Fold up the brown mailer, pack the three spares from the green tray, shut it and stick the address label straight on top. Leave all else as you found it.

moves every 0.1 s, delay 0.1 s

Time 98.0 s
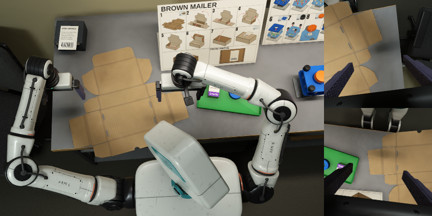C572 R511772346500600500400500496128e580719321 L405782350500600500400500495128e394731277

hold
R500497500 L500497500
R500490500e500491500 L500491500e500491500
R500482500e500482500 L500482500e500482500
R500477500e500478500 L500477500e501478500
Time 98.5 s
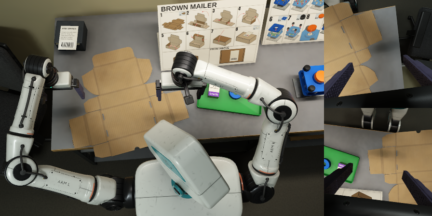C572 R511769346500600500400500496128e580718321 L405779350500600500400500495128e394730277

R500476500e499479499 L500475500e501478500
R500478500e499479499 L500478500e501479500
R500481499e500480500 L500482500e500481500
R500487500e502482502 L500487500e498483500
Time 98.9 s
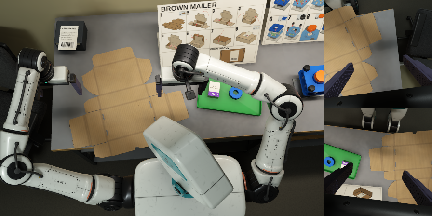C572 R511759346500600500400500496128e580708320 L405769350500600500400500495128e394720277

Re502490502
hold
R500500500
hold
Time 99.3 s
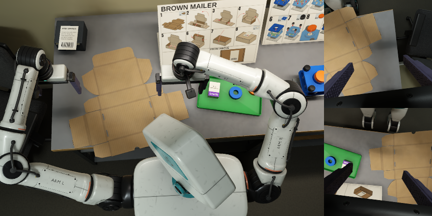C572 R511757346500600500400500496128e580704321 L405767350500600500400500495128e394716277

hold
B500500499
B498500494
B496500485
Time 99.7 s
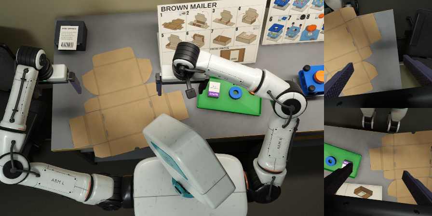C572 R511756346500600500400500496128e580704321 L405767350500600500400500496128e394716278

B493500474
L501499500 B490500464
R501500500 B487501455
L501499500 B485501447
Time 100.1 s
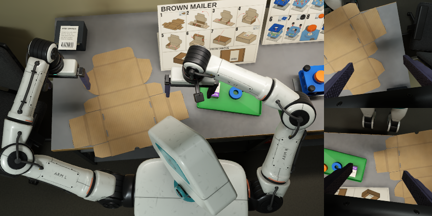C572 R518756343500600500400500503128e585704313 L413767355500600500400500503128e396716284

L500500501 B484501440
L501500501 B482501434
B480501429
B479501425
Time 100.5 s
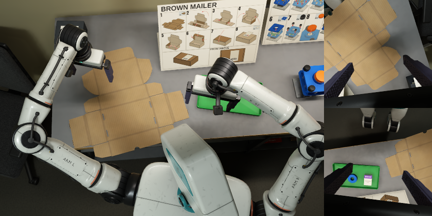C572 R534757334500600500402500521128e595704292 L433767365500600500402500521128e404715298

B479502423
R501500500 B479502422
B479502423
L500500500 B480501425
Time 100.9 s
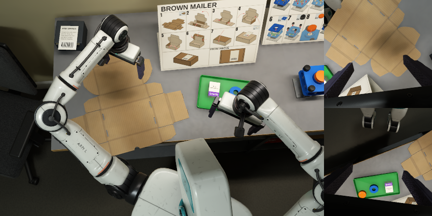C572 R552756318500600500410500544128e601704263 L461767372500600500410500543128e417715314

B481501428
B482501433
R499500500 B483501439
L499500500 B485501446
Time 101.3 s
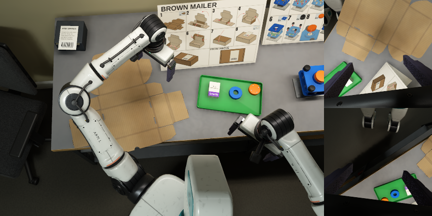C572 R566756300500600500422500563128e601704235 L489767373500600500422500562128e433715326

B487501454
R500500501 B490500463
B493500472
R500500501 L499500500 B495500482
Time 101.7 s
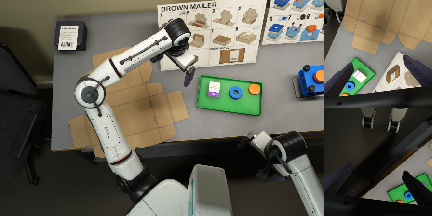C572 R571756286500600500432500573128e597704217 L506767370500600500432500573128e444715331

R499500501
B492500499
B479500500
B464500499
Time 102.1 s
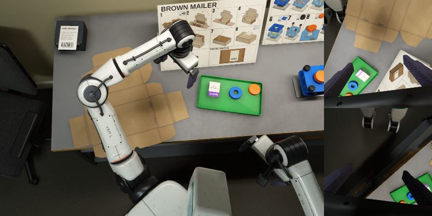C572 R571757282500600500435500576128e595704213 L508767368500600500434500575128e445715332

B452500499
B446500499
L499500500 B447500498
B455500498
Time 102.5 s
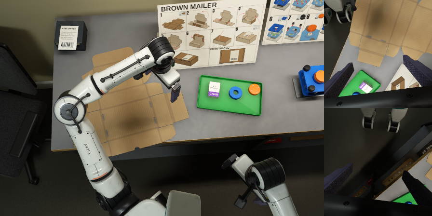C572 R557756270500600500435500576128e580704200 L494767355500600500434500576128e431715319

B466500499
B481500500
B495500502
B501500508
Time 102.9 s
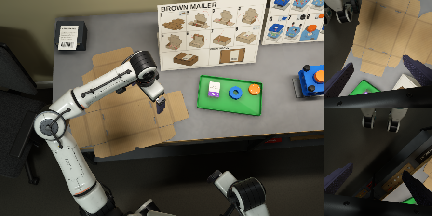C572 R544756259500600500435500576128e568704189 L482766344500600500435500576128e419716309

B501500518
B500500528
R498499500 L498499500 B499500538
B499500546
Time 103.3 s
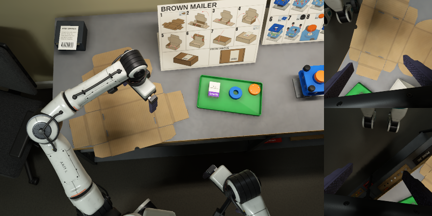C572 R541756264500600500430500572128e569704194 L473767345500600500430500571128e414716306

L499500500 B499500554
B498500561
B498500567
R499500500 L499500500 B498500571
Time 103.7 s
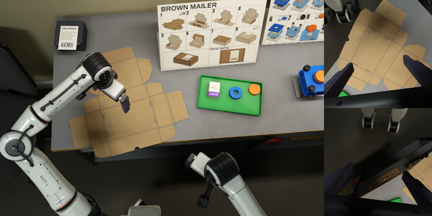C572 R528756274500600500419500558128e567704209 L447767342500600500418500558128e396716294

B499500575
B499500577
B499500578
R500500500 L500500499 B498500578
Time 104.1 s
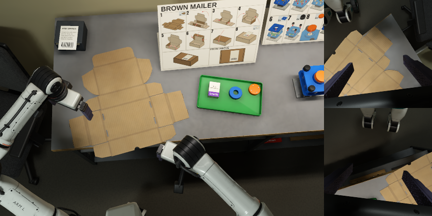C572 R508756284500600500407500538128e562704230 L413767331500600500407500537128e375716273

B498500576
B499500573
B499500569
B499500563
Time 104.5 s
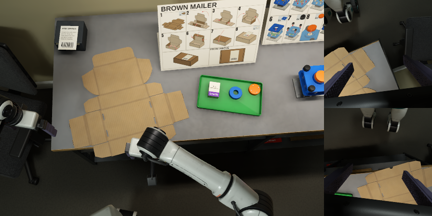C572 R487756289500600500401500515128e551704248 L384767313500600500401500515128e360716247

B499500557
B499500550
L501500501 B499500541
R501500500 B499500532
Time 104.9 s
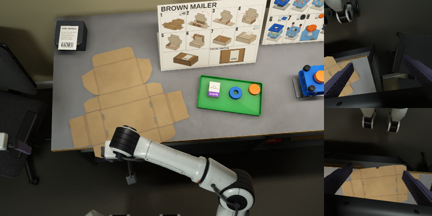C572 R471756289500600500400500498128e541704261 L365767295500600500400500498128e353716225

B499500523
B500500513
L501500501
R501500501
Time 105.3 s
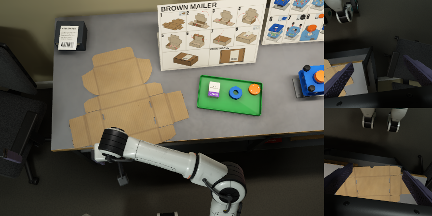C572 R466756288500600500400500492128e536704266 L360767288500600500400500492128e351716216

hold
hold
hold
hold
hold
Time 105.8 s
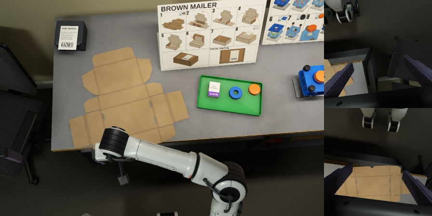C572 R466756289500600500400500492128e536704266 L360767289500600500400500492128e351716216

hold
L498500501501501501500
L496501502502503502500
L495501503502505502500
L493502505503507503500e501498496
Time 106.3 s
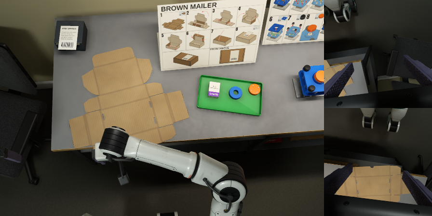C572 R466756289500600500400500492128e536704266 L359767289498600502400499494128e351716216

L490502507505508505500e501496494
L488501507505510506500e500498493
L487501508505512507500e500499493
L485500510506514509500e500499491
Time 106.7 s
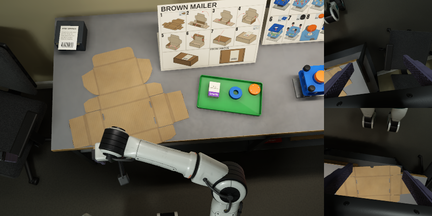C572 R466756288500600500400500492128e536704266 L354768292491599509401491509128e351715213

L483499511507516510500e500499489
L482499512507519511500e499499488
L481498512506521513500e499499488
L481496513506522515500e499500487
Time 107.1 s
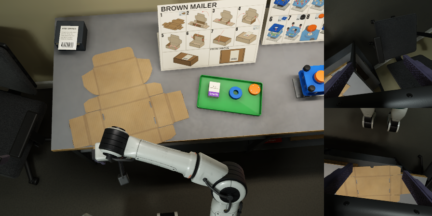C572 R466756289500600500400500492128e536704266 L347767298480595523410473533128e351715209

L482495514506523517500e499501486
L483493514505525519500e499501485
L484491514504527521500e500501484
L486490514503529523500e500502484
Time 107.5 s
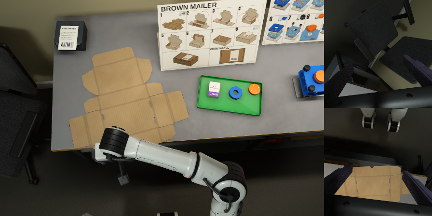C572 R466756289500600500400500492128e536704266 L339765304467585540439448559128e350715203

L489489515503530525500e499503483
L493488515502531526500e498504482
L497487514501532528500e498505482
L502486515502533531500e498507481
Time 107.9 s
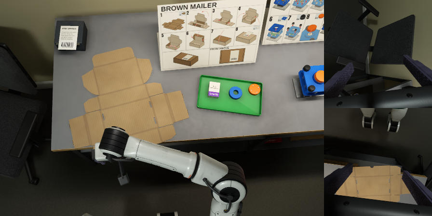C572 R466756289500600500400500492128e536704266 L334760310461569561495433574128e350716196

L508485515503534534500e497510481
L514483515504534536500e496513481
L520479516507535539500e494518482
L522474518512533538500e489527485
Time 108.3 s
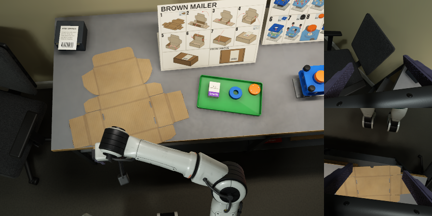C572 R466756289500600500400500492128e536704266 L338754316466549581557442559128e349720188

L520469519517528531500e485535491
L517468519520522524500
L517470519521519519500
L523475519520518517500
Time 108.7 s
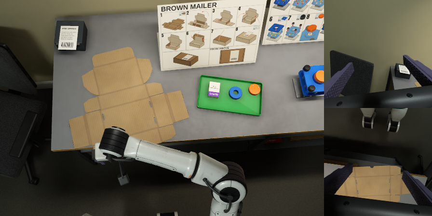C572 R466756289500600500400500492128e536704266 L348739325493510599597476510128e343734184

L532481518519519518500
L543488516517520520500
L553496514516520522500
L562503512515521523500
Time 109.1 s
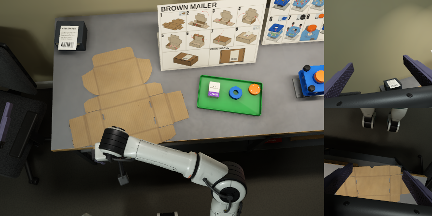C572 R466756289500600500400500492128e536704266 L361733332520487597598503481128e337752193

L569510510513522525500
Re500500500 L573519507511522528500e501518541
L575525503510522530500e503509540
L576532499510523532500e506503543
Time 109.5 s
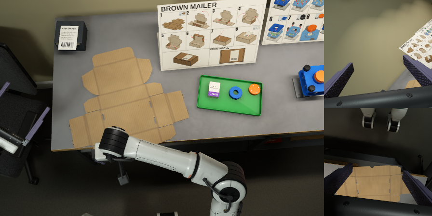C572 R466756289500600500400500492128e536704266 L391737336556484582578543455128e336763210

L569540498509521532500
L560544496508520533500
L551548495507519534500e512491538
L540549496506517535500
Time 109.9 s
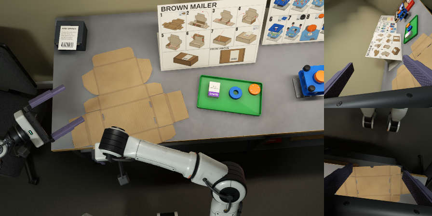C572 R466756289500600500400500492128e536704266 L422754335582509557529579446128e340764228

L529549498506515536500
L517547500506514536500
L505543503505512535500e518479528
L495537506505509534500e518475524
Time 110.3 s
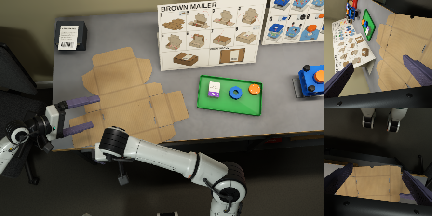C572 R466756289500600500400500492128e536704266 L436778334575554538463582456128e347758244

L487529509505508533500e518475520
L481522511505506532500
L477515513505504531500
L474508514505503529500
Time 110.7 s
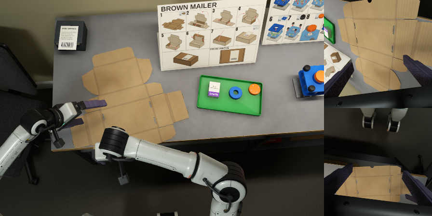C572 R466756289500600500400500492128e536704266 L429790339545582536423556468128e355748253

L473501514505502526500
L473496513505500523500
L475493511505499521500
L478490510504499519500
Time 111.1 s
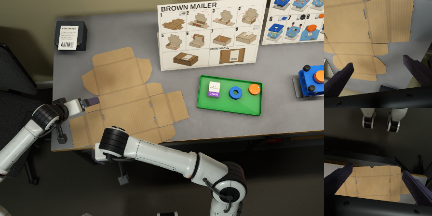C572 R466756289500600500400500492128e536704266 L417790345512590542407525473128e362740258

L481489509504499516500
L484490508503499513500
L487491506502499510500e507489501
L491493504502499507500
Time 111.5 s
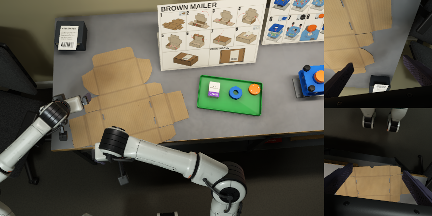C572 R466756289500600500400500492128e536704266 L410786348493588547404506473128e367735260

L495495502501500504500
hold
hold
hold
R508510519503499501460 L501520500501500500460
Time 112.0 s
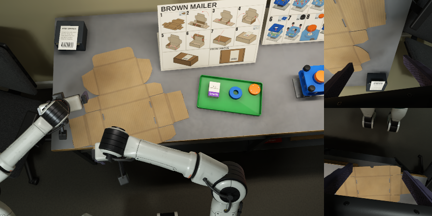C572 R466756289500600500400500492128e536704266 L407784349486587548404500473128e368732260

R516521538506498501460 L501539500501500500460
R519526545507497501460 L501547501500500500460
R518524545508497501500e517512508 L500543500
R518523544508497501460e516512507 L500526499500500499460
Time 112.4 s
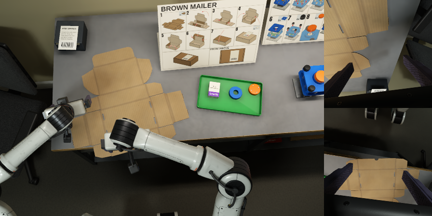C572 R472764302499600507401499489120e542708270 L408797349486586548404500473122e366738261

R518523544508497502460e516514508 L500508499500500499460
R518524544508497502460e516514508 L501500500500500500460
R518524543508497501460 L500499500500500500460
R518523543508498501460 L500500500500500500460
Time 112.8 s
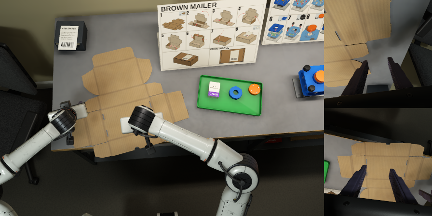C572 R479773319496599517401498485058e548714273 L408804349487587548404500473050e366740261

R518523544508498501471
R518523544508497502500 L500500500
R518523544509497502500
R518523544509497501500
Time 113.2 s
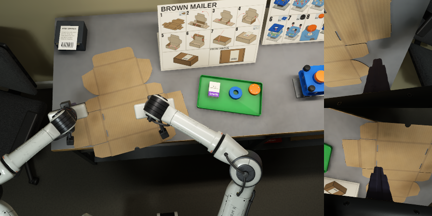C572 R487784338493596527402499481000e554722277 L408804349487586548404500473000e366740261

R518523544508497501500e505517507
R518523544508498502500e504517507
R518522544508498502500
R518523544508497501500
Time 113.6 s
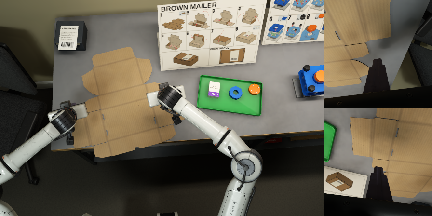C572 R496796360489591539403499476000e556730281 L407804349487586548404500473000e366740261

R516521541508497501500
R509512525505499501500
R503503508
hold
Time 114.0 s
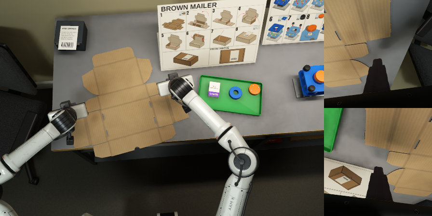C572 R503804376487587547404500472000e556739284 L408804349487586548404500473000e366740261

hold
R500511498 L501511499
R500522495 L502523497
R501527495 L501527497
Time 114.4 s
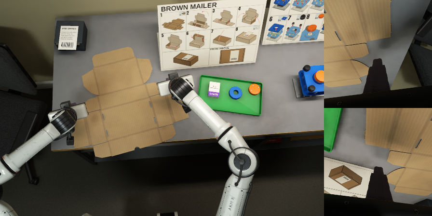C572 R503806376487587548404500473000e557740284 L408806349487586548404500473000e366741262

R502525495 L501525497
R501519497 L501519497
R500513499 L501513499
R500509500 L500510500
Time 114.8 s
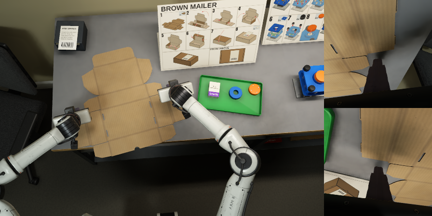C572 R503817374487587548404500473000e559744284 L408816348486586548404500473000e365745262

R500509500 L500509500
Le501498500
Re499499500 L500501500
L500501500
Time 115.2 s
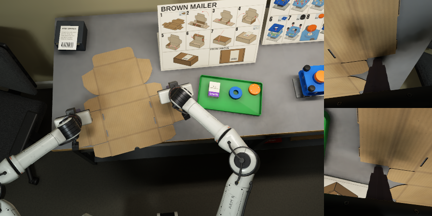C572 R503820374487587548404500473000e559745285 L408820348487586549404500473000e365746263

hold
R500501500
R500503500 L500503500
R500504500 L500505500
R500505500500500500500
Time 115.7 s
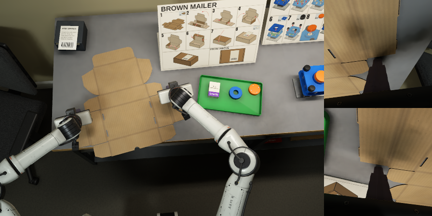C572 R503820374487587548404500473000e558745285 L408820348486586549404500473000e365746263

hold
hold
R493503496 L501503498
R487501491499501500500 L501501495499501500500
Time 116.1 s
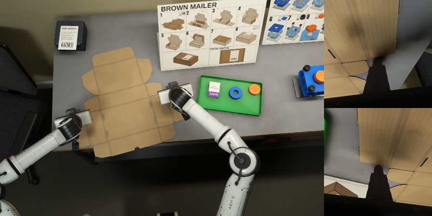C572 R503820374486586549404500473000e559745285 L408820348486586549404500473000e365746263

R489501479499503501500 L502501490499503500500
R497501470500505501500 L501501488499505500500
R502501466500506500500e512483491 L500501487499507500500
R503501467499506500500 L500501487500507500500
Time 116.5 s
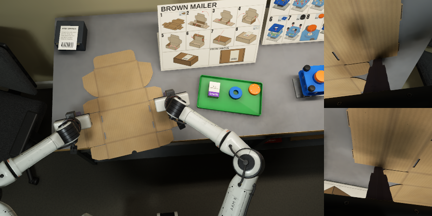C572 R501820365489586550402500478000e561741283 L409820344489586549402500478000e363746261

R503501467499507500500 L500501488500506500500
R504501467499507500500 L501501488499506500500
R504501467499506500500 L501501488499506500500
R503501470499506500500 L500501488499506500500
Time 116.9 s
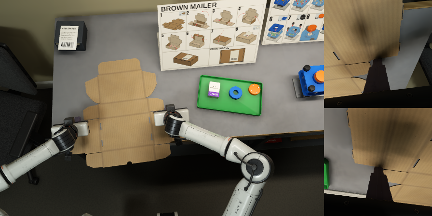C572 R502820350494586551401500488000e565735279 L409820339494586551401500488000e358746256

R502501481 L500501492
R501500493
R503498503 L500498502
R505494507499501501510 L500494505499500499500
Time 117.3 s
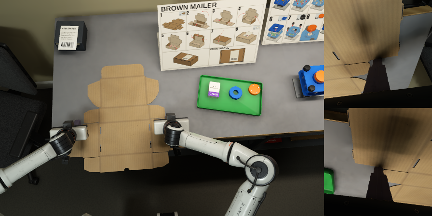C572 R503820343496586550400500493000e568734277 L409820336496586550400500492000e356746254

R501493503498505505507 L499491501499496494500
R497493497497509510508 L498491494499490489500
R496494495496512513500 L498491490499488487500
R496495495496512513510e508500495 L499491489498488487500
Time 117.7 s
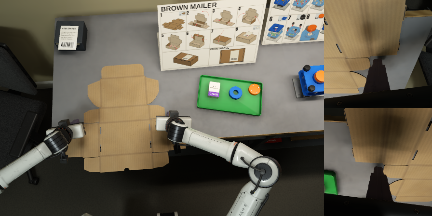C572 R503817344492587548401489503006e570734276 L408816335501587549402511483000e354746252

R495495495496511513500 L499491490498488487500
R495494494496511513509 L498492490498488486500
R496494494496512513500 L499491490498489486500
R496494495496512512503 L499492490498489487500
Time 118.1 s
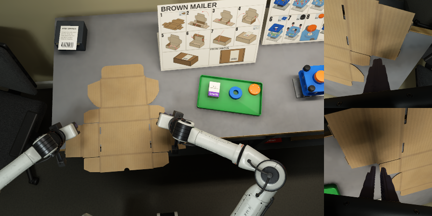C572 R501814341482588545407470522013e574735274 L408812330511587547411530465000e349748245

R495495495496512512500 L499491490498488487500
R494496495496512513503 L498491490498488487500
R494495495497511513500 L498491490498488486500
R494495495496511513505 L499492491498488486500
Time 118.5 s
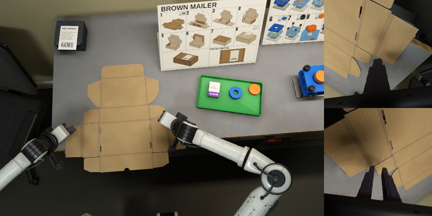C572 R499812339475586544418457538019e578737271 L407809326518586547425543450000e345749238

R492496494494511512500 L499493493498489487500
R490497493493511511507 L499495495497489487507
R487498491491511510500 L500497497495489488500
R485499491490511509506 L500499499492490489511
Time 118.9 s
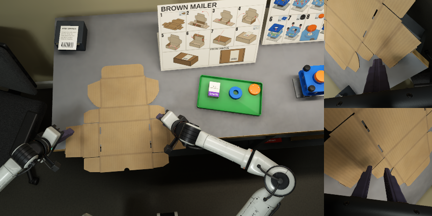C572 R495810336466584541438447557031e581739270 L407805323528583548448556435000e341752232

R484499491490511509500 L500501501489491490500e503495506
R483500491490511509507 L501501502488492490517
R483500491490511509500e494499504 L502501503488493490500
R483500491490511510506e495498503 L502503504487492490507
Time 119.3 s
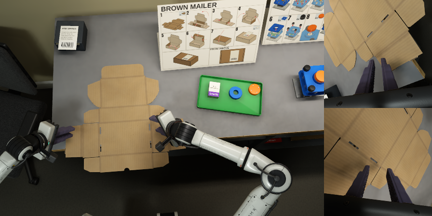C572 R489810332461585535454449573044e579739272 L407805323535585540464552422017e342751233

R483499491490511510500e496500503 L502503505487492490500
R483500491490511509507e496503504 L502503505488492491506
R483499491490511509500e496504504 L502503506488492491500
R483499491490511510507e497503503 L502503506488492490506
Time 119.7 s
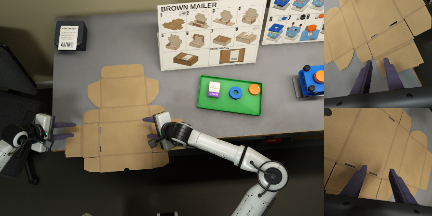C572 R480810328454584529478458588057e577739274 L408807326544586527484537408030e345751239

R483499491489511510500 L502503506488492490500
R483499491489511509506 L502503506488492491507
R483499492490511509500 L502503506487492491500
R483499492490510510507 L502502506487492490506
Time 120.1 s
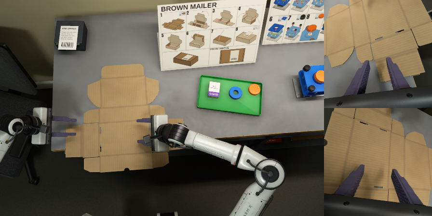C572 R472809324446581524499471596070e575740275 L409808328554582516500520402043e348752245

R483499492490510510500 L502502506488492490500
R483499492490511509506 L502503506488492490507
R484499492490511509500 L502502506488491491500
R485502493491511509503 L502502507488491491506
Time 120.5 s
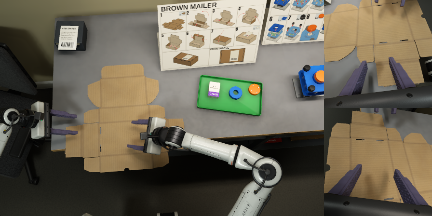C572 R465809320439576521519488597083e574742276 L410809331565575508514499401056e352755251

R488513494493508507500 L503502507488492490500
R490522495495505505500 L502502507488492490507
R494516497497503503500 L502502507488492491500
R498505499 L502501507487492491506
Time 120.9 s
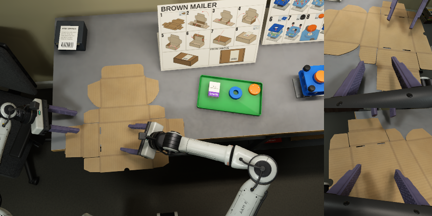C572 R460815318434572521530500595086e572744278 L411810334575566503525477406069e356759256

L502501507487492490500
R501500500 L502502507489492491500
L501501505494495495500
L500500502498499498500
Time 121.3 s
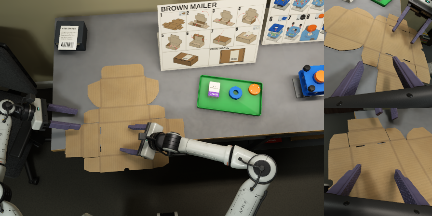C572 R460815318434572521531500595086e572745279 L411811337583556502531457415075e361764261

hold
hold
R499504500 L500502500
R497509501e495500503 L499504501
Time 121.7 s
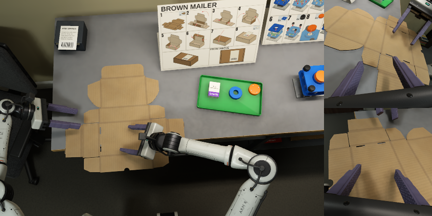C572 R460815318434572521531500595086e572745279 L411810337583555501530456415075e363765262

R497511501 L499505502
R497508501502500500500 L499505502
R499505500507500500500
R500504498513500500500e503503499
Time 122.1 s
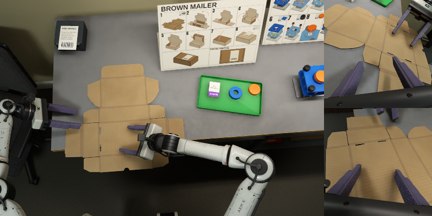C572 R458818318433571522531499595086e570745280 L411812338583555501530456415075e364766263

R500505497516499500500e511520498
R500505498517499500500
R500505498517500500500
R500505498516500500500 L501501501
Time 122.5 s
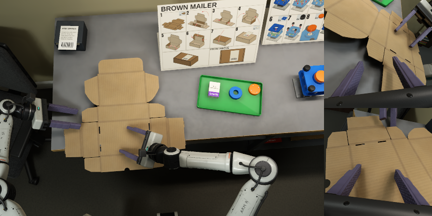C572 R458817318432563538531477592086e574752278 L411812338583555501530456415075e364766263

R500506500510500500500 L514501503
R500506501503500500500 L531501506
R500507501500500499500 L541500508e508495507
L542500508
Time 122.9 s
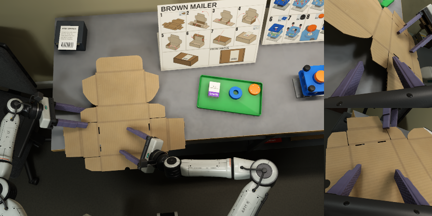C572 R458817317431554548532462587086e577762277 L420813339583555501530456415075e365766264

L541501508
L540501507
R500508502494500498500 L527500505
R500509502488500498500 L510500502500499500494
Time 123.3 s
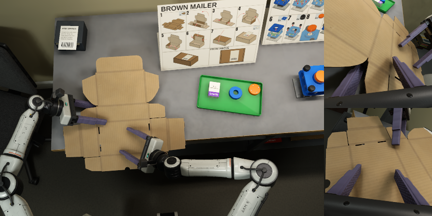C572 R458817317431555548531463588086e577762277 L438812342583555501530456415075e370765268

R500510502485500497500e487472506 L500502499501500501500
R500510502484501497500e485468506 L498503494503502501491
R500511502484501497500 L498502492503503501500
R501511502484501497500 L500503491503503501500
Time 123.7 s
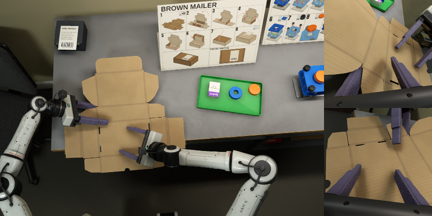C572 R458818318432565534530482594086e573750278 L438813341583556501530459414067e369765267

R501511504484501498500e487486504 L501502491503504501500
R501511504484501498500e495508505 L501502490503504501470
R501510502489501498500e497514505 L499501492505506502500
R501509501495501499500 L499501494506510504468
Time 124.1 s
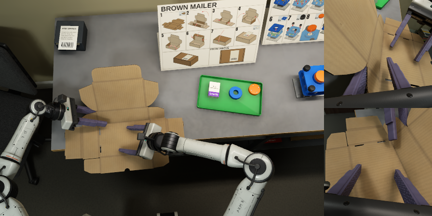C572 R458818318433572519530503595085e569744280 L437814338582558501527464411038e366765265

L499502496506511504500
L499502498507510504500
L498501500507510504500
L498500502506510504500
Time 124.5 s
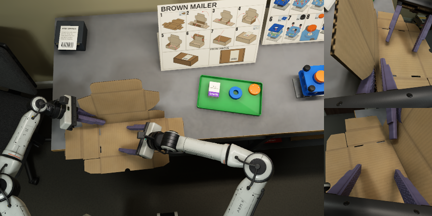C572 R458818318433572519530503595085e569745280 L436814337578563495514475404014e368764266

L499499502503507503500
hold
L500498501
L500498501501500500486
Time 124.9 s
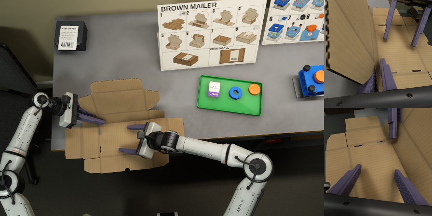C572 R458818318433572519531503595085e569745280 L436815337575565492508479403014e372763269

hold
hold
hold
hold
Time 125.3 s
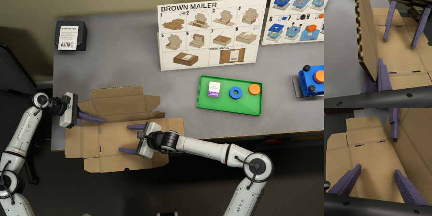C572 R458818319433572519531503595086e569745280 L436814337575565492508480402003e372763269

R501507499498500499500
R501503499500500499500
R501499499501500499500
R501496499501500500500
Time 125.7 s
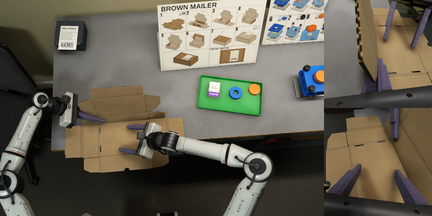C572 R458818319434572520530501595086e569744280 L436814337575565492508479402002e372763269

R500496499
R500498500
hold
hold
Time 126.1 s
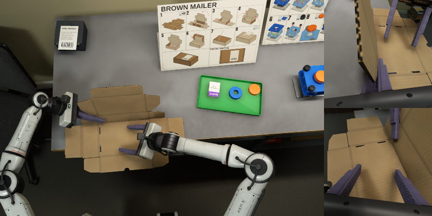C572 R458817318434572521530500595086e569743279 L436814337575565492508479403002e372762269

R522496497 L499502499508501501500
R545493494501500500486 L499502497516501502500
R553493490501500501500 L500500495519500502500
R551497488500500502474e544511463 L501500495518500502500e472495477
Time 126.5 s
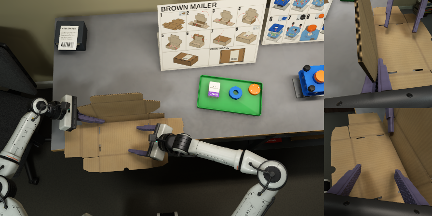C572 R468815317434572522531500595086e579744274 L436814337575566499508491401002e366762265

R551499488 L501501496518501502500e478497479
R547499488500500501500 L500501496518501502500e480499479
R529500492500499501500 L500502495518501502500
L500502495518501502500
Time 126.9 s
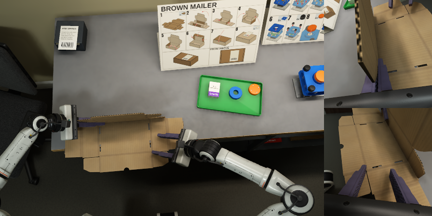C572 R492814312432569523531500595060e597750256 L436814334573565521508522403002e355761255

L500503496517500502500
L500503496518500502500
L500503496518501502500
L500503496518501502500
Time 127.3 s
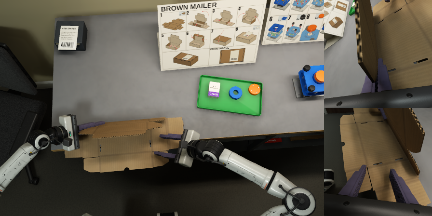C572 R492814311431569522530500595060e599751254 L436815333572560537507546411002e348763246

R500500500 L500503497518501502500
L500503497515501501500
L500501499501500500500
L500499502488500499500
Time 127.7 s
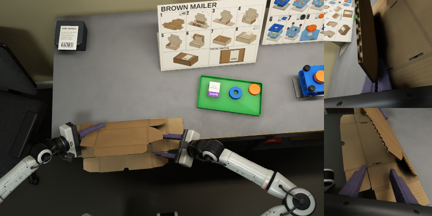C572 R493814311431569522530500595060e599751254 L436816331571549551506567426002e344766239

L500498504482500499500
L500498505481500499500
L500499505482499499500e512491520
R497500501 L499499505482499499500e512491518
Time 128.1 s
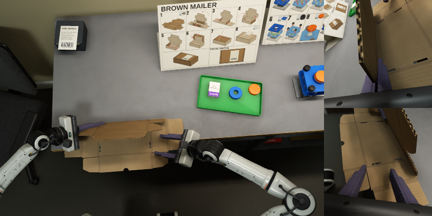C572 R493814311432570522530500595060e599751254 L436815333572560535506545411002e348764245

R483501505500500499500 L499499504482499499500e515494521
R468501510500499498500 L500500505482500499500e517495522
R461502512500499498500 L499500505482500499500
R460502512499499498500 L499500505482499499500
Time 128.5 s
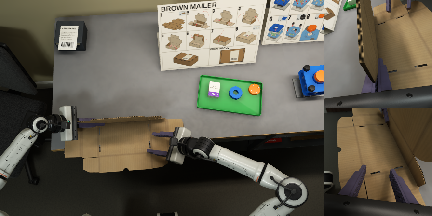C572 R483815314433571521529500596060e593748261 L436814334574566516507517402002e354761254

R460501512499499498500 L500501505482499499500
R460501512500499498500 L500501505482500499500
R461501512500499498500 L500502505483500499500
R464502512 L500501505484499500500
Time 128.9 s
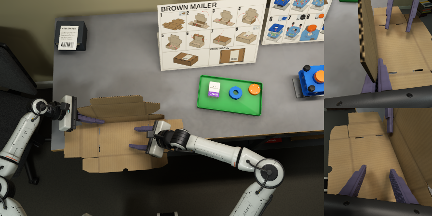C572 R465815319435573519527500596060e577745275 L436814336575566497507488401002e365761265

R477505507500500499500 L500501504490499500500
R493509502
R501510500
R501510500e498501501 L500501500501500501518
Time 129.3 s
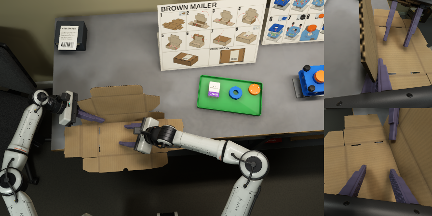C572 R457818322436575518527500596060e566745282 L436814337576564489507475403002e375763271

R501508500
hold
hold
hold
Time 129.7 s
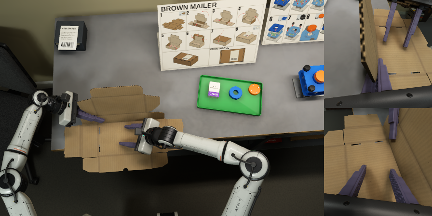C572 R457819322435574519527500596060e566745281 L436814337576565490507476403002e374763270

hold
L498497501
L486487503
L472475505502499500487
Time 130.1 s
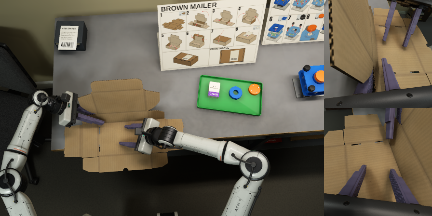C572 R457819322435573519527500596060e566745281 L435814337575565489507476403020e374763270

L466470506506497500500
L466470507510495500480
R501508498 L471478515513494500500
L478489522514494500500
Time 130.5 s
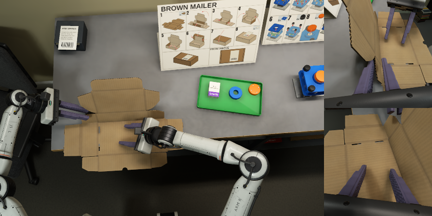C572 R457819323435574519528500596060e566745282 L421801340576565501513487402010e367758266

L490513517510496500500
L501532509505498500500
L506542503502499500500e498514498
L508540497e497514496
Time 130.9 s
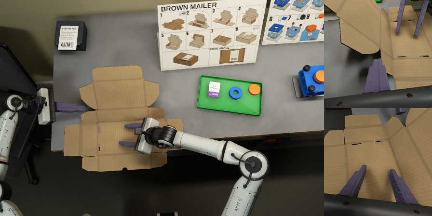C572 R457819323435573519528500596060e566745282 L418808346575564514518500402000e363760262

L507528484e489510489
L507515475e484502484
L506499475
L507492476
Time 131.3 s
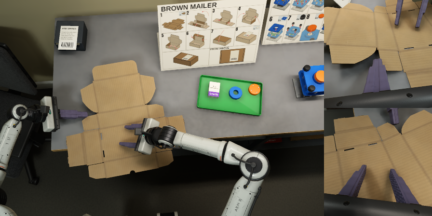C572 R457819322435574518527500596060e566745281 L418815342575564516520502402000e358763258

L510492478
L514492480
L519495483
L524497487
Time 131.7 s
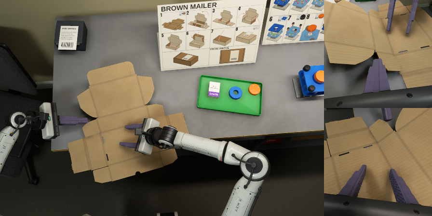C572 R457819322435574518527500596060e567745281 L420810334575565517520502402000e352760251

L528499492
L530502496
L531505500
L532508502
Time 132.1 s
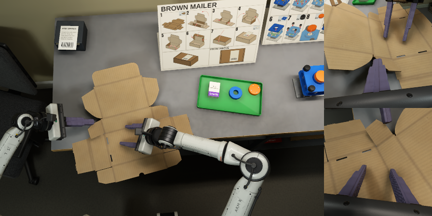C572 R458818322436574519528499596060e566745281 L428807333574565516520502402000e352759251

L530514505
L527519504
L518520499
L507517490
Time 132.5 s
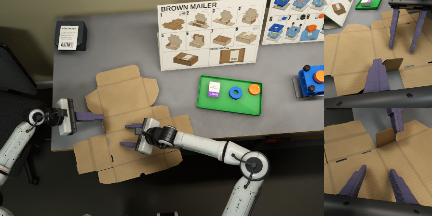C572 R457819322435574518527500596060e566745281 L437807338576563517520503402000e357759257

L487509476497505500500e489498487
L471493470500506498510e478497475
L474492462504507498509e474501467
L485496459507508498524e475503464
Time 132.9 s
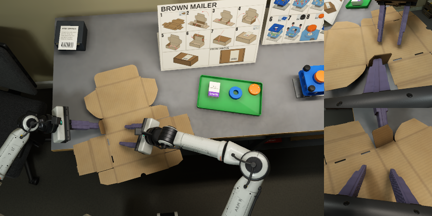C572 R457819322435574519527500596060e566745281 L430809327577563511513502401000e353759252

L499497460512506498500e477503461
L510497462516503498531
L515496463518502498500
L516495463518501498523
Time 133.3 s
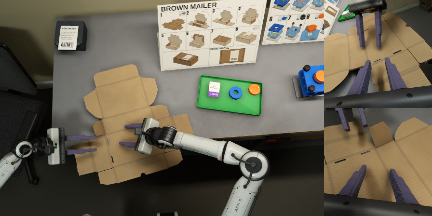C572 R457819322435574519527500596060e566745281 L431807309579558519507523403041e342761234

L516496463518501498500
L516498465518502497504
L517503472517504495500
L517509481516506494503
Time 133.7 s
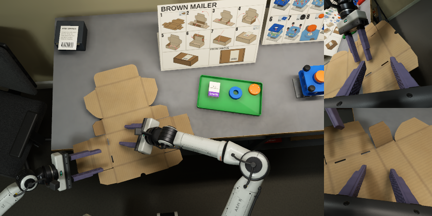C572 R457819322435574519527500596060e566745281 L438806293582547533507549413063e336763215

L517512487515507493500
L516513489514506493500
L509509494509504496500
hold
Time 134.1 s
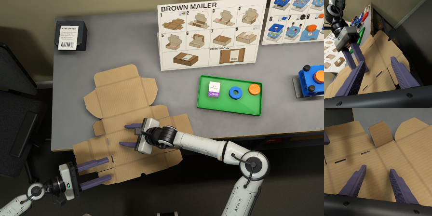C572 R457819322435574519527500596060e566745281 L446811287589531534506566425066e336767212

hold
hold
L500501500500500500500
hold
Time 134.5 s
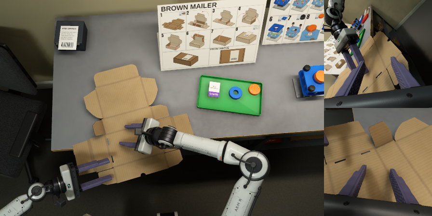C572 R457819322435574519527500596060e566745281 L446811287589531534505567426066e336767213

R501504498500500499497
R503495495500500499497
R505486491499500499483
R507481489
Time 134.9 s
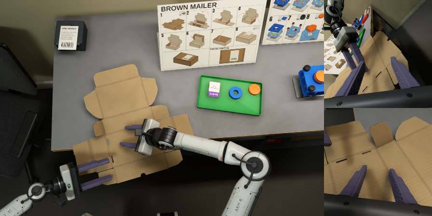C572 R458817321435574519527500596047e567744281 L445811288589530534505567426066e336768212

R509482487500500500487
R509483486
R507487489
R503494495
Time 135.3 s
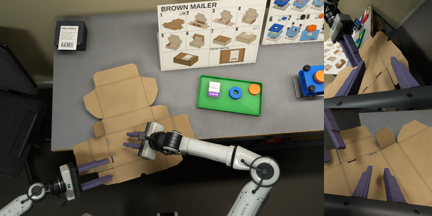C572 R461809315436574519528500596030e572739277 L446811287589530534505567426066e336767212

hold
R500500500
hold
R507501504500499500470 L498500498497499500460
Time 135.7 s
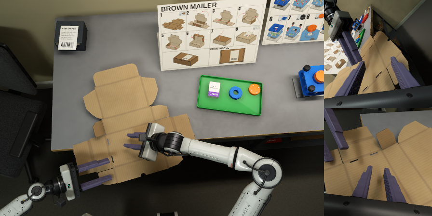C572 R462808314436574519527500596030e573738276 L446811287589531534505567426066e336767212

R522503512500497500500 L493499493491497502460
R533504517500495501500 L490499490486495503460
R536504519500495501500 L489499489484493503500
R535504520500495501500 L488499489484493503460
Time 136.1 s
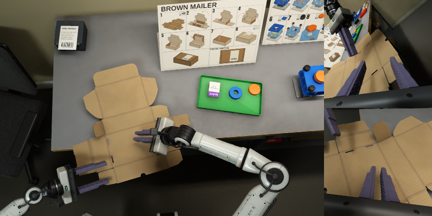C572 R470809319434574516523500597013e579745273 L443811285587537534507558419062e336765209

R535504519500495501500e514514491 L488499488484494503460
R536505519500495501500 L488499488484494503500
R536505520501496501500 L488500488484494504500
R533508518501496500500 L489499488484494504500
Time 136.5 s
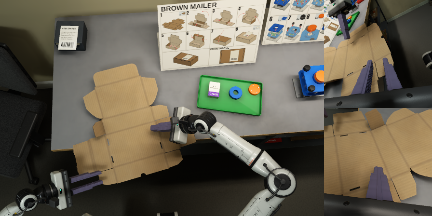C572 R488811328432572510515500599000e586752269 L437810279580551531515534407016e336762201

R527516515500496500500 L488499488485493503500
R518520510 L488499488485494503500
R508516505500499500500 L489500489484494503500
R502509501 L490505493486495503500
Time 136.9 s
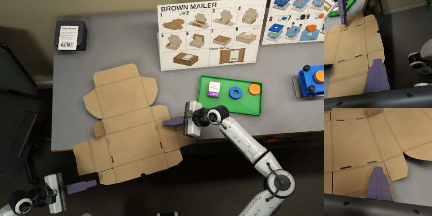C572 R499818334431572507510500599000e588758268 L431810274574562526523513403000e336761197

R499504500 L490513500490496502500
L491522508494498501500
L492530516497499500500
L494527518
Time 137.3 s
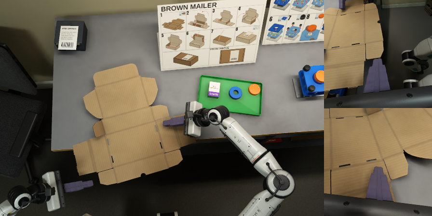C572 R499818334431572507510500599000e588759268 L428815274571567521527501404000e336761199

L496514515
R500503500500501500500 L494503515500501501500
R500503500500504500500 L491500516500504501500
R500503500500507499500 L489499518500506500500
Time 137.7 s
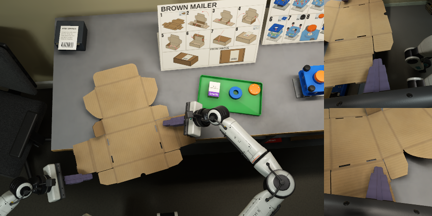C572 R499818334431571508512500599000e588759268 L425822282572567519526500403000e336763207

R500503499500507499500 L488499519500506500500e501500520
R500503499500506500500 L489500519501506500500e502499519
R500503499499507500500 L490500519501507500500
R500503499499507499500 L491501518500507500500
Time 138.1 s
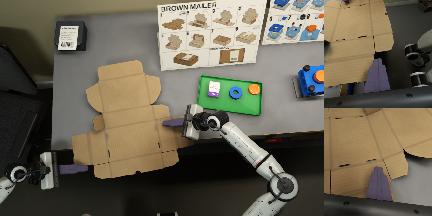C572 R499818334432571515520499598000e590758266 L420822289573567513518500402000e336763215

R500503499499507499500 L491500519500506501500
R500503499499505500500 L493500515500505501500
L497500508
R506496500500500501517 L500493500
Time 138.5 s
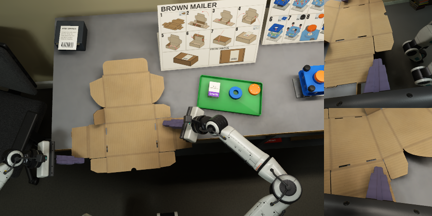C572 R499818334433572521530500595000e592756264 L416822297574567505507500400000e338764224

R518482502501498503500 L500476492
R527472505501496505540 L506466492500498500514
R532474508500495507540 L517470503500495500500
R527484510496496508538e501501498 L527480516500492501533
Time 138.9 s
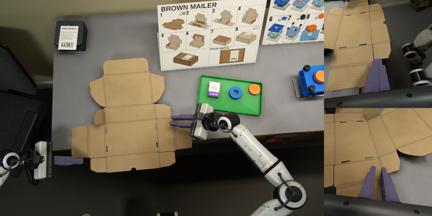C572 R508810336429568519526500596025e595757260 L418812295574567507510500400000e338763222

R513495510489497507500e490501512 L535491523500490501500e506495523
R501501510484498505511 L538498525499489501540e510494528
R495506510482499505500 L538500526499488501526e512494531
R493506511482499505511 L539501524500488501521e514493531
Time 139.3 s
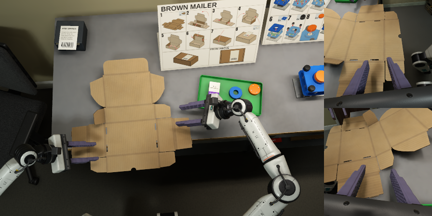C572 R513808340422562505521520596064e591758265 L434808305570569518525500403054e341760231

R493506512482499505500 L541502521500490501500
R495505509485499504500 L541504519500492502511
R498503505 L542506517500493502500
L540510514500494501508
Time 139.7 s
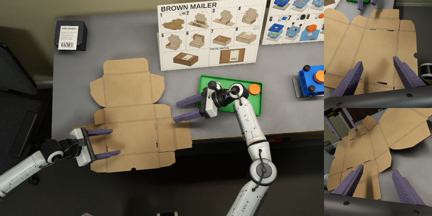C572 R510810344417555489517544588075e577763277 L452809314565571527538500407078e349757246

L533518511500495501500
L523519508500496501500
L510511504e509498509
L502503501
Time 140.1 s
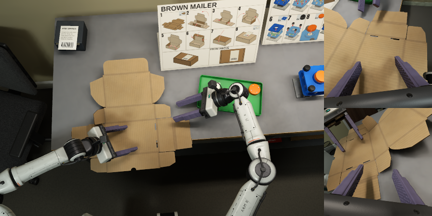C572 R510810344417555489518544588075e576763278 L464815318562572530544500410086e359756259

hold
hold
R499502500 L499505500
R497504501 L499509500
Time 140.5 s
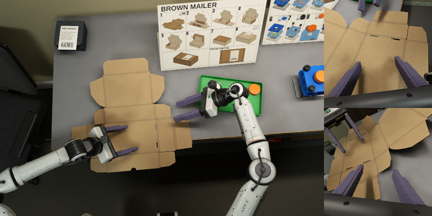C572 R510810344418555489518544588075e576763278 L465816319562572531544500410086e359755259

R496506501 L499510500
R497505501 L500509499501500500500
L500505500506500501500
R500501501 L499505499510500502500
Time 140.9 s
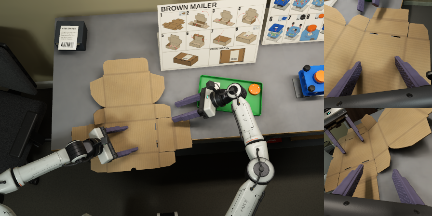C572 R509812344418555489518544588075e575764278 L465818319563571532544501410086e359757259

L499505499512500502500
L499505499513500502500
L499505499513500502500
R497500501 L499505499511500502500
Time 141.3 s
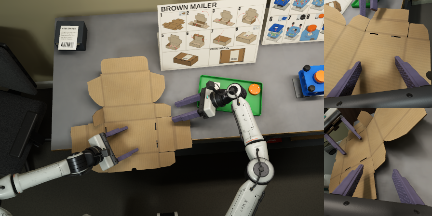C572 R509812344418555489518543588075e575764278 L465817318562563547544521413086e357759257

R482500501 L499506500506500502500
R465501501
R457501501
R457501501
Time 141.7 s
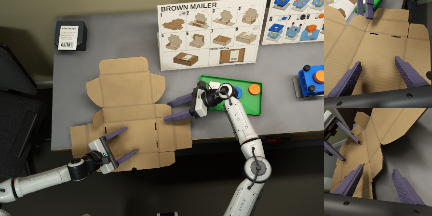C572 R498813345418556489518543588075e573764280 L465817318562559552544529415086e355763255

R458500501
R461500501
R476501501 L499508501495500501500
R493501500500500500494e498502501 L499508501490500501500e507483508
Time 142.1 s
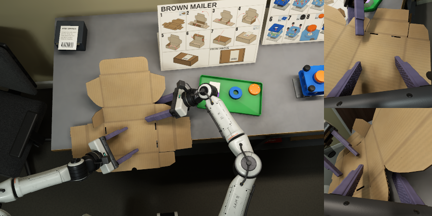C572 R481812345418556489517544588075e565764284 L465817318562560551544527415086e355763255

R502502497501499500500e504497498 L499509501488500501500
R503502494502498500491 L499509501487500501500
R503502493503497500500 L499510501488500501500
R503503493504497499500 L499510501488499501500
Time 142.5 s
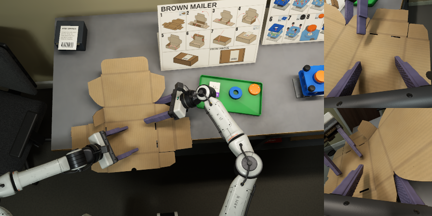C572 R481813343418556489516541590071e566764283 L465818318563567539544511411086e358755257

R503504492503497499500 L499510501488499501500
R503503493503497499471 L499510501489499501500
R503502495505494499500 L499509500493500501500
R504501497507491498469
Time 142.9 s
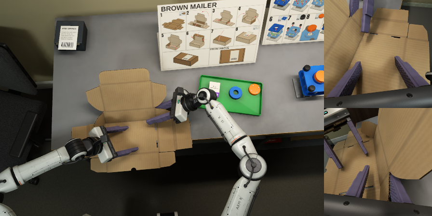C572 R482814340420558488512536593037e569763282 L465818319563572529544497410086e360754260

R504500500507491497500
R503499501507491498500 L499510500
R503500503507490497500
R502500503506491496500
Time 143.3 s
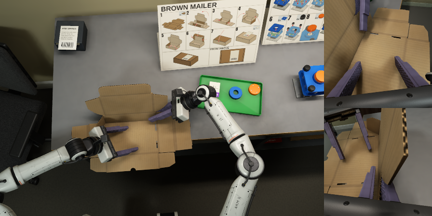C572 R484814339423562484501526597014e567763283 L465818318563572529544498410086e360754260

R501500503503495498500
R500500502501498499500
R500501501
R500501501500500500486
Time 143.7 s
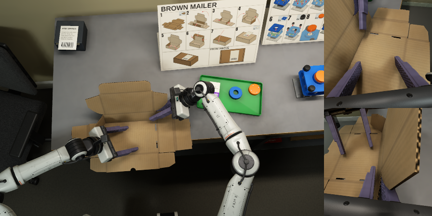C572 R484814340427566481493520598014e563762285 L465818318563572529544498410086e360754260

hold
hold
hold
L499509500
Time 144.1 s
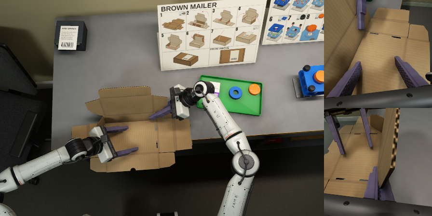C572 R484814340427565481493520598002e563762285 L465818319563572529544498410086e360754260

L499506500498499501500
L499503500500499501500
L499499500501500501500
L499495500501500500500
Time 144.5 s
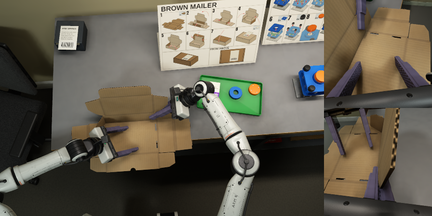C572 R484814340427565481493521598002e563762285 L465818319562572530544500410086e360754260

hold
L500498500500500500500
L500500500
hold
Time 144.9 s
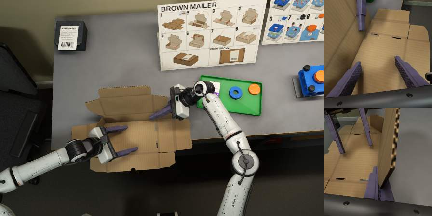C572 R484814340427565481493521598002e563762285 L465817319562572531544500410086e360753259

L498499499500500500461
L489489494500497500500
L479477491499493501460
L473473494499488501500
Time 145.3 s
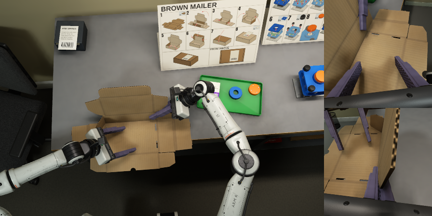C572 R484814340427565480493521597002e563761285 L461814317561572533547500412086e358752257

L471474499499484502500e487481479
L469477504498482502471e489484481
L469482508497482501500e491489484
L468489513495483499500e494494488
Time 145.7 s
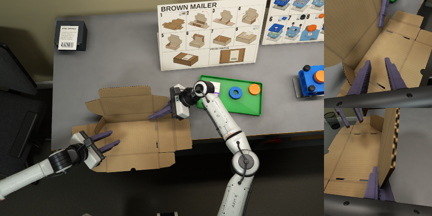C572 R484814340427565481493521598002e563762285 L448802317550574545568500426036e351745248

L467496517493483498500e495499492
L466500520492483497500e497500495
L469503520493485498500
L486512518496491499500
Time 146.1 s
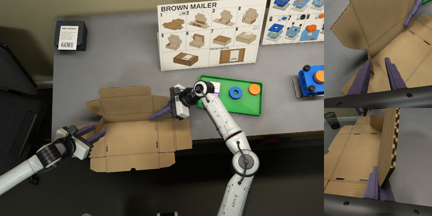C572 R484814340427565481493521598002e563762285 L433801325540577549584490447036e349744243

L503519516
L506514509
L503505503
hold
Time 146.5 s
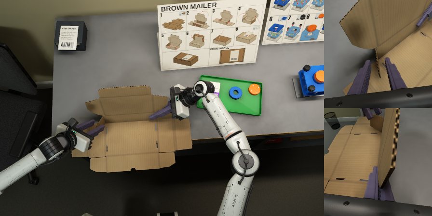C572 R484814340427565481493521598002e563762285 L433806330538578549587488451036e351745247

L500500500
L501501501
L505510507
L509519512500501500484
L505515509500507498500
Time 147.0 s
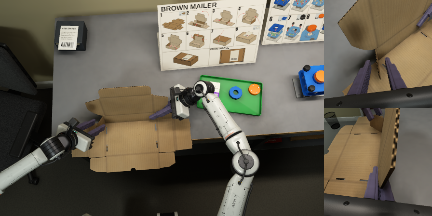C572 R484814340427565481493521598002e563762285 L434808331538578549586489451036e352746249

L500505504500514497477
L497500502500517496500
L498500502500518496500
L497500503501518496500
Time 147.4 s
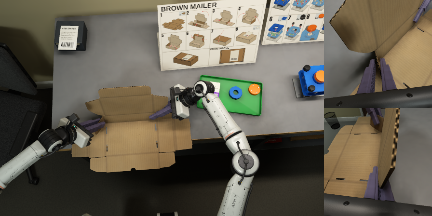C572 R484814340427565481493521598002e563762285 L435812334547577543578486439013e352751250

L498500503501518496500
L498501503501518496500
L499501503501518497500
L499501503500518497500
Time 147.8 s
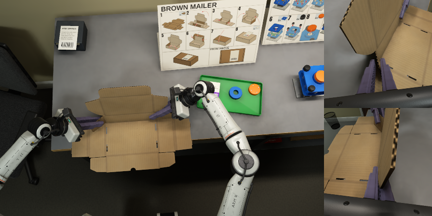C572 R484814340427565481493521598002e563762285 L434812335563573526555482418013e353758252

L499501503500518496500
L499501503501517496500
L499501503501517497500
L500501503501518497500
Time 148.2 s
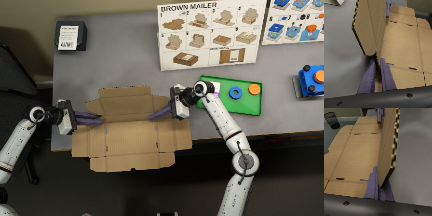C572 R484814340427565481493521598002e563762285 L433812336572569508530480407013e360763260

R500501499501500500500 L500501502501517497500
R501502498507500501500 L500501500507512498500e510500507
R503501497514500501500 L500500498514506500500
R503502496518500501500 L499499496518504502500
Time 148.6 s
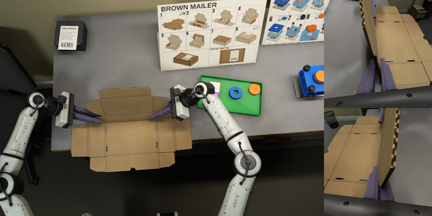C572 R484814340426566484493517598002e566761283 L433812337575566493505483402013e369765267

R502502495518499501500 L500500495518504502500
R502502495518499501500 L501500495518502501500
R501503495518499501500e523499483 L500501495518500501500
R501503495518499501500e520500485 L500501495518500501500
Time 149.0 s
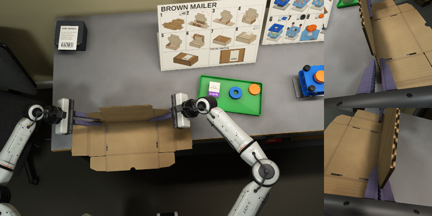C572 R485814338425566503494489599002e579760276 L433812334574567508500511401013e359765258

R501503495518499501500e520503484 L500501495518500501500
R501504495518499501500e517503485 L500501495518500501500
R501504495518499501500e515501486 L500502495517500501500
R501504495517499500500e514503487 L500503496518500501500
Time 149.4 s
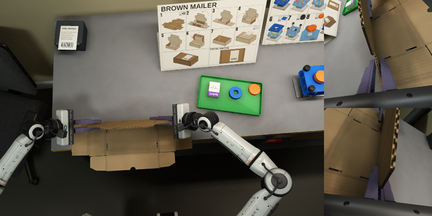C572 R485814337424562519495464593002e588760268 L433813332572564525500536407013e350767247

R501504495517499500500e511505488 L501503495518500502500e488502479
R501505496518499500500e509505489 L501503495518500502500
R501505496517499500500e507503491 L500503496516501501500
R500503497510499500500e504502495 L500503497509501500500
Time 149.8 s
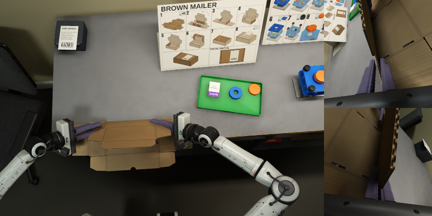C572 R485815335423552537495437578002e593762263 L434813330571555544499563422013e344768238

R500502499501499500500 L500500500502500500500
R500501501492499499500 L500499502492500500500
R500500503485500498500 L500498504484500499500
R500500504482500498500 L500497506482500498500
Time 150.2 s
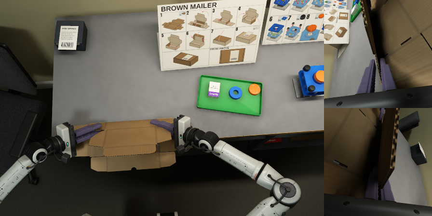C572 R485815334422549540495432573002e593763262 L433814329571553547498568426013e344769237

R500500504481500498500 L500498505481500498500
R500500504481501498500 L500498505481500499500
R500501504481501498500 L500497506482500499500
R500501504482501498500 L500498506482500499500
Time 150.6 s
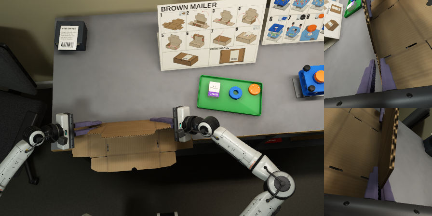C572 R485814336424561522493458591002e588761268 L433813332572563528500541409013e349767246

R500502504482500498500 L499499507481500499500
R499502505481500498500 L500500506481500499500
R499502505481500498500 L500500506482500499500
R499503505482501498500 L500501507482499499500
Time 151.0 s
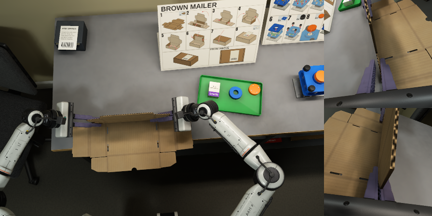C572 R485813338425566503492486599002e579760275 L433812334574567509500514401013e358766258

R499503505482501498500e472499517 L499501507482499499500
R499504505482500498500e468500517 L499502506482500499500
R499504504484500498500 L500502506483499499503
R499503503490500499500 L500501503489494501500
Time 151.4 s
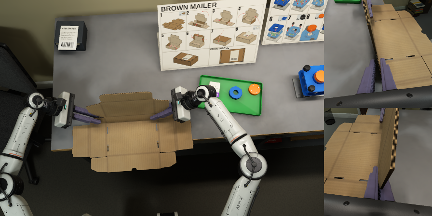C572 R485813340426566484492515599002e566760283 L433812337575565490500485401013e372765269

R499503501 L500500500497488503505
L499499498500484504500
L499498498500484504509e467491476
L499497498500484504500
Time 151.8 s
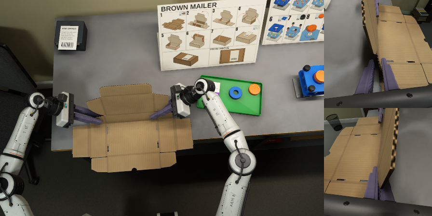C572 R485814341427565478492524597002e561761286 L433812337575566493513476404018e368765266

L497496497500484503509
L494493495500485503500
L492490494500485504509
L491487493499485504500
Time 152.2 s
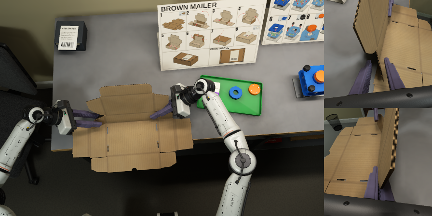C572 R485814341427565478492524597002e561761286 L432810335569571513540478411032e357760257

L490485492499486503509
L486480490500487503500
L485476487500489503503e487483478
L504484485502496503500e494487488
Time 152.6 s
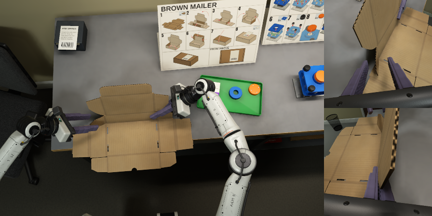C572 R485814341427565478493524597002e561761286 L427803332560575528560480422050e349754247

L528498484505504503503e500492498
L540505483507507503500
L542505483508507504504
L541507484508507504500
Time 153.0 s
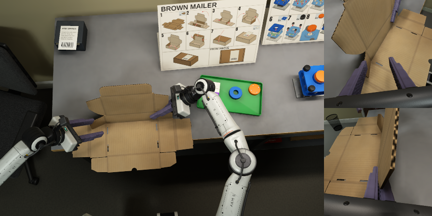C572 R485814341427565478493524597002e561761286 L436800324557575533560489421056e349749245

L540510488507507503500
L538517496504508501500
L536525503501509500500
L533529508500509500500
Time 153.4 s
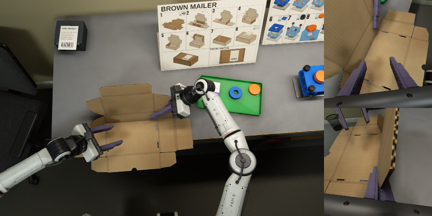C572 R485814341427565478493524597002e561761286 L453804319557574534551500414060e354748252

L531529509500508500500
L520523506
L506515502501501500500e505505505
L499511500e501502501
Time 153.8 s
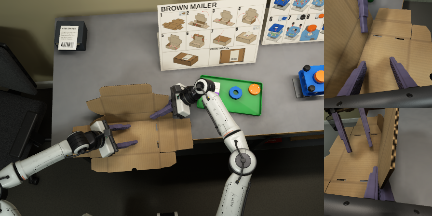C572 R485814341427565478493524597002e561761286 L466816322561575527541500409060e364754263

R500503500500500500518 L499510500e501503501
L500508500e501503501
Le501502501
hold
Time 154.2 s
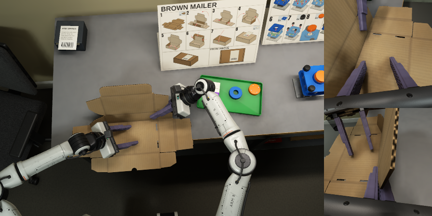C572 R485814341427565478493524597002e560761286 L466819322561574528541501409060e363755263

L499508500499500501500
hold
hold
hold
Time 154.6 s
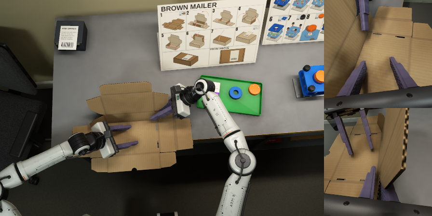C572 R485814340427565478493524597020e560762286 L466819322562574528541500409060e363755263

R501498501
R513487505501501500500
R528475509503502500480
R535469511506503501500
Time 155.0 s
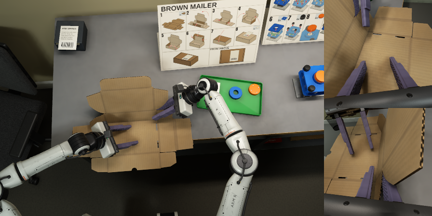C572 R489811342427565480494523597020e562761285 L466819322562573528541500409060e363755263

R535469513510504502500
R527479522514506503500
R517493531515507503500
R508499523510504502500
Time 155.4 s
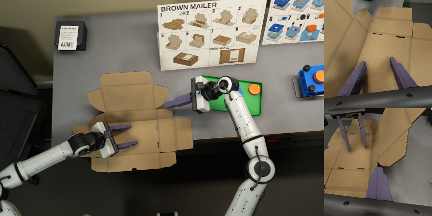C572 R502800350424565497501506600000e573756280 L466819322562574528541500409060e363755263

R503501509
R500501502
hold
R500502501
R503512504
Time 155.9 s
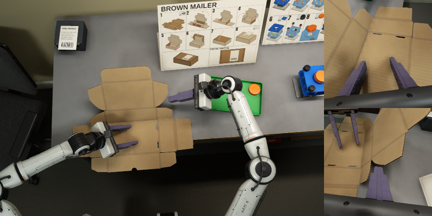C572 R504800354423564503503499600000e573756279 L466819322562574528541500409060e363755263

R507523508
R506528508
R501528504
R493527499
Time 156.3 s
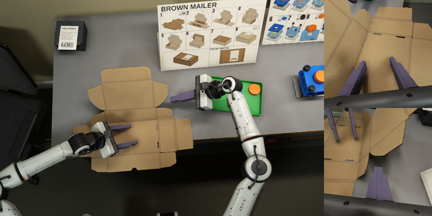C572 R506806356423564502503500600000e571761281 L466819322562574528541500409060e363755263

R487524494
R489515487e513501492
R495506481e520496488
R500498479e522495486
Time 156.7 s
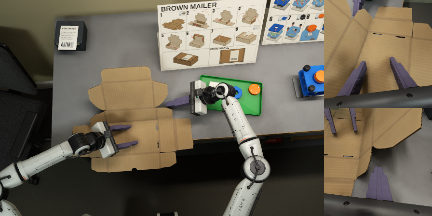C572 R502817353423564502503500600000e573764280 L466819322562574528541500409060e363755263

R502494480e521494485
R502491481e518493487
R501490481
R497489482
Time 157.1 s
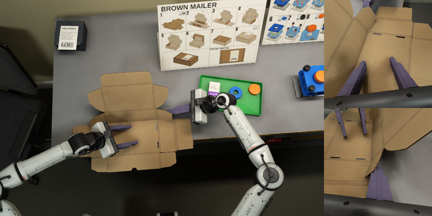C572 R502815344423564503503499600000e582762273 L466819322562574528541500409060e363755263

R494490483
R495493490
hold
R500500500
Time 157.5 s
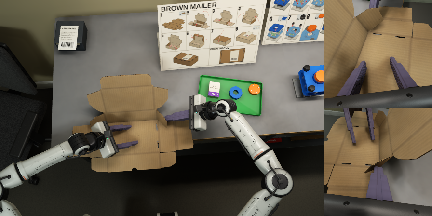C572 R500811337424564503503499600000e587759269 L466819322562574528541500409060e363755263

hold
hold
R492499498
R483497496
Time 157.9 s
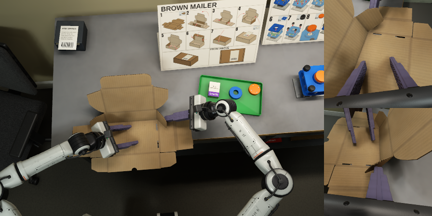C572 R500811337423564503503499600000e587759269 L466819322562574528541500409060e363755263

R479497497
R480499499
R480501502
R481503504
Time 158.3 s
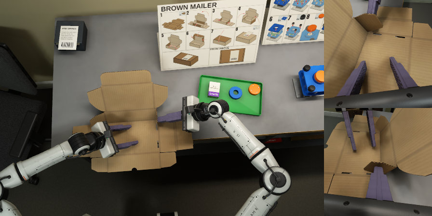C572 R492809335423564503503500600000e584758271 L466819322562574528541500409060e363755263

R482505507
R484506509
R490505506
R500502500
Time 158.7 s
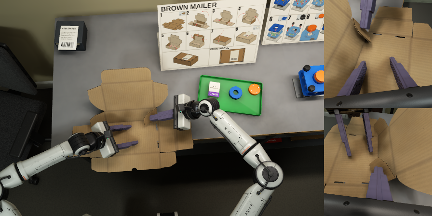C572 R484811338423564502503500600000e579759276 L466819322562574528541500409060e363755263

R518497488500498501500e514496490
R533493476500495502510
R532493467503493503509
R521496463507493504525
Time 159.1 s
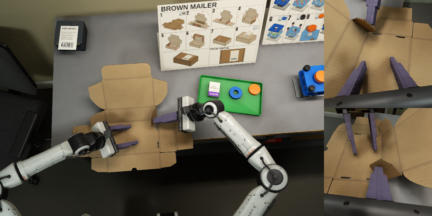C572 R491809333422563500499499600000e585758271 L466819322562574528541500409060e363754263

R506497461512495504500
R495496461516497504536
R491496461518498505500
R491496461517499505532
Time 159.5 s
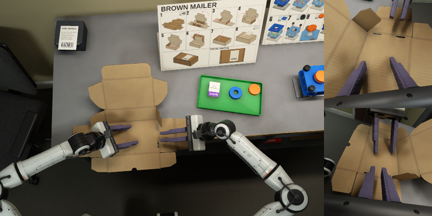C572 R495808316419558505493481598027e598760256 L466819322562574528541500409060e363754263

R490496461517499504500
R489498462517498505504
R487502470516496507500
R486508479515494509503
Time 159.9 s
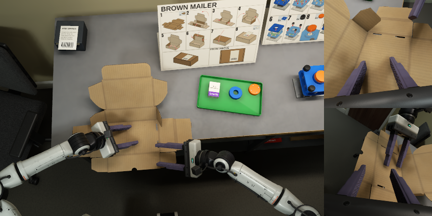C572 R491806298415549519494454589063e606762240 L466819322562574528541500409060e363754263

R486511484514493510500
R487512487512494509500
R491509493508497505500
R497504498504499502500
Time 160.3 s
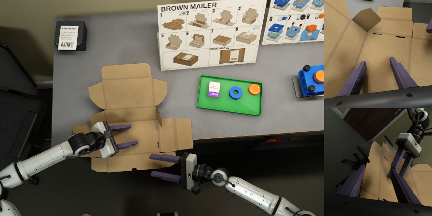C572 R485809291408534521494437578066e607768236 L466819322562574528541500409060e363754263

hold
hold
hold
hold
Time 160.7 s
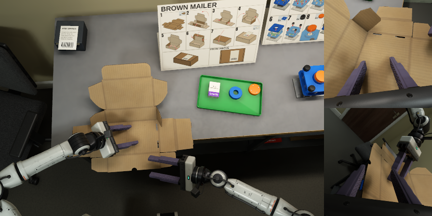C572 R484811290407530521495433574066e607769236 L466819322562574528541500409060e363754263

hold
R500501501
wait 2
R500513501
R500526503
R499528509
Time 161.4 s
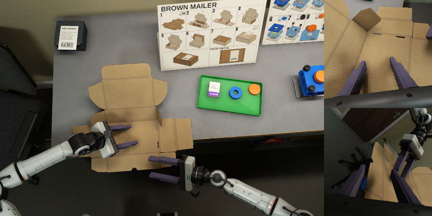C572 R484815290407530521495433574066e607770237 L466819322562574528541500409060e363754263

R499524514
R499514518e494507514
R499504520500500499497e494502515
R499500520e494501513
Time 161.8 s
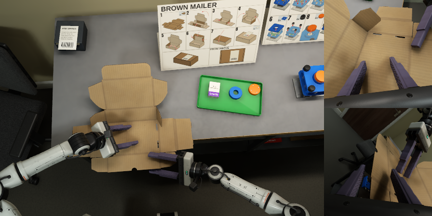C572 R483823296407530521495433574066e604776241 L466819322562574528541500409060e363755263

R499499518499500499500
R501497507495502497500
R502493498492505495460
R502491494490505493500
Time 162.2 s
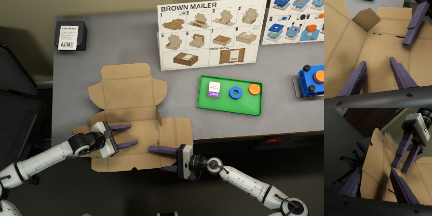C572 R483822301408534520493437577053e602774246 L466819323562573528541500409060e363755263

R502490497488505492475
R502492497486504492500
R502492498486504492493
R502491502487503491500
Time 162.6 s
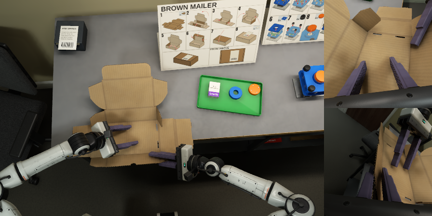C572 R484818300414547521494452587013e602761249 L466819322562573528541500409060e363755263

R500492502487503491500
R495494505489503491500e488478516
R492496507492502492487e484485519 L499508500
R493498507496501495500e490491513 L500504499
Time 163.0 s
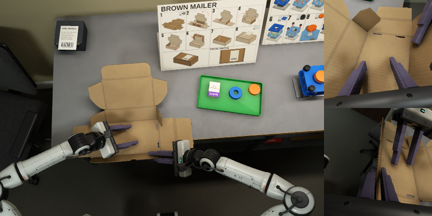C572 R484815302423561516493468594005e598750255 L466819322562573528541500409060e363755263

R495501500498500498500 L502501499
R497501500 L504497499
L503493500
hold
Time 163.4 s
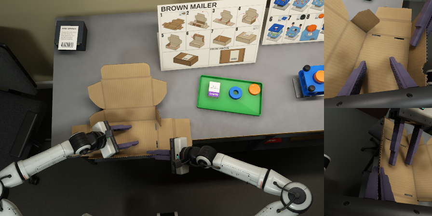C572 R482814302424563515494470595003e596747258 L467818322561575527541500409060e364754263

hold
L500500500
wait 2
R500502501492500499500 L481491502500501500469
R500501503484500498500 L461484504500502499460
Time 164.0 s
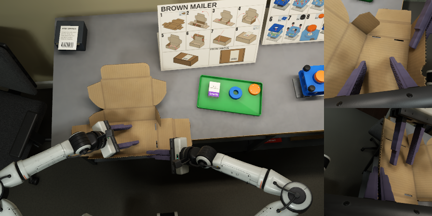C572 R482815302424564514493471596003e595747258 L466816322561575527541500409060e364753263

R500501504482500498500 L452484503500504499500
R499501504482500498500 L453488499500507499460
R500501504482500498500 L454489497501508498500
R499502504483500498500 L453491497501508498461
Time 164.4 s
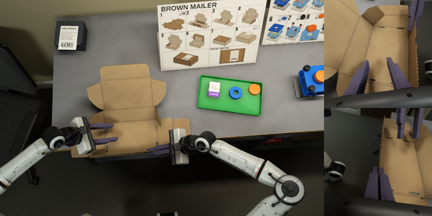C572 R482814304425566495492498600003e592749263 L446809323564573523534500406035e353756253

R499502505483501498500 L452491497500508498500
R500502504483501498500 L454491499500508498480e492500487
R500503504483500498500 L462497513500506500500e501500502
R500503504482500498500 L471503529500504502500e512502518
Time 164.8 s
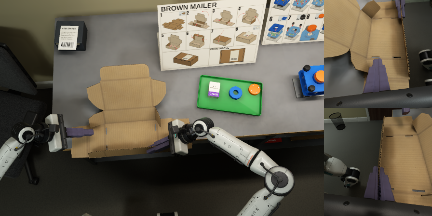C572 R482814305427564478492524597003e585751270 L425805323569571516523500403000e347758244

R499503505482501498500 L480509540499502503500e522502531
R499503505483501499500 L486512545499500504500e529501537
R500504504483501499500 L494515544499500504500
R500504504483500498500 L503518539500500505500
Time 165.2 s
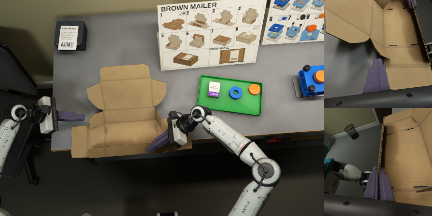C572 R482815307428559463493547588003e577754277 L417808338567573513520500402000e355759255

R499504504483500499500 L520521521500501505500
R499503503486500499500e481509510 L533521501500502505500
R500502500499501500500 L524512488
R500500498512501501500 L508501481
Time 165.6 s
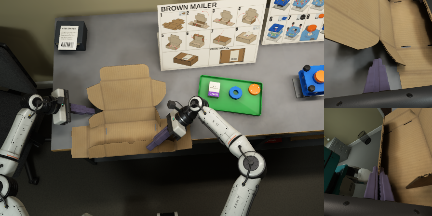C572 R482816309429549450494567574003e568759282 L426817346562578510517500401000e367761266

R500499496518500501500 L499492480500500500500
R501499496519500501500 L500488482500500499500
R501500497518500501500 L504488483500500496500
R501500497518500501500e517488486 L509489484501500493500
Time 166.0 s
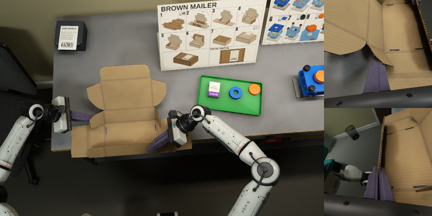C572 R482815307427559465494545589003e577754277 L426814337563577511517500402000e360760260

R501499497518500501500 L514490488502501491500
R501499497518500501500 L517492491501501490500
R501499496518500501500 L521494496501500491500
R500500496518499501500 L522497499501500493500
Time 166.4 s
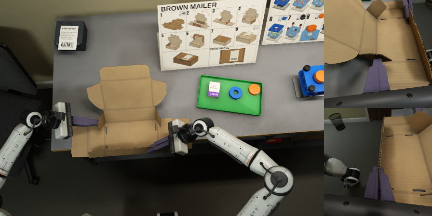C572 R482815306426565481493522597003e585750270 L432810333571569513517500401000e355762255

R500501496517499501500 L522499503e507500508
R501501495517499501500 L521502506
R501501495518499500500 L519505509
R500501495516499500500 L515507510
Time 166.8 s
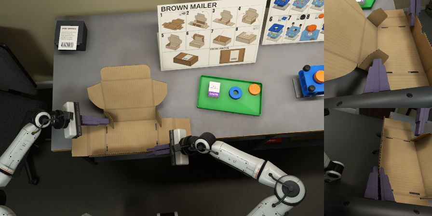C572 R482815304425566502494489599003e592748263 L442810334575565513517500401000e358763257

R499501497509499500500 L509505507
L501501501
L487496489500501500500
L474492477500503500500
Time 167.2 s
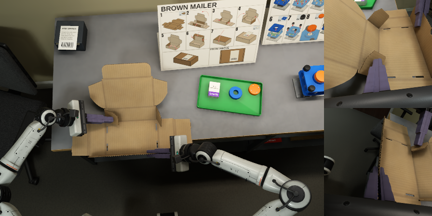C572 R482814303425565511494477597003e595747259 L445811335575564513516500401000e361764260

L470493469500506500500
L472497466500508500500
L473500465500506500500
L473500465500503501500
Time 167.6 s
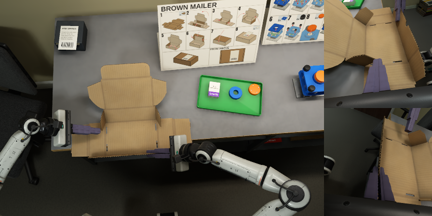C572 R482814303424565510493477597003e595748259 L432809322576565507508501400000e351764250

L473500465499502502500
L475501465499501502500
L479503463499500502500
L486504462499500503500
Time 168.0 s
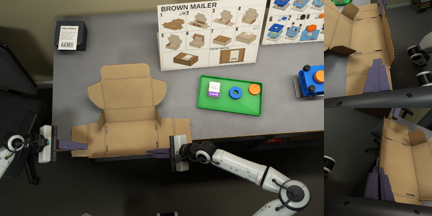C572 R482814303424565510493477597003e595748259 L422809308575566506507501400000e342763235

L499507463499501504500
L513510467499501504500
L527513482
L533514497e504500517
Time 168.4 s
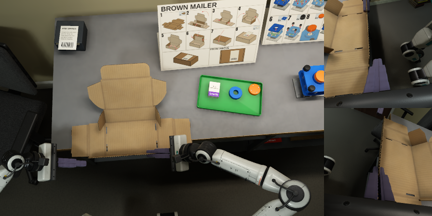C572 R482814303424565510493477597003e594748259 L422812291571570505507501400000e338762222

L523509502
hold
L500500500500500500500
hold
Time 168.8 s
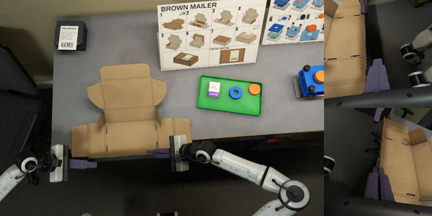C572 R482814303424565510493478597003e595748259 L430816291571571505506500400000e339762227

hold
L498498510
L497495519
L497495522
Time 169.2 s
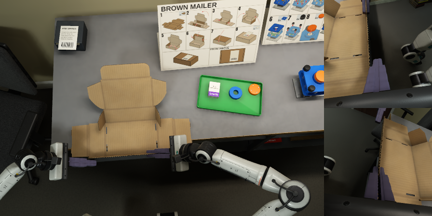C572 R482814303424565510493478597003e595748259 L429815294571571505507500400000e340762228

L498495522
L502495522
L507495521
L512496518
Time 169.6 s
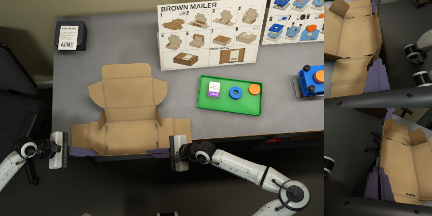C572 R482814303425565511494478597003e594748259 L430813304571571504506500400000e343762236

L516497514
L519498509
L521499506
L522500501
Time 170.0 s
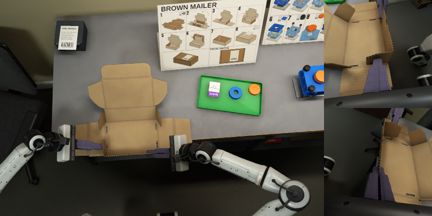C572 R482814303425565510494477597003e594748259 L437812309571571504506500400000e347762243

R500501499 L522501497
L520502493
L518503490e502495504
L510502492e501495501
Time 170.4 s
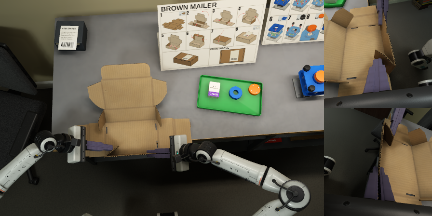C572 R482814303424565510493477597003e595748259 L446812307570571505506500400000e349762247

L500500498e499500498
L483497508
L467495515
L459495513500498500500
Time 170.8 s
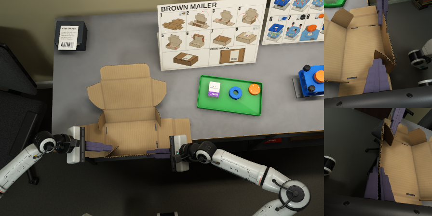C572 R482814302424565509493478597003e595748259 L443812308571571505507500400000e349761247

L459496507500495500500
L462499498500490500500
L465501493500486500500
L466501490500485500500
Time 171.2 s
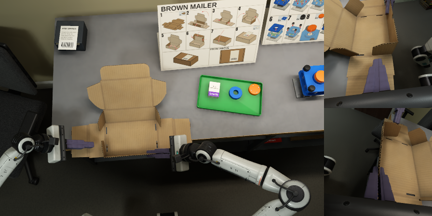C572 R482815303424565509493478597003e595748259 L425810310570570513518500402000e343762237

L466501489500485500500
L466501489499484500500
L466502489499484501500
L466502489500484500500
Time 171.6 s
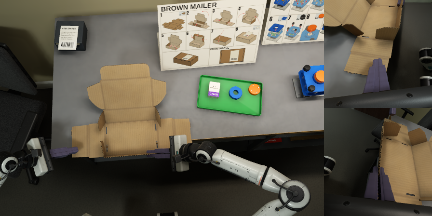C572 R482814303424565509493478597003e595748259 L412811306566570527538500408000e337761219

L467504490500484500500
L477519494500484500500
L490535498500485500500
L503542500499491500500
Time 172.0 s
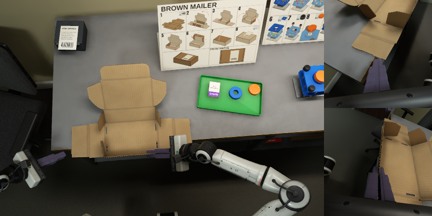C572 R482814303424565509493478597003e595748259 L398817302555570545563500422000e336761202

L513538501
L522524502
L527507502
L520489501
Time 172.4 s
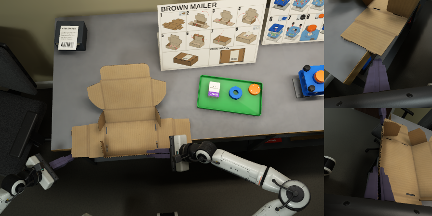C572 R482814303424565509493478597003e595748259 L405830302553571547566499425000e336763205

L509476501
L505471500
L505470501
L505470501500500500500
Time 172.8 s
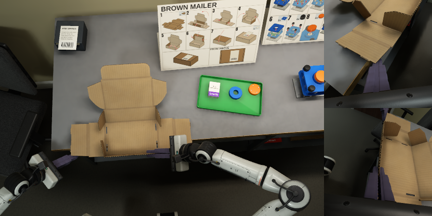C572 R482814303424565510494478597003e595748259 L410820302553571547566500425000e336762207

L506470502500501500500
L511470506500506500500
Re499500501 L516470510500511500500e502493525
L520472512500515500500
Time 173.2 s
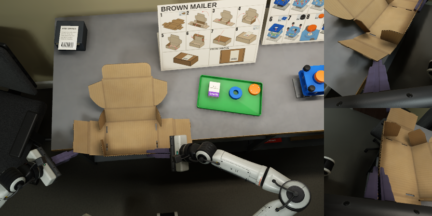C572 R482814303424564511495477597003e595748259 L414807304555571543562500421000e336761210

L523475512501517500500
L527479510500517499500
L530481509500517499500
L532485509501517500500
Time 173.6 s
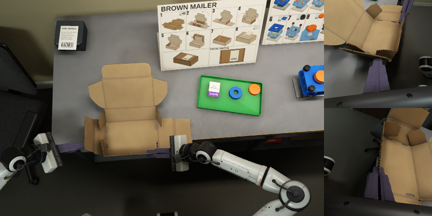C572 R482814303424565510494477597003e595748259 L425796308565571528540500408000e339758225

L534490507501517500500
L536496505500516499500
L532500502500515500500
L505502494500510500500
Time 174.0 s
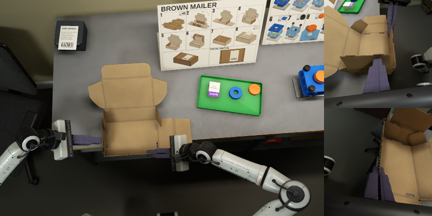C572 R482814303425565510494477597003e595748259 L440793311570571510515500401000e347757243

L477502486500504499500
L464504480500502499500e482502469
L466505476
L473506472500501501500
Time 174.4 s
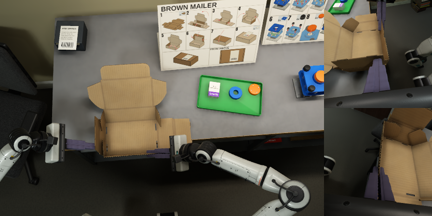C572 R482814303425565510493478597003e595748259 L432793306571570505507500400000e345758240

L481508471501500502512
L499508482504500506500
L518507495506499511523
L530506502508499513500
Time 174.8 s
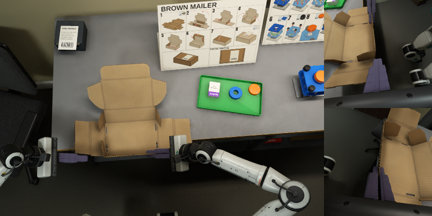C572 R482814303425565510493478597003e595748259 L426797295566575509507505400000e339759227

L533506504509499513535
L534505505509498513500
L532504504508498512500e520482534
L519502502505499507500
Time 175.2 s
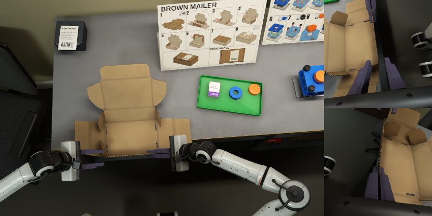C572 R482814303424565509493478597003e595748259 L441799296549585521507520402035e345754239

L506501501
L500501500500500500500
L500500500
L501502501
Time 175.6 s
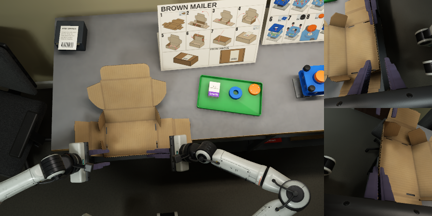C572 R482815303424565509493478597003e595748259 L444800297546586523507523403035e348751245

L506512503
L511523506
L514527507
L514527507
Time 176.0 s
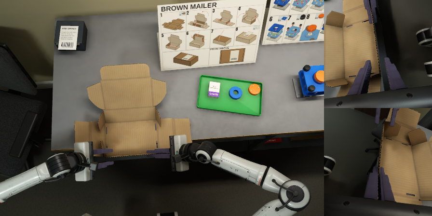C572 R482814303424565509493478597003e595748259 L447807298546586523506523403035e350753247

L514527507500500500500
L513525507
L508515504
hold
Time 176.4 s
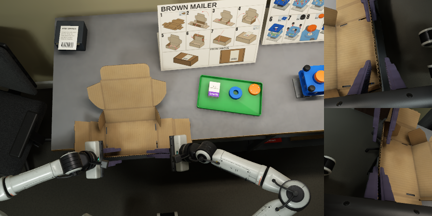C572 R482815303424565509493478597003e595748259 L453818301545586523506522403035e354757254

L500500500
L500500500500500500465
hold
hold
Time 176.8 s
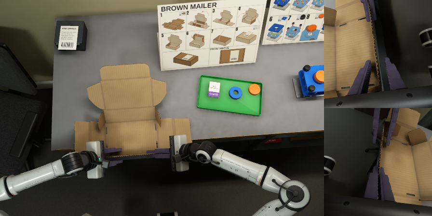C572 R482815303424565509493478597003e595748259 L454818301546586523506522403035e355758254

hold
hold
hold
R500501500500500500517
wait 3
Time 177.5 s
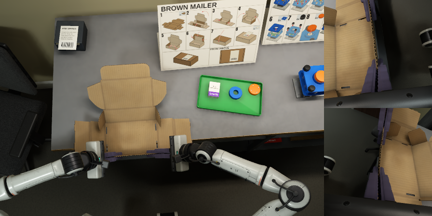C572 R482815303424565510493478597003e595748259 L454818301545586523507523403002e355758254

hold
hold
R502497500
R512488499
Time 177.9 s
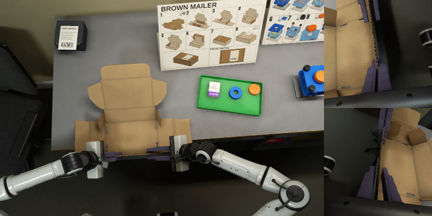C572 R482815303425565510493478597020e595748259 L454818301546586523506523403002e355758254

R524479497
R529475496
R529476494500500500488
R524481485
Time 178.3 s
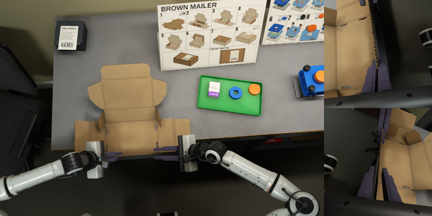C572 R491807301424565510494478597020e601749250 L454818301546586523506523403002e355758254

R518490477499499499480
R514507483494500498500
R511523495489500497500e498499505
R510533504486500495500e491494520
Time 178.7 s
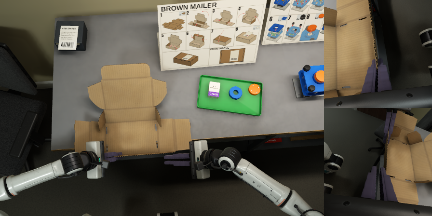C572 R499802295425566509493479597009e606753239 L454818301546586523506523403002e355758254

R509532510486501495500e488493525
R506518516491501497500e489495522
R502503520497500499500
R500496522
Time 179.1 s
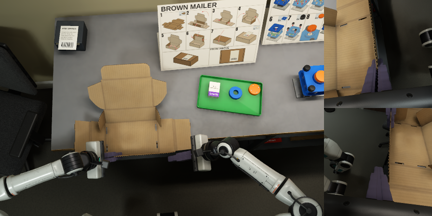C572 R504815298429570496494500600000e602751248 L454818301546586523506523403002e355758254

R499495522
R495495521
R491495520
R486496516
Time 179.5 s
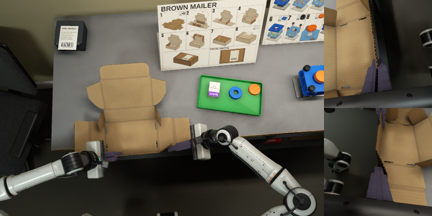C572 R503813307429570495493500600000e598749255 L454818302545586524507523403002e355758254

R482497511
R480498507
R478499503
R478500499e489492510
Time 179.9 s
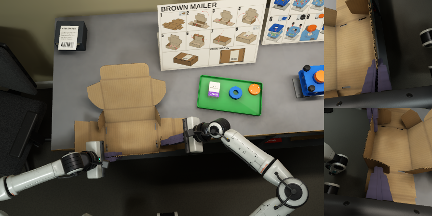C572 R495812313429571495493500600000e592748262 L454818302545586523507523403002e355758254

R479501494e491493508
R481502490
R484503487
R491502491
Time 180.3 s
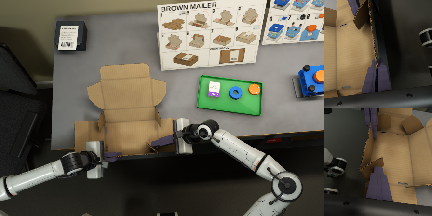C572 R486812310429571495493500600000e588745266 L453818301546586523507523403002e355758254

R500500499
R516497511
R532495520
R541495518
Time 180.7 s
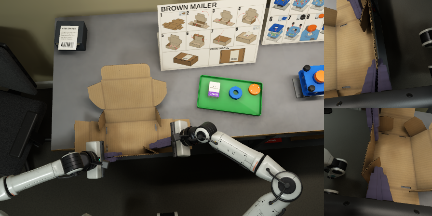C572 R487812310429571495493500600000e589745265 L454818301546586523506523403002e355758254

R544497511
R545499502e517504479
R545501495e517503477
R545501493
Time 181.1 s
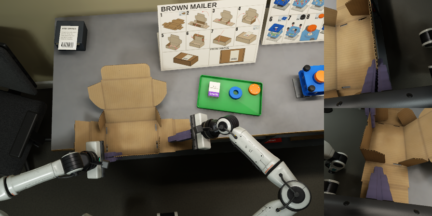C572 R506811315429570495493500600000e596749258 L454818301546586523506523403002e355758254

R546502492
R546502492
R542502493
R525502496
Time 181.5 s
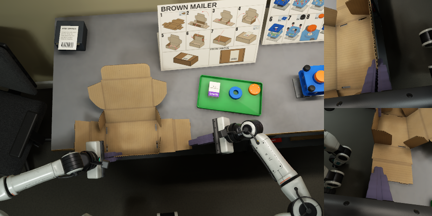C572 R527811312429570496494500600000e603752246 L454818301546586523506523403002e355758254

R508501499
hold
hold
hold
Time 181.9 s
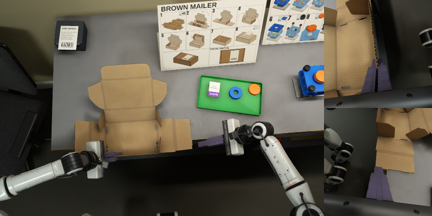C572 R533812310429570495493500600000e605754243 L454818301546586523506523403002e355758254

hold
R499499500
hold
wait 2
R503519500
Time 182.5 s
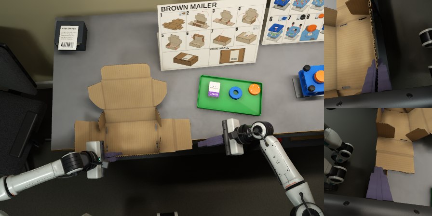C572 R533811310429571495493500600000e605754243 L454818301546586523506523403002e355758254

R504537500
R497543499e497505507
R487538499
R477523499
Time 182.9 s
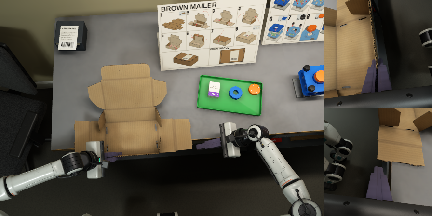C572 R532826310429570495493500600000e604756245 L454818301546586523506523403002e355758254

R473507498
R481489498
R491475499
R496469500
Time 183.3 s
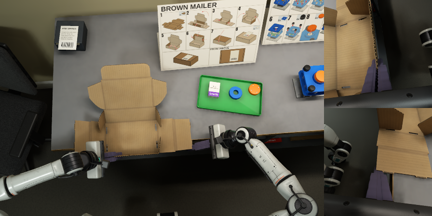C572 R523828310429571495493500600000e602756249 L454818301546586523506523403002e355758254

R494469499
R494470500
R494471502500500500540e498488501
R492478514500500500540
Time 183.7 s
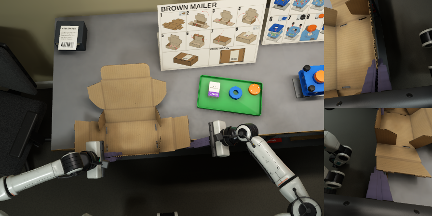C572 R521813310429571496493500600000e603753247 L454818301546586523507523403002e355758254

R490486527500500500540
R489490533499500500540
R489490533500500500540
R489491533501500500540
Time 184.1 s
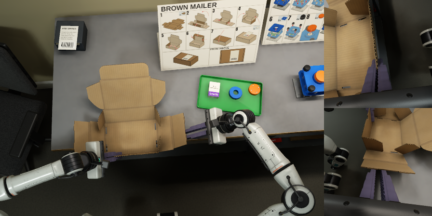C572 R516806321430571495493501600023e597748256 L454818302545586524507523403002e355758254

R490492533500501501540
R490495533500501501540
R491497534501500500540
R491498535501500500535e469500527
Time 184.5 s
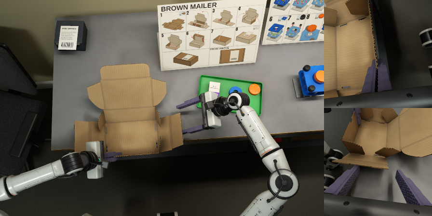C572 R512804336429571495493501600103e587747268 L454818301546586523507523403002e355758254

R490499534
R488498532 L500500501496500500500
R485496527 L500500502492500500500
R478492515 L500501502490501499500
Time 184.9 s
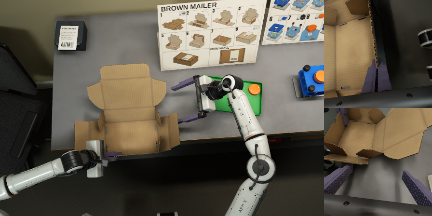C572 R507802350429570495493500600128e572749279 L454818302546587520507519402002e355758255

R471487504 L500501500490501499500
R467486499 L500500500490500500500e508496508
R469488496500501500475 L501501501491500500500
R481493490 L501500501494500500500
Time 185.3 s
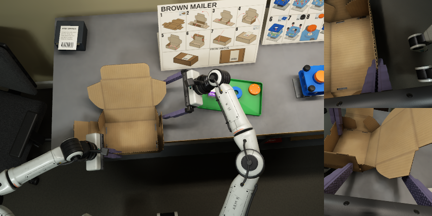C572 R496798352429571495493500600128e563747283 L453818302547588508507505400002e358758258

R494497484500500500462
R500500482e517491490
R500501481500500500460
R500500482500500500477 L500501500500501500500
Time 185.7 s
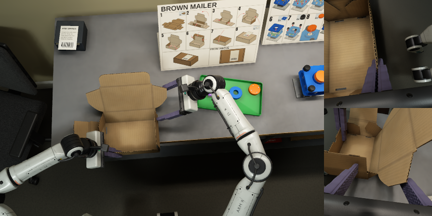C572 R491796345430571495493500600090e568744280 L454818302547588503507500400002e359757259

R500499482500500500483
R500499482 L500500500
R500500482
R500500482
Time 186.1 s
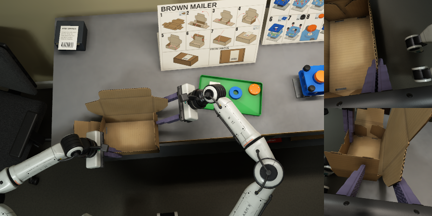C572 R491795337430571496493500600065e575741276 L454818302547588503506500400002e359757259

R499500482
R493500489499500501500
R486501495499500502500
R482502498500500503500
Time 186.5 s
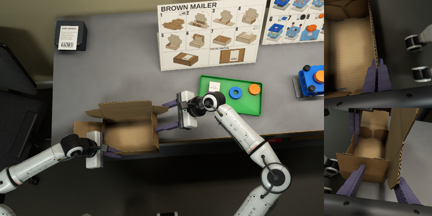C572 R490795331429570496494500600065e579741272 L453818302547588503506500400002e359758259

R482503497500499503500
R483506498
R484509498499500502500
R487512498499500502500e494505506
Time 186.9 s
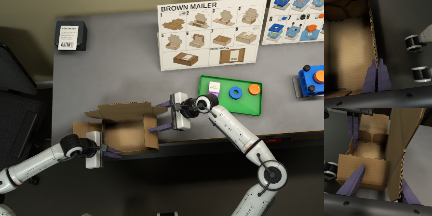C572 R483797331427568496493499600065e577742274 L453818302547588503507500400002e359758259

R490514499e494503505
R494517499
R498518501500501500540
R503513507500508499540
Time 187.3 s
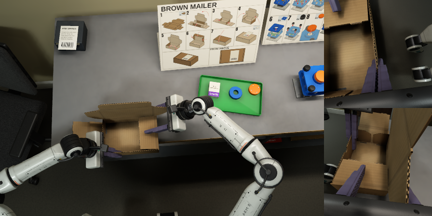C572 R480802331426567495493500600065e576744276 L453818302547588503507500400002e359757259

R507512511499514496540
R508508509498517495540
R510505505498517495540
R511503502499517494525
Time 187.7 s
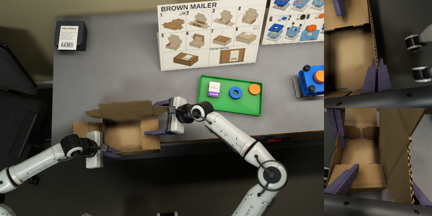C572 R482804334430571510514501599105e577740273 L453818302547588503506500400002e359757259

R511503501499517493515
R511503499498517493500e497475490
R511503497498517493492e495476490
R509503495498517493500e491474491
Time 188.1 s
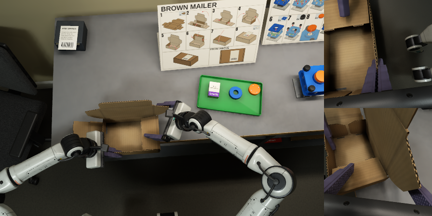C572 R487805334442577524540501592122e578730269 L454818302547588503506500400002e359757259

R508502495497516493484e486473493
R508503495496516494500e483474494
R508503495496517494488e481476495
R507503495496517493500e479479496
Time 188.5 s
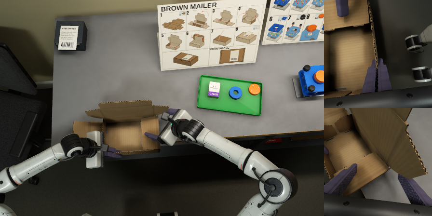C572 R490805331455583533562502579096e573719265 L454818302547588503506500400002e359757259

R505504495496517493487e478482499
R503504496495517494500e478486501
R502504497495517494489e478490503
R499504496495516495500e479494505
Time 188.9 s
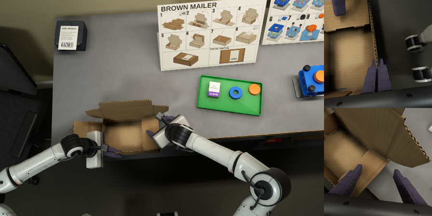C572 R491805329471589536580502560072e565711264 L454818302547588503507500400002e359757259

R500505497495517495490e481497507
R498506498494517496500e482501510
R499506500494517497489e484504511
R498506500495517497500e485506511
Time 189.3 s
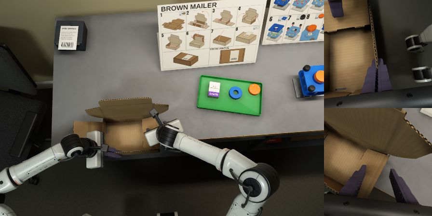C572 R490806327484593534592502538051e557710267 L454818302547588504507501400002e359757259

R498506501495518497500e486508512
R497506501495518498500e486509512
R497506500495516498494e488510512
R498510496497510498500e495512511
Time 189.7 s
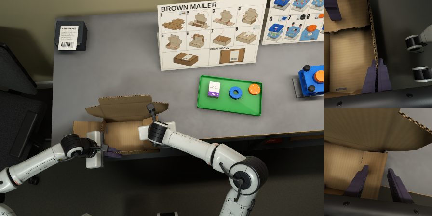C572 R489808327495596529599501512044e552713271 L454818302547588504506501400002e359758259

R499515494499503499495e501513509
R500518495e502510507
R501517498500500500489e499508506
R502513499e500507504
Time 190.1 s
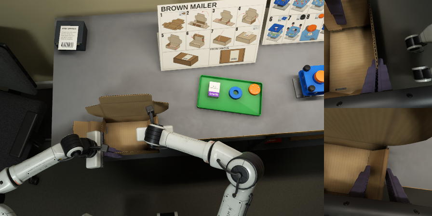C572 R488814325498596527600500507030e551718275 L454818302547588503506500400002e359757259

R502507500e503507503
Re503505503
hold
hold
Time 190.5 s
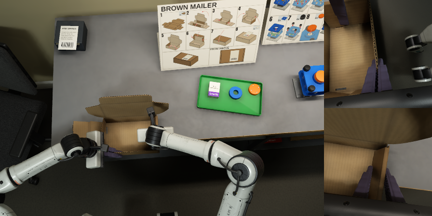C572 R489816325498596527600501507028e552720276 L454818302547588503506500400002e359757259

hold
L500500500500500500528
hold
hold
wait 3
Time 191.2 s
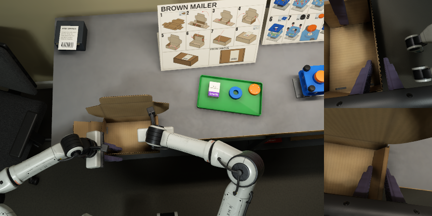C572 R489816325498596527600501507028e552720277 L454818302547588503506500400030e359757259

L495493500
L488478499
L483468499
L482465499
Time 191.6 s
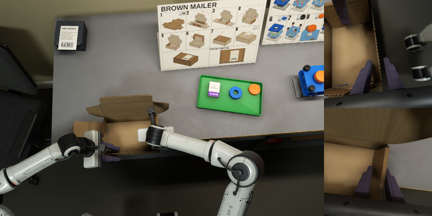C572 R489816325498596527600501507028e552720277 L451813302547588503506500400030e357756257

L485472498498496499495
L492485497496489496500
L497493497495484493490
L498495497495483493500
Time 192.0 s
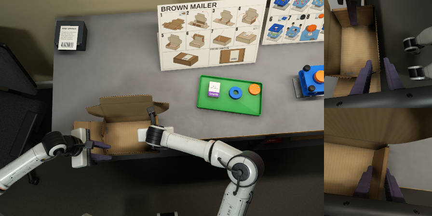C572 R489816325498596527600501507028e552720277 L445802301548587504511499401030e353753252

L498495497495484493485
L498495497495484492500
L497495497495483492495
L497495497495483493500
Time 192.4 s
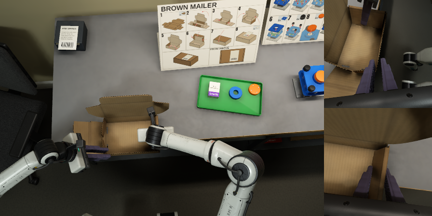C572 R489816325498596527600501507028e552720277 L444799300557581512538487408015e348754245

L497495497495484493500
L497495497495484493500
L496496498495483493490
L496496499495483493500
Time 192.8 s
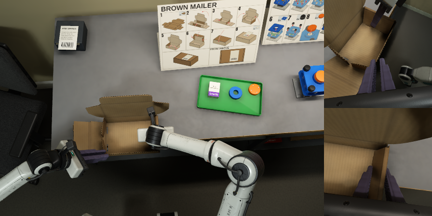C572 R489816325498596527600501507028e552720277 L443797298561576522558475422010e343755237

L490496500495484492500
L482496500494484492500
L474497502493485493500
L470497504492485493500
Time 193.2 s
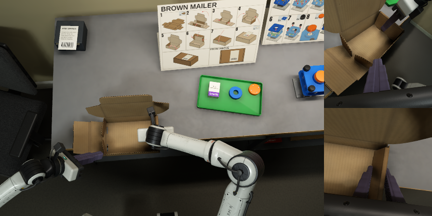C572 R489816325498596527600501507028e552720277 L438795298563571532572462442000e340757228

L468498506492485493500
L467499506492485493500
L467499506492485493500
L467498505492485492500
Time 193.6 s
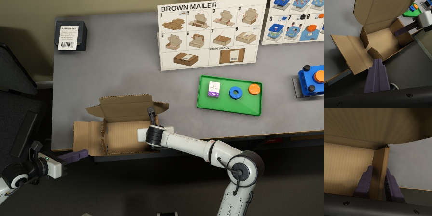C572 R489816325498596527600501507028e552720277 L424794300562568538578448466000e337758216

L468499505492485492500
L468500506492484493500
L472510506492485494500
L481527505493486494500
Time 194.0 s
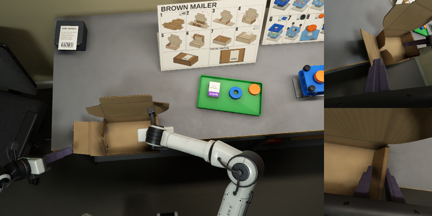C572 R489816325498596527600501507028e552720277 L409794303561566544576436491000e336759206

L497537506494489495500
L517537506496493497500
L525522508498498499522
L520497509499505501500
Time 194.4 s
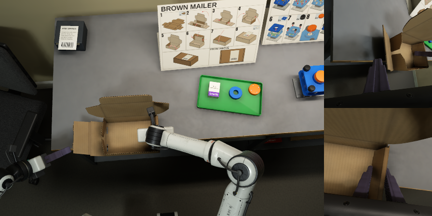C572 R489816325498596527600501507028e552720277 L406806305558566548571430509000e336761206

Re498500500 L514482512500511502532e503494528
L516480512500514502500
L518483513499513503540
L520488513499511504521
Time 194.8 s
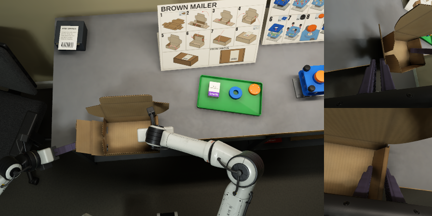C572 R489816325498596527600501507028e552720276 L416803310563567539573432501021e337759218

L521490514499509506509
L522492514499507507500
L523494512499504509510
L524496509499501511500
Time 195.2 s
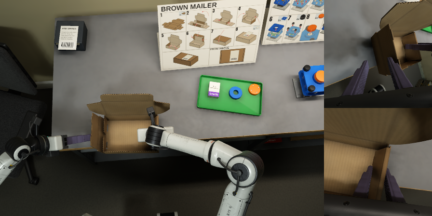C572 R489816325498596528600500506028e552720276 L425799316562573528578438491049e342756235

L523499508500499513500
L519504507499497515500
L515508506499495517500e525475527
L512511505499494518500e528477527
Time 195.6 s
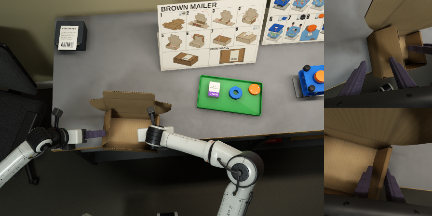C572 R489816325498596528600500506029e552720276 L435798320546585527589455492059e351749249

L510513504499494518491e530481526
L507515504499494518500e532481524
L505516505499494518500e535485524
L505517507499495518500e539488524
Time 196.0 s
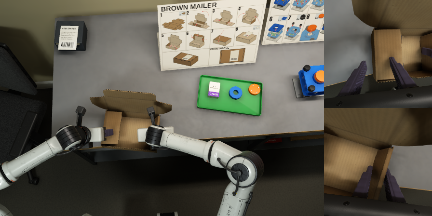C572 R489816325498596528600500506029e552720276 L439803321522593528597477499059e365739260

L504517504499496514485e531494518
L503516498
L501518494500500501496
L500519495
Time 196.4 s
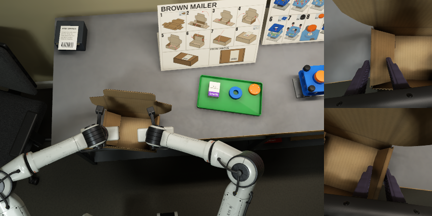C572 R489816325498596528600501506029e552720276 L441810323498596527600500507043e377736268

L500517497500500500490
L499512499499500500489
R500500500500499500490 L500508499
R504499500500499500490
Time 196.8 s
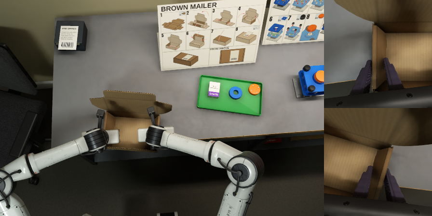C572 R490816325498596528600500506029e552720276 L440815322498596528600501507029e377738268

R506498500500500500490
R505497500
R503497500 L498503499
R501499500500499499490
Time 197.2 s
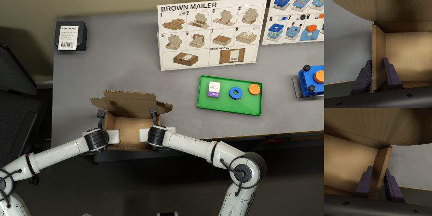C572 R491815325497596528600501506024e554720276 L441816322498596528600500506029e377739268

R500500500500499499490
R499500499500499499491
R499500499500498499492
R498499500500498500494
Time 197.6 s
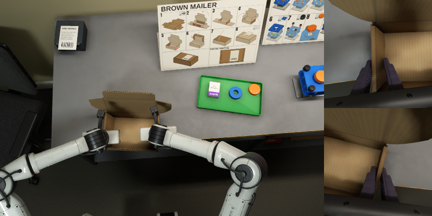C572 R492815325498596527600500505012e554720276 L441816322498596528600500506029e376739268

R499499499500498500495
R500500500
R500501500500499500497 L499500500500500500497
R500503500
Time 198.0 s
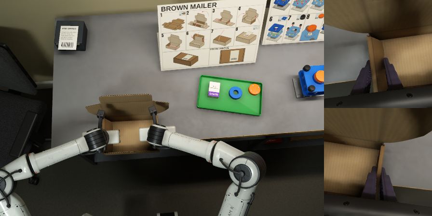C572 R491815325499596527600500506008e553720276 L441816322498596527600500506029e376739268

R500505499
R501506499
R501508499
R501509499
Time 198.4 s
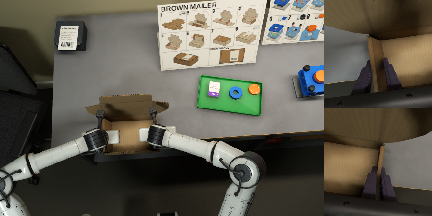C572 R491815325498596527600500506008e553720276 L440816322498596527600500506026e376739268

L500501501
R500501501500500500500 L500501501500500500500
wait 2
L500500500500500500503
hold
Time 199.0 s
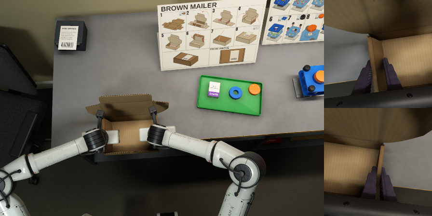C572 R491815325498596527600500506008e553720276 L440816322499596528600499506026e376739268

hold
R500503500
R500505500
R501507499
R501509499
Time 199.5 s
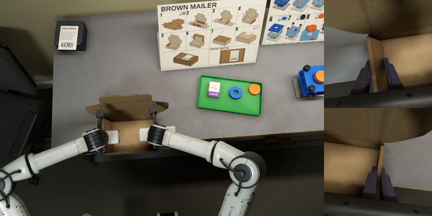C572 R491815325498596527600500506008e553720276 L441816321499596528600499506029e376739268

R501510499
R501512499
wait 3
R501512498500500500505
hold
hold
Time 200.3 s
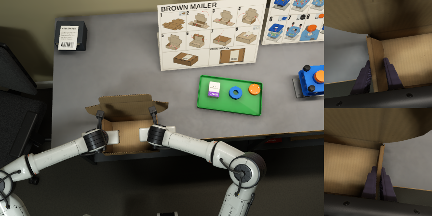C572 R491816325498596528600500506008e554720276 L441816321499596528600499506029e376739268

hold
R501497501
R501490501
R500487501 L500501500500500501497
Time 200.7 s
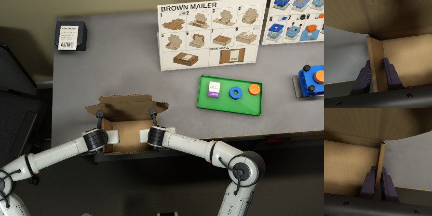C572 R491819325498596527600500506014e553721277 L441816322499596528600499506029e376739268

R500491500
L500501500500500500509
hold
R500501500500500500497
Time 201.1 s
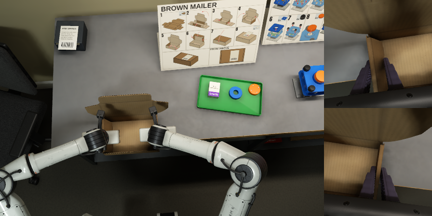C572 R491815325498596528600500506014e554720275 L441816322499596528600500506029e376739268

R500501500500500500496
L499500500500500500497
R500500500 L499500500
R500501500
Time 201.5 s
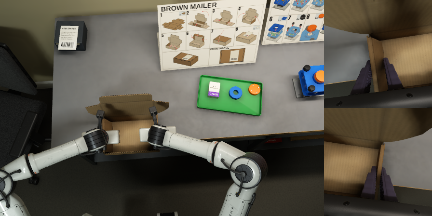C572 R491815325498596528600500506010e554720276 L441816322499596528600499506029e376739268

R500503500
R501506500
R501508500
R501509500
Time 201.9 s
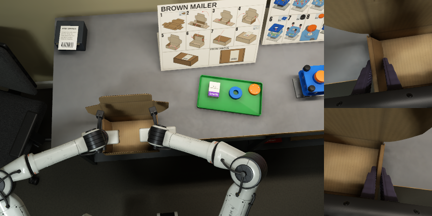C572 R491815325498596528600501506011e554720276 L441816322499596528600499506026e376739268

R501510500
R501510500 L500500500500500501503
hold
hold
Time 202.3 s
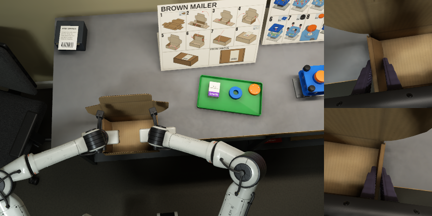C572 R491817325498596528600501506011e554721276 L441816321499596528600499506026e376739268

hold
hold
hold
hold
L496500500499500500485
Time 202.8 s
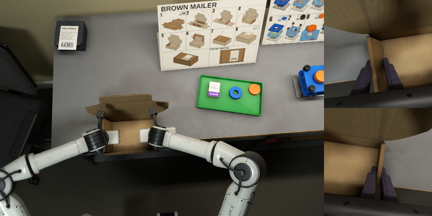C572 R491818325498596528600501507010e554721276 L441816321498596528600500506029e376739268

L493499500499500501471
L494498500500500501500
L496497500
hold
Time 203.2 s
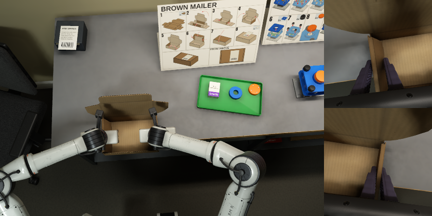C572 R490818325497596528600501507010e554721277 L440815321499596527600500506024e375739267

R501502500500500499497
R500501500500500499509
hold
hold
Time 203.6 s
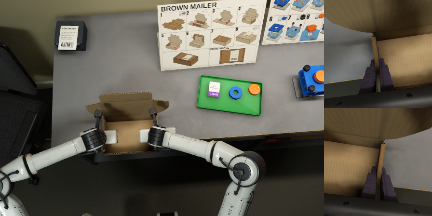C572 R491818325498596528600500506010e553721277 L439815321498596527600500506008e375739267

hold
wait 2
L501502500500500500509
L501504500
L500505500
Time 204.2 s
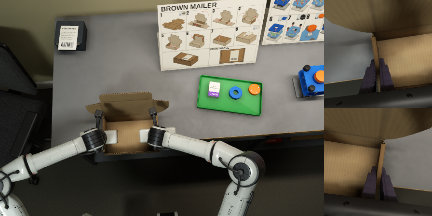C572 R491818325498596528600500506009e553721277 L439815321498596527600501506008e375739267

L500507500
L500509500
L500510500500500500509
hold
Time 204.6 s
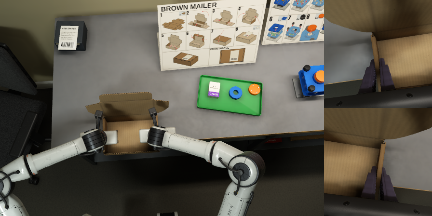C572 R491818325499596528600500506009e553721277 L439817321498596528600501506010e375739267

R500500501 L500506501
R500500508 L500504507
R499500516 L499503515
R498501520 L498503519
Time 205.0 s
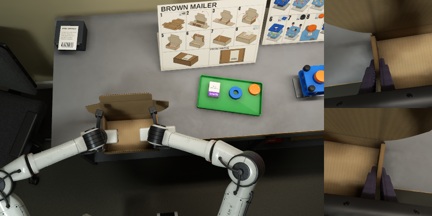C572 R491818327499596528600500506009e553722277 L439818324498596528600500506010e375740268

R498500518 L498503518
R499500511 L499502511500500500500
L500502504
hold
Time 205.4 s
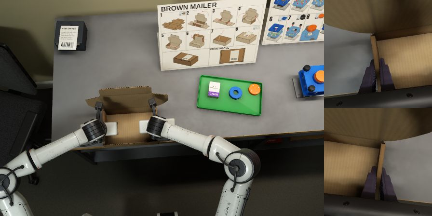C572 R491818333499596527600500506009e551725279 L438818330498596527600500506010e378741270

hold
R500500501500500500515 L500502500500500500515
hold
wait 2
R500500500
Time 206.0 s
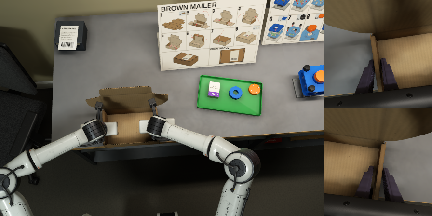C572 R491818333498596527600500506024e551725279 L438818330498596528600500506025e378742270

hold
R500491500 L500491500
R500474500 L500474500
R500461500e504484489 L500461500
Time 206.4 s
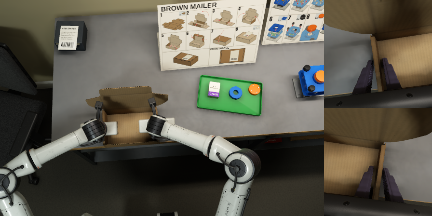C572 R490815333499596527600500506024e551724279 L438815330498596528600500506025e378741270

R500459500e503483489 L500458500
R500469498498500500475e501489493 L500469499498500500475
R501487496495500500500 L501486496495500500500
R500498495494500499500 L501498494493500500500
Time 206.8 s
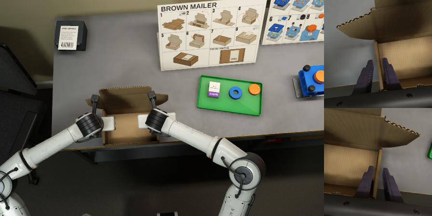C572 R491800333498597526600500506024e553718275 L438800329498597526600500506025e378734268

R500501494493500499500 L501501494493500500500
R500504494495500500500 L500504495495500500500
R500510497498500500500 L500509497
R500513499 L500513499
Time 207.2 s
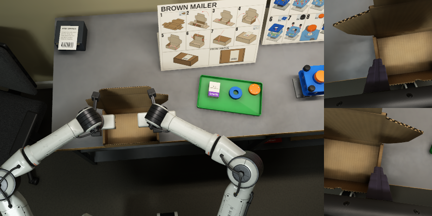C572 R491801330499598518600500506000e552719276 L439801327498598517600501506000e381735269

R500513500 L500513500
R500512500 L500512500
R501517500 L499517500
R501519500 L499519500
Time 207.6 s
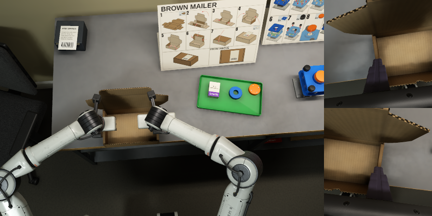C572 R490804330498598519600500506000e552721277 L439804327498598519600500506000e380736269

R501519500 L499519500498500500500
hold
hold
R501515500 L499515500
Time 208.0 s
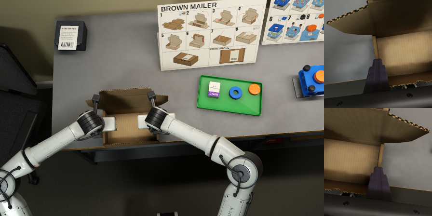C572 R490804330498598519600500506000e552721277 L439804327499598519600500506000e380737269

R501508500 L499508500
R501501500 L499500500
R501493500 L499493500
R500490500 L500489500e502491498
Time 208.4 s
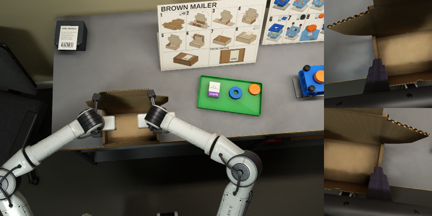C572 R490804330499598517600500506000e552721277 L439804327498599517600501506000e380737269

R500492500
hold
hold
hold
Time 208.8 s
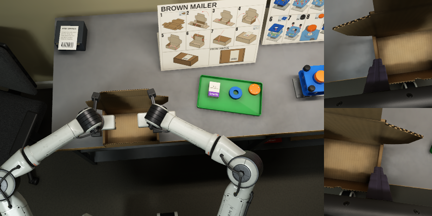C572 R491801330499598517600500506000e552720276 L439801327498598517600500506000e380734269

R510488499501501500540 L495492498502503493520
R522478500503503500540 L490485495505507486500
R533485505505505500540 L488482493507508484500
R542500513505506499540e526499488 L489482493506508484500
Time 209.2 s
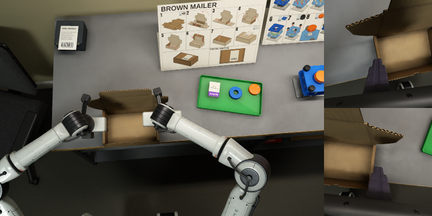C572 R495796330499598520600500504000e556718273 L436798326510597521599490501000e372736264

R544508521505506499540e523504491 L490482495505508484500
R541508525504505500540e521511497 L490482495505507485523
R539507527504504500540e520516500 L492484496502503485500
R539508528504504499540e519521502 L494486498497499485500
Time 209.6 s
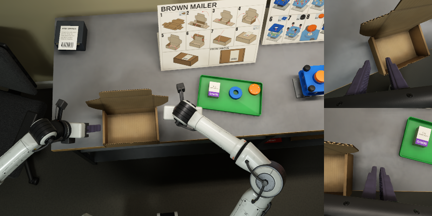C572 R516797340502596528600500495019e567720270 L431788323538589527593465487040e356742252

R539508529504505499539e516520502 L496488500493496486500
R539508529504505500500e513514500 L497489501491493486500
R539507528504504500500 L497489501490492487500
R539507528505504499500 L497489501489492487500
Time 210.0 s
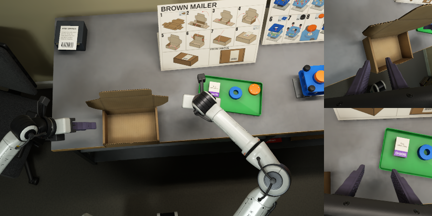C572 R531801351504595532599500489069e574728270 L430784323553582523584446496040e351746248

R539507529505505499500e509518502 L497489501490492486500
R536507526504504500500 L497489502490492486500
R523505516 L497488502490492487500
R507501506502501499500 L497487502490493487500
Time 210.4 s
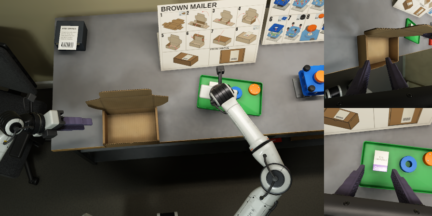C572 R550804364506593537598501482069e578735271 L428778323568571517569430519040e350748247

R500500500501501499500 L496488502490492486500
L496489503490492486500
L497488504491492486500
L499489505490492487500
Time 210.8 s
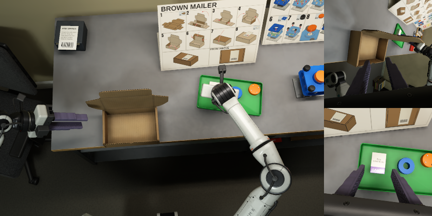C572 R550804364507592538598500482069e578735271 L427773324579560516552422535040e348751245

L499491505489493488500
L500492506488494488500
L501493507486496489500
L502495508485497491500
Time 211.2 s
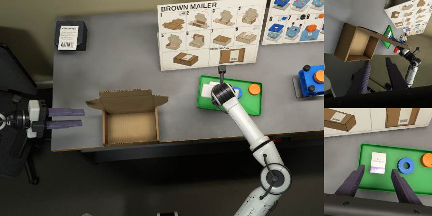C572 R550804364507592538598500482069e578735271 L426768327587546516532422553040e348754245

R500500500 L503496508484498491500
L504497509484498491500
L504497510484498491500
L504497510484497491500
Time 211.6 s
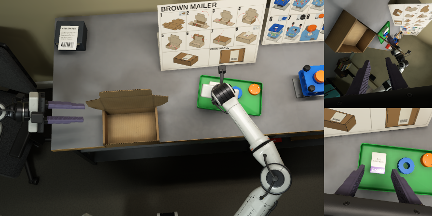C572 R550804364507592538598500482069e578735271 L428766331593535509518436574040e352755251

L504497510484497492500
L503497510484498492500
L504496511484498491500
L504496511484497491500
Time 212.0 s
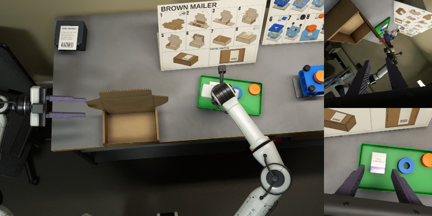C572 R550804364507592538598500482069e578735271 L429765335597525504507455589040e357757257

L503497511484497491500
L503497511485497491500
L504497511485497491500
L503496511484498491500
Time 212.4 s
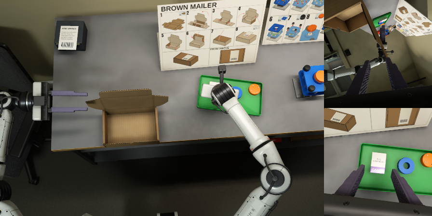C572 R550804364507592538598500482069e578735271 L431763340599512504499477597040e362760262

L503496511484498491500
L503497511485497492500
L502498507491498495500
hold
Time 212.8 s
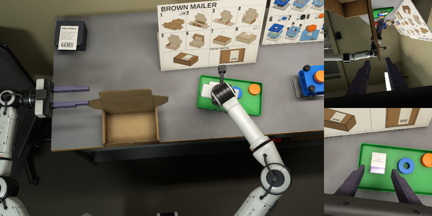C572 R550804364507592538598500482069e578735271 L432762345600501506494501600040e366763265

hold
hold
R501509504500499500497
R503518508500498500500
R503522510500498500500
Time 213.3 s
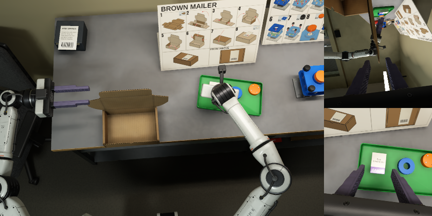C572 R550806365507592538598500482069e578736272 L432762345600500506494502600040e367763266

R503521509500498500500
R502521509
R501519508
R500512505
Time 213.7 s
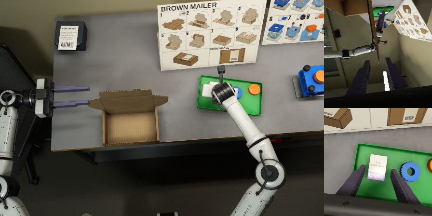C572 R552815369506592538599500485066e576741275 L432762345600500506494501600040e367763266

hold
R500499501501500500500
R500499500501500500467
hold
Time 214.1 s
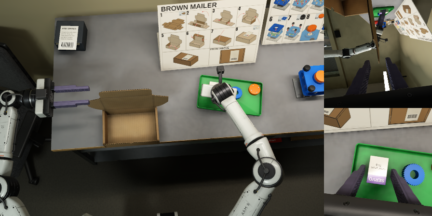C572 R552818370506592538599500485066e575743276 L432762345600500506494501600040e367763266

R501500500
hold
hold
hold
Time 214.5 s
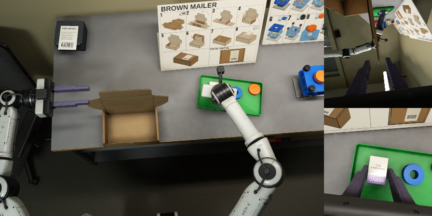C572 R552818370506592539599500485045e576743276 L432762345600500506494501600040e367763266

R500497500
R498479498
R493461495
R481464484499498500500
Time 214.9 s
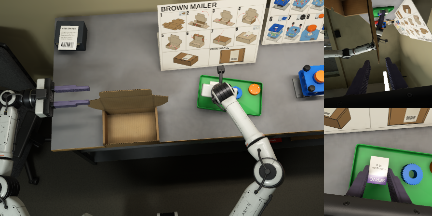C572 R551815370506592539599500485044e576741275 L432762345600500506494502600040e367763266

R469478474499497500500
R464488470500497500500
R462491468500496500500e500484493
R461492468499496500500
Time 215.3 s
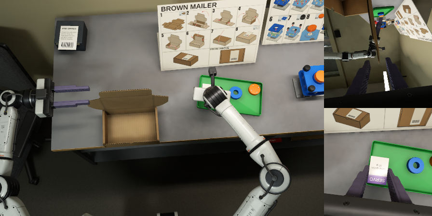C572 R540803360505592539599500488044e577734271 L432762345600500506494501600040e367763266

R461492468499497500500
R461492468499497500500
R461492468499496501500
R461492468499496501500
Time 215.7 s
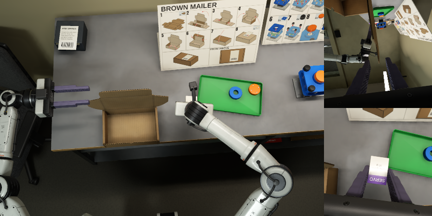C572 R522799346503592539600499494044e575728269 L432762345600500506494501600040e367763266

R460492470500496500500e484485501
R457495478500496500500e476486506
R453498487499497500500e469491512 L499500500
R451501497499497500500e463495516
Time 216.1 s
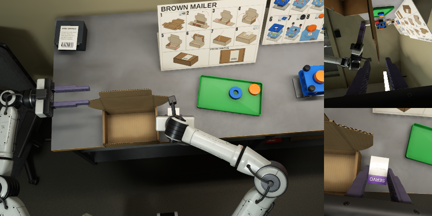C572 R504796334500592540600500500044e568722270 L432762345600500506494501600040e367764266

R450503504500496501500e460499516
R450503506500496501500
R454503506501497501500
R471502503
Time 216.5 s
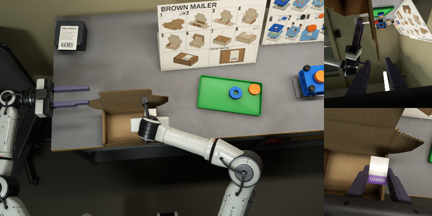C572 R482797334499592538600500505044e550721278 L432762345600500506494501600040e367764266

R491500501
hold
hold
hold
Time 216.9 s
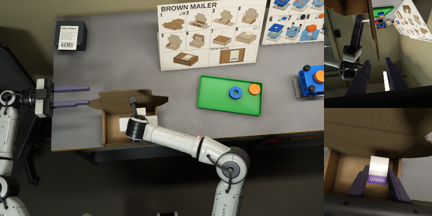C572 R475798335497592539600500506044e544722279 L432762345600500506494501600040e367764266

hold
R500517500
R500534500
R500541501
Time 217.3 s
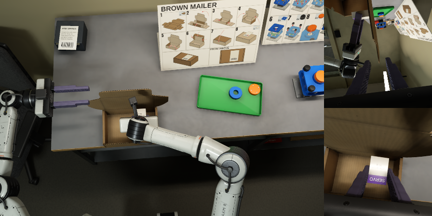C572 R475800335497592539600500506044e544723280 L432762345600500506494501600040e367764266

R500538500
R500529499
R500518500500500500513
R500508500
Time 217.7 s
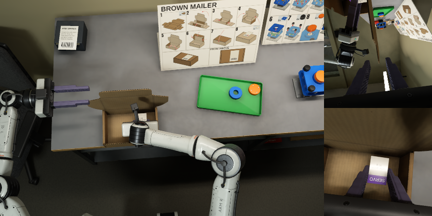C572 R475818335497592539600500506044e543730283 L432762345600500506494501600040e367764266

hold
hold
R500498500
R500488500
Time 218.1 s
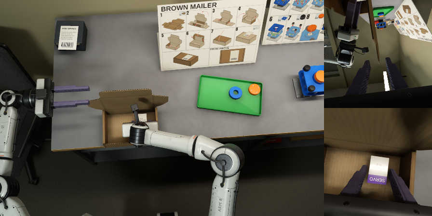C572 R475819335498592539600500506057e542731284 L432762345600500506494501600040e367764266

R500477500e501487494
R500472500
R501471500499499499511
R509466499
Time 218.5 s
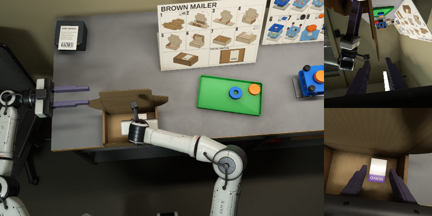C572 R475809335497592539600500506057e543726282 L432762345600500506494501600040e367764266

R518464498500500500519
R532475496
R545490495
R551497495
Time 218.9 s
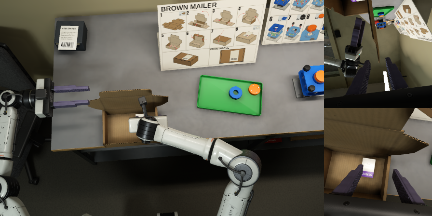C572 R486796334498592539600500507076e552721277 L432762345600500506494501600040e367764266

R551498497e543502481
R550500503e538505482
R549503509499501500503e534511484
R548505515e529514487
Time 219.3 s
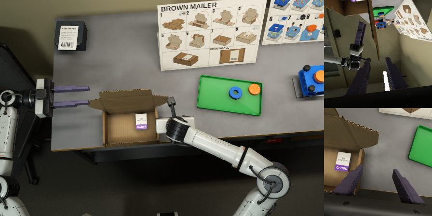C572 R508796334497592539600500507076e572723269 L432762345600500506494501600040e367763266

R547505519500500499500e524514489
R547506520e521513489
R547506520e519513489
R547506520e516513491
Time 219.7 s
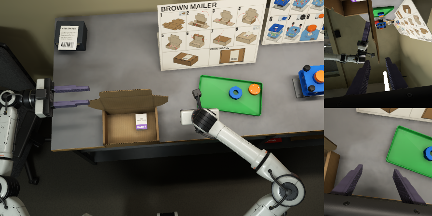C572 R529798342497592539600500507079e583729264 L432762345600500506494501600040e367764266

R547506520e514512492
R547505520
R547505520
R546506520
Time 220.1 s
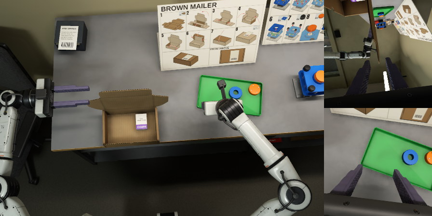C572 R550801351497592538600500507079e590735260 L432762345600500506494501600040e367763266

R546505520
R547505520
R543505518
R526503512
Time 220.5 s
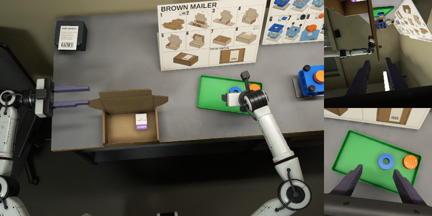C572 R571804359497592538600500507079e591740260 L432762345600500506494501600040e367763266

R508501504
hold
hold
R500509504500500500497
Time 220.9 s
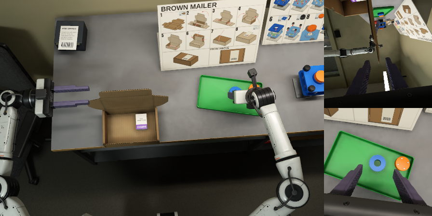C572 R575804361498592539600500507079e591742261 L432762345600500506494501600040e367763266

R499518508500500500495
R499522510e494505507
R499521509e493504509
R499520509
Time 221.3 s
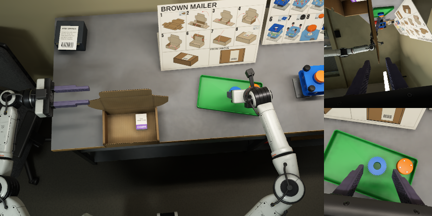C572 R575812365498592538600500507074e589743264 L432762345600500506494501600040e367763266

R500519509
R499512505
hold
R500500500
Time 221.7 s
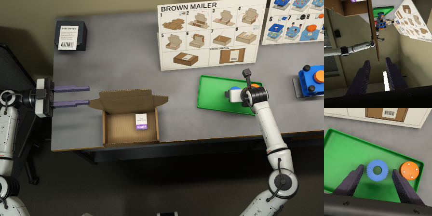C572 R575818367498592538600500507074e587746267 L432762345600500506494501600040e367764266

R501500500501500500468
hold
hold
hold
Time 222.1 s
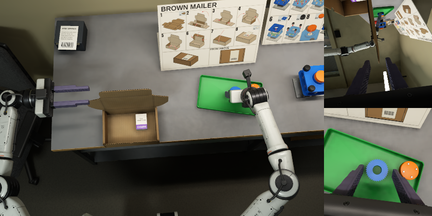C572 R575818367498592539600500507074e587746267 L432762345600500506494501600040e367764266

hold
hold
R499496500
R496478498
R490461495
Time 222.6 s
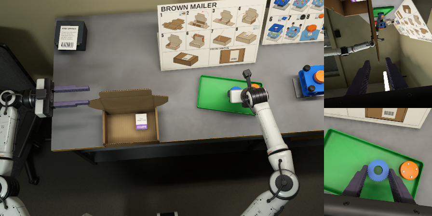C572 R575818367498592539600500507053e587746267 L432762345600500506494501600040e367764266

R476466487
R462480480
R455489477
R453493476e497485497
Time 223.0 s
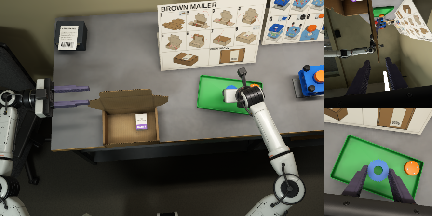C572 R565804362498592540600499506053e588740263 L432762345600500506494501600040e367764266

R453494476499500501500e495486499
R452493476e493488502
R453494476e491488503
R453494476
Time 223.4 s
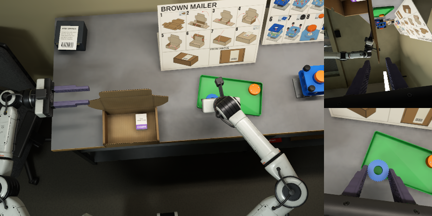C572 R544801351498592539600500506053e587734262 L432762345600500506494501600040e367763266

R453493476
R453493476
R453493476
R453494477e475483510
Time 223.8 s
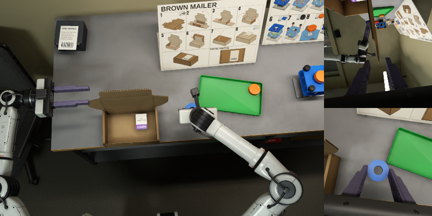C572 R523798341498592540600500506053e581728265 L432762345600500506494501600040e367764266

R451495481
R449497487
R448500495
R447501502
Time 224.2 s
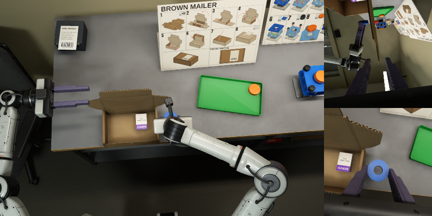C572 R501796332498592539600500506053e567722271 L432762345600500506494501600040e367763266

R447502504
R448502505e451499512
R447502505 Le500497501
R447501505
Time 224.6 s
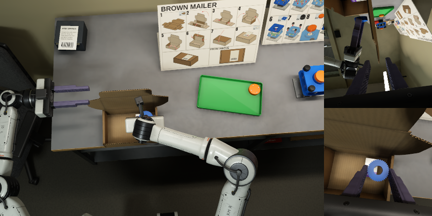C572 R477797334498592538600500506053e546721278 L432762345600500506494501600040e367764266

R447501505
R451502505
R470501503
R491500501
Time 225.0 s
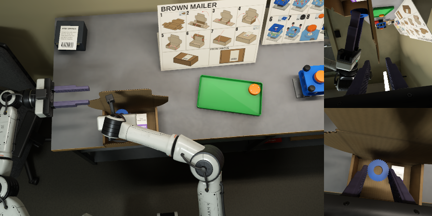C572 R454798336498592538600500506053e524724281 L432762345600500506494501600040e367763266

hold
hold
hold
hold
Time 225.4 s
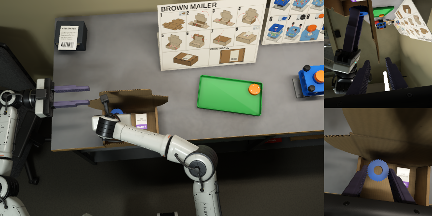C572 R452798336497592539600500506053e522725281 L432762345600500506494501600040e367763266

R501517500
R501535501
R500542501
R499538500500500500500
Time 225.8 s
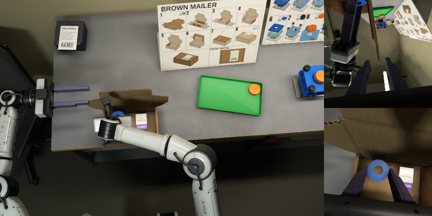C572 R452808336497592539600500506053e522728282 L432762345600500506494501600040e367763266

R500528499
R500517499500500500513
R500508500
hold
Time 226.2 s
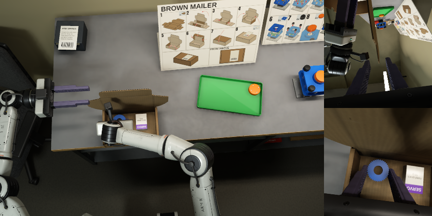C572 R452818336498592539600500506053e521733284 L432762345600500506494501600040e367763266

hold
hold
hold
R500498500
R500488500
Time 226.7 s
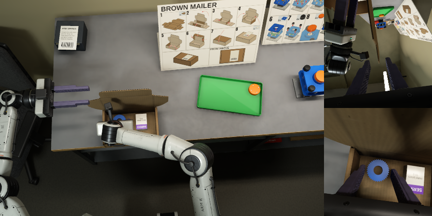C572 R452819336498592539600500506066e521734285 L432762345600500506494501600040e367763266

R500477500
R500472500
R501471500500500500503
R508466499500501500500
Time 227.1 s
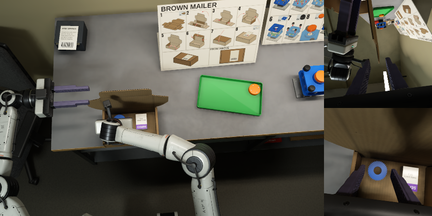C572 R452810336498592539600500506066e522730283 L432762345600500506494501600040e367763266

R519464499500503500500
R534476497500506500500e526480492
R547491496500508499505
R552498496501509499500
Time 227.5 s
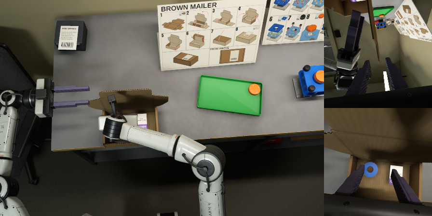C572 R461797335499592539600500501069e529722280 L432762345600500506494501600040e367763266

R553499496501510499500
R552499495500510499500
R552499495500509499500
R553499497500509499500
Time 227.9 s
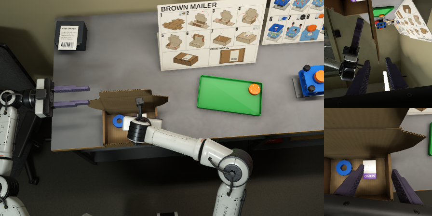C572 R481796334505591541599500489071e547718276 L432762345600500506494501600040e367763266

R553500499500509499503e534498486
R551501505500510499500e529500487
R550502512500512499500e524504491
R549504518501512499500e519507494
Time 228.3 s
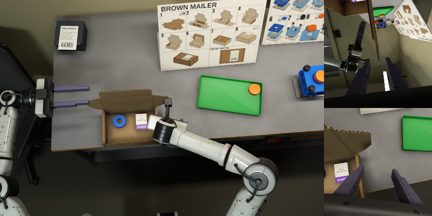C572 R507796333512591540596499473074e563718270 L432762345600500506494501600040e367763266

R548505521501512499500e517509496
R548505521501512499500e519517500
R548505520501512499500e518518501
R548505520501512499500e514514499
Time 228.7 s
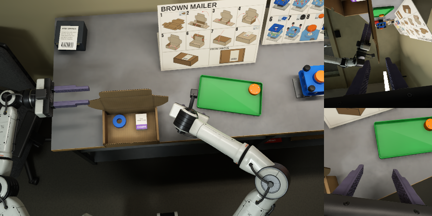C572 R529798342520590538590499456074e572723269 L432762345600500506494501600040e367763266

R548505521501512499500e512517501
R548505521501512499500e510517502
R548505520502512499500
R548504520502512499500
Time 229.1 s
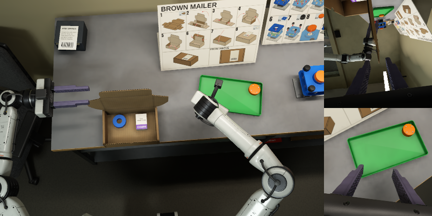C572 R548800350526590535581499442074e578730269 L432762345600500506494501600040e367763266

R548504520501512499500
R548505520501512499500
R547505521502512499500
R547504521502512499500e494517511
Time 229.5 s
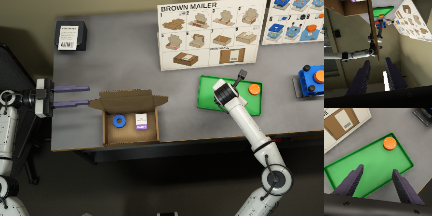C572 R572802360534589530567499426074e578735271 L432762345600500506494501600040e367763266

R544504519502511499500
R527503511501506499500
hold
R499499501501500499500
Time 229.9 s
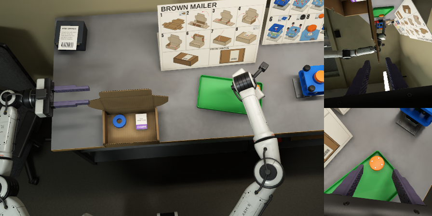C572 R589804367538589525556500417074e575741275 L432762345600500506494501600040e367763266

hold
R500501501500500500483
R501507502499499501500
R502514502498497503500
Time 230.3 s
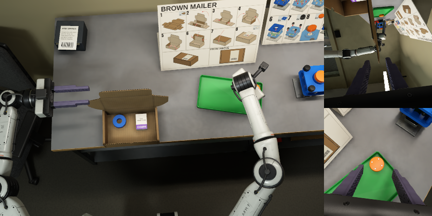C572 R590804367539588526555500417074e575741276 L432762345600500506494501600040e367763266

R503518503498497503500
R504517503498497503500
R503517503
R504516503500499501500
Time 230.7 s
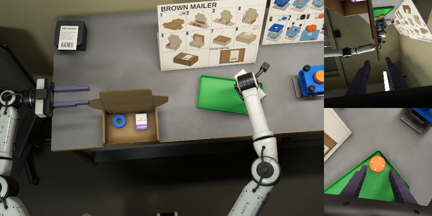C572 R591811368534591524559500419057e574745277 L432762345600500506494501600040e367763266

R506515505
R508512506
R504507504
hold
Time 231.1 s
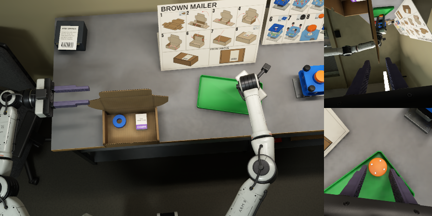C572 R593817370533591524559500420057e573750279 L432762345600500506494501600040e367763266

R500500500500500500480
hold
hold
hold
hold
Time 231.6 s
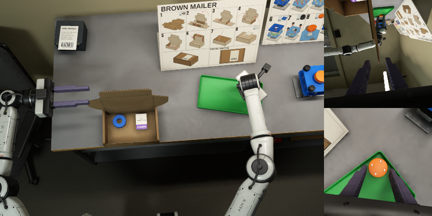C572 R594818370533591524559500420057e572750279 L432762345600500506494501600040e367763266

hold
R498488499
R493468496
R481462490500497500500
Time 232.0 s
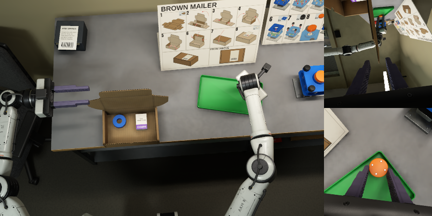C572 R593817370533591524559500420045e573749279 L432762345600500506494502600040e367763266

R466474484500492500500
R457486481499489500500
R453492479499489501500
R451495479499489501500e507487489
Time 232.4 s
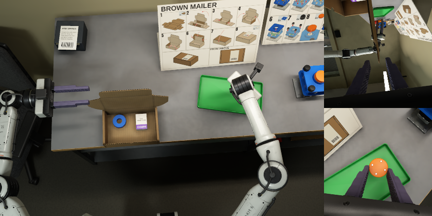C572 R580804364531591528567500426045e578740273 L432762345600500506494501600040e367763266

R451495479499489501500
R451495479499489500500
R451495479499489500500
R451495479499489501500
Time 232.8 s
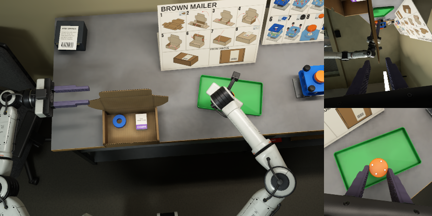C572 R559802355526591533579500439045e581735269 L432762345600500506494501600040e367763266

R451495479499489501500
R452495479499489500500
R452495479500489500500e488489504
R452495479500489501500e486488504
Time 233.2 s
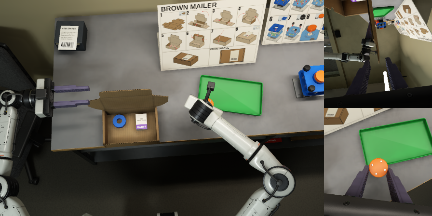C572 R537799346520591536588500453045e578732270 L432762345600500506494501600040e367763266

R451495478499489501500
R451495479499489500500
R451495480500489500500
R451497482500489501500
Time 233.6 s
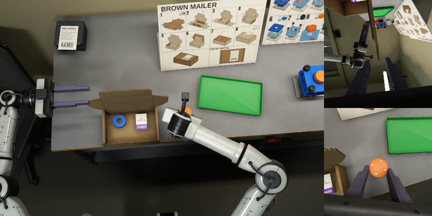C572 R515797336513591539595499468045e571728272 L432762345600500506494501600040e367763266

R450499485499490501500
R448501488499490500500e467493511
R447502489500490500500
R448502490501490501500
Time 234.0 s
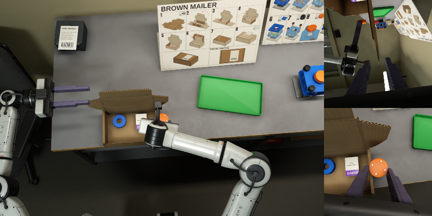C572 R493796329507592540599499484045e558725277 L432762345600500506494501600040e367763266

R449502490500490501500
R448502491500490501500
R447502490500490500500
R460502492500492500500
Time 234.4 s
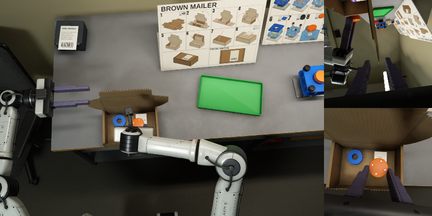C572 R473797326502592540600499497045e542725281 L432762345600500506494501600040e367763266

R482501496
hold
hold
hold
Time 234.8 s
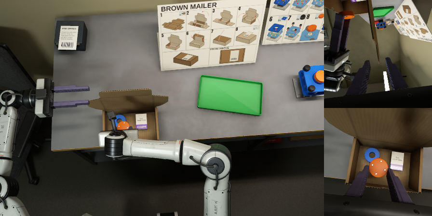C572 R459798323498592540600499506045e533726282 L432762345600500506494501600040e367763266

hold
hold
R501500500
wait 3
R501517501
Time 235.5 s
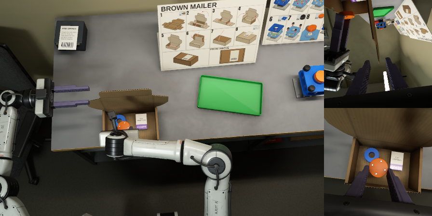C572 R459798323498592540600500506045e534726282 L432762345600500506494501600040e367763266

R501534501e499511505
R500541501
R500538500
R500529499
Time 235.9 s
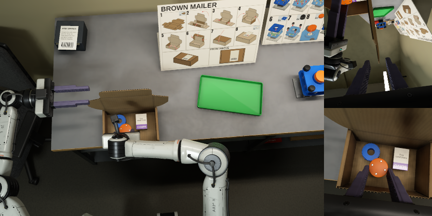C572 R459812323498592540600499506045e533730284 L432762345600500506494501600040e367763266

R500518500501499501516
R500508500
R501502500500500500500
hold
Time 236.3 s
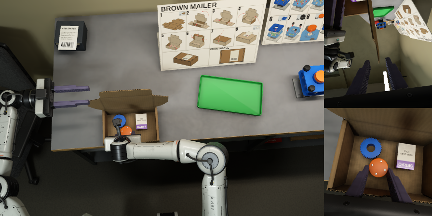C572 R459819323497591541600500507045e532734286 L432762345600500506494501600040e367763266

hold
hold
R500497500
R500488500
R500477500
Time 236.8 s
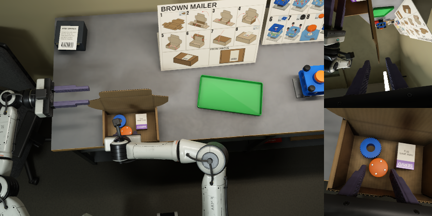C572 R460818323497591541600500507061e532734286 L432762345600500506494501600040e367763266

R500473500
R500471500
R500467500
R502463501500499500478
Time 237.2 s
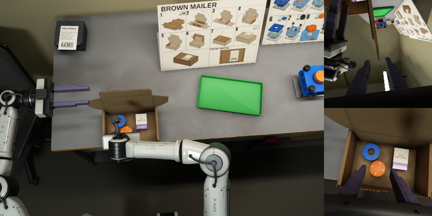C572 R460807323497591541600500507061e534729284 L432762345600500506494501600040e367763266

R514473504500492500500
R526485507499485500500
R532490508499482500500e544501494
R533491508499482499500
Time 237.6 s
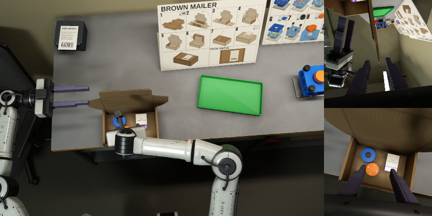C572 R465795325492591540598500519061e544726282 L432762345600500506494501600040e367763266

R532490507499482499500
R532491507499482499500
R533491507500482499500
R533490507500481499500
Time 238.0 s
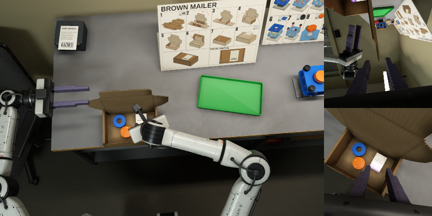C572 R480791328482592535589500545039e562729278 L432762345600500506494501600040e367763266

R532490507499481499500
R532491507499482499500
R533491507499482500500
R533490507499481500500
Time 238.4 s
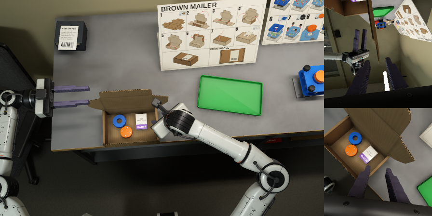C572 R495786331474592529573499569039e576734273 L432762345600500506494501600040e367763266

R532490507499481499500
R530491508500482499500
R521494511500482500500
R512496513500482501500
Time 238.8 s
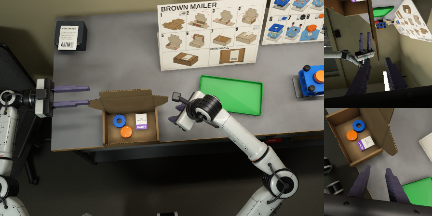C572 R507782334468592520553500585039e582739269 L432762345600500506494501600040e367763266

R503498515500481501500
R498499517500481502500
R496500518500482502500
R496500518500482502500
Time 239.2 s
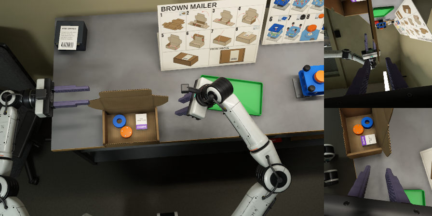C572 R511781341460591508524502597039e576741274 L432762345600500506494501600040e367763266

R496499519501482502500
R496499518501484502500
R498501510500490501500
R499500503
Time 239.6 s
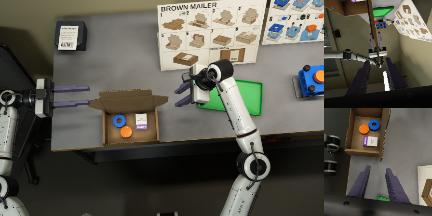C572 R510780349456590497497502600039e562741283 L432762345600500506494501600040e367763266

hold
hold
R489503500 L516500501
R476506499 L533500502
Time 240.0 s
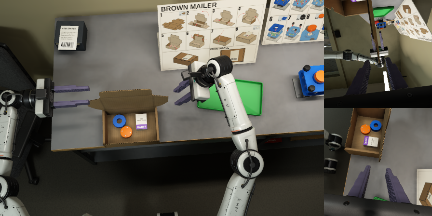C572 R509780349456590495494502600039e559741284 L432762345600500506494501600040e367763266

R471507498 L539500503
R474506498 L535501503
R484504499 L521501501
L506500500
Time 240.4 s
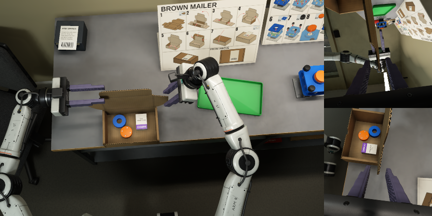C572 R498783349457590495494502600039e556742285 L447762346600500506494501600040e370763268

hold
R500500500501500500461 L500500500500500500460
L500500500
hold
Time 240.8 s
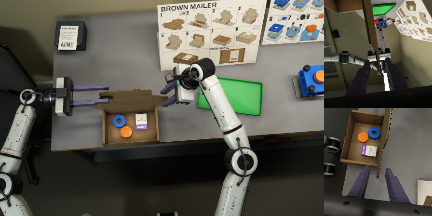C572 R497783349457590496494502600039e555743285 L449762346600500506494501600040e370763268

hold
hold
hold
hold
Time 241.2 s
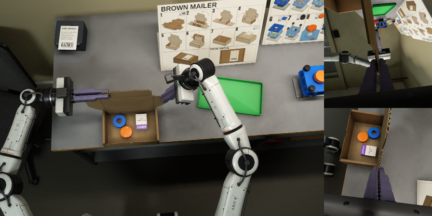C572 R497783349457590496494501600002e556743285 L449762346600500506494501600002e370763268

hold
L500500500501499500500
L500500498508499500500
L500501496515500501500
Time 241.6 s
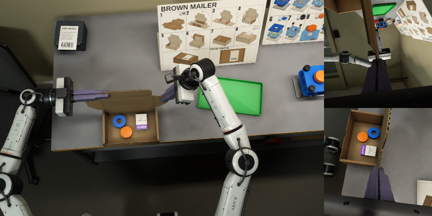C572 R497783349457590496494501600002e556743285 L449762346600500506494499600002e370763268

L500501495519500501500
L500501494520500501500
L500502494519499501500
L500502495519500501500
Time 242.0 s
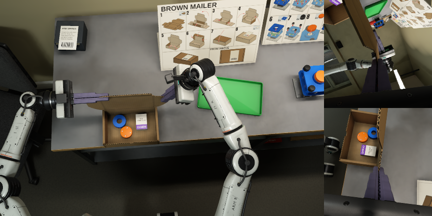C572 R497783349457590497494501600002e556743285 L449762343600500506494472596002e367765266

L500503495520500501500
L500503495520500501500
L500504495520500501500
L500504496520500501500
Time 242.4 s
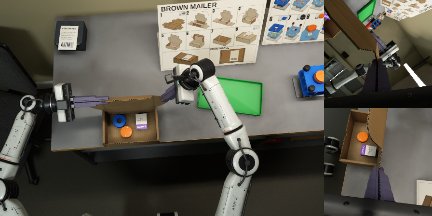C572 R497783349457590497494501600002e556743285 L449763341600500506495445583002e365767264

L500505496519500501500
L500505496519499501500e495504496
Re498497500 L500505496520499501500e496504496
L500505497519500501500e498506497
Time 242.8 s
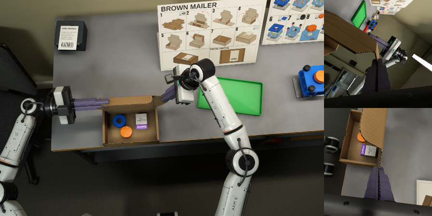C572 R497783349457590497494501600002e556743285 L449765339600500506496426567002e363770262

L500506498519500501500e498506496
L500506498520500501500
L500506498519500501500
L500506498519499501500
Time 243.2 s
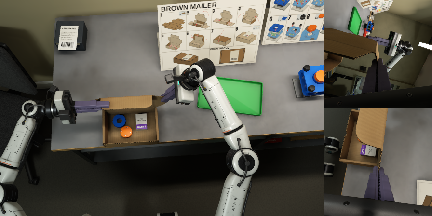C572 R497783349457590497494501600002e556742285 L449767337600500506498408539002e363772261

L500506499519499501500
L500506499519500501500
L500507500519500501500
L500507500519500501500
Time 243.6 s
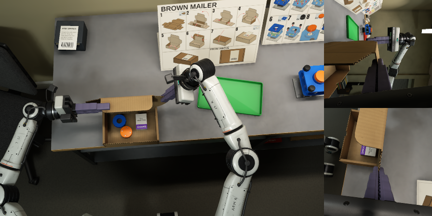C572 R497783349457590497494501600002e556742285 L450770337600500506500401510002e362775260

L500507501519500501500
L500507501519500501500
L500506501519499501500
L500506502519499501500
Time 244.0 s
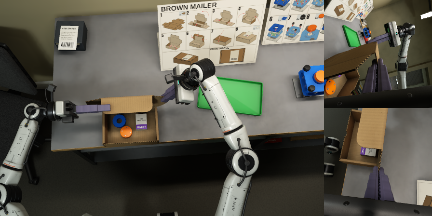C572 R497783349457590496494501600002e556742285 L450773337600500506502402481002e363778260

L500506502519500501500
L500506503519500501500
L500506503519500501500
L500505504519500501500
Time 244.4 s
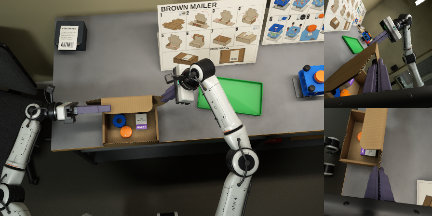C572 R497783349457590496494501600002e556742285 L449775338600500506503412453002e365781261

L500505504519500501500
L500504503517499501516
L500501500506499500500
L500497498494500499540
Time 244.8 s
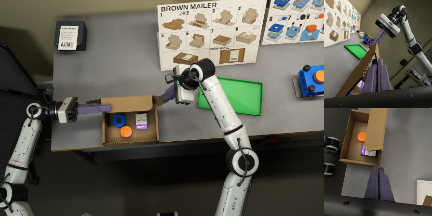C572 R497783349457590497494501600002e556742285 L449777339600500506505426433002e367783261

L500495497488500499540
L500494496487500499537
L501489493487500499500
L497483490488500499500
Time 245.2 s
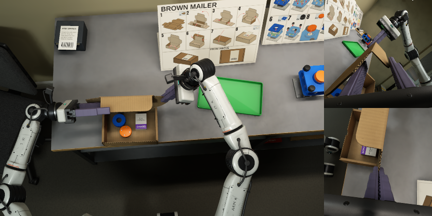C572 R497783349457590496494501600002e556742285 L450775337600500506503415447056e365782261

L478487492493500500500
L459496495
L457502498503500503500e489490493
L467505500507500507496
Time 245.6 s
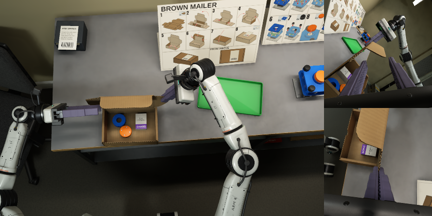C572 R497783349457590496494501600002e556742285 L438771334600501507504411454056e360780257

R501500500 L478505501509500511500
L483507502511499514494
L485508502512499514500
L486509502512500514500
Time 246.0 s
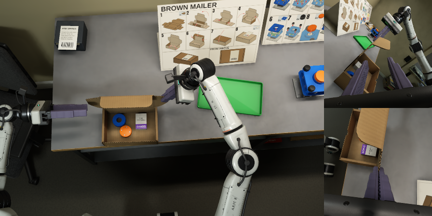C572 R497783349457590496494501600002e556742285 L428773335598517509519421441050e357774255

L486508503512499514500
L486507504512499514495
L488507505512500514500
L491506506511501514500
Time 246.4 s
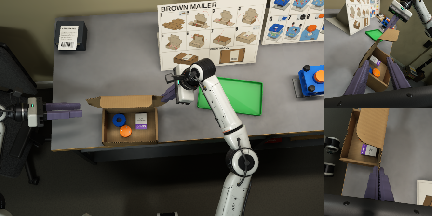C572 R497783349457590496494501600002e556742285 L421777337592535515535440428045e354769253

L495505505510505514500
L497504503508509514500
L498504502507510513500
L499504503508510513497
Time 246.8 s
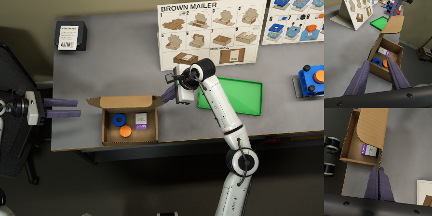C572 R497783349457590496494501600002e556742285 L419779338586550514539457419045e357764256

L500503504508510514500
L500503504508510514500
L501503505508510513500
L501503505507510513500
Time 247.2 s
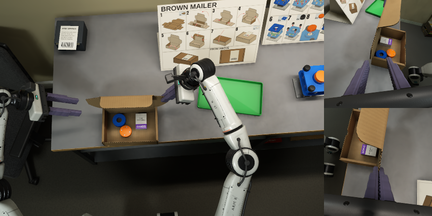C572 R497783349457590496494501600002e556742285 L419781340574567508531477408042e363758262

L501503505507510514500
L501502504508510513500
L501502504508510513500
L505503504507510514500
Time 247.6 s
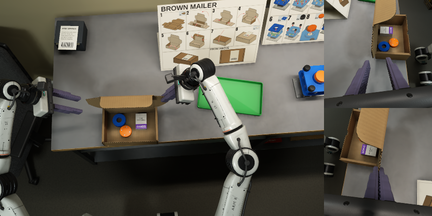C572 R497783349457590496494501600002e556742285 L419782342560580506519493402042e369753267

L522504506503509514500
L535504506499507512500
L527503504498504508500
hold
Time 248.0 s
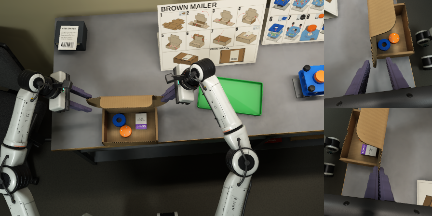C572 R497783349456590496494501600002e556742285 L430783344545589501506498400042e381747273

hold
hold
L501500500500500500460
L500500500500500500460
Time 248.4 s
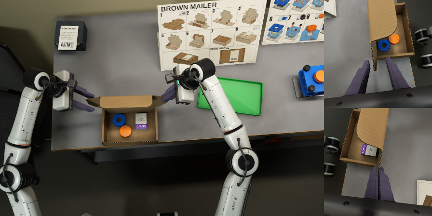C572 R497783349457590496494501600002e556742285 L430784345544590501507498400042e385746274

L500500500500500500460
L500500500500500500467
hold
hold
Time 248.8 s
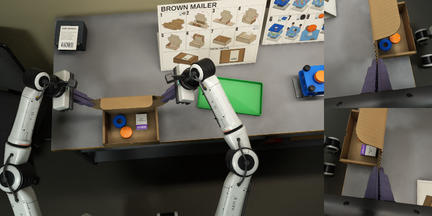C572 R497783349457590496494502600002e556742285 L430784345543590501506498400002e385746274

R499500500500501500500 L500500499500499500500
R499500498500508500500 L501500497500492500500
R499500495500515500500 L501500495500485500500
R499500494500518500500 L502499494500482500500
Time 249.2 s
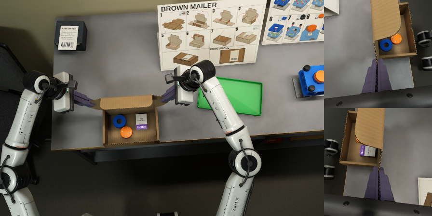C572 R497783348457590499502502600002e558742284 L430784344543590505515499401002e382747273

R499500494500519500500 L502500494499481500500
R498500494500519500500 L503500495499481500500
R498500494500518500500 L503500495499481500500e486496490
R498500495500518500500 L504500495499482500500e489494491
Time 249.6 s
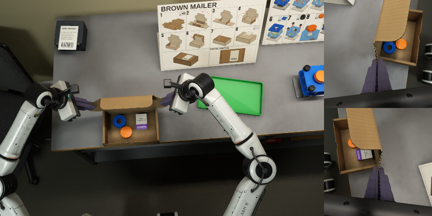C572 R497783345459590512531501595002e568741279 L431784341539590518543499410002e372748268

R497500495500519500500 L504499495499482500500
R496500495500519500500 L504500495499481500500
R496500495500518500500e503489494 L504500495499481500500
R496500495500518500500 L505500495499482500500
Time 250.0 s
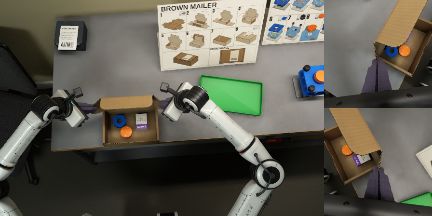C572 R495783343464590524557501582002e572738276 L432784339532590529567500426002e367745264

R496500496500518500500 L505500496500482500500
R496500496500518500500 L505500496500481500500
R495500496501519500500 L505500496500481499500
R495500496501519500500 L505500497500482500500
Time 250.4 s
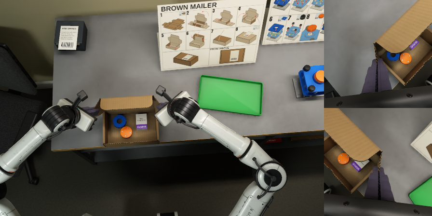C572 R494783341472590534578500563002e572733274 L435784337523590537585500448002e366743263

R495500496500518500500 L505500497500482500500
R495500497500518500500 L506500498500482499500
R495500497500519500500 L506500498500481499500
R495500498501519500500 L506500498500481499500
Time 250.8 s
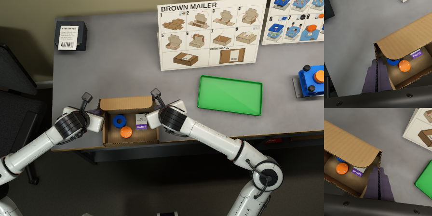C572 R491783339483590541592500538002e568729274 L437784336511590543597500474002e369740264

R495501498501518501500 L506500498501482500500
R495501498502518501500e483487501 L506500498502482500500
R495501497503517500500 L505501498503483499500
R497503498508511501500 L503503499508489499500
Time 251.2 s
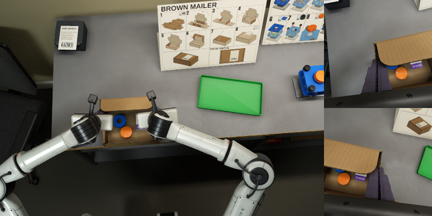C572 R489784338495588546599500511002e561723275 L440784335498588547600501502002e375736267

R499506499513504501500 L500505499513496500500
R501507498514501501500 L500506498514500501500e488501493
R501507498514500501500 L499507498514500501500e491500494
R501508499515500501500 L499507499515499501500
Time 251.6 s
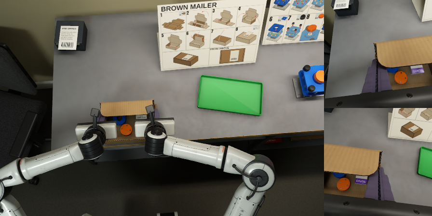C572 R488786337497578563600500505002e561721274 L440786335495578562600500508002e374736266

R501508499515501501500 L499508499515499501500
R501509499514501501500 L499509499514500501500
R501510500514500501500 L499510500514500501500
R501511501515501501500 L499510501515499501500
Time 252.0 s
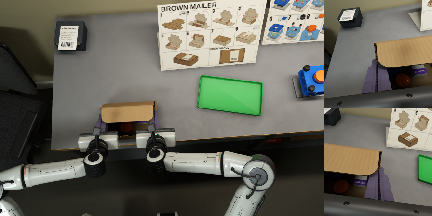C572 R488789337496561579600501505002e562723274 L440790334495562579600500507002e371738265

R500510501515501501500e488509510 L499510501515499501500
R500511502514501501500e486512512 L499510501515499501500
R500510502513501501512e486515513 L500509501514499501500
R501506501508500501500e491509507 L500506501508500500500
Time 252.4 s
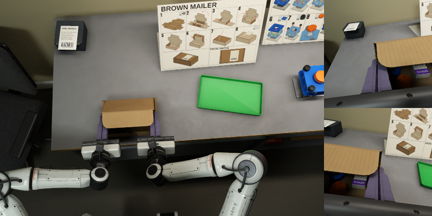C572 R488793337495544590600501505002e558727279 L440794334494544589600499508002e372745267

Re497503502
R500500500500501500500
hold
hold
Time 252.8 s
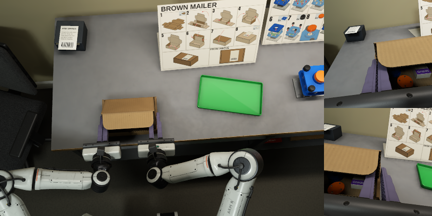C572 R489795337495537593600501505014e555730281 L440795334493538592600499508002e373747268

R500499498
R504494486498499499500
R509489476496499498500
R516490481492498495500
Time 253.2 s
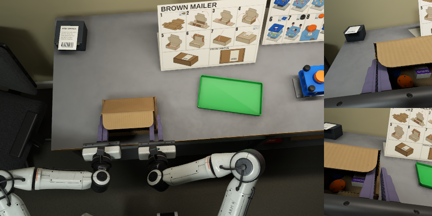C572 R490793333495539592600500506014e556729280 L440795335493538592600499507002e373747268

R519494491487496492503
R516494497486493490500e528482474
R510493499488491489506e520484477
R506494500489491489500e514488482
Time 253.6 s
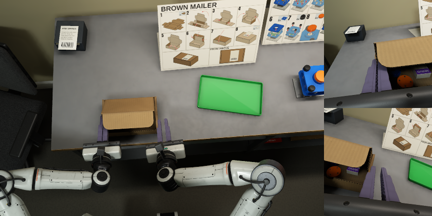C572 R496790329494554584599491512014e568722271 L440795334493538592600499508002e373747268

R505494500489490489504e510490485
R504492500490490489500
R503492500490490489503
R503492501490490489500
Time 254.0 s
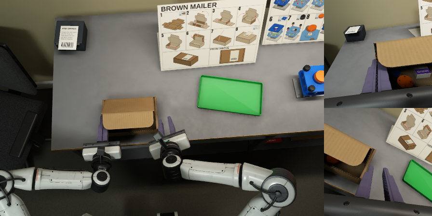C572 R499787329493569572592477531027e572717264 L440795334493538592600499508002e373747268

R503492501490490489504
R501493501490489489500
R500493501490489489504
R499492501490488490500
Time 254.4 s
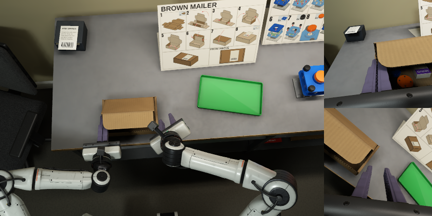C572 R500783330495580559581469550035e572715262 L440795334493538592600499508002e373747268

R496492502490486492503
R494492503490486493500
R494493503490486494504
R493493503490486494500
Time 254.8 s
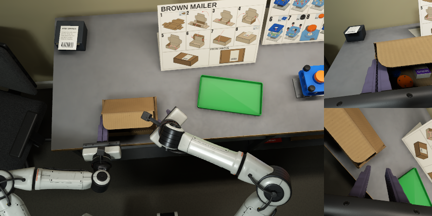C572 R498780330495588546567469567038e568715265 L440795334493538592600499508002e373747268

R493492503491486493504
R492492502491486493500
R492492502490486494503
R493494503490486494500
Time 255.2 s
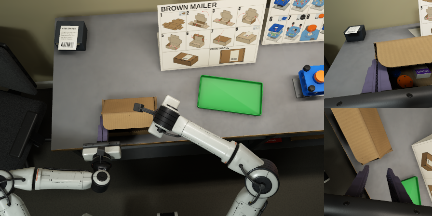C572 R494776331495596529545476586049e561716270 L440795334493538592600499508002e373747268

R491495502491486494500
R486497502491486498500
R482499502491486503500
R479501502491487506500
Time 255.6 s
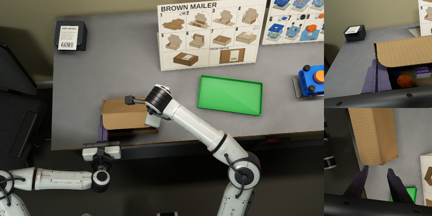C572 R490774332496599515526486596049e551718275 L440795334493538592600499508002e373747268

R477503501490487507500
R476504500490486507500
R478505500491487507500
R480512499493490505500
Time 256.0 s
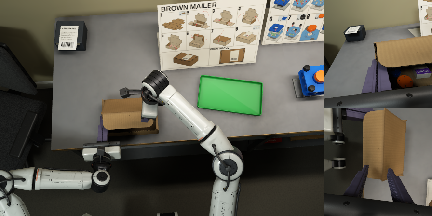C572 R479775333484599496503505600049e541725281 L440795334493538592600499508002e373747268

R483518498495493503500
R491513499498496502500
R497504500
hold
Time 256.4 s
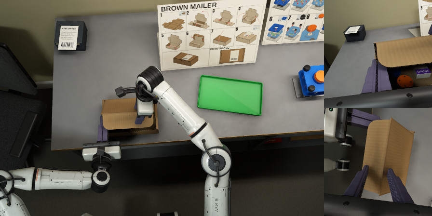C572 R473781332480597488493511599049e534730284 L440795334493538592600499507002e373747268

R500500500
L500500500501500500512
hold
hold
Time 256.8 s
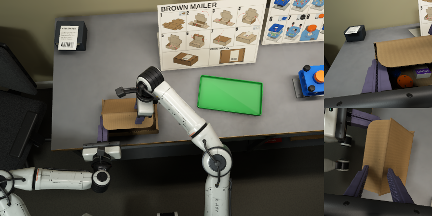C572 R473781332480597488494511599049e535730284 L440795334493538592600499507002e373747268

hold
L500499498
L500494486499500500500
L500489475497500499495
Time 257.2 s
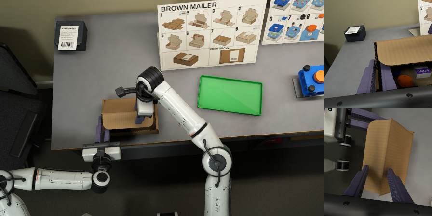C572 R473781332480597488494511599049e535730284 L440795334493537592600499508014e373747268

L496492480492501498500e488488489
L493498492487502497493e482487484
L492500498484502495500
L491500498483502495495
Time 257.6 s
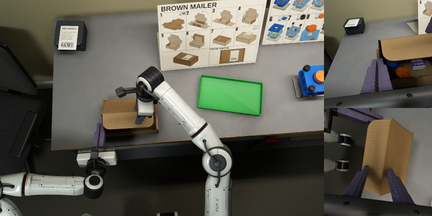C572 R473781332480597488494511599049e535730284 L438792326497551586600497506003e368743264

L492501499483503496500
L494503502483503496500
L497505504483502495500
L499507506484502495500
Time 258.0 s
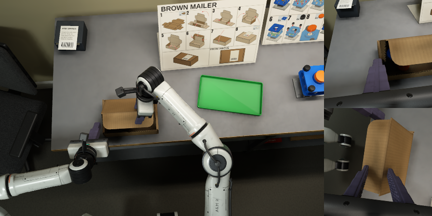C572 R473781332480597488494511599049e535730284 L435793326503569572600492504000e361741257

L500508507484503496500
L500508507484503496500
L501507506484502495500e507499506
L500507506483502495500
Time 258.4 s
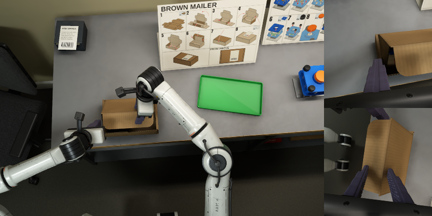C572 R473781332480597488494511599049e535730284 L435796330511586550599485503000e362742258

L500506507484502496500
L500507506484503496500
L500506506484503496500
L500506506484502496500
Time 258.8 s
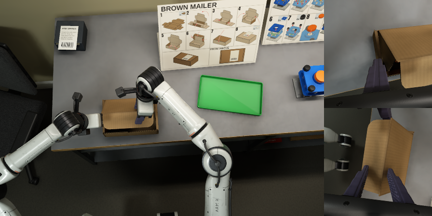C572 R473781332480597488494511599049e535730284 L435799332519595526598479504000e367743263

L500505506484502496500
L501506506485502496500
L502508504491501497500
L503511501
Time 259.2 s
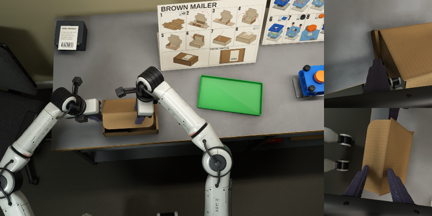C572 R473781332480597488494511599049e535730284 L435802335526597502596474506000e377746270

L502511500
R500501500501500500492 L500510500
R500504500507500500500e517491495 L499509501
R500507499514500501490 L499512501
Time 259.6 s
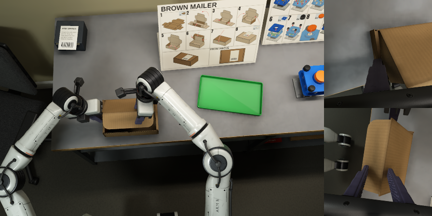C572 R473781332480598491494508599049e535730284 L436805335526596502596473506000e378748271

R501508498517500501500 L499512500
R501509499517500501500
R500508499517500501500
R500508499516500501496
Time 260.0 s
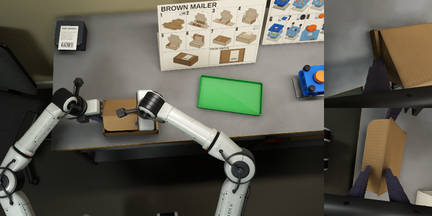C572 R474784331479596517494481598039e549725280 L436805335527596503596473506000e377748271

R500507500516500501500
R500507500517500501500
R500507500517500501500
R500508500516500501497
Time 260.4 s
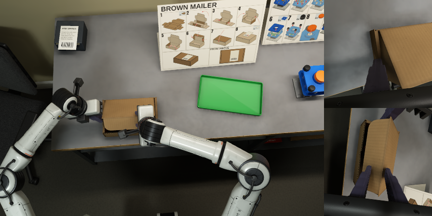C572 R474786330477588542495455589035e558721275 L436805335527596503596473506000e377748271

R500507501516500501500
R500508500517500501500e502493494
R500508500517500501500e498495497
R500509500517500501500e496501502
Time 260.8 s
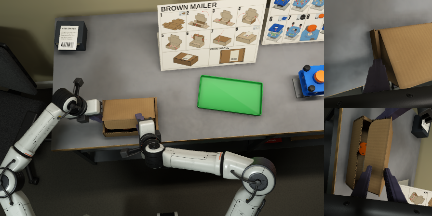C572 R474789330476573564496433574032e560718272 L436805335527596503596473506000e377748271

R500509500516500501500e495505506
R500511499514500501500
R500511499513500501500
R500512499511500500500
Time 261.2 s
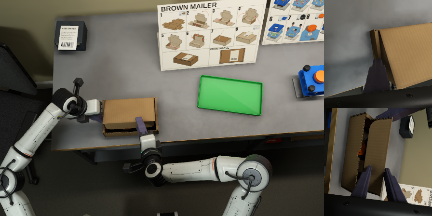C572 R474793328474555579497417556032e558720274 L436805335527596503596473506000e377748271

R500513498508500500500
R500513498505500500500
R500509500
hold
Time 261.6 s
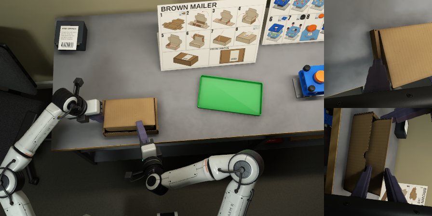C572 R474797327474546585497412547032e554725279 L436805335527596503596473506000e377748271

R500502502500501500500
hold
hold
R501504501493500499508
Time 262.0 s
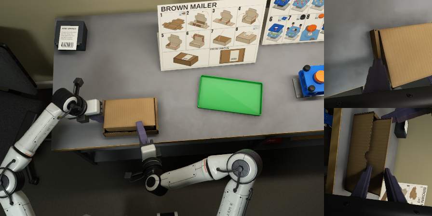C572 R474798326474545585497411546032e553726279 L436805335527596503596473506000e377748271

R501506498486500499518e510488491
R501505497484500499500e510486489
R500507496484500499510e508490491
R499508497489500500500e504496496
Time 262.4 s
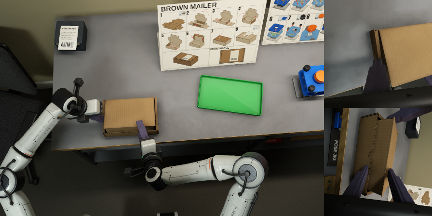C572 R474800325475561575496422562053e556722276 L436805335527596503596473506000e377748271

R499512497493500500500
R500515497495500500500
R500515498497500500500
R500514499
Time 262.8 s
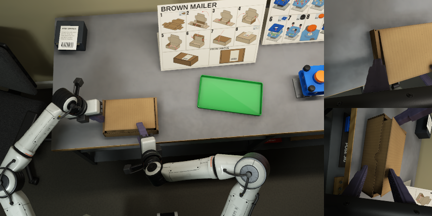C572 R474804323475568569496428570053e557722276 L436805335527596503596473506000e377748271

R500514500499500499503
R500514501
R500513501
R500508501
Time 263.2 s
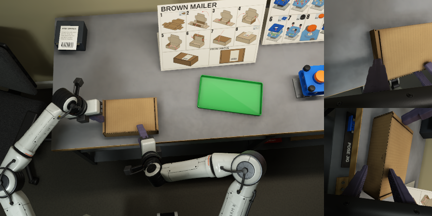C572 R474809323475569568496429570053e556725278 L436805335527596503596473506000e377748271

R500503501 L498510500
R500495501 L497500500
R500485501e504488492 L495487500
R499478501e505484490 L495474500
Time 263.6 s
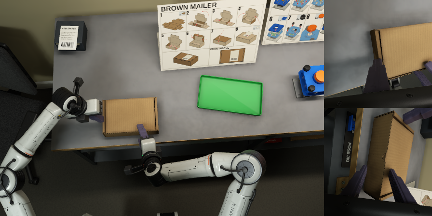C572 R474809323476569568496429570056e556726278 L435804335526596502596474506000e377748271

R499478499e505486491 L496470499
R500487500e503492494 L497483500
Re502497498 L499496501
hold
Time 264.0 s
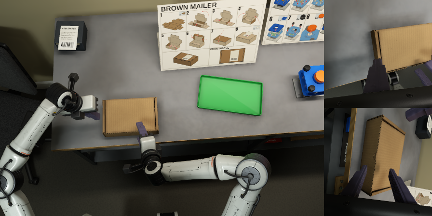C572 R474801323475569568496429571056e558721275 L434795335526597502596474506000e378744270

R500500500 L500500500
R500498500500500500460 L499499501500501501500
R501487499500500500460 L495493507502504502500
R502477500499500501460 L491488514504507504510
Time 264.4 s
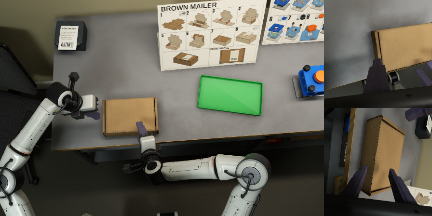C572 R474801323475569568496429571056e558720274 L434795335525597502597475506000e379743271

R502481507495502503500 L489491517506510507507
R502492516490505505500 L488498518508512509508
R502497520488507507461e506503500 L487501520509513509500
R503498519487508508500e506505501 L486500521509514509500
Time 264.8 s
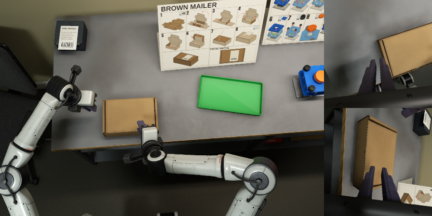C572 R475794327475575562503437578016e561718272 L429791343515598508598486487010e384741272

R504498519487508508500e506509503 L486499521509514509503
R504498519487507508500e505511505 L486500522509513509507
R503498519487507508500 L487500523509513509500
R503498519487507508500 L487500522509513509500
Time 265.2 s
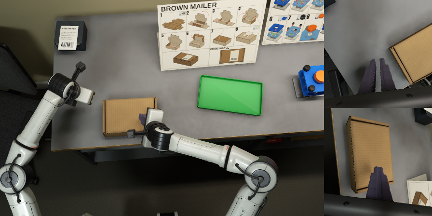C572 R477792336471583548520456587000e563722273 L422791353505598519594502465011e387740273

R504498520487507508500 L486500522509514509500
R504497520487508508500 L486499523509514509504
R503497520487508508500 L487499523508513509500
R503497520487507508500 L487500522508513509503
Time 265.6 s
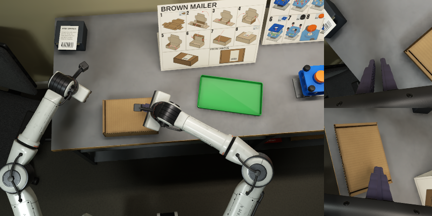C572 R478791345465587534534478591000e563728277 L416790363497595532583520448015e388740274

R503497520487507508500 L487500522509514509500
R502497518489507507500 L487499522509514509500
R501498510493505504500 L487498522509513509500
R501500503 L487498523509513509505
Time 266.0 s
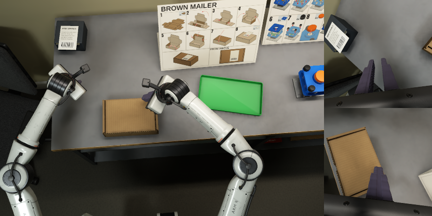C572 R479790352459588522544498590000e558734282 L411790371493590543568536437018e387741274

L488498522509514509500
L488498522509514508500
L488498522509513508500
L488498523509513509504
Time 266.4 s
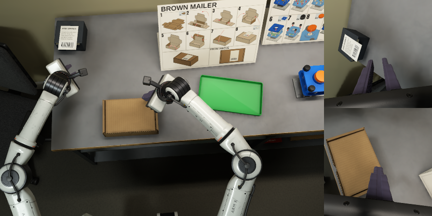C572 R479790353458588521546500589000e557735282 L405789383492581558545555430023e385743273

L489498523509513509500
L489498522509514509503
L489498521509514509500
L489497522509513509500
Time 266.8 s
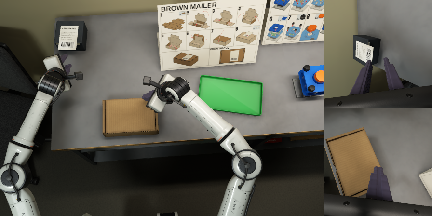C572 R479790353458588521546500589000e557735282 L400789393495571570522569431030e383746274

L489498522509513509500
L490498520508513508500
L494499512505508505500
L499499504502502502503
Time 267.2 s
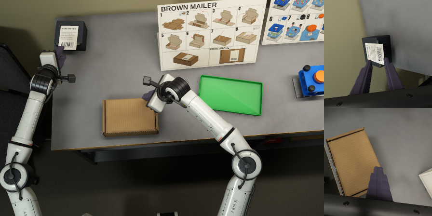C572 R479790353458588521546500589000e557735282 L395788401501562578500578438030e383751274

hold
L500500500
hold
hold
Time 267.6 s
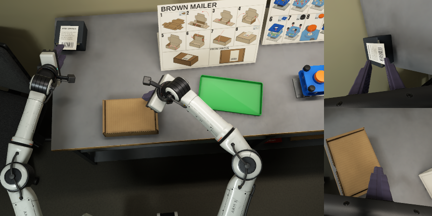C572 R479790353458588521546500589000e557735282 L396788402500561579499579439033e384752275

hold
L499508503507500500500
L498515506514500500497
L498519506516500499500
L501517505515501499500
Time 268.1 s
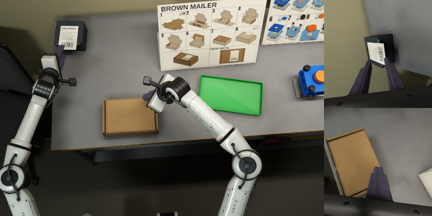C572 R479790353458588521546500589000e557735282 L395791403500553585499585447033e379754273

L503510503510501499500
Re500500500 Le496517498
Le498520498
L499501500e500519499
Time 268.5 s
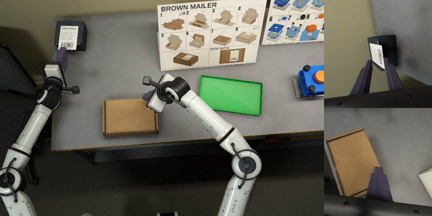C572 R479790353458588521546500589000e557735282 L396795405501540592500592460030e374762271

Le501519498
Le503519500
Le504519499
Le505518500
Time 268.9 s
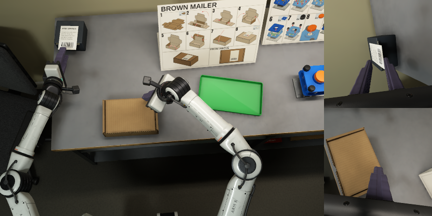C572 R479790353458588521546500589000e557735282 L396795405501540592500592460030e375770270

Le506518500
Le507517500
Le509517500
Le511518500
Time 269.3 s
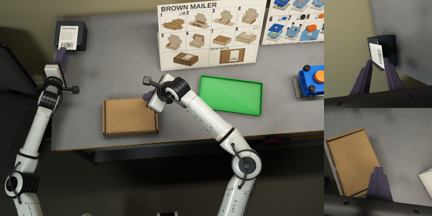C572 R479790353458588521546500589000e557735282 L396796405501540592500592460030e377778270

Le512517501
Le513516501
Le514515500
Le515513501
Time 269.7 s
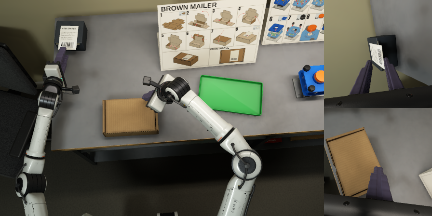C572 R479790353458588521546500589000e557735282 L396795405501540592500592460030e383785270

Le516512501
L500500500e518512502
Le519511502
L500505502504500501500e514515497
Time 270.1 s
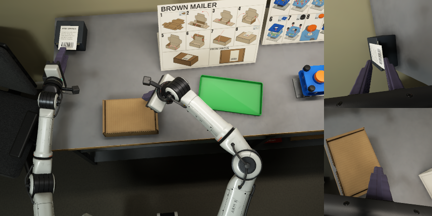C572 R479790353458588521546500589000e557735282 L396795405502540592500592460030e390791271

L500512504511500500500e507522491
L500516509516500500500
L500515515517500500500
L501511517512500500500
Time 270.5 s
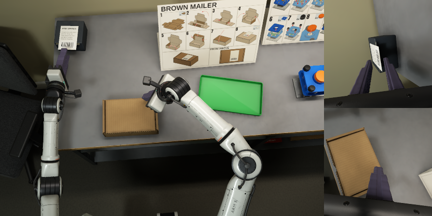C572 R479790353458588521546500589000e557735282 L395800407502527596499596473030e394798268

L500504515506500500500
L502499513
L501500512
L499500509
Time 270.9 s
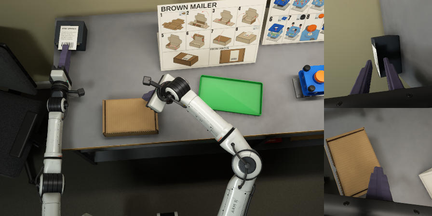C572 R479790353458588521546500589000e557735282 L396803413502515599500599485030e396794272

L497499504
hold
L500501500499500500470
hold
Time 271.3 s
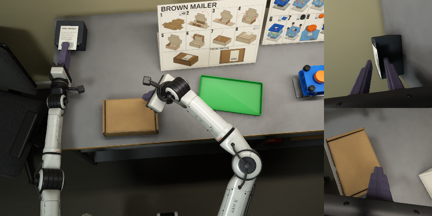C572 R479790353458588521546500589000e557735282 L395803416502515599500599485030e397788274

hold
hold
hold
hold
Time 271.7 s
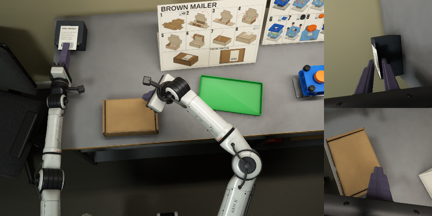C572 R479790353458588521546500589000e557735282 L396803416502516599500599484009e397788274

hold
L500500499
L500493498
L501478496497500500500
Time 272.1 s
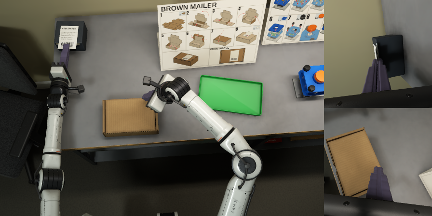C572 R479790353458588521546500589000e557735282 L396802416502515599500599485000e397788274

L501461492494500500500
L501460482492500500500
L502470469492499500500
L503482459493498500500e487525484
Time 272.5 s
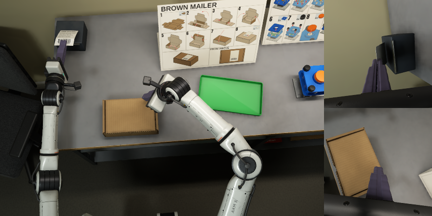C572 R480790353458588521546500589000e557735282 L396788411502523597500597477000e394790273

L505491453495499500500e487529480
L506497450496499500500e483527477
L507499449496499500500e480521477
L508500449496499500500e481516479
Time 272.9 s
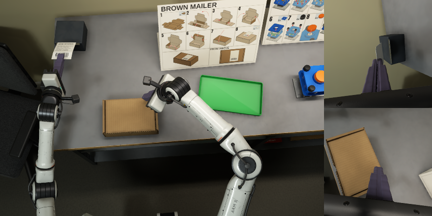C572 R479790353458588521546500589000e557735282 L398782391499531595500595469000e387801264

L508499450496499500500
L507499450495500500500
L507499450495500499500e478503482
L507499450495499499500e478500484
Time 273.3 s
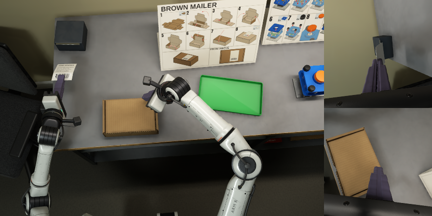C572 R479790353458588521546500589000e557735282 L400781371497536593501593464000e380808255

L508499449495499500500e484500487
L517501454e485497490
L529502463500500500500e489496495
L534504476502500500500e484483501
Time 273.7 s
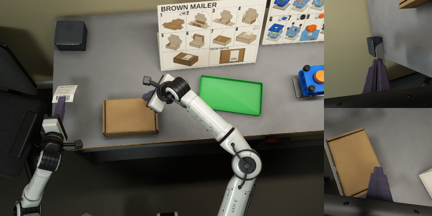C572 R479790353458588521546500589000e557735282 L405780346496541591502591459000e371808249

L532504489503500500500e473463506
L528504496503501500500e472449510
L527505498503501500500e476442513
L527505498503501500500e484436516
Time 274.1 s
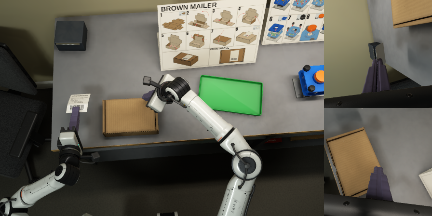C572 R479790353458588521546500589000e557735282 L418781339495536593502593464000e362794251

L525505498502501500500e495435518
L525505498502501500500e505439519
Re500500500 L525505498502501500500e514444519
L531505498503500500500e527444524
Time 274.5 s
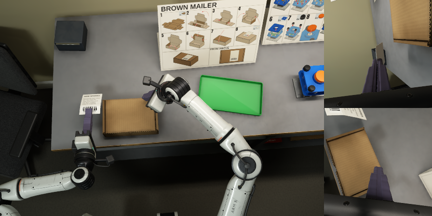C572 R479790353458588521546500589000e557735282 L430783338495531595501595469000e360767259

L541506497505500500500e547448530
L547506496507500500500e561461531
L549507495507500500500e566476527
L549509494505500500500e567485521
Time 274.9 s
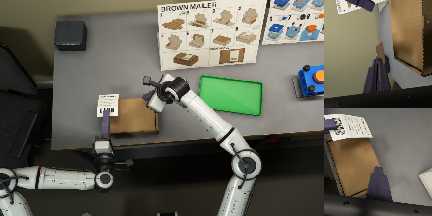C572 R479790353458588521546500589000e557735282 L444785337495524597501597476000e379746271

L549513493e566488514
L538512494500500500500e552488506
L518506497
hold
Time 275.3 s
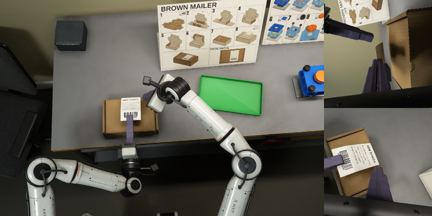C572 R479790353458588521546500589000e557735282 L465789334495517598501599483000e407740278

hold
hold
L499510497e506498500
R498501500 L497520495e512497500
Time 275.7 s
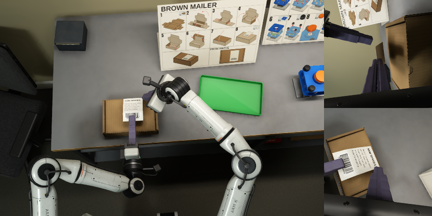C572 R479790353458588521546500589000e557735282 L467790334495518598501598483000e408740278

R488507500 L498523494e515500501
R477514499 L499522495e516502501
R472517498 L500514497e512500500
R473517499 Le504500500
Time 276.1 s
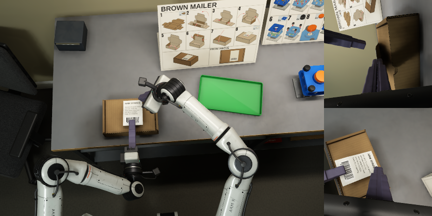C572 R474793352458588521546500589000e554736283 L467799332495517598501598483000e414739278

R479514499
R486512499 L499500500
R494511500
R498511500
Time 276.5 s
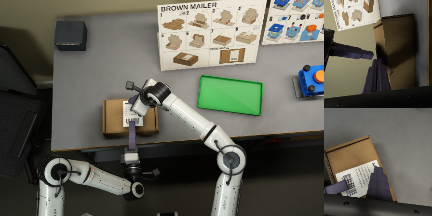C572 R465800352459589521546500589000e547738286 L467801331495518598501598482000e415739278

R500512500
R500511500
R501508500
L500500500500500500512
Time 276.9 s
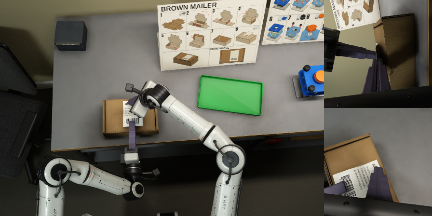C572 R464803352458588522546500589000e547740286 L467801331495518598501598482000e415739278

L500499500e501497499
L500498500e503493498
L500498499e504494498
L500499496500500500505e504494498
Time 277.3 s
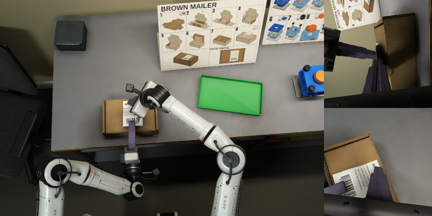C572 R464803352458588522546500589000e548740286 L467800331495517598501598483008e415738278

L497495482e510485494
R500507500 L492490466500500500507e514475490
R500499500 L481483465e509466485
R501492499 L473481472e500463482
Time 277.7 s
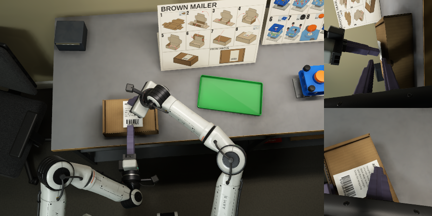C572 R464803352458588522546500589000e548740286 L466798325495517598501598483021e419731275

R500490491 L480486485e497476488
R501493481 L493495495
R502498478 L499500500
R502500480
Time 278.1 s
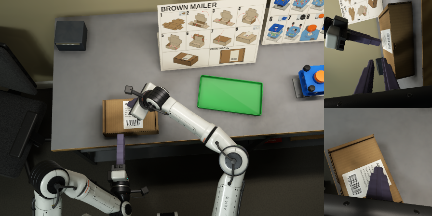C572 R464800349458588521546500589000e550737285 L457792315496517598501598483020e419721270

R501505487
R500509496
R500512500e499503501
R500511500e499501500
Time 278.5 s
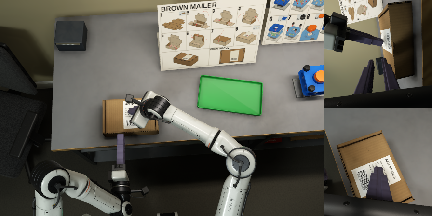C572 R465802342458588522546500589000e554735284 L457792315495517598501598483020e419721270

R500507500
R500506500
R500498500
R500490498
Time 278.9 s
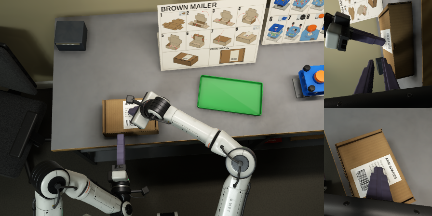C572 R465803342458588522546500589000e553735283 L457792315495517598501598483020e419721270

R500489490
R501494481
R502498478
R501500480
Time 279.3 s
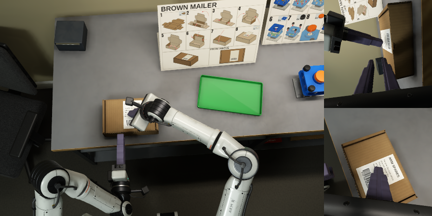C572 R465800338458588522546500589000e555733282 L457792315495517598501598483020e419721270

R501505487
R500510495
R500511500
R500511500
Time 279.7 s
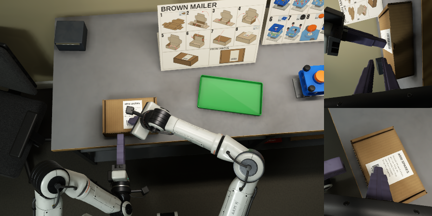C572 R465801332458588522546500589000e558732280 L457792315495517598501598483020e419721270

R500507500
hold
hold
hold
R503488500 L500500500500500500540
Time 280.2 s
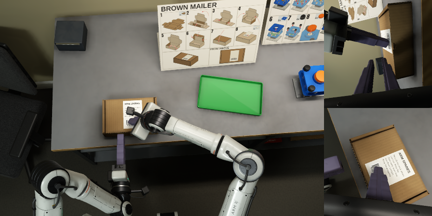C572 R465804332458588522546500589000e558732281 L457792315495517598501598483020e419721270

R507471499500499500540
R517464499500500500540
R529471498500500500540e521490486
R535476499500500500540
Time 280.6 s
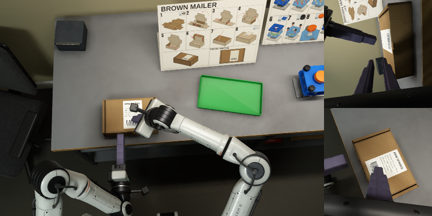C572 R471792332458588522546500589006e562729278 L457792315495517598501598483029e419721270

R536478499500500500540
R536478499499500500522
R534480498
R521488499
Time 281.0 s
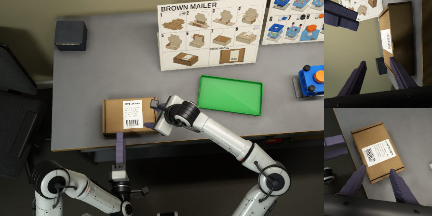C572 R487782331458588522546500589060e573728271 L457792315495517598501598483060e419721270

hold
hold
hold
hold
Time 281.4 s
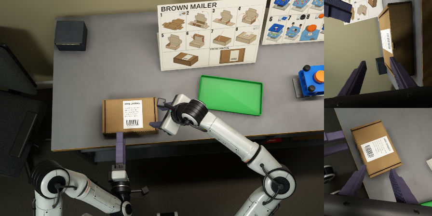C572 R490780331458588521546500589060e576728269 L457792315495517598501598483060e419721270

hold
R500500500
hold
hold
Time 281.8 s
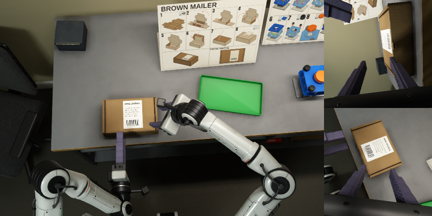C572 R490780331458588521546500589060e576728269 L457792315495517598501598483060e419721270

hold
hold
hold
hold
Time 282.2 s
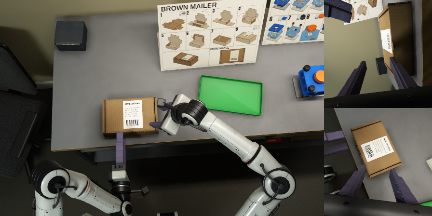C572 R490780331458588521546500589060e576728269 L457792315495517598501598483060e419721270

done
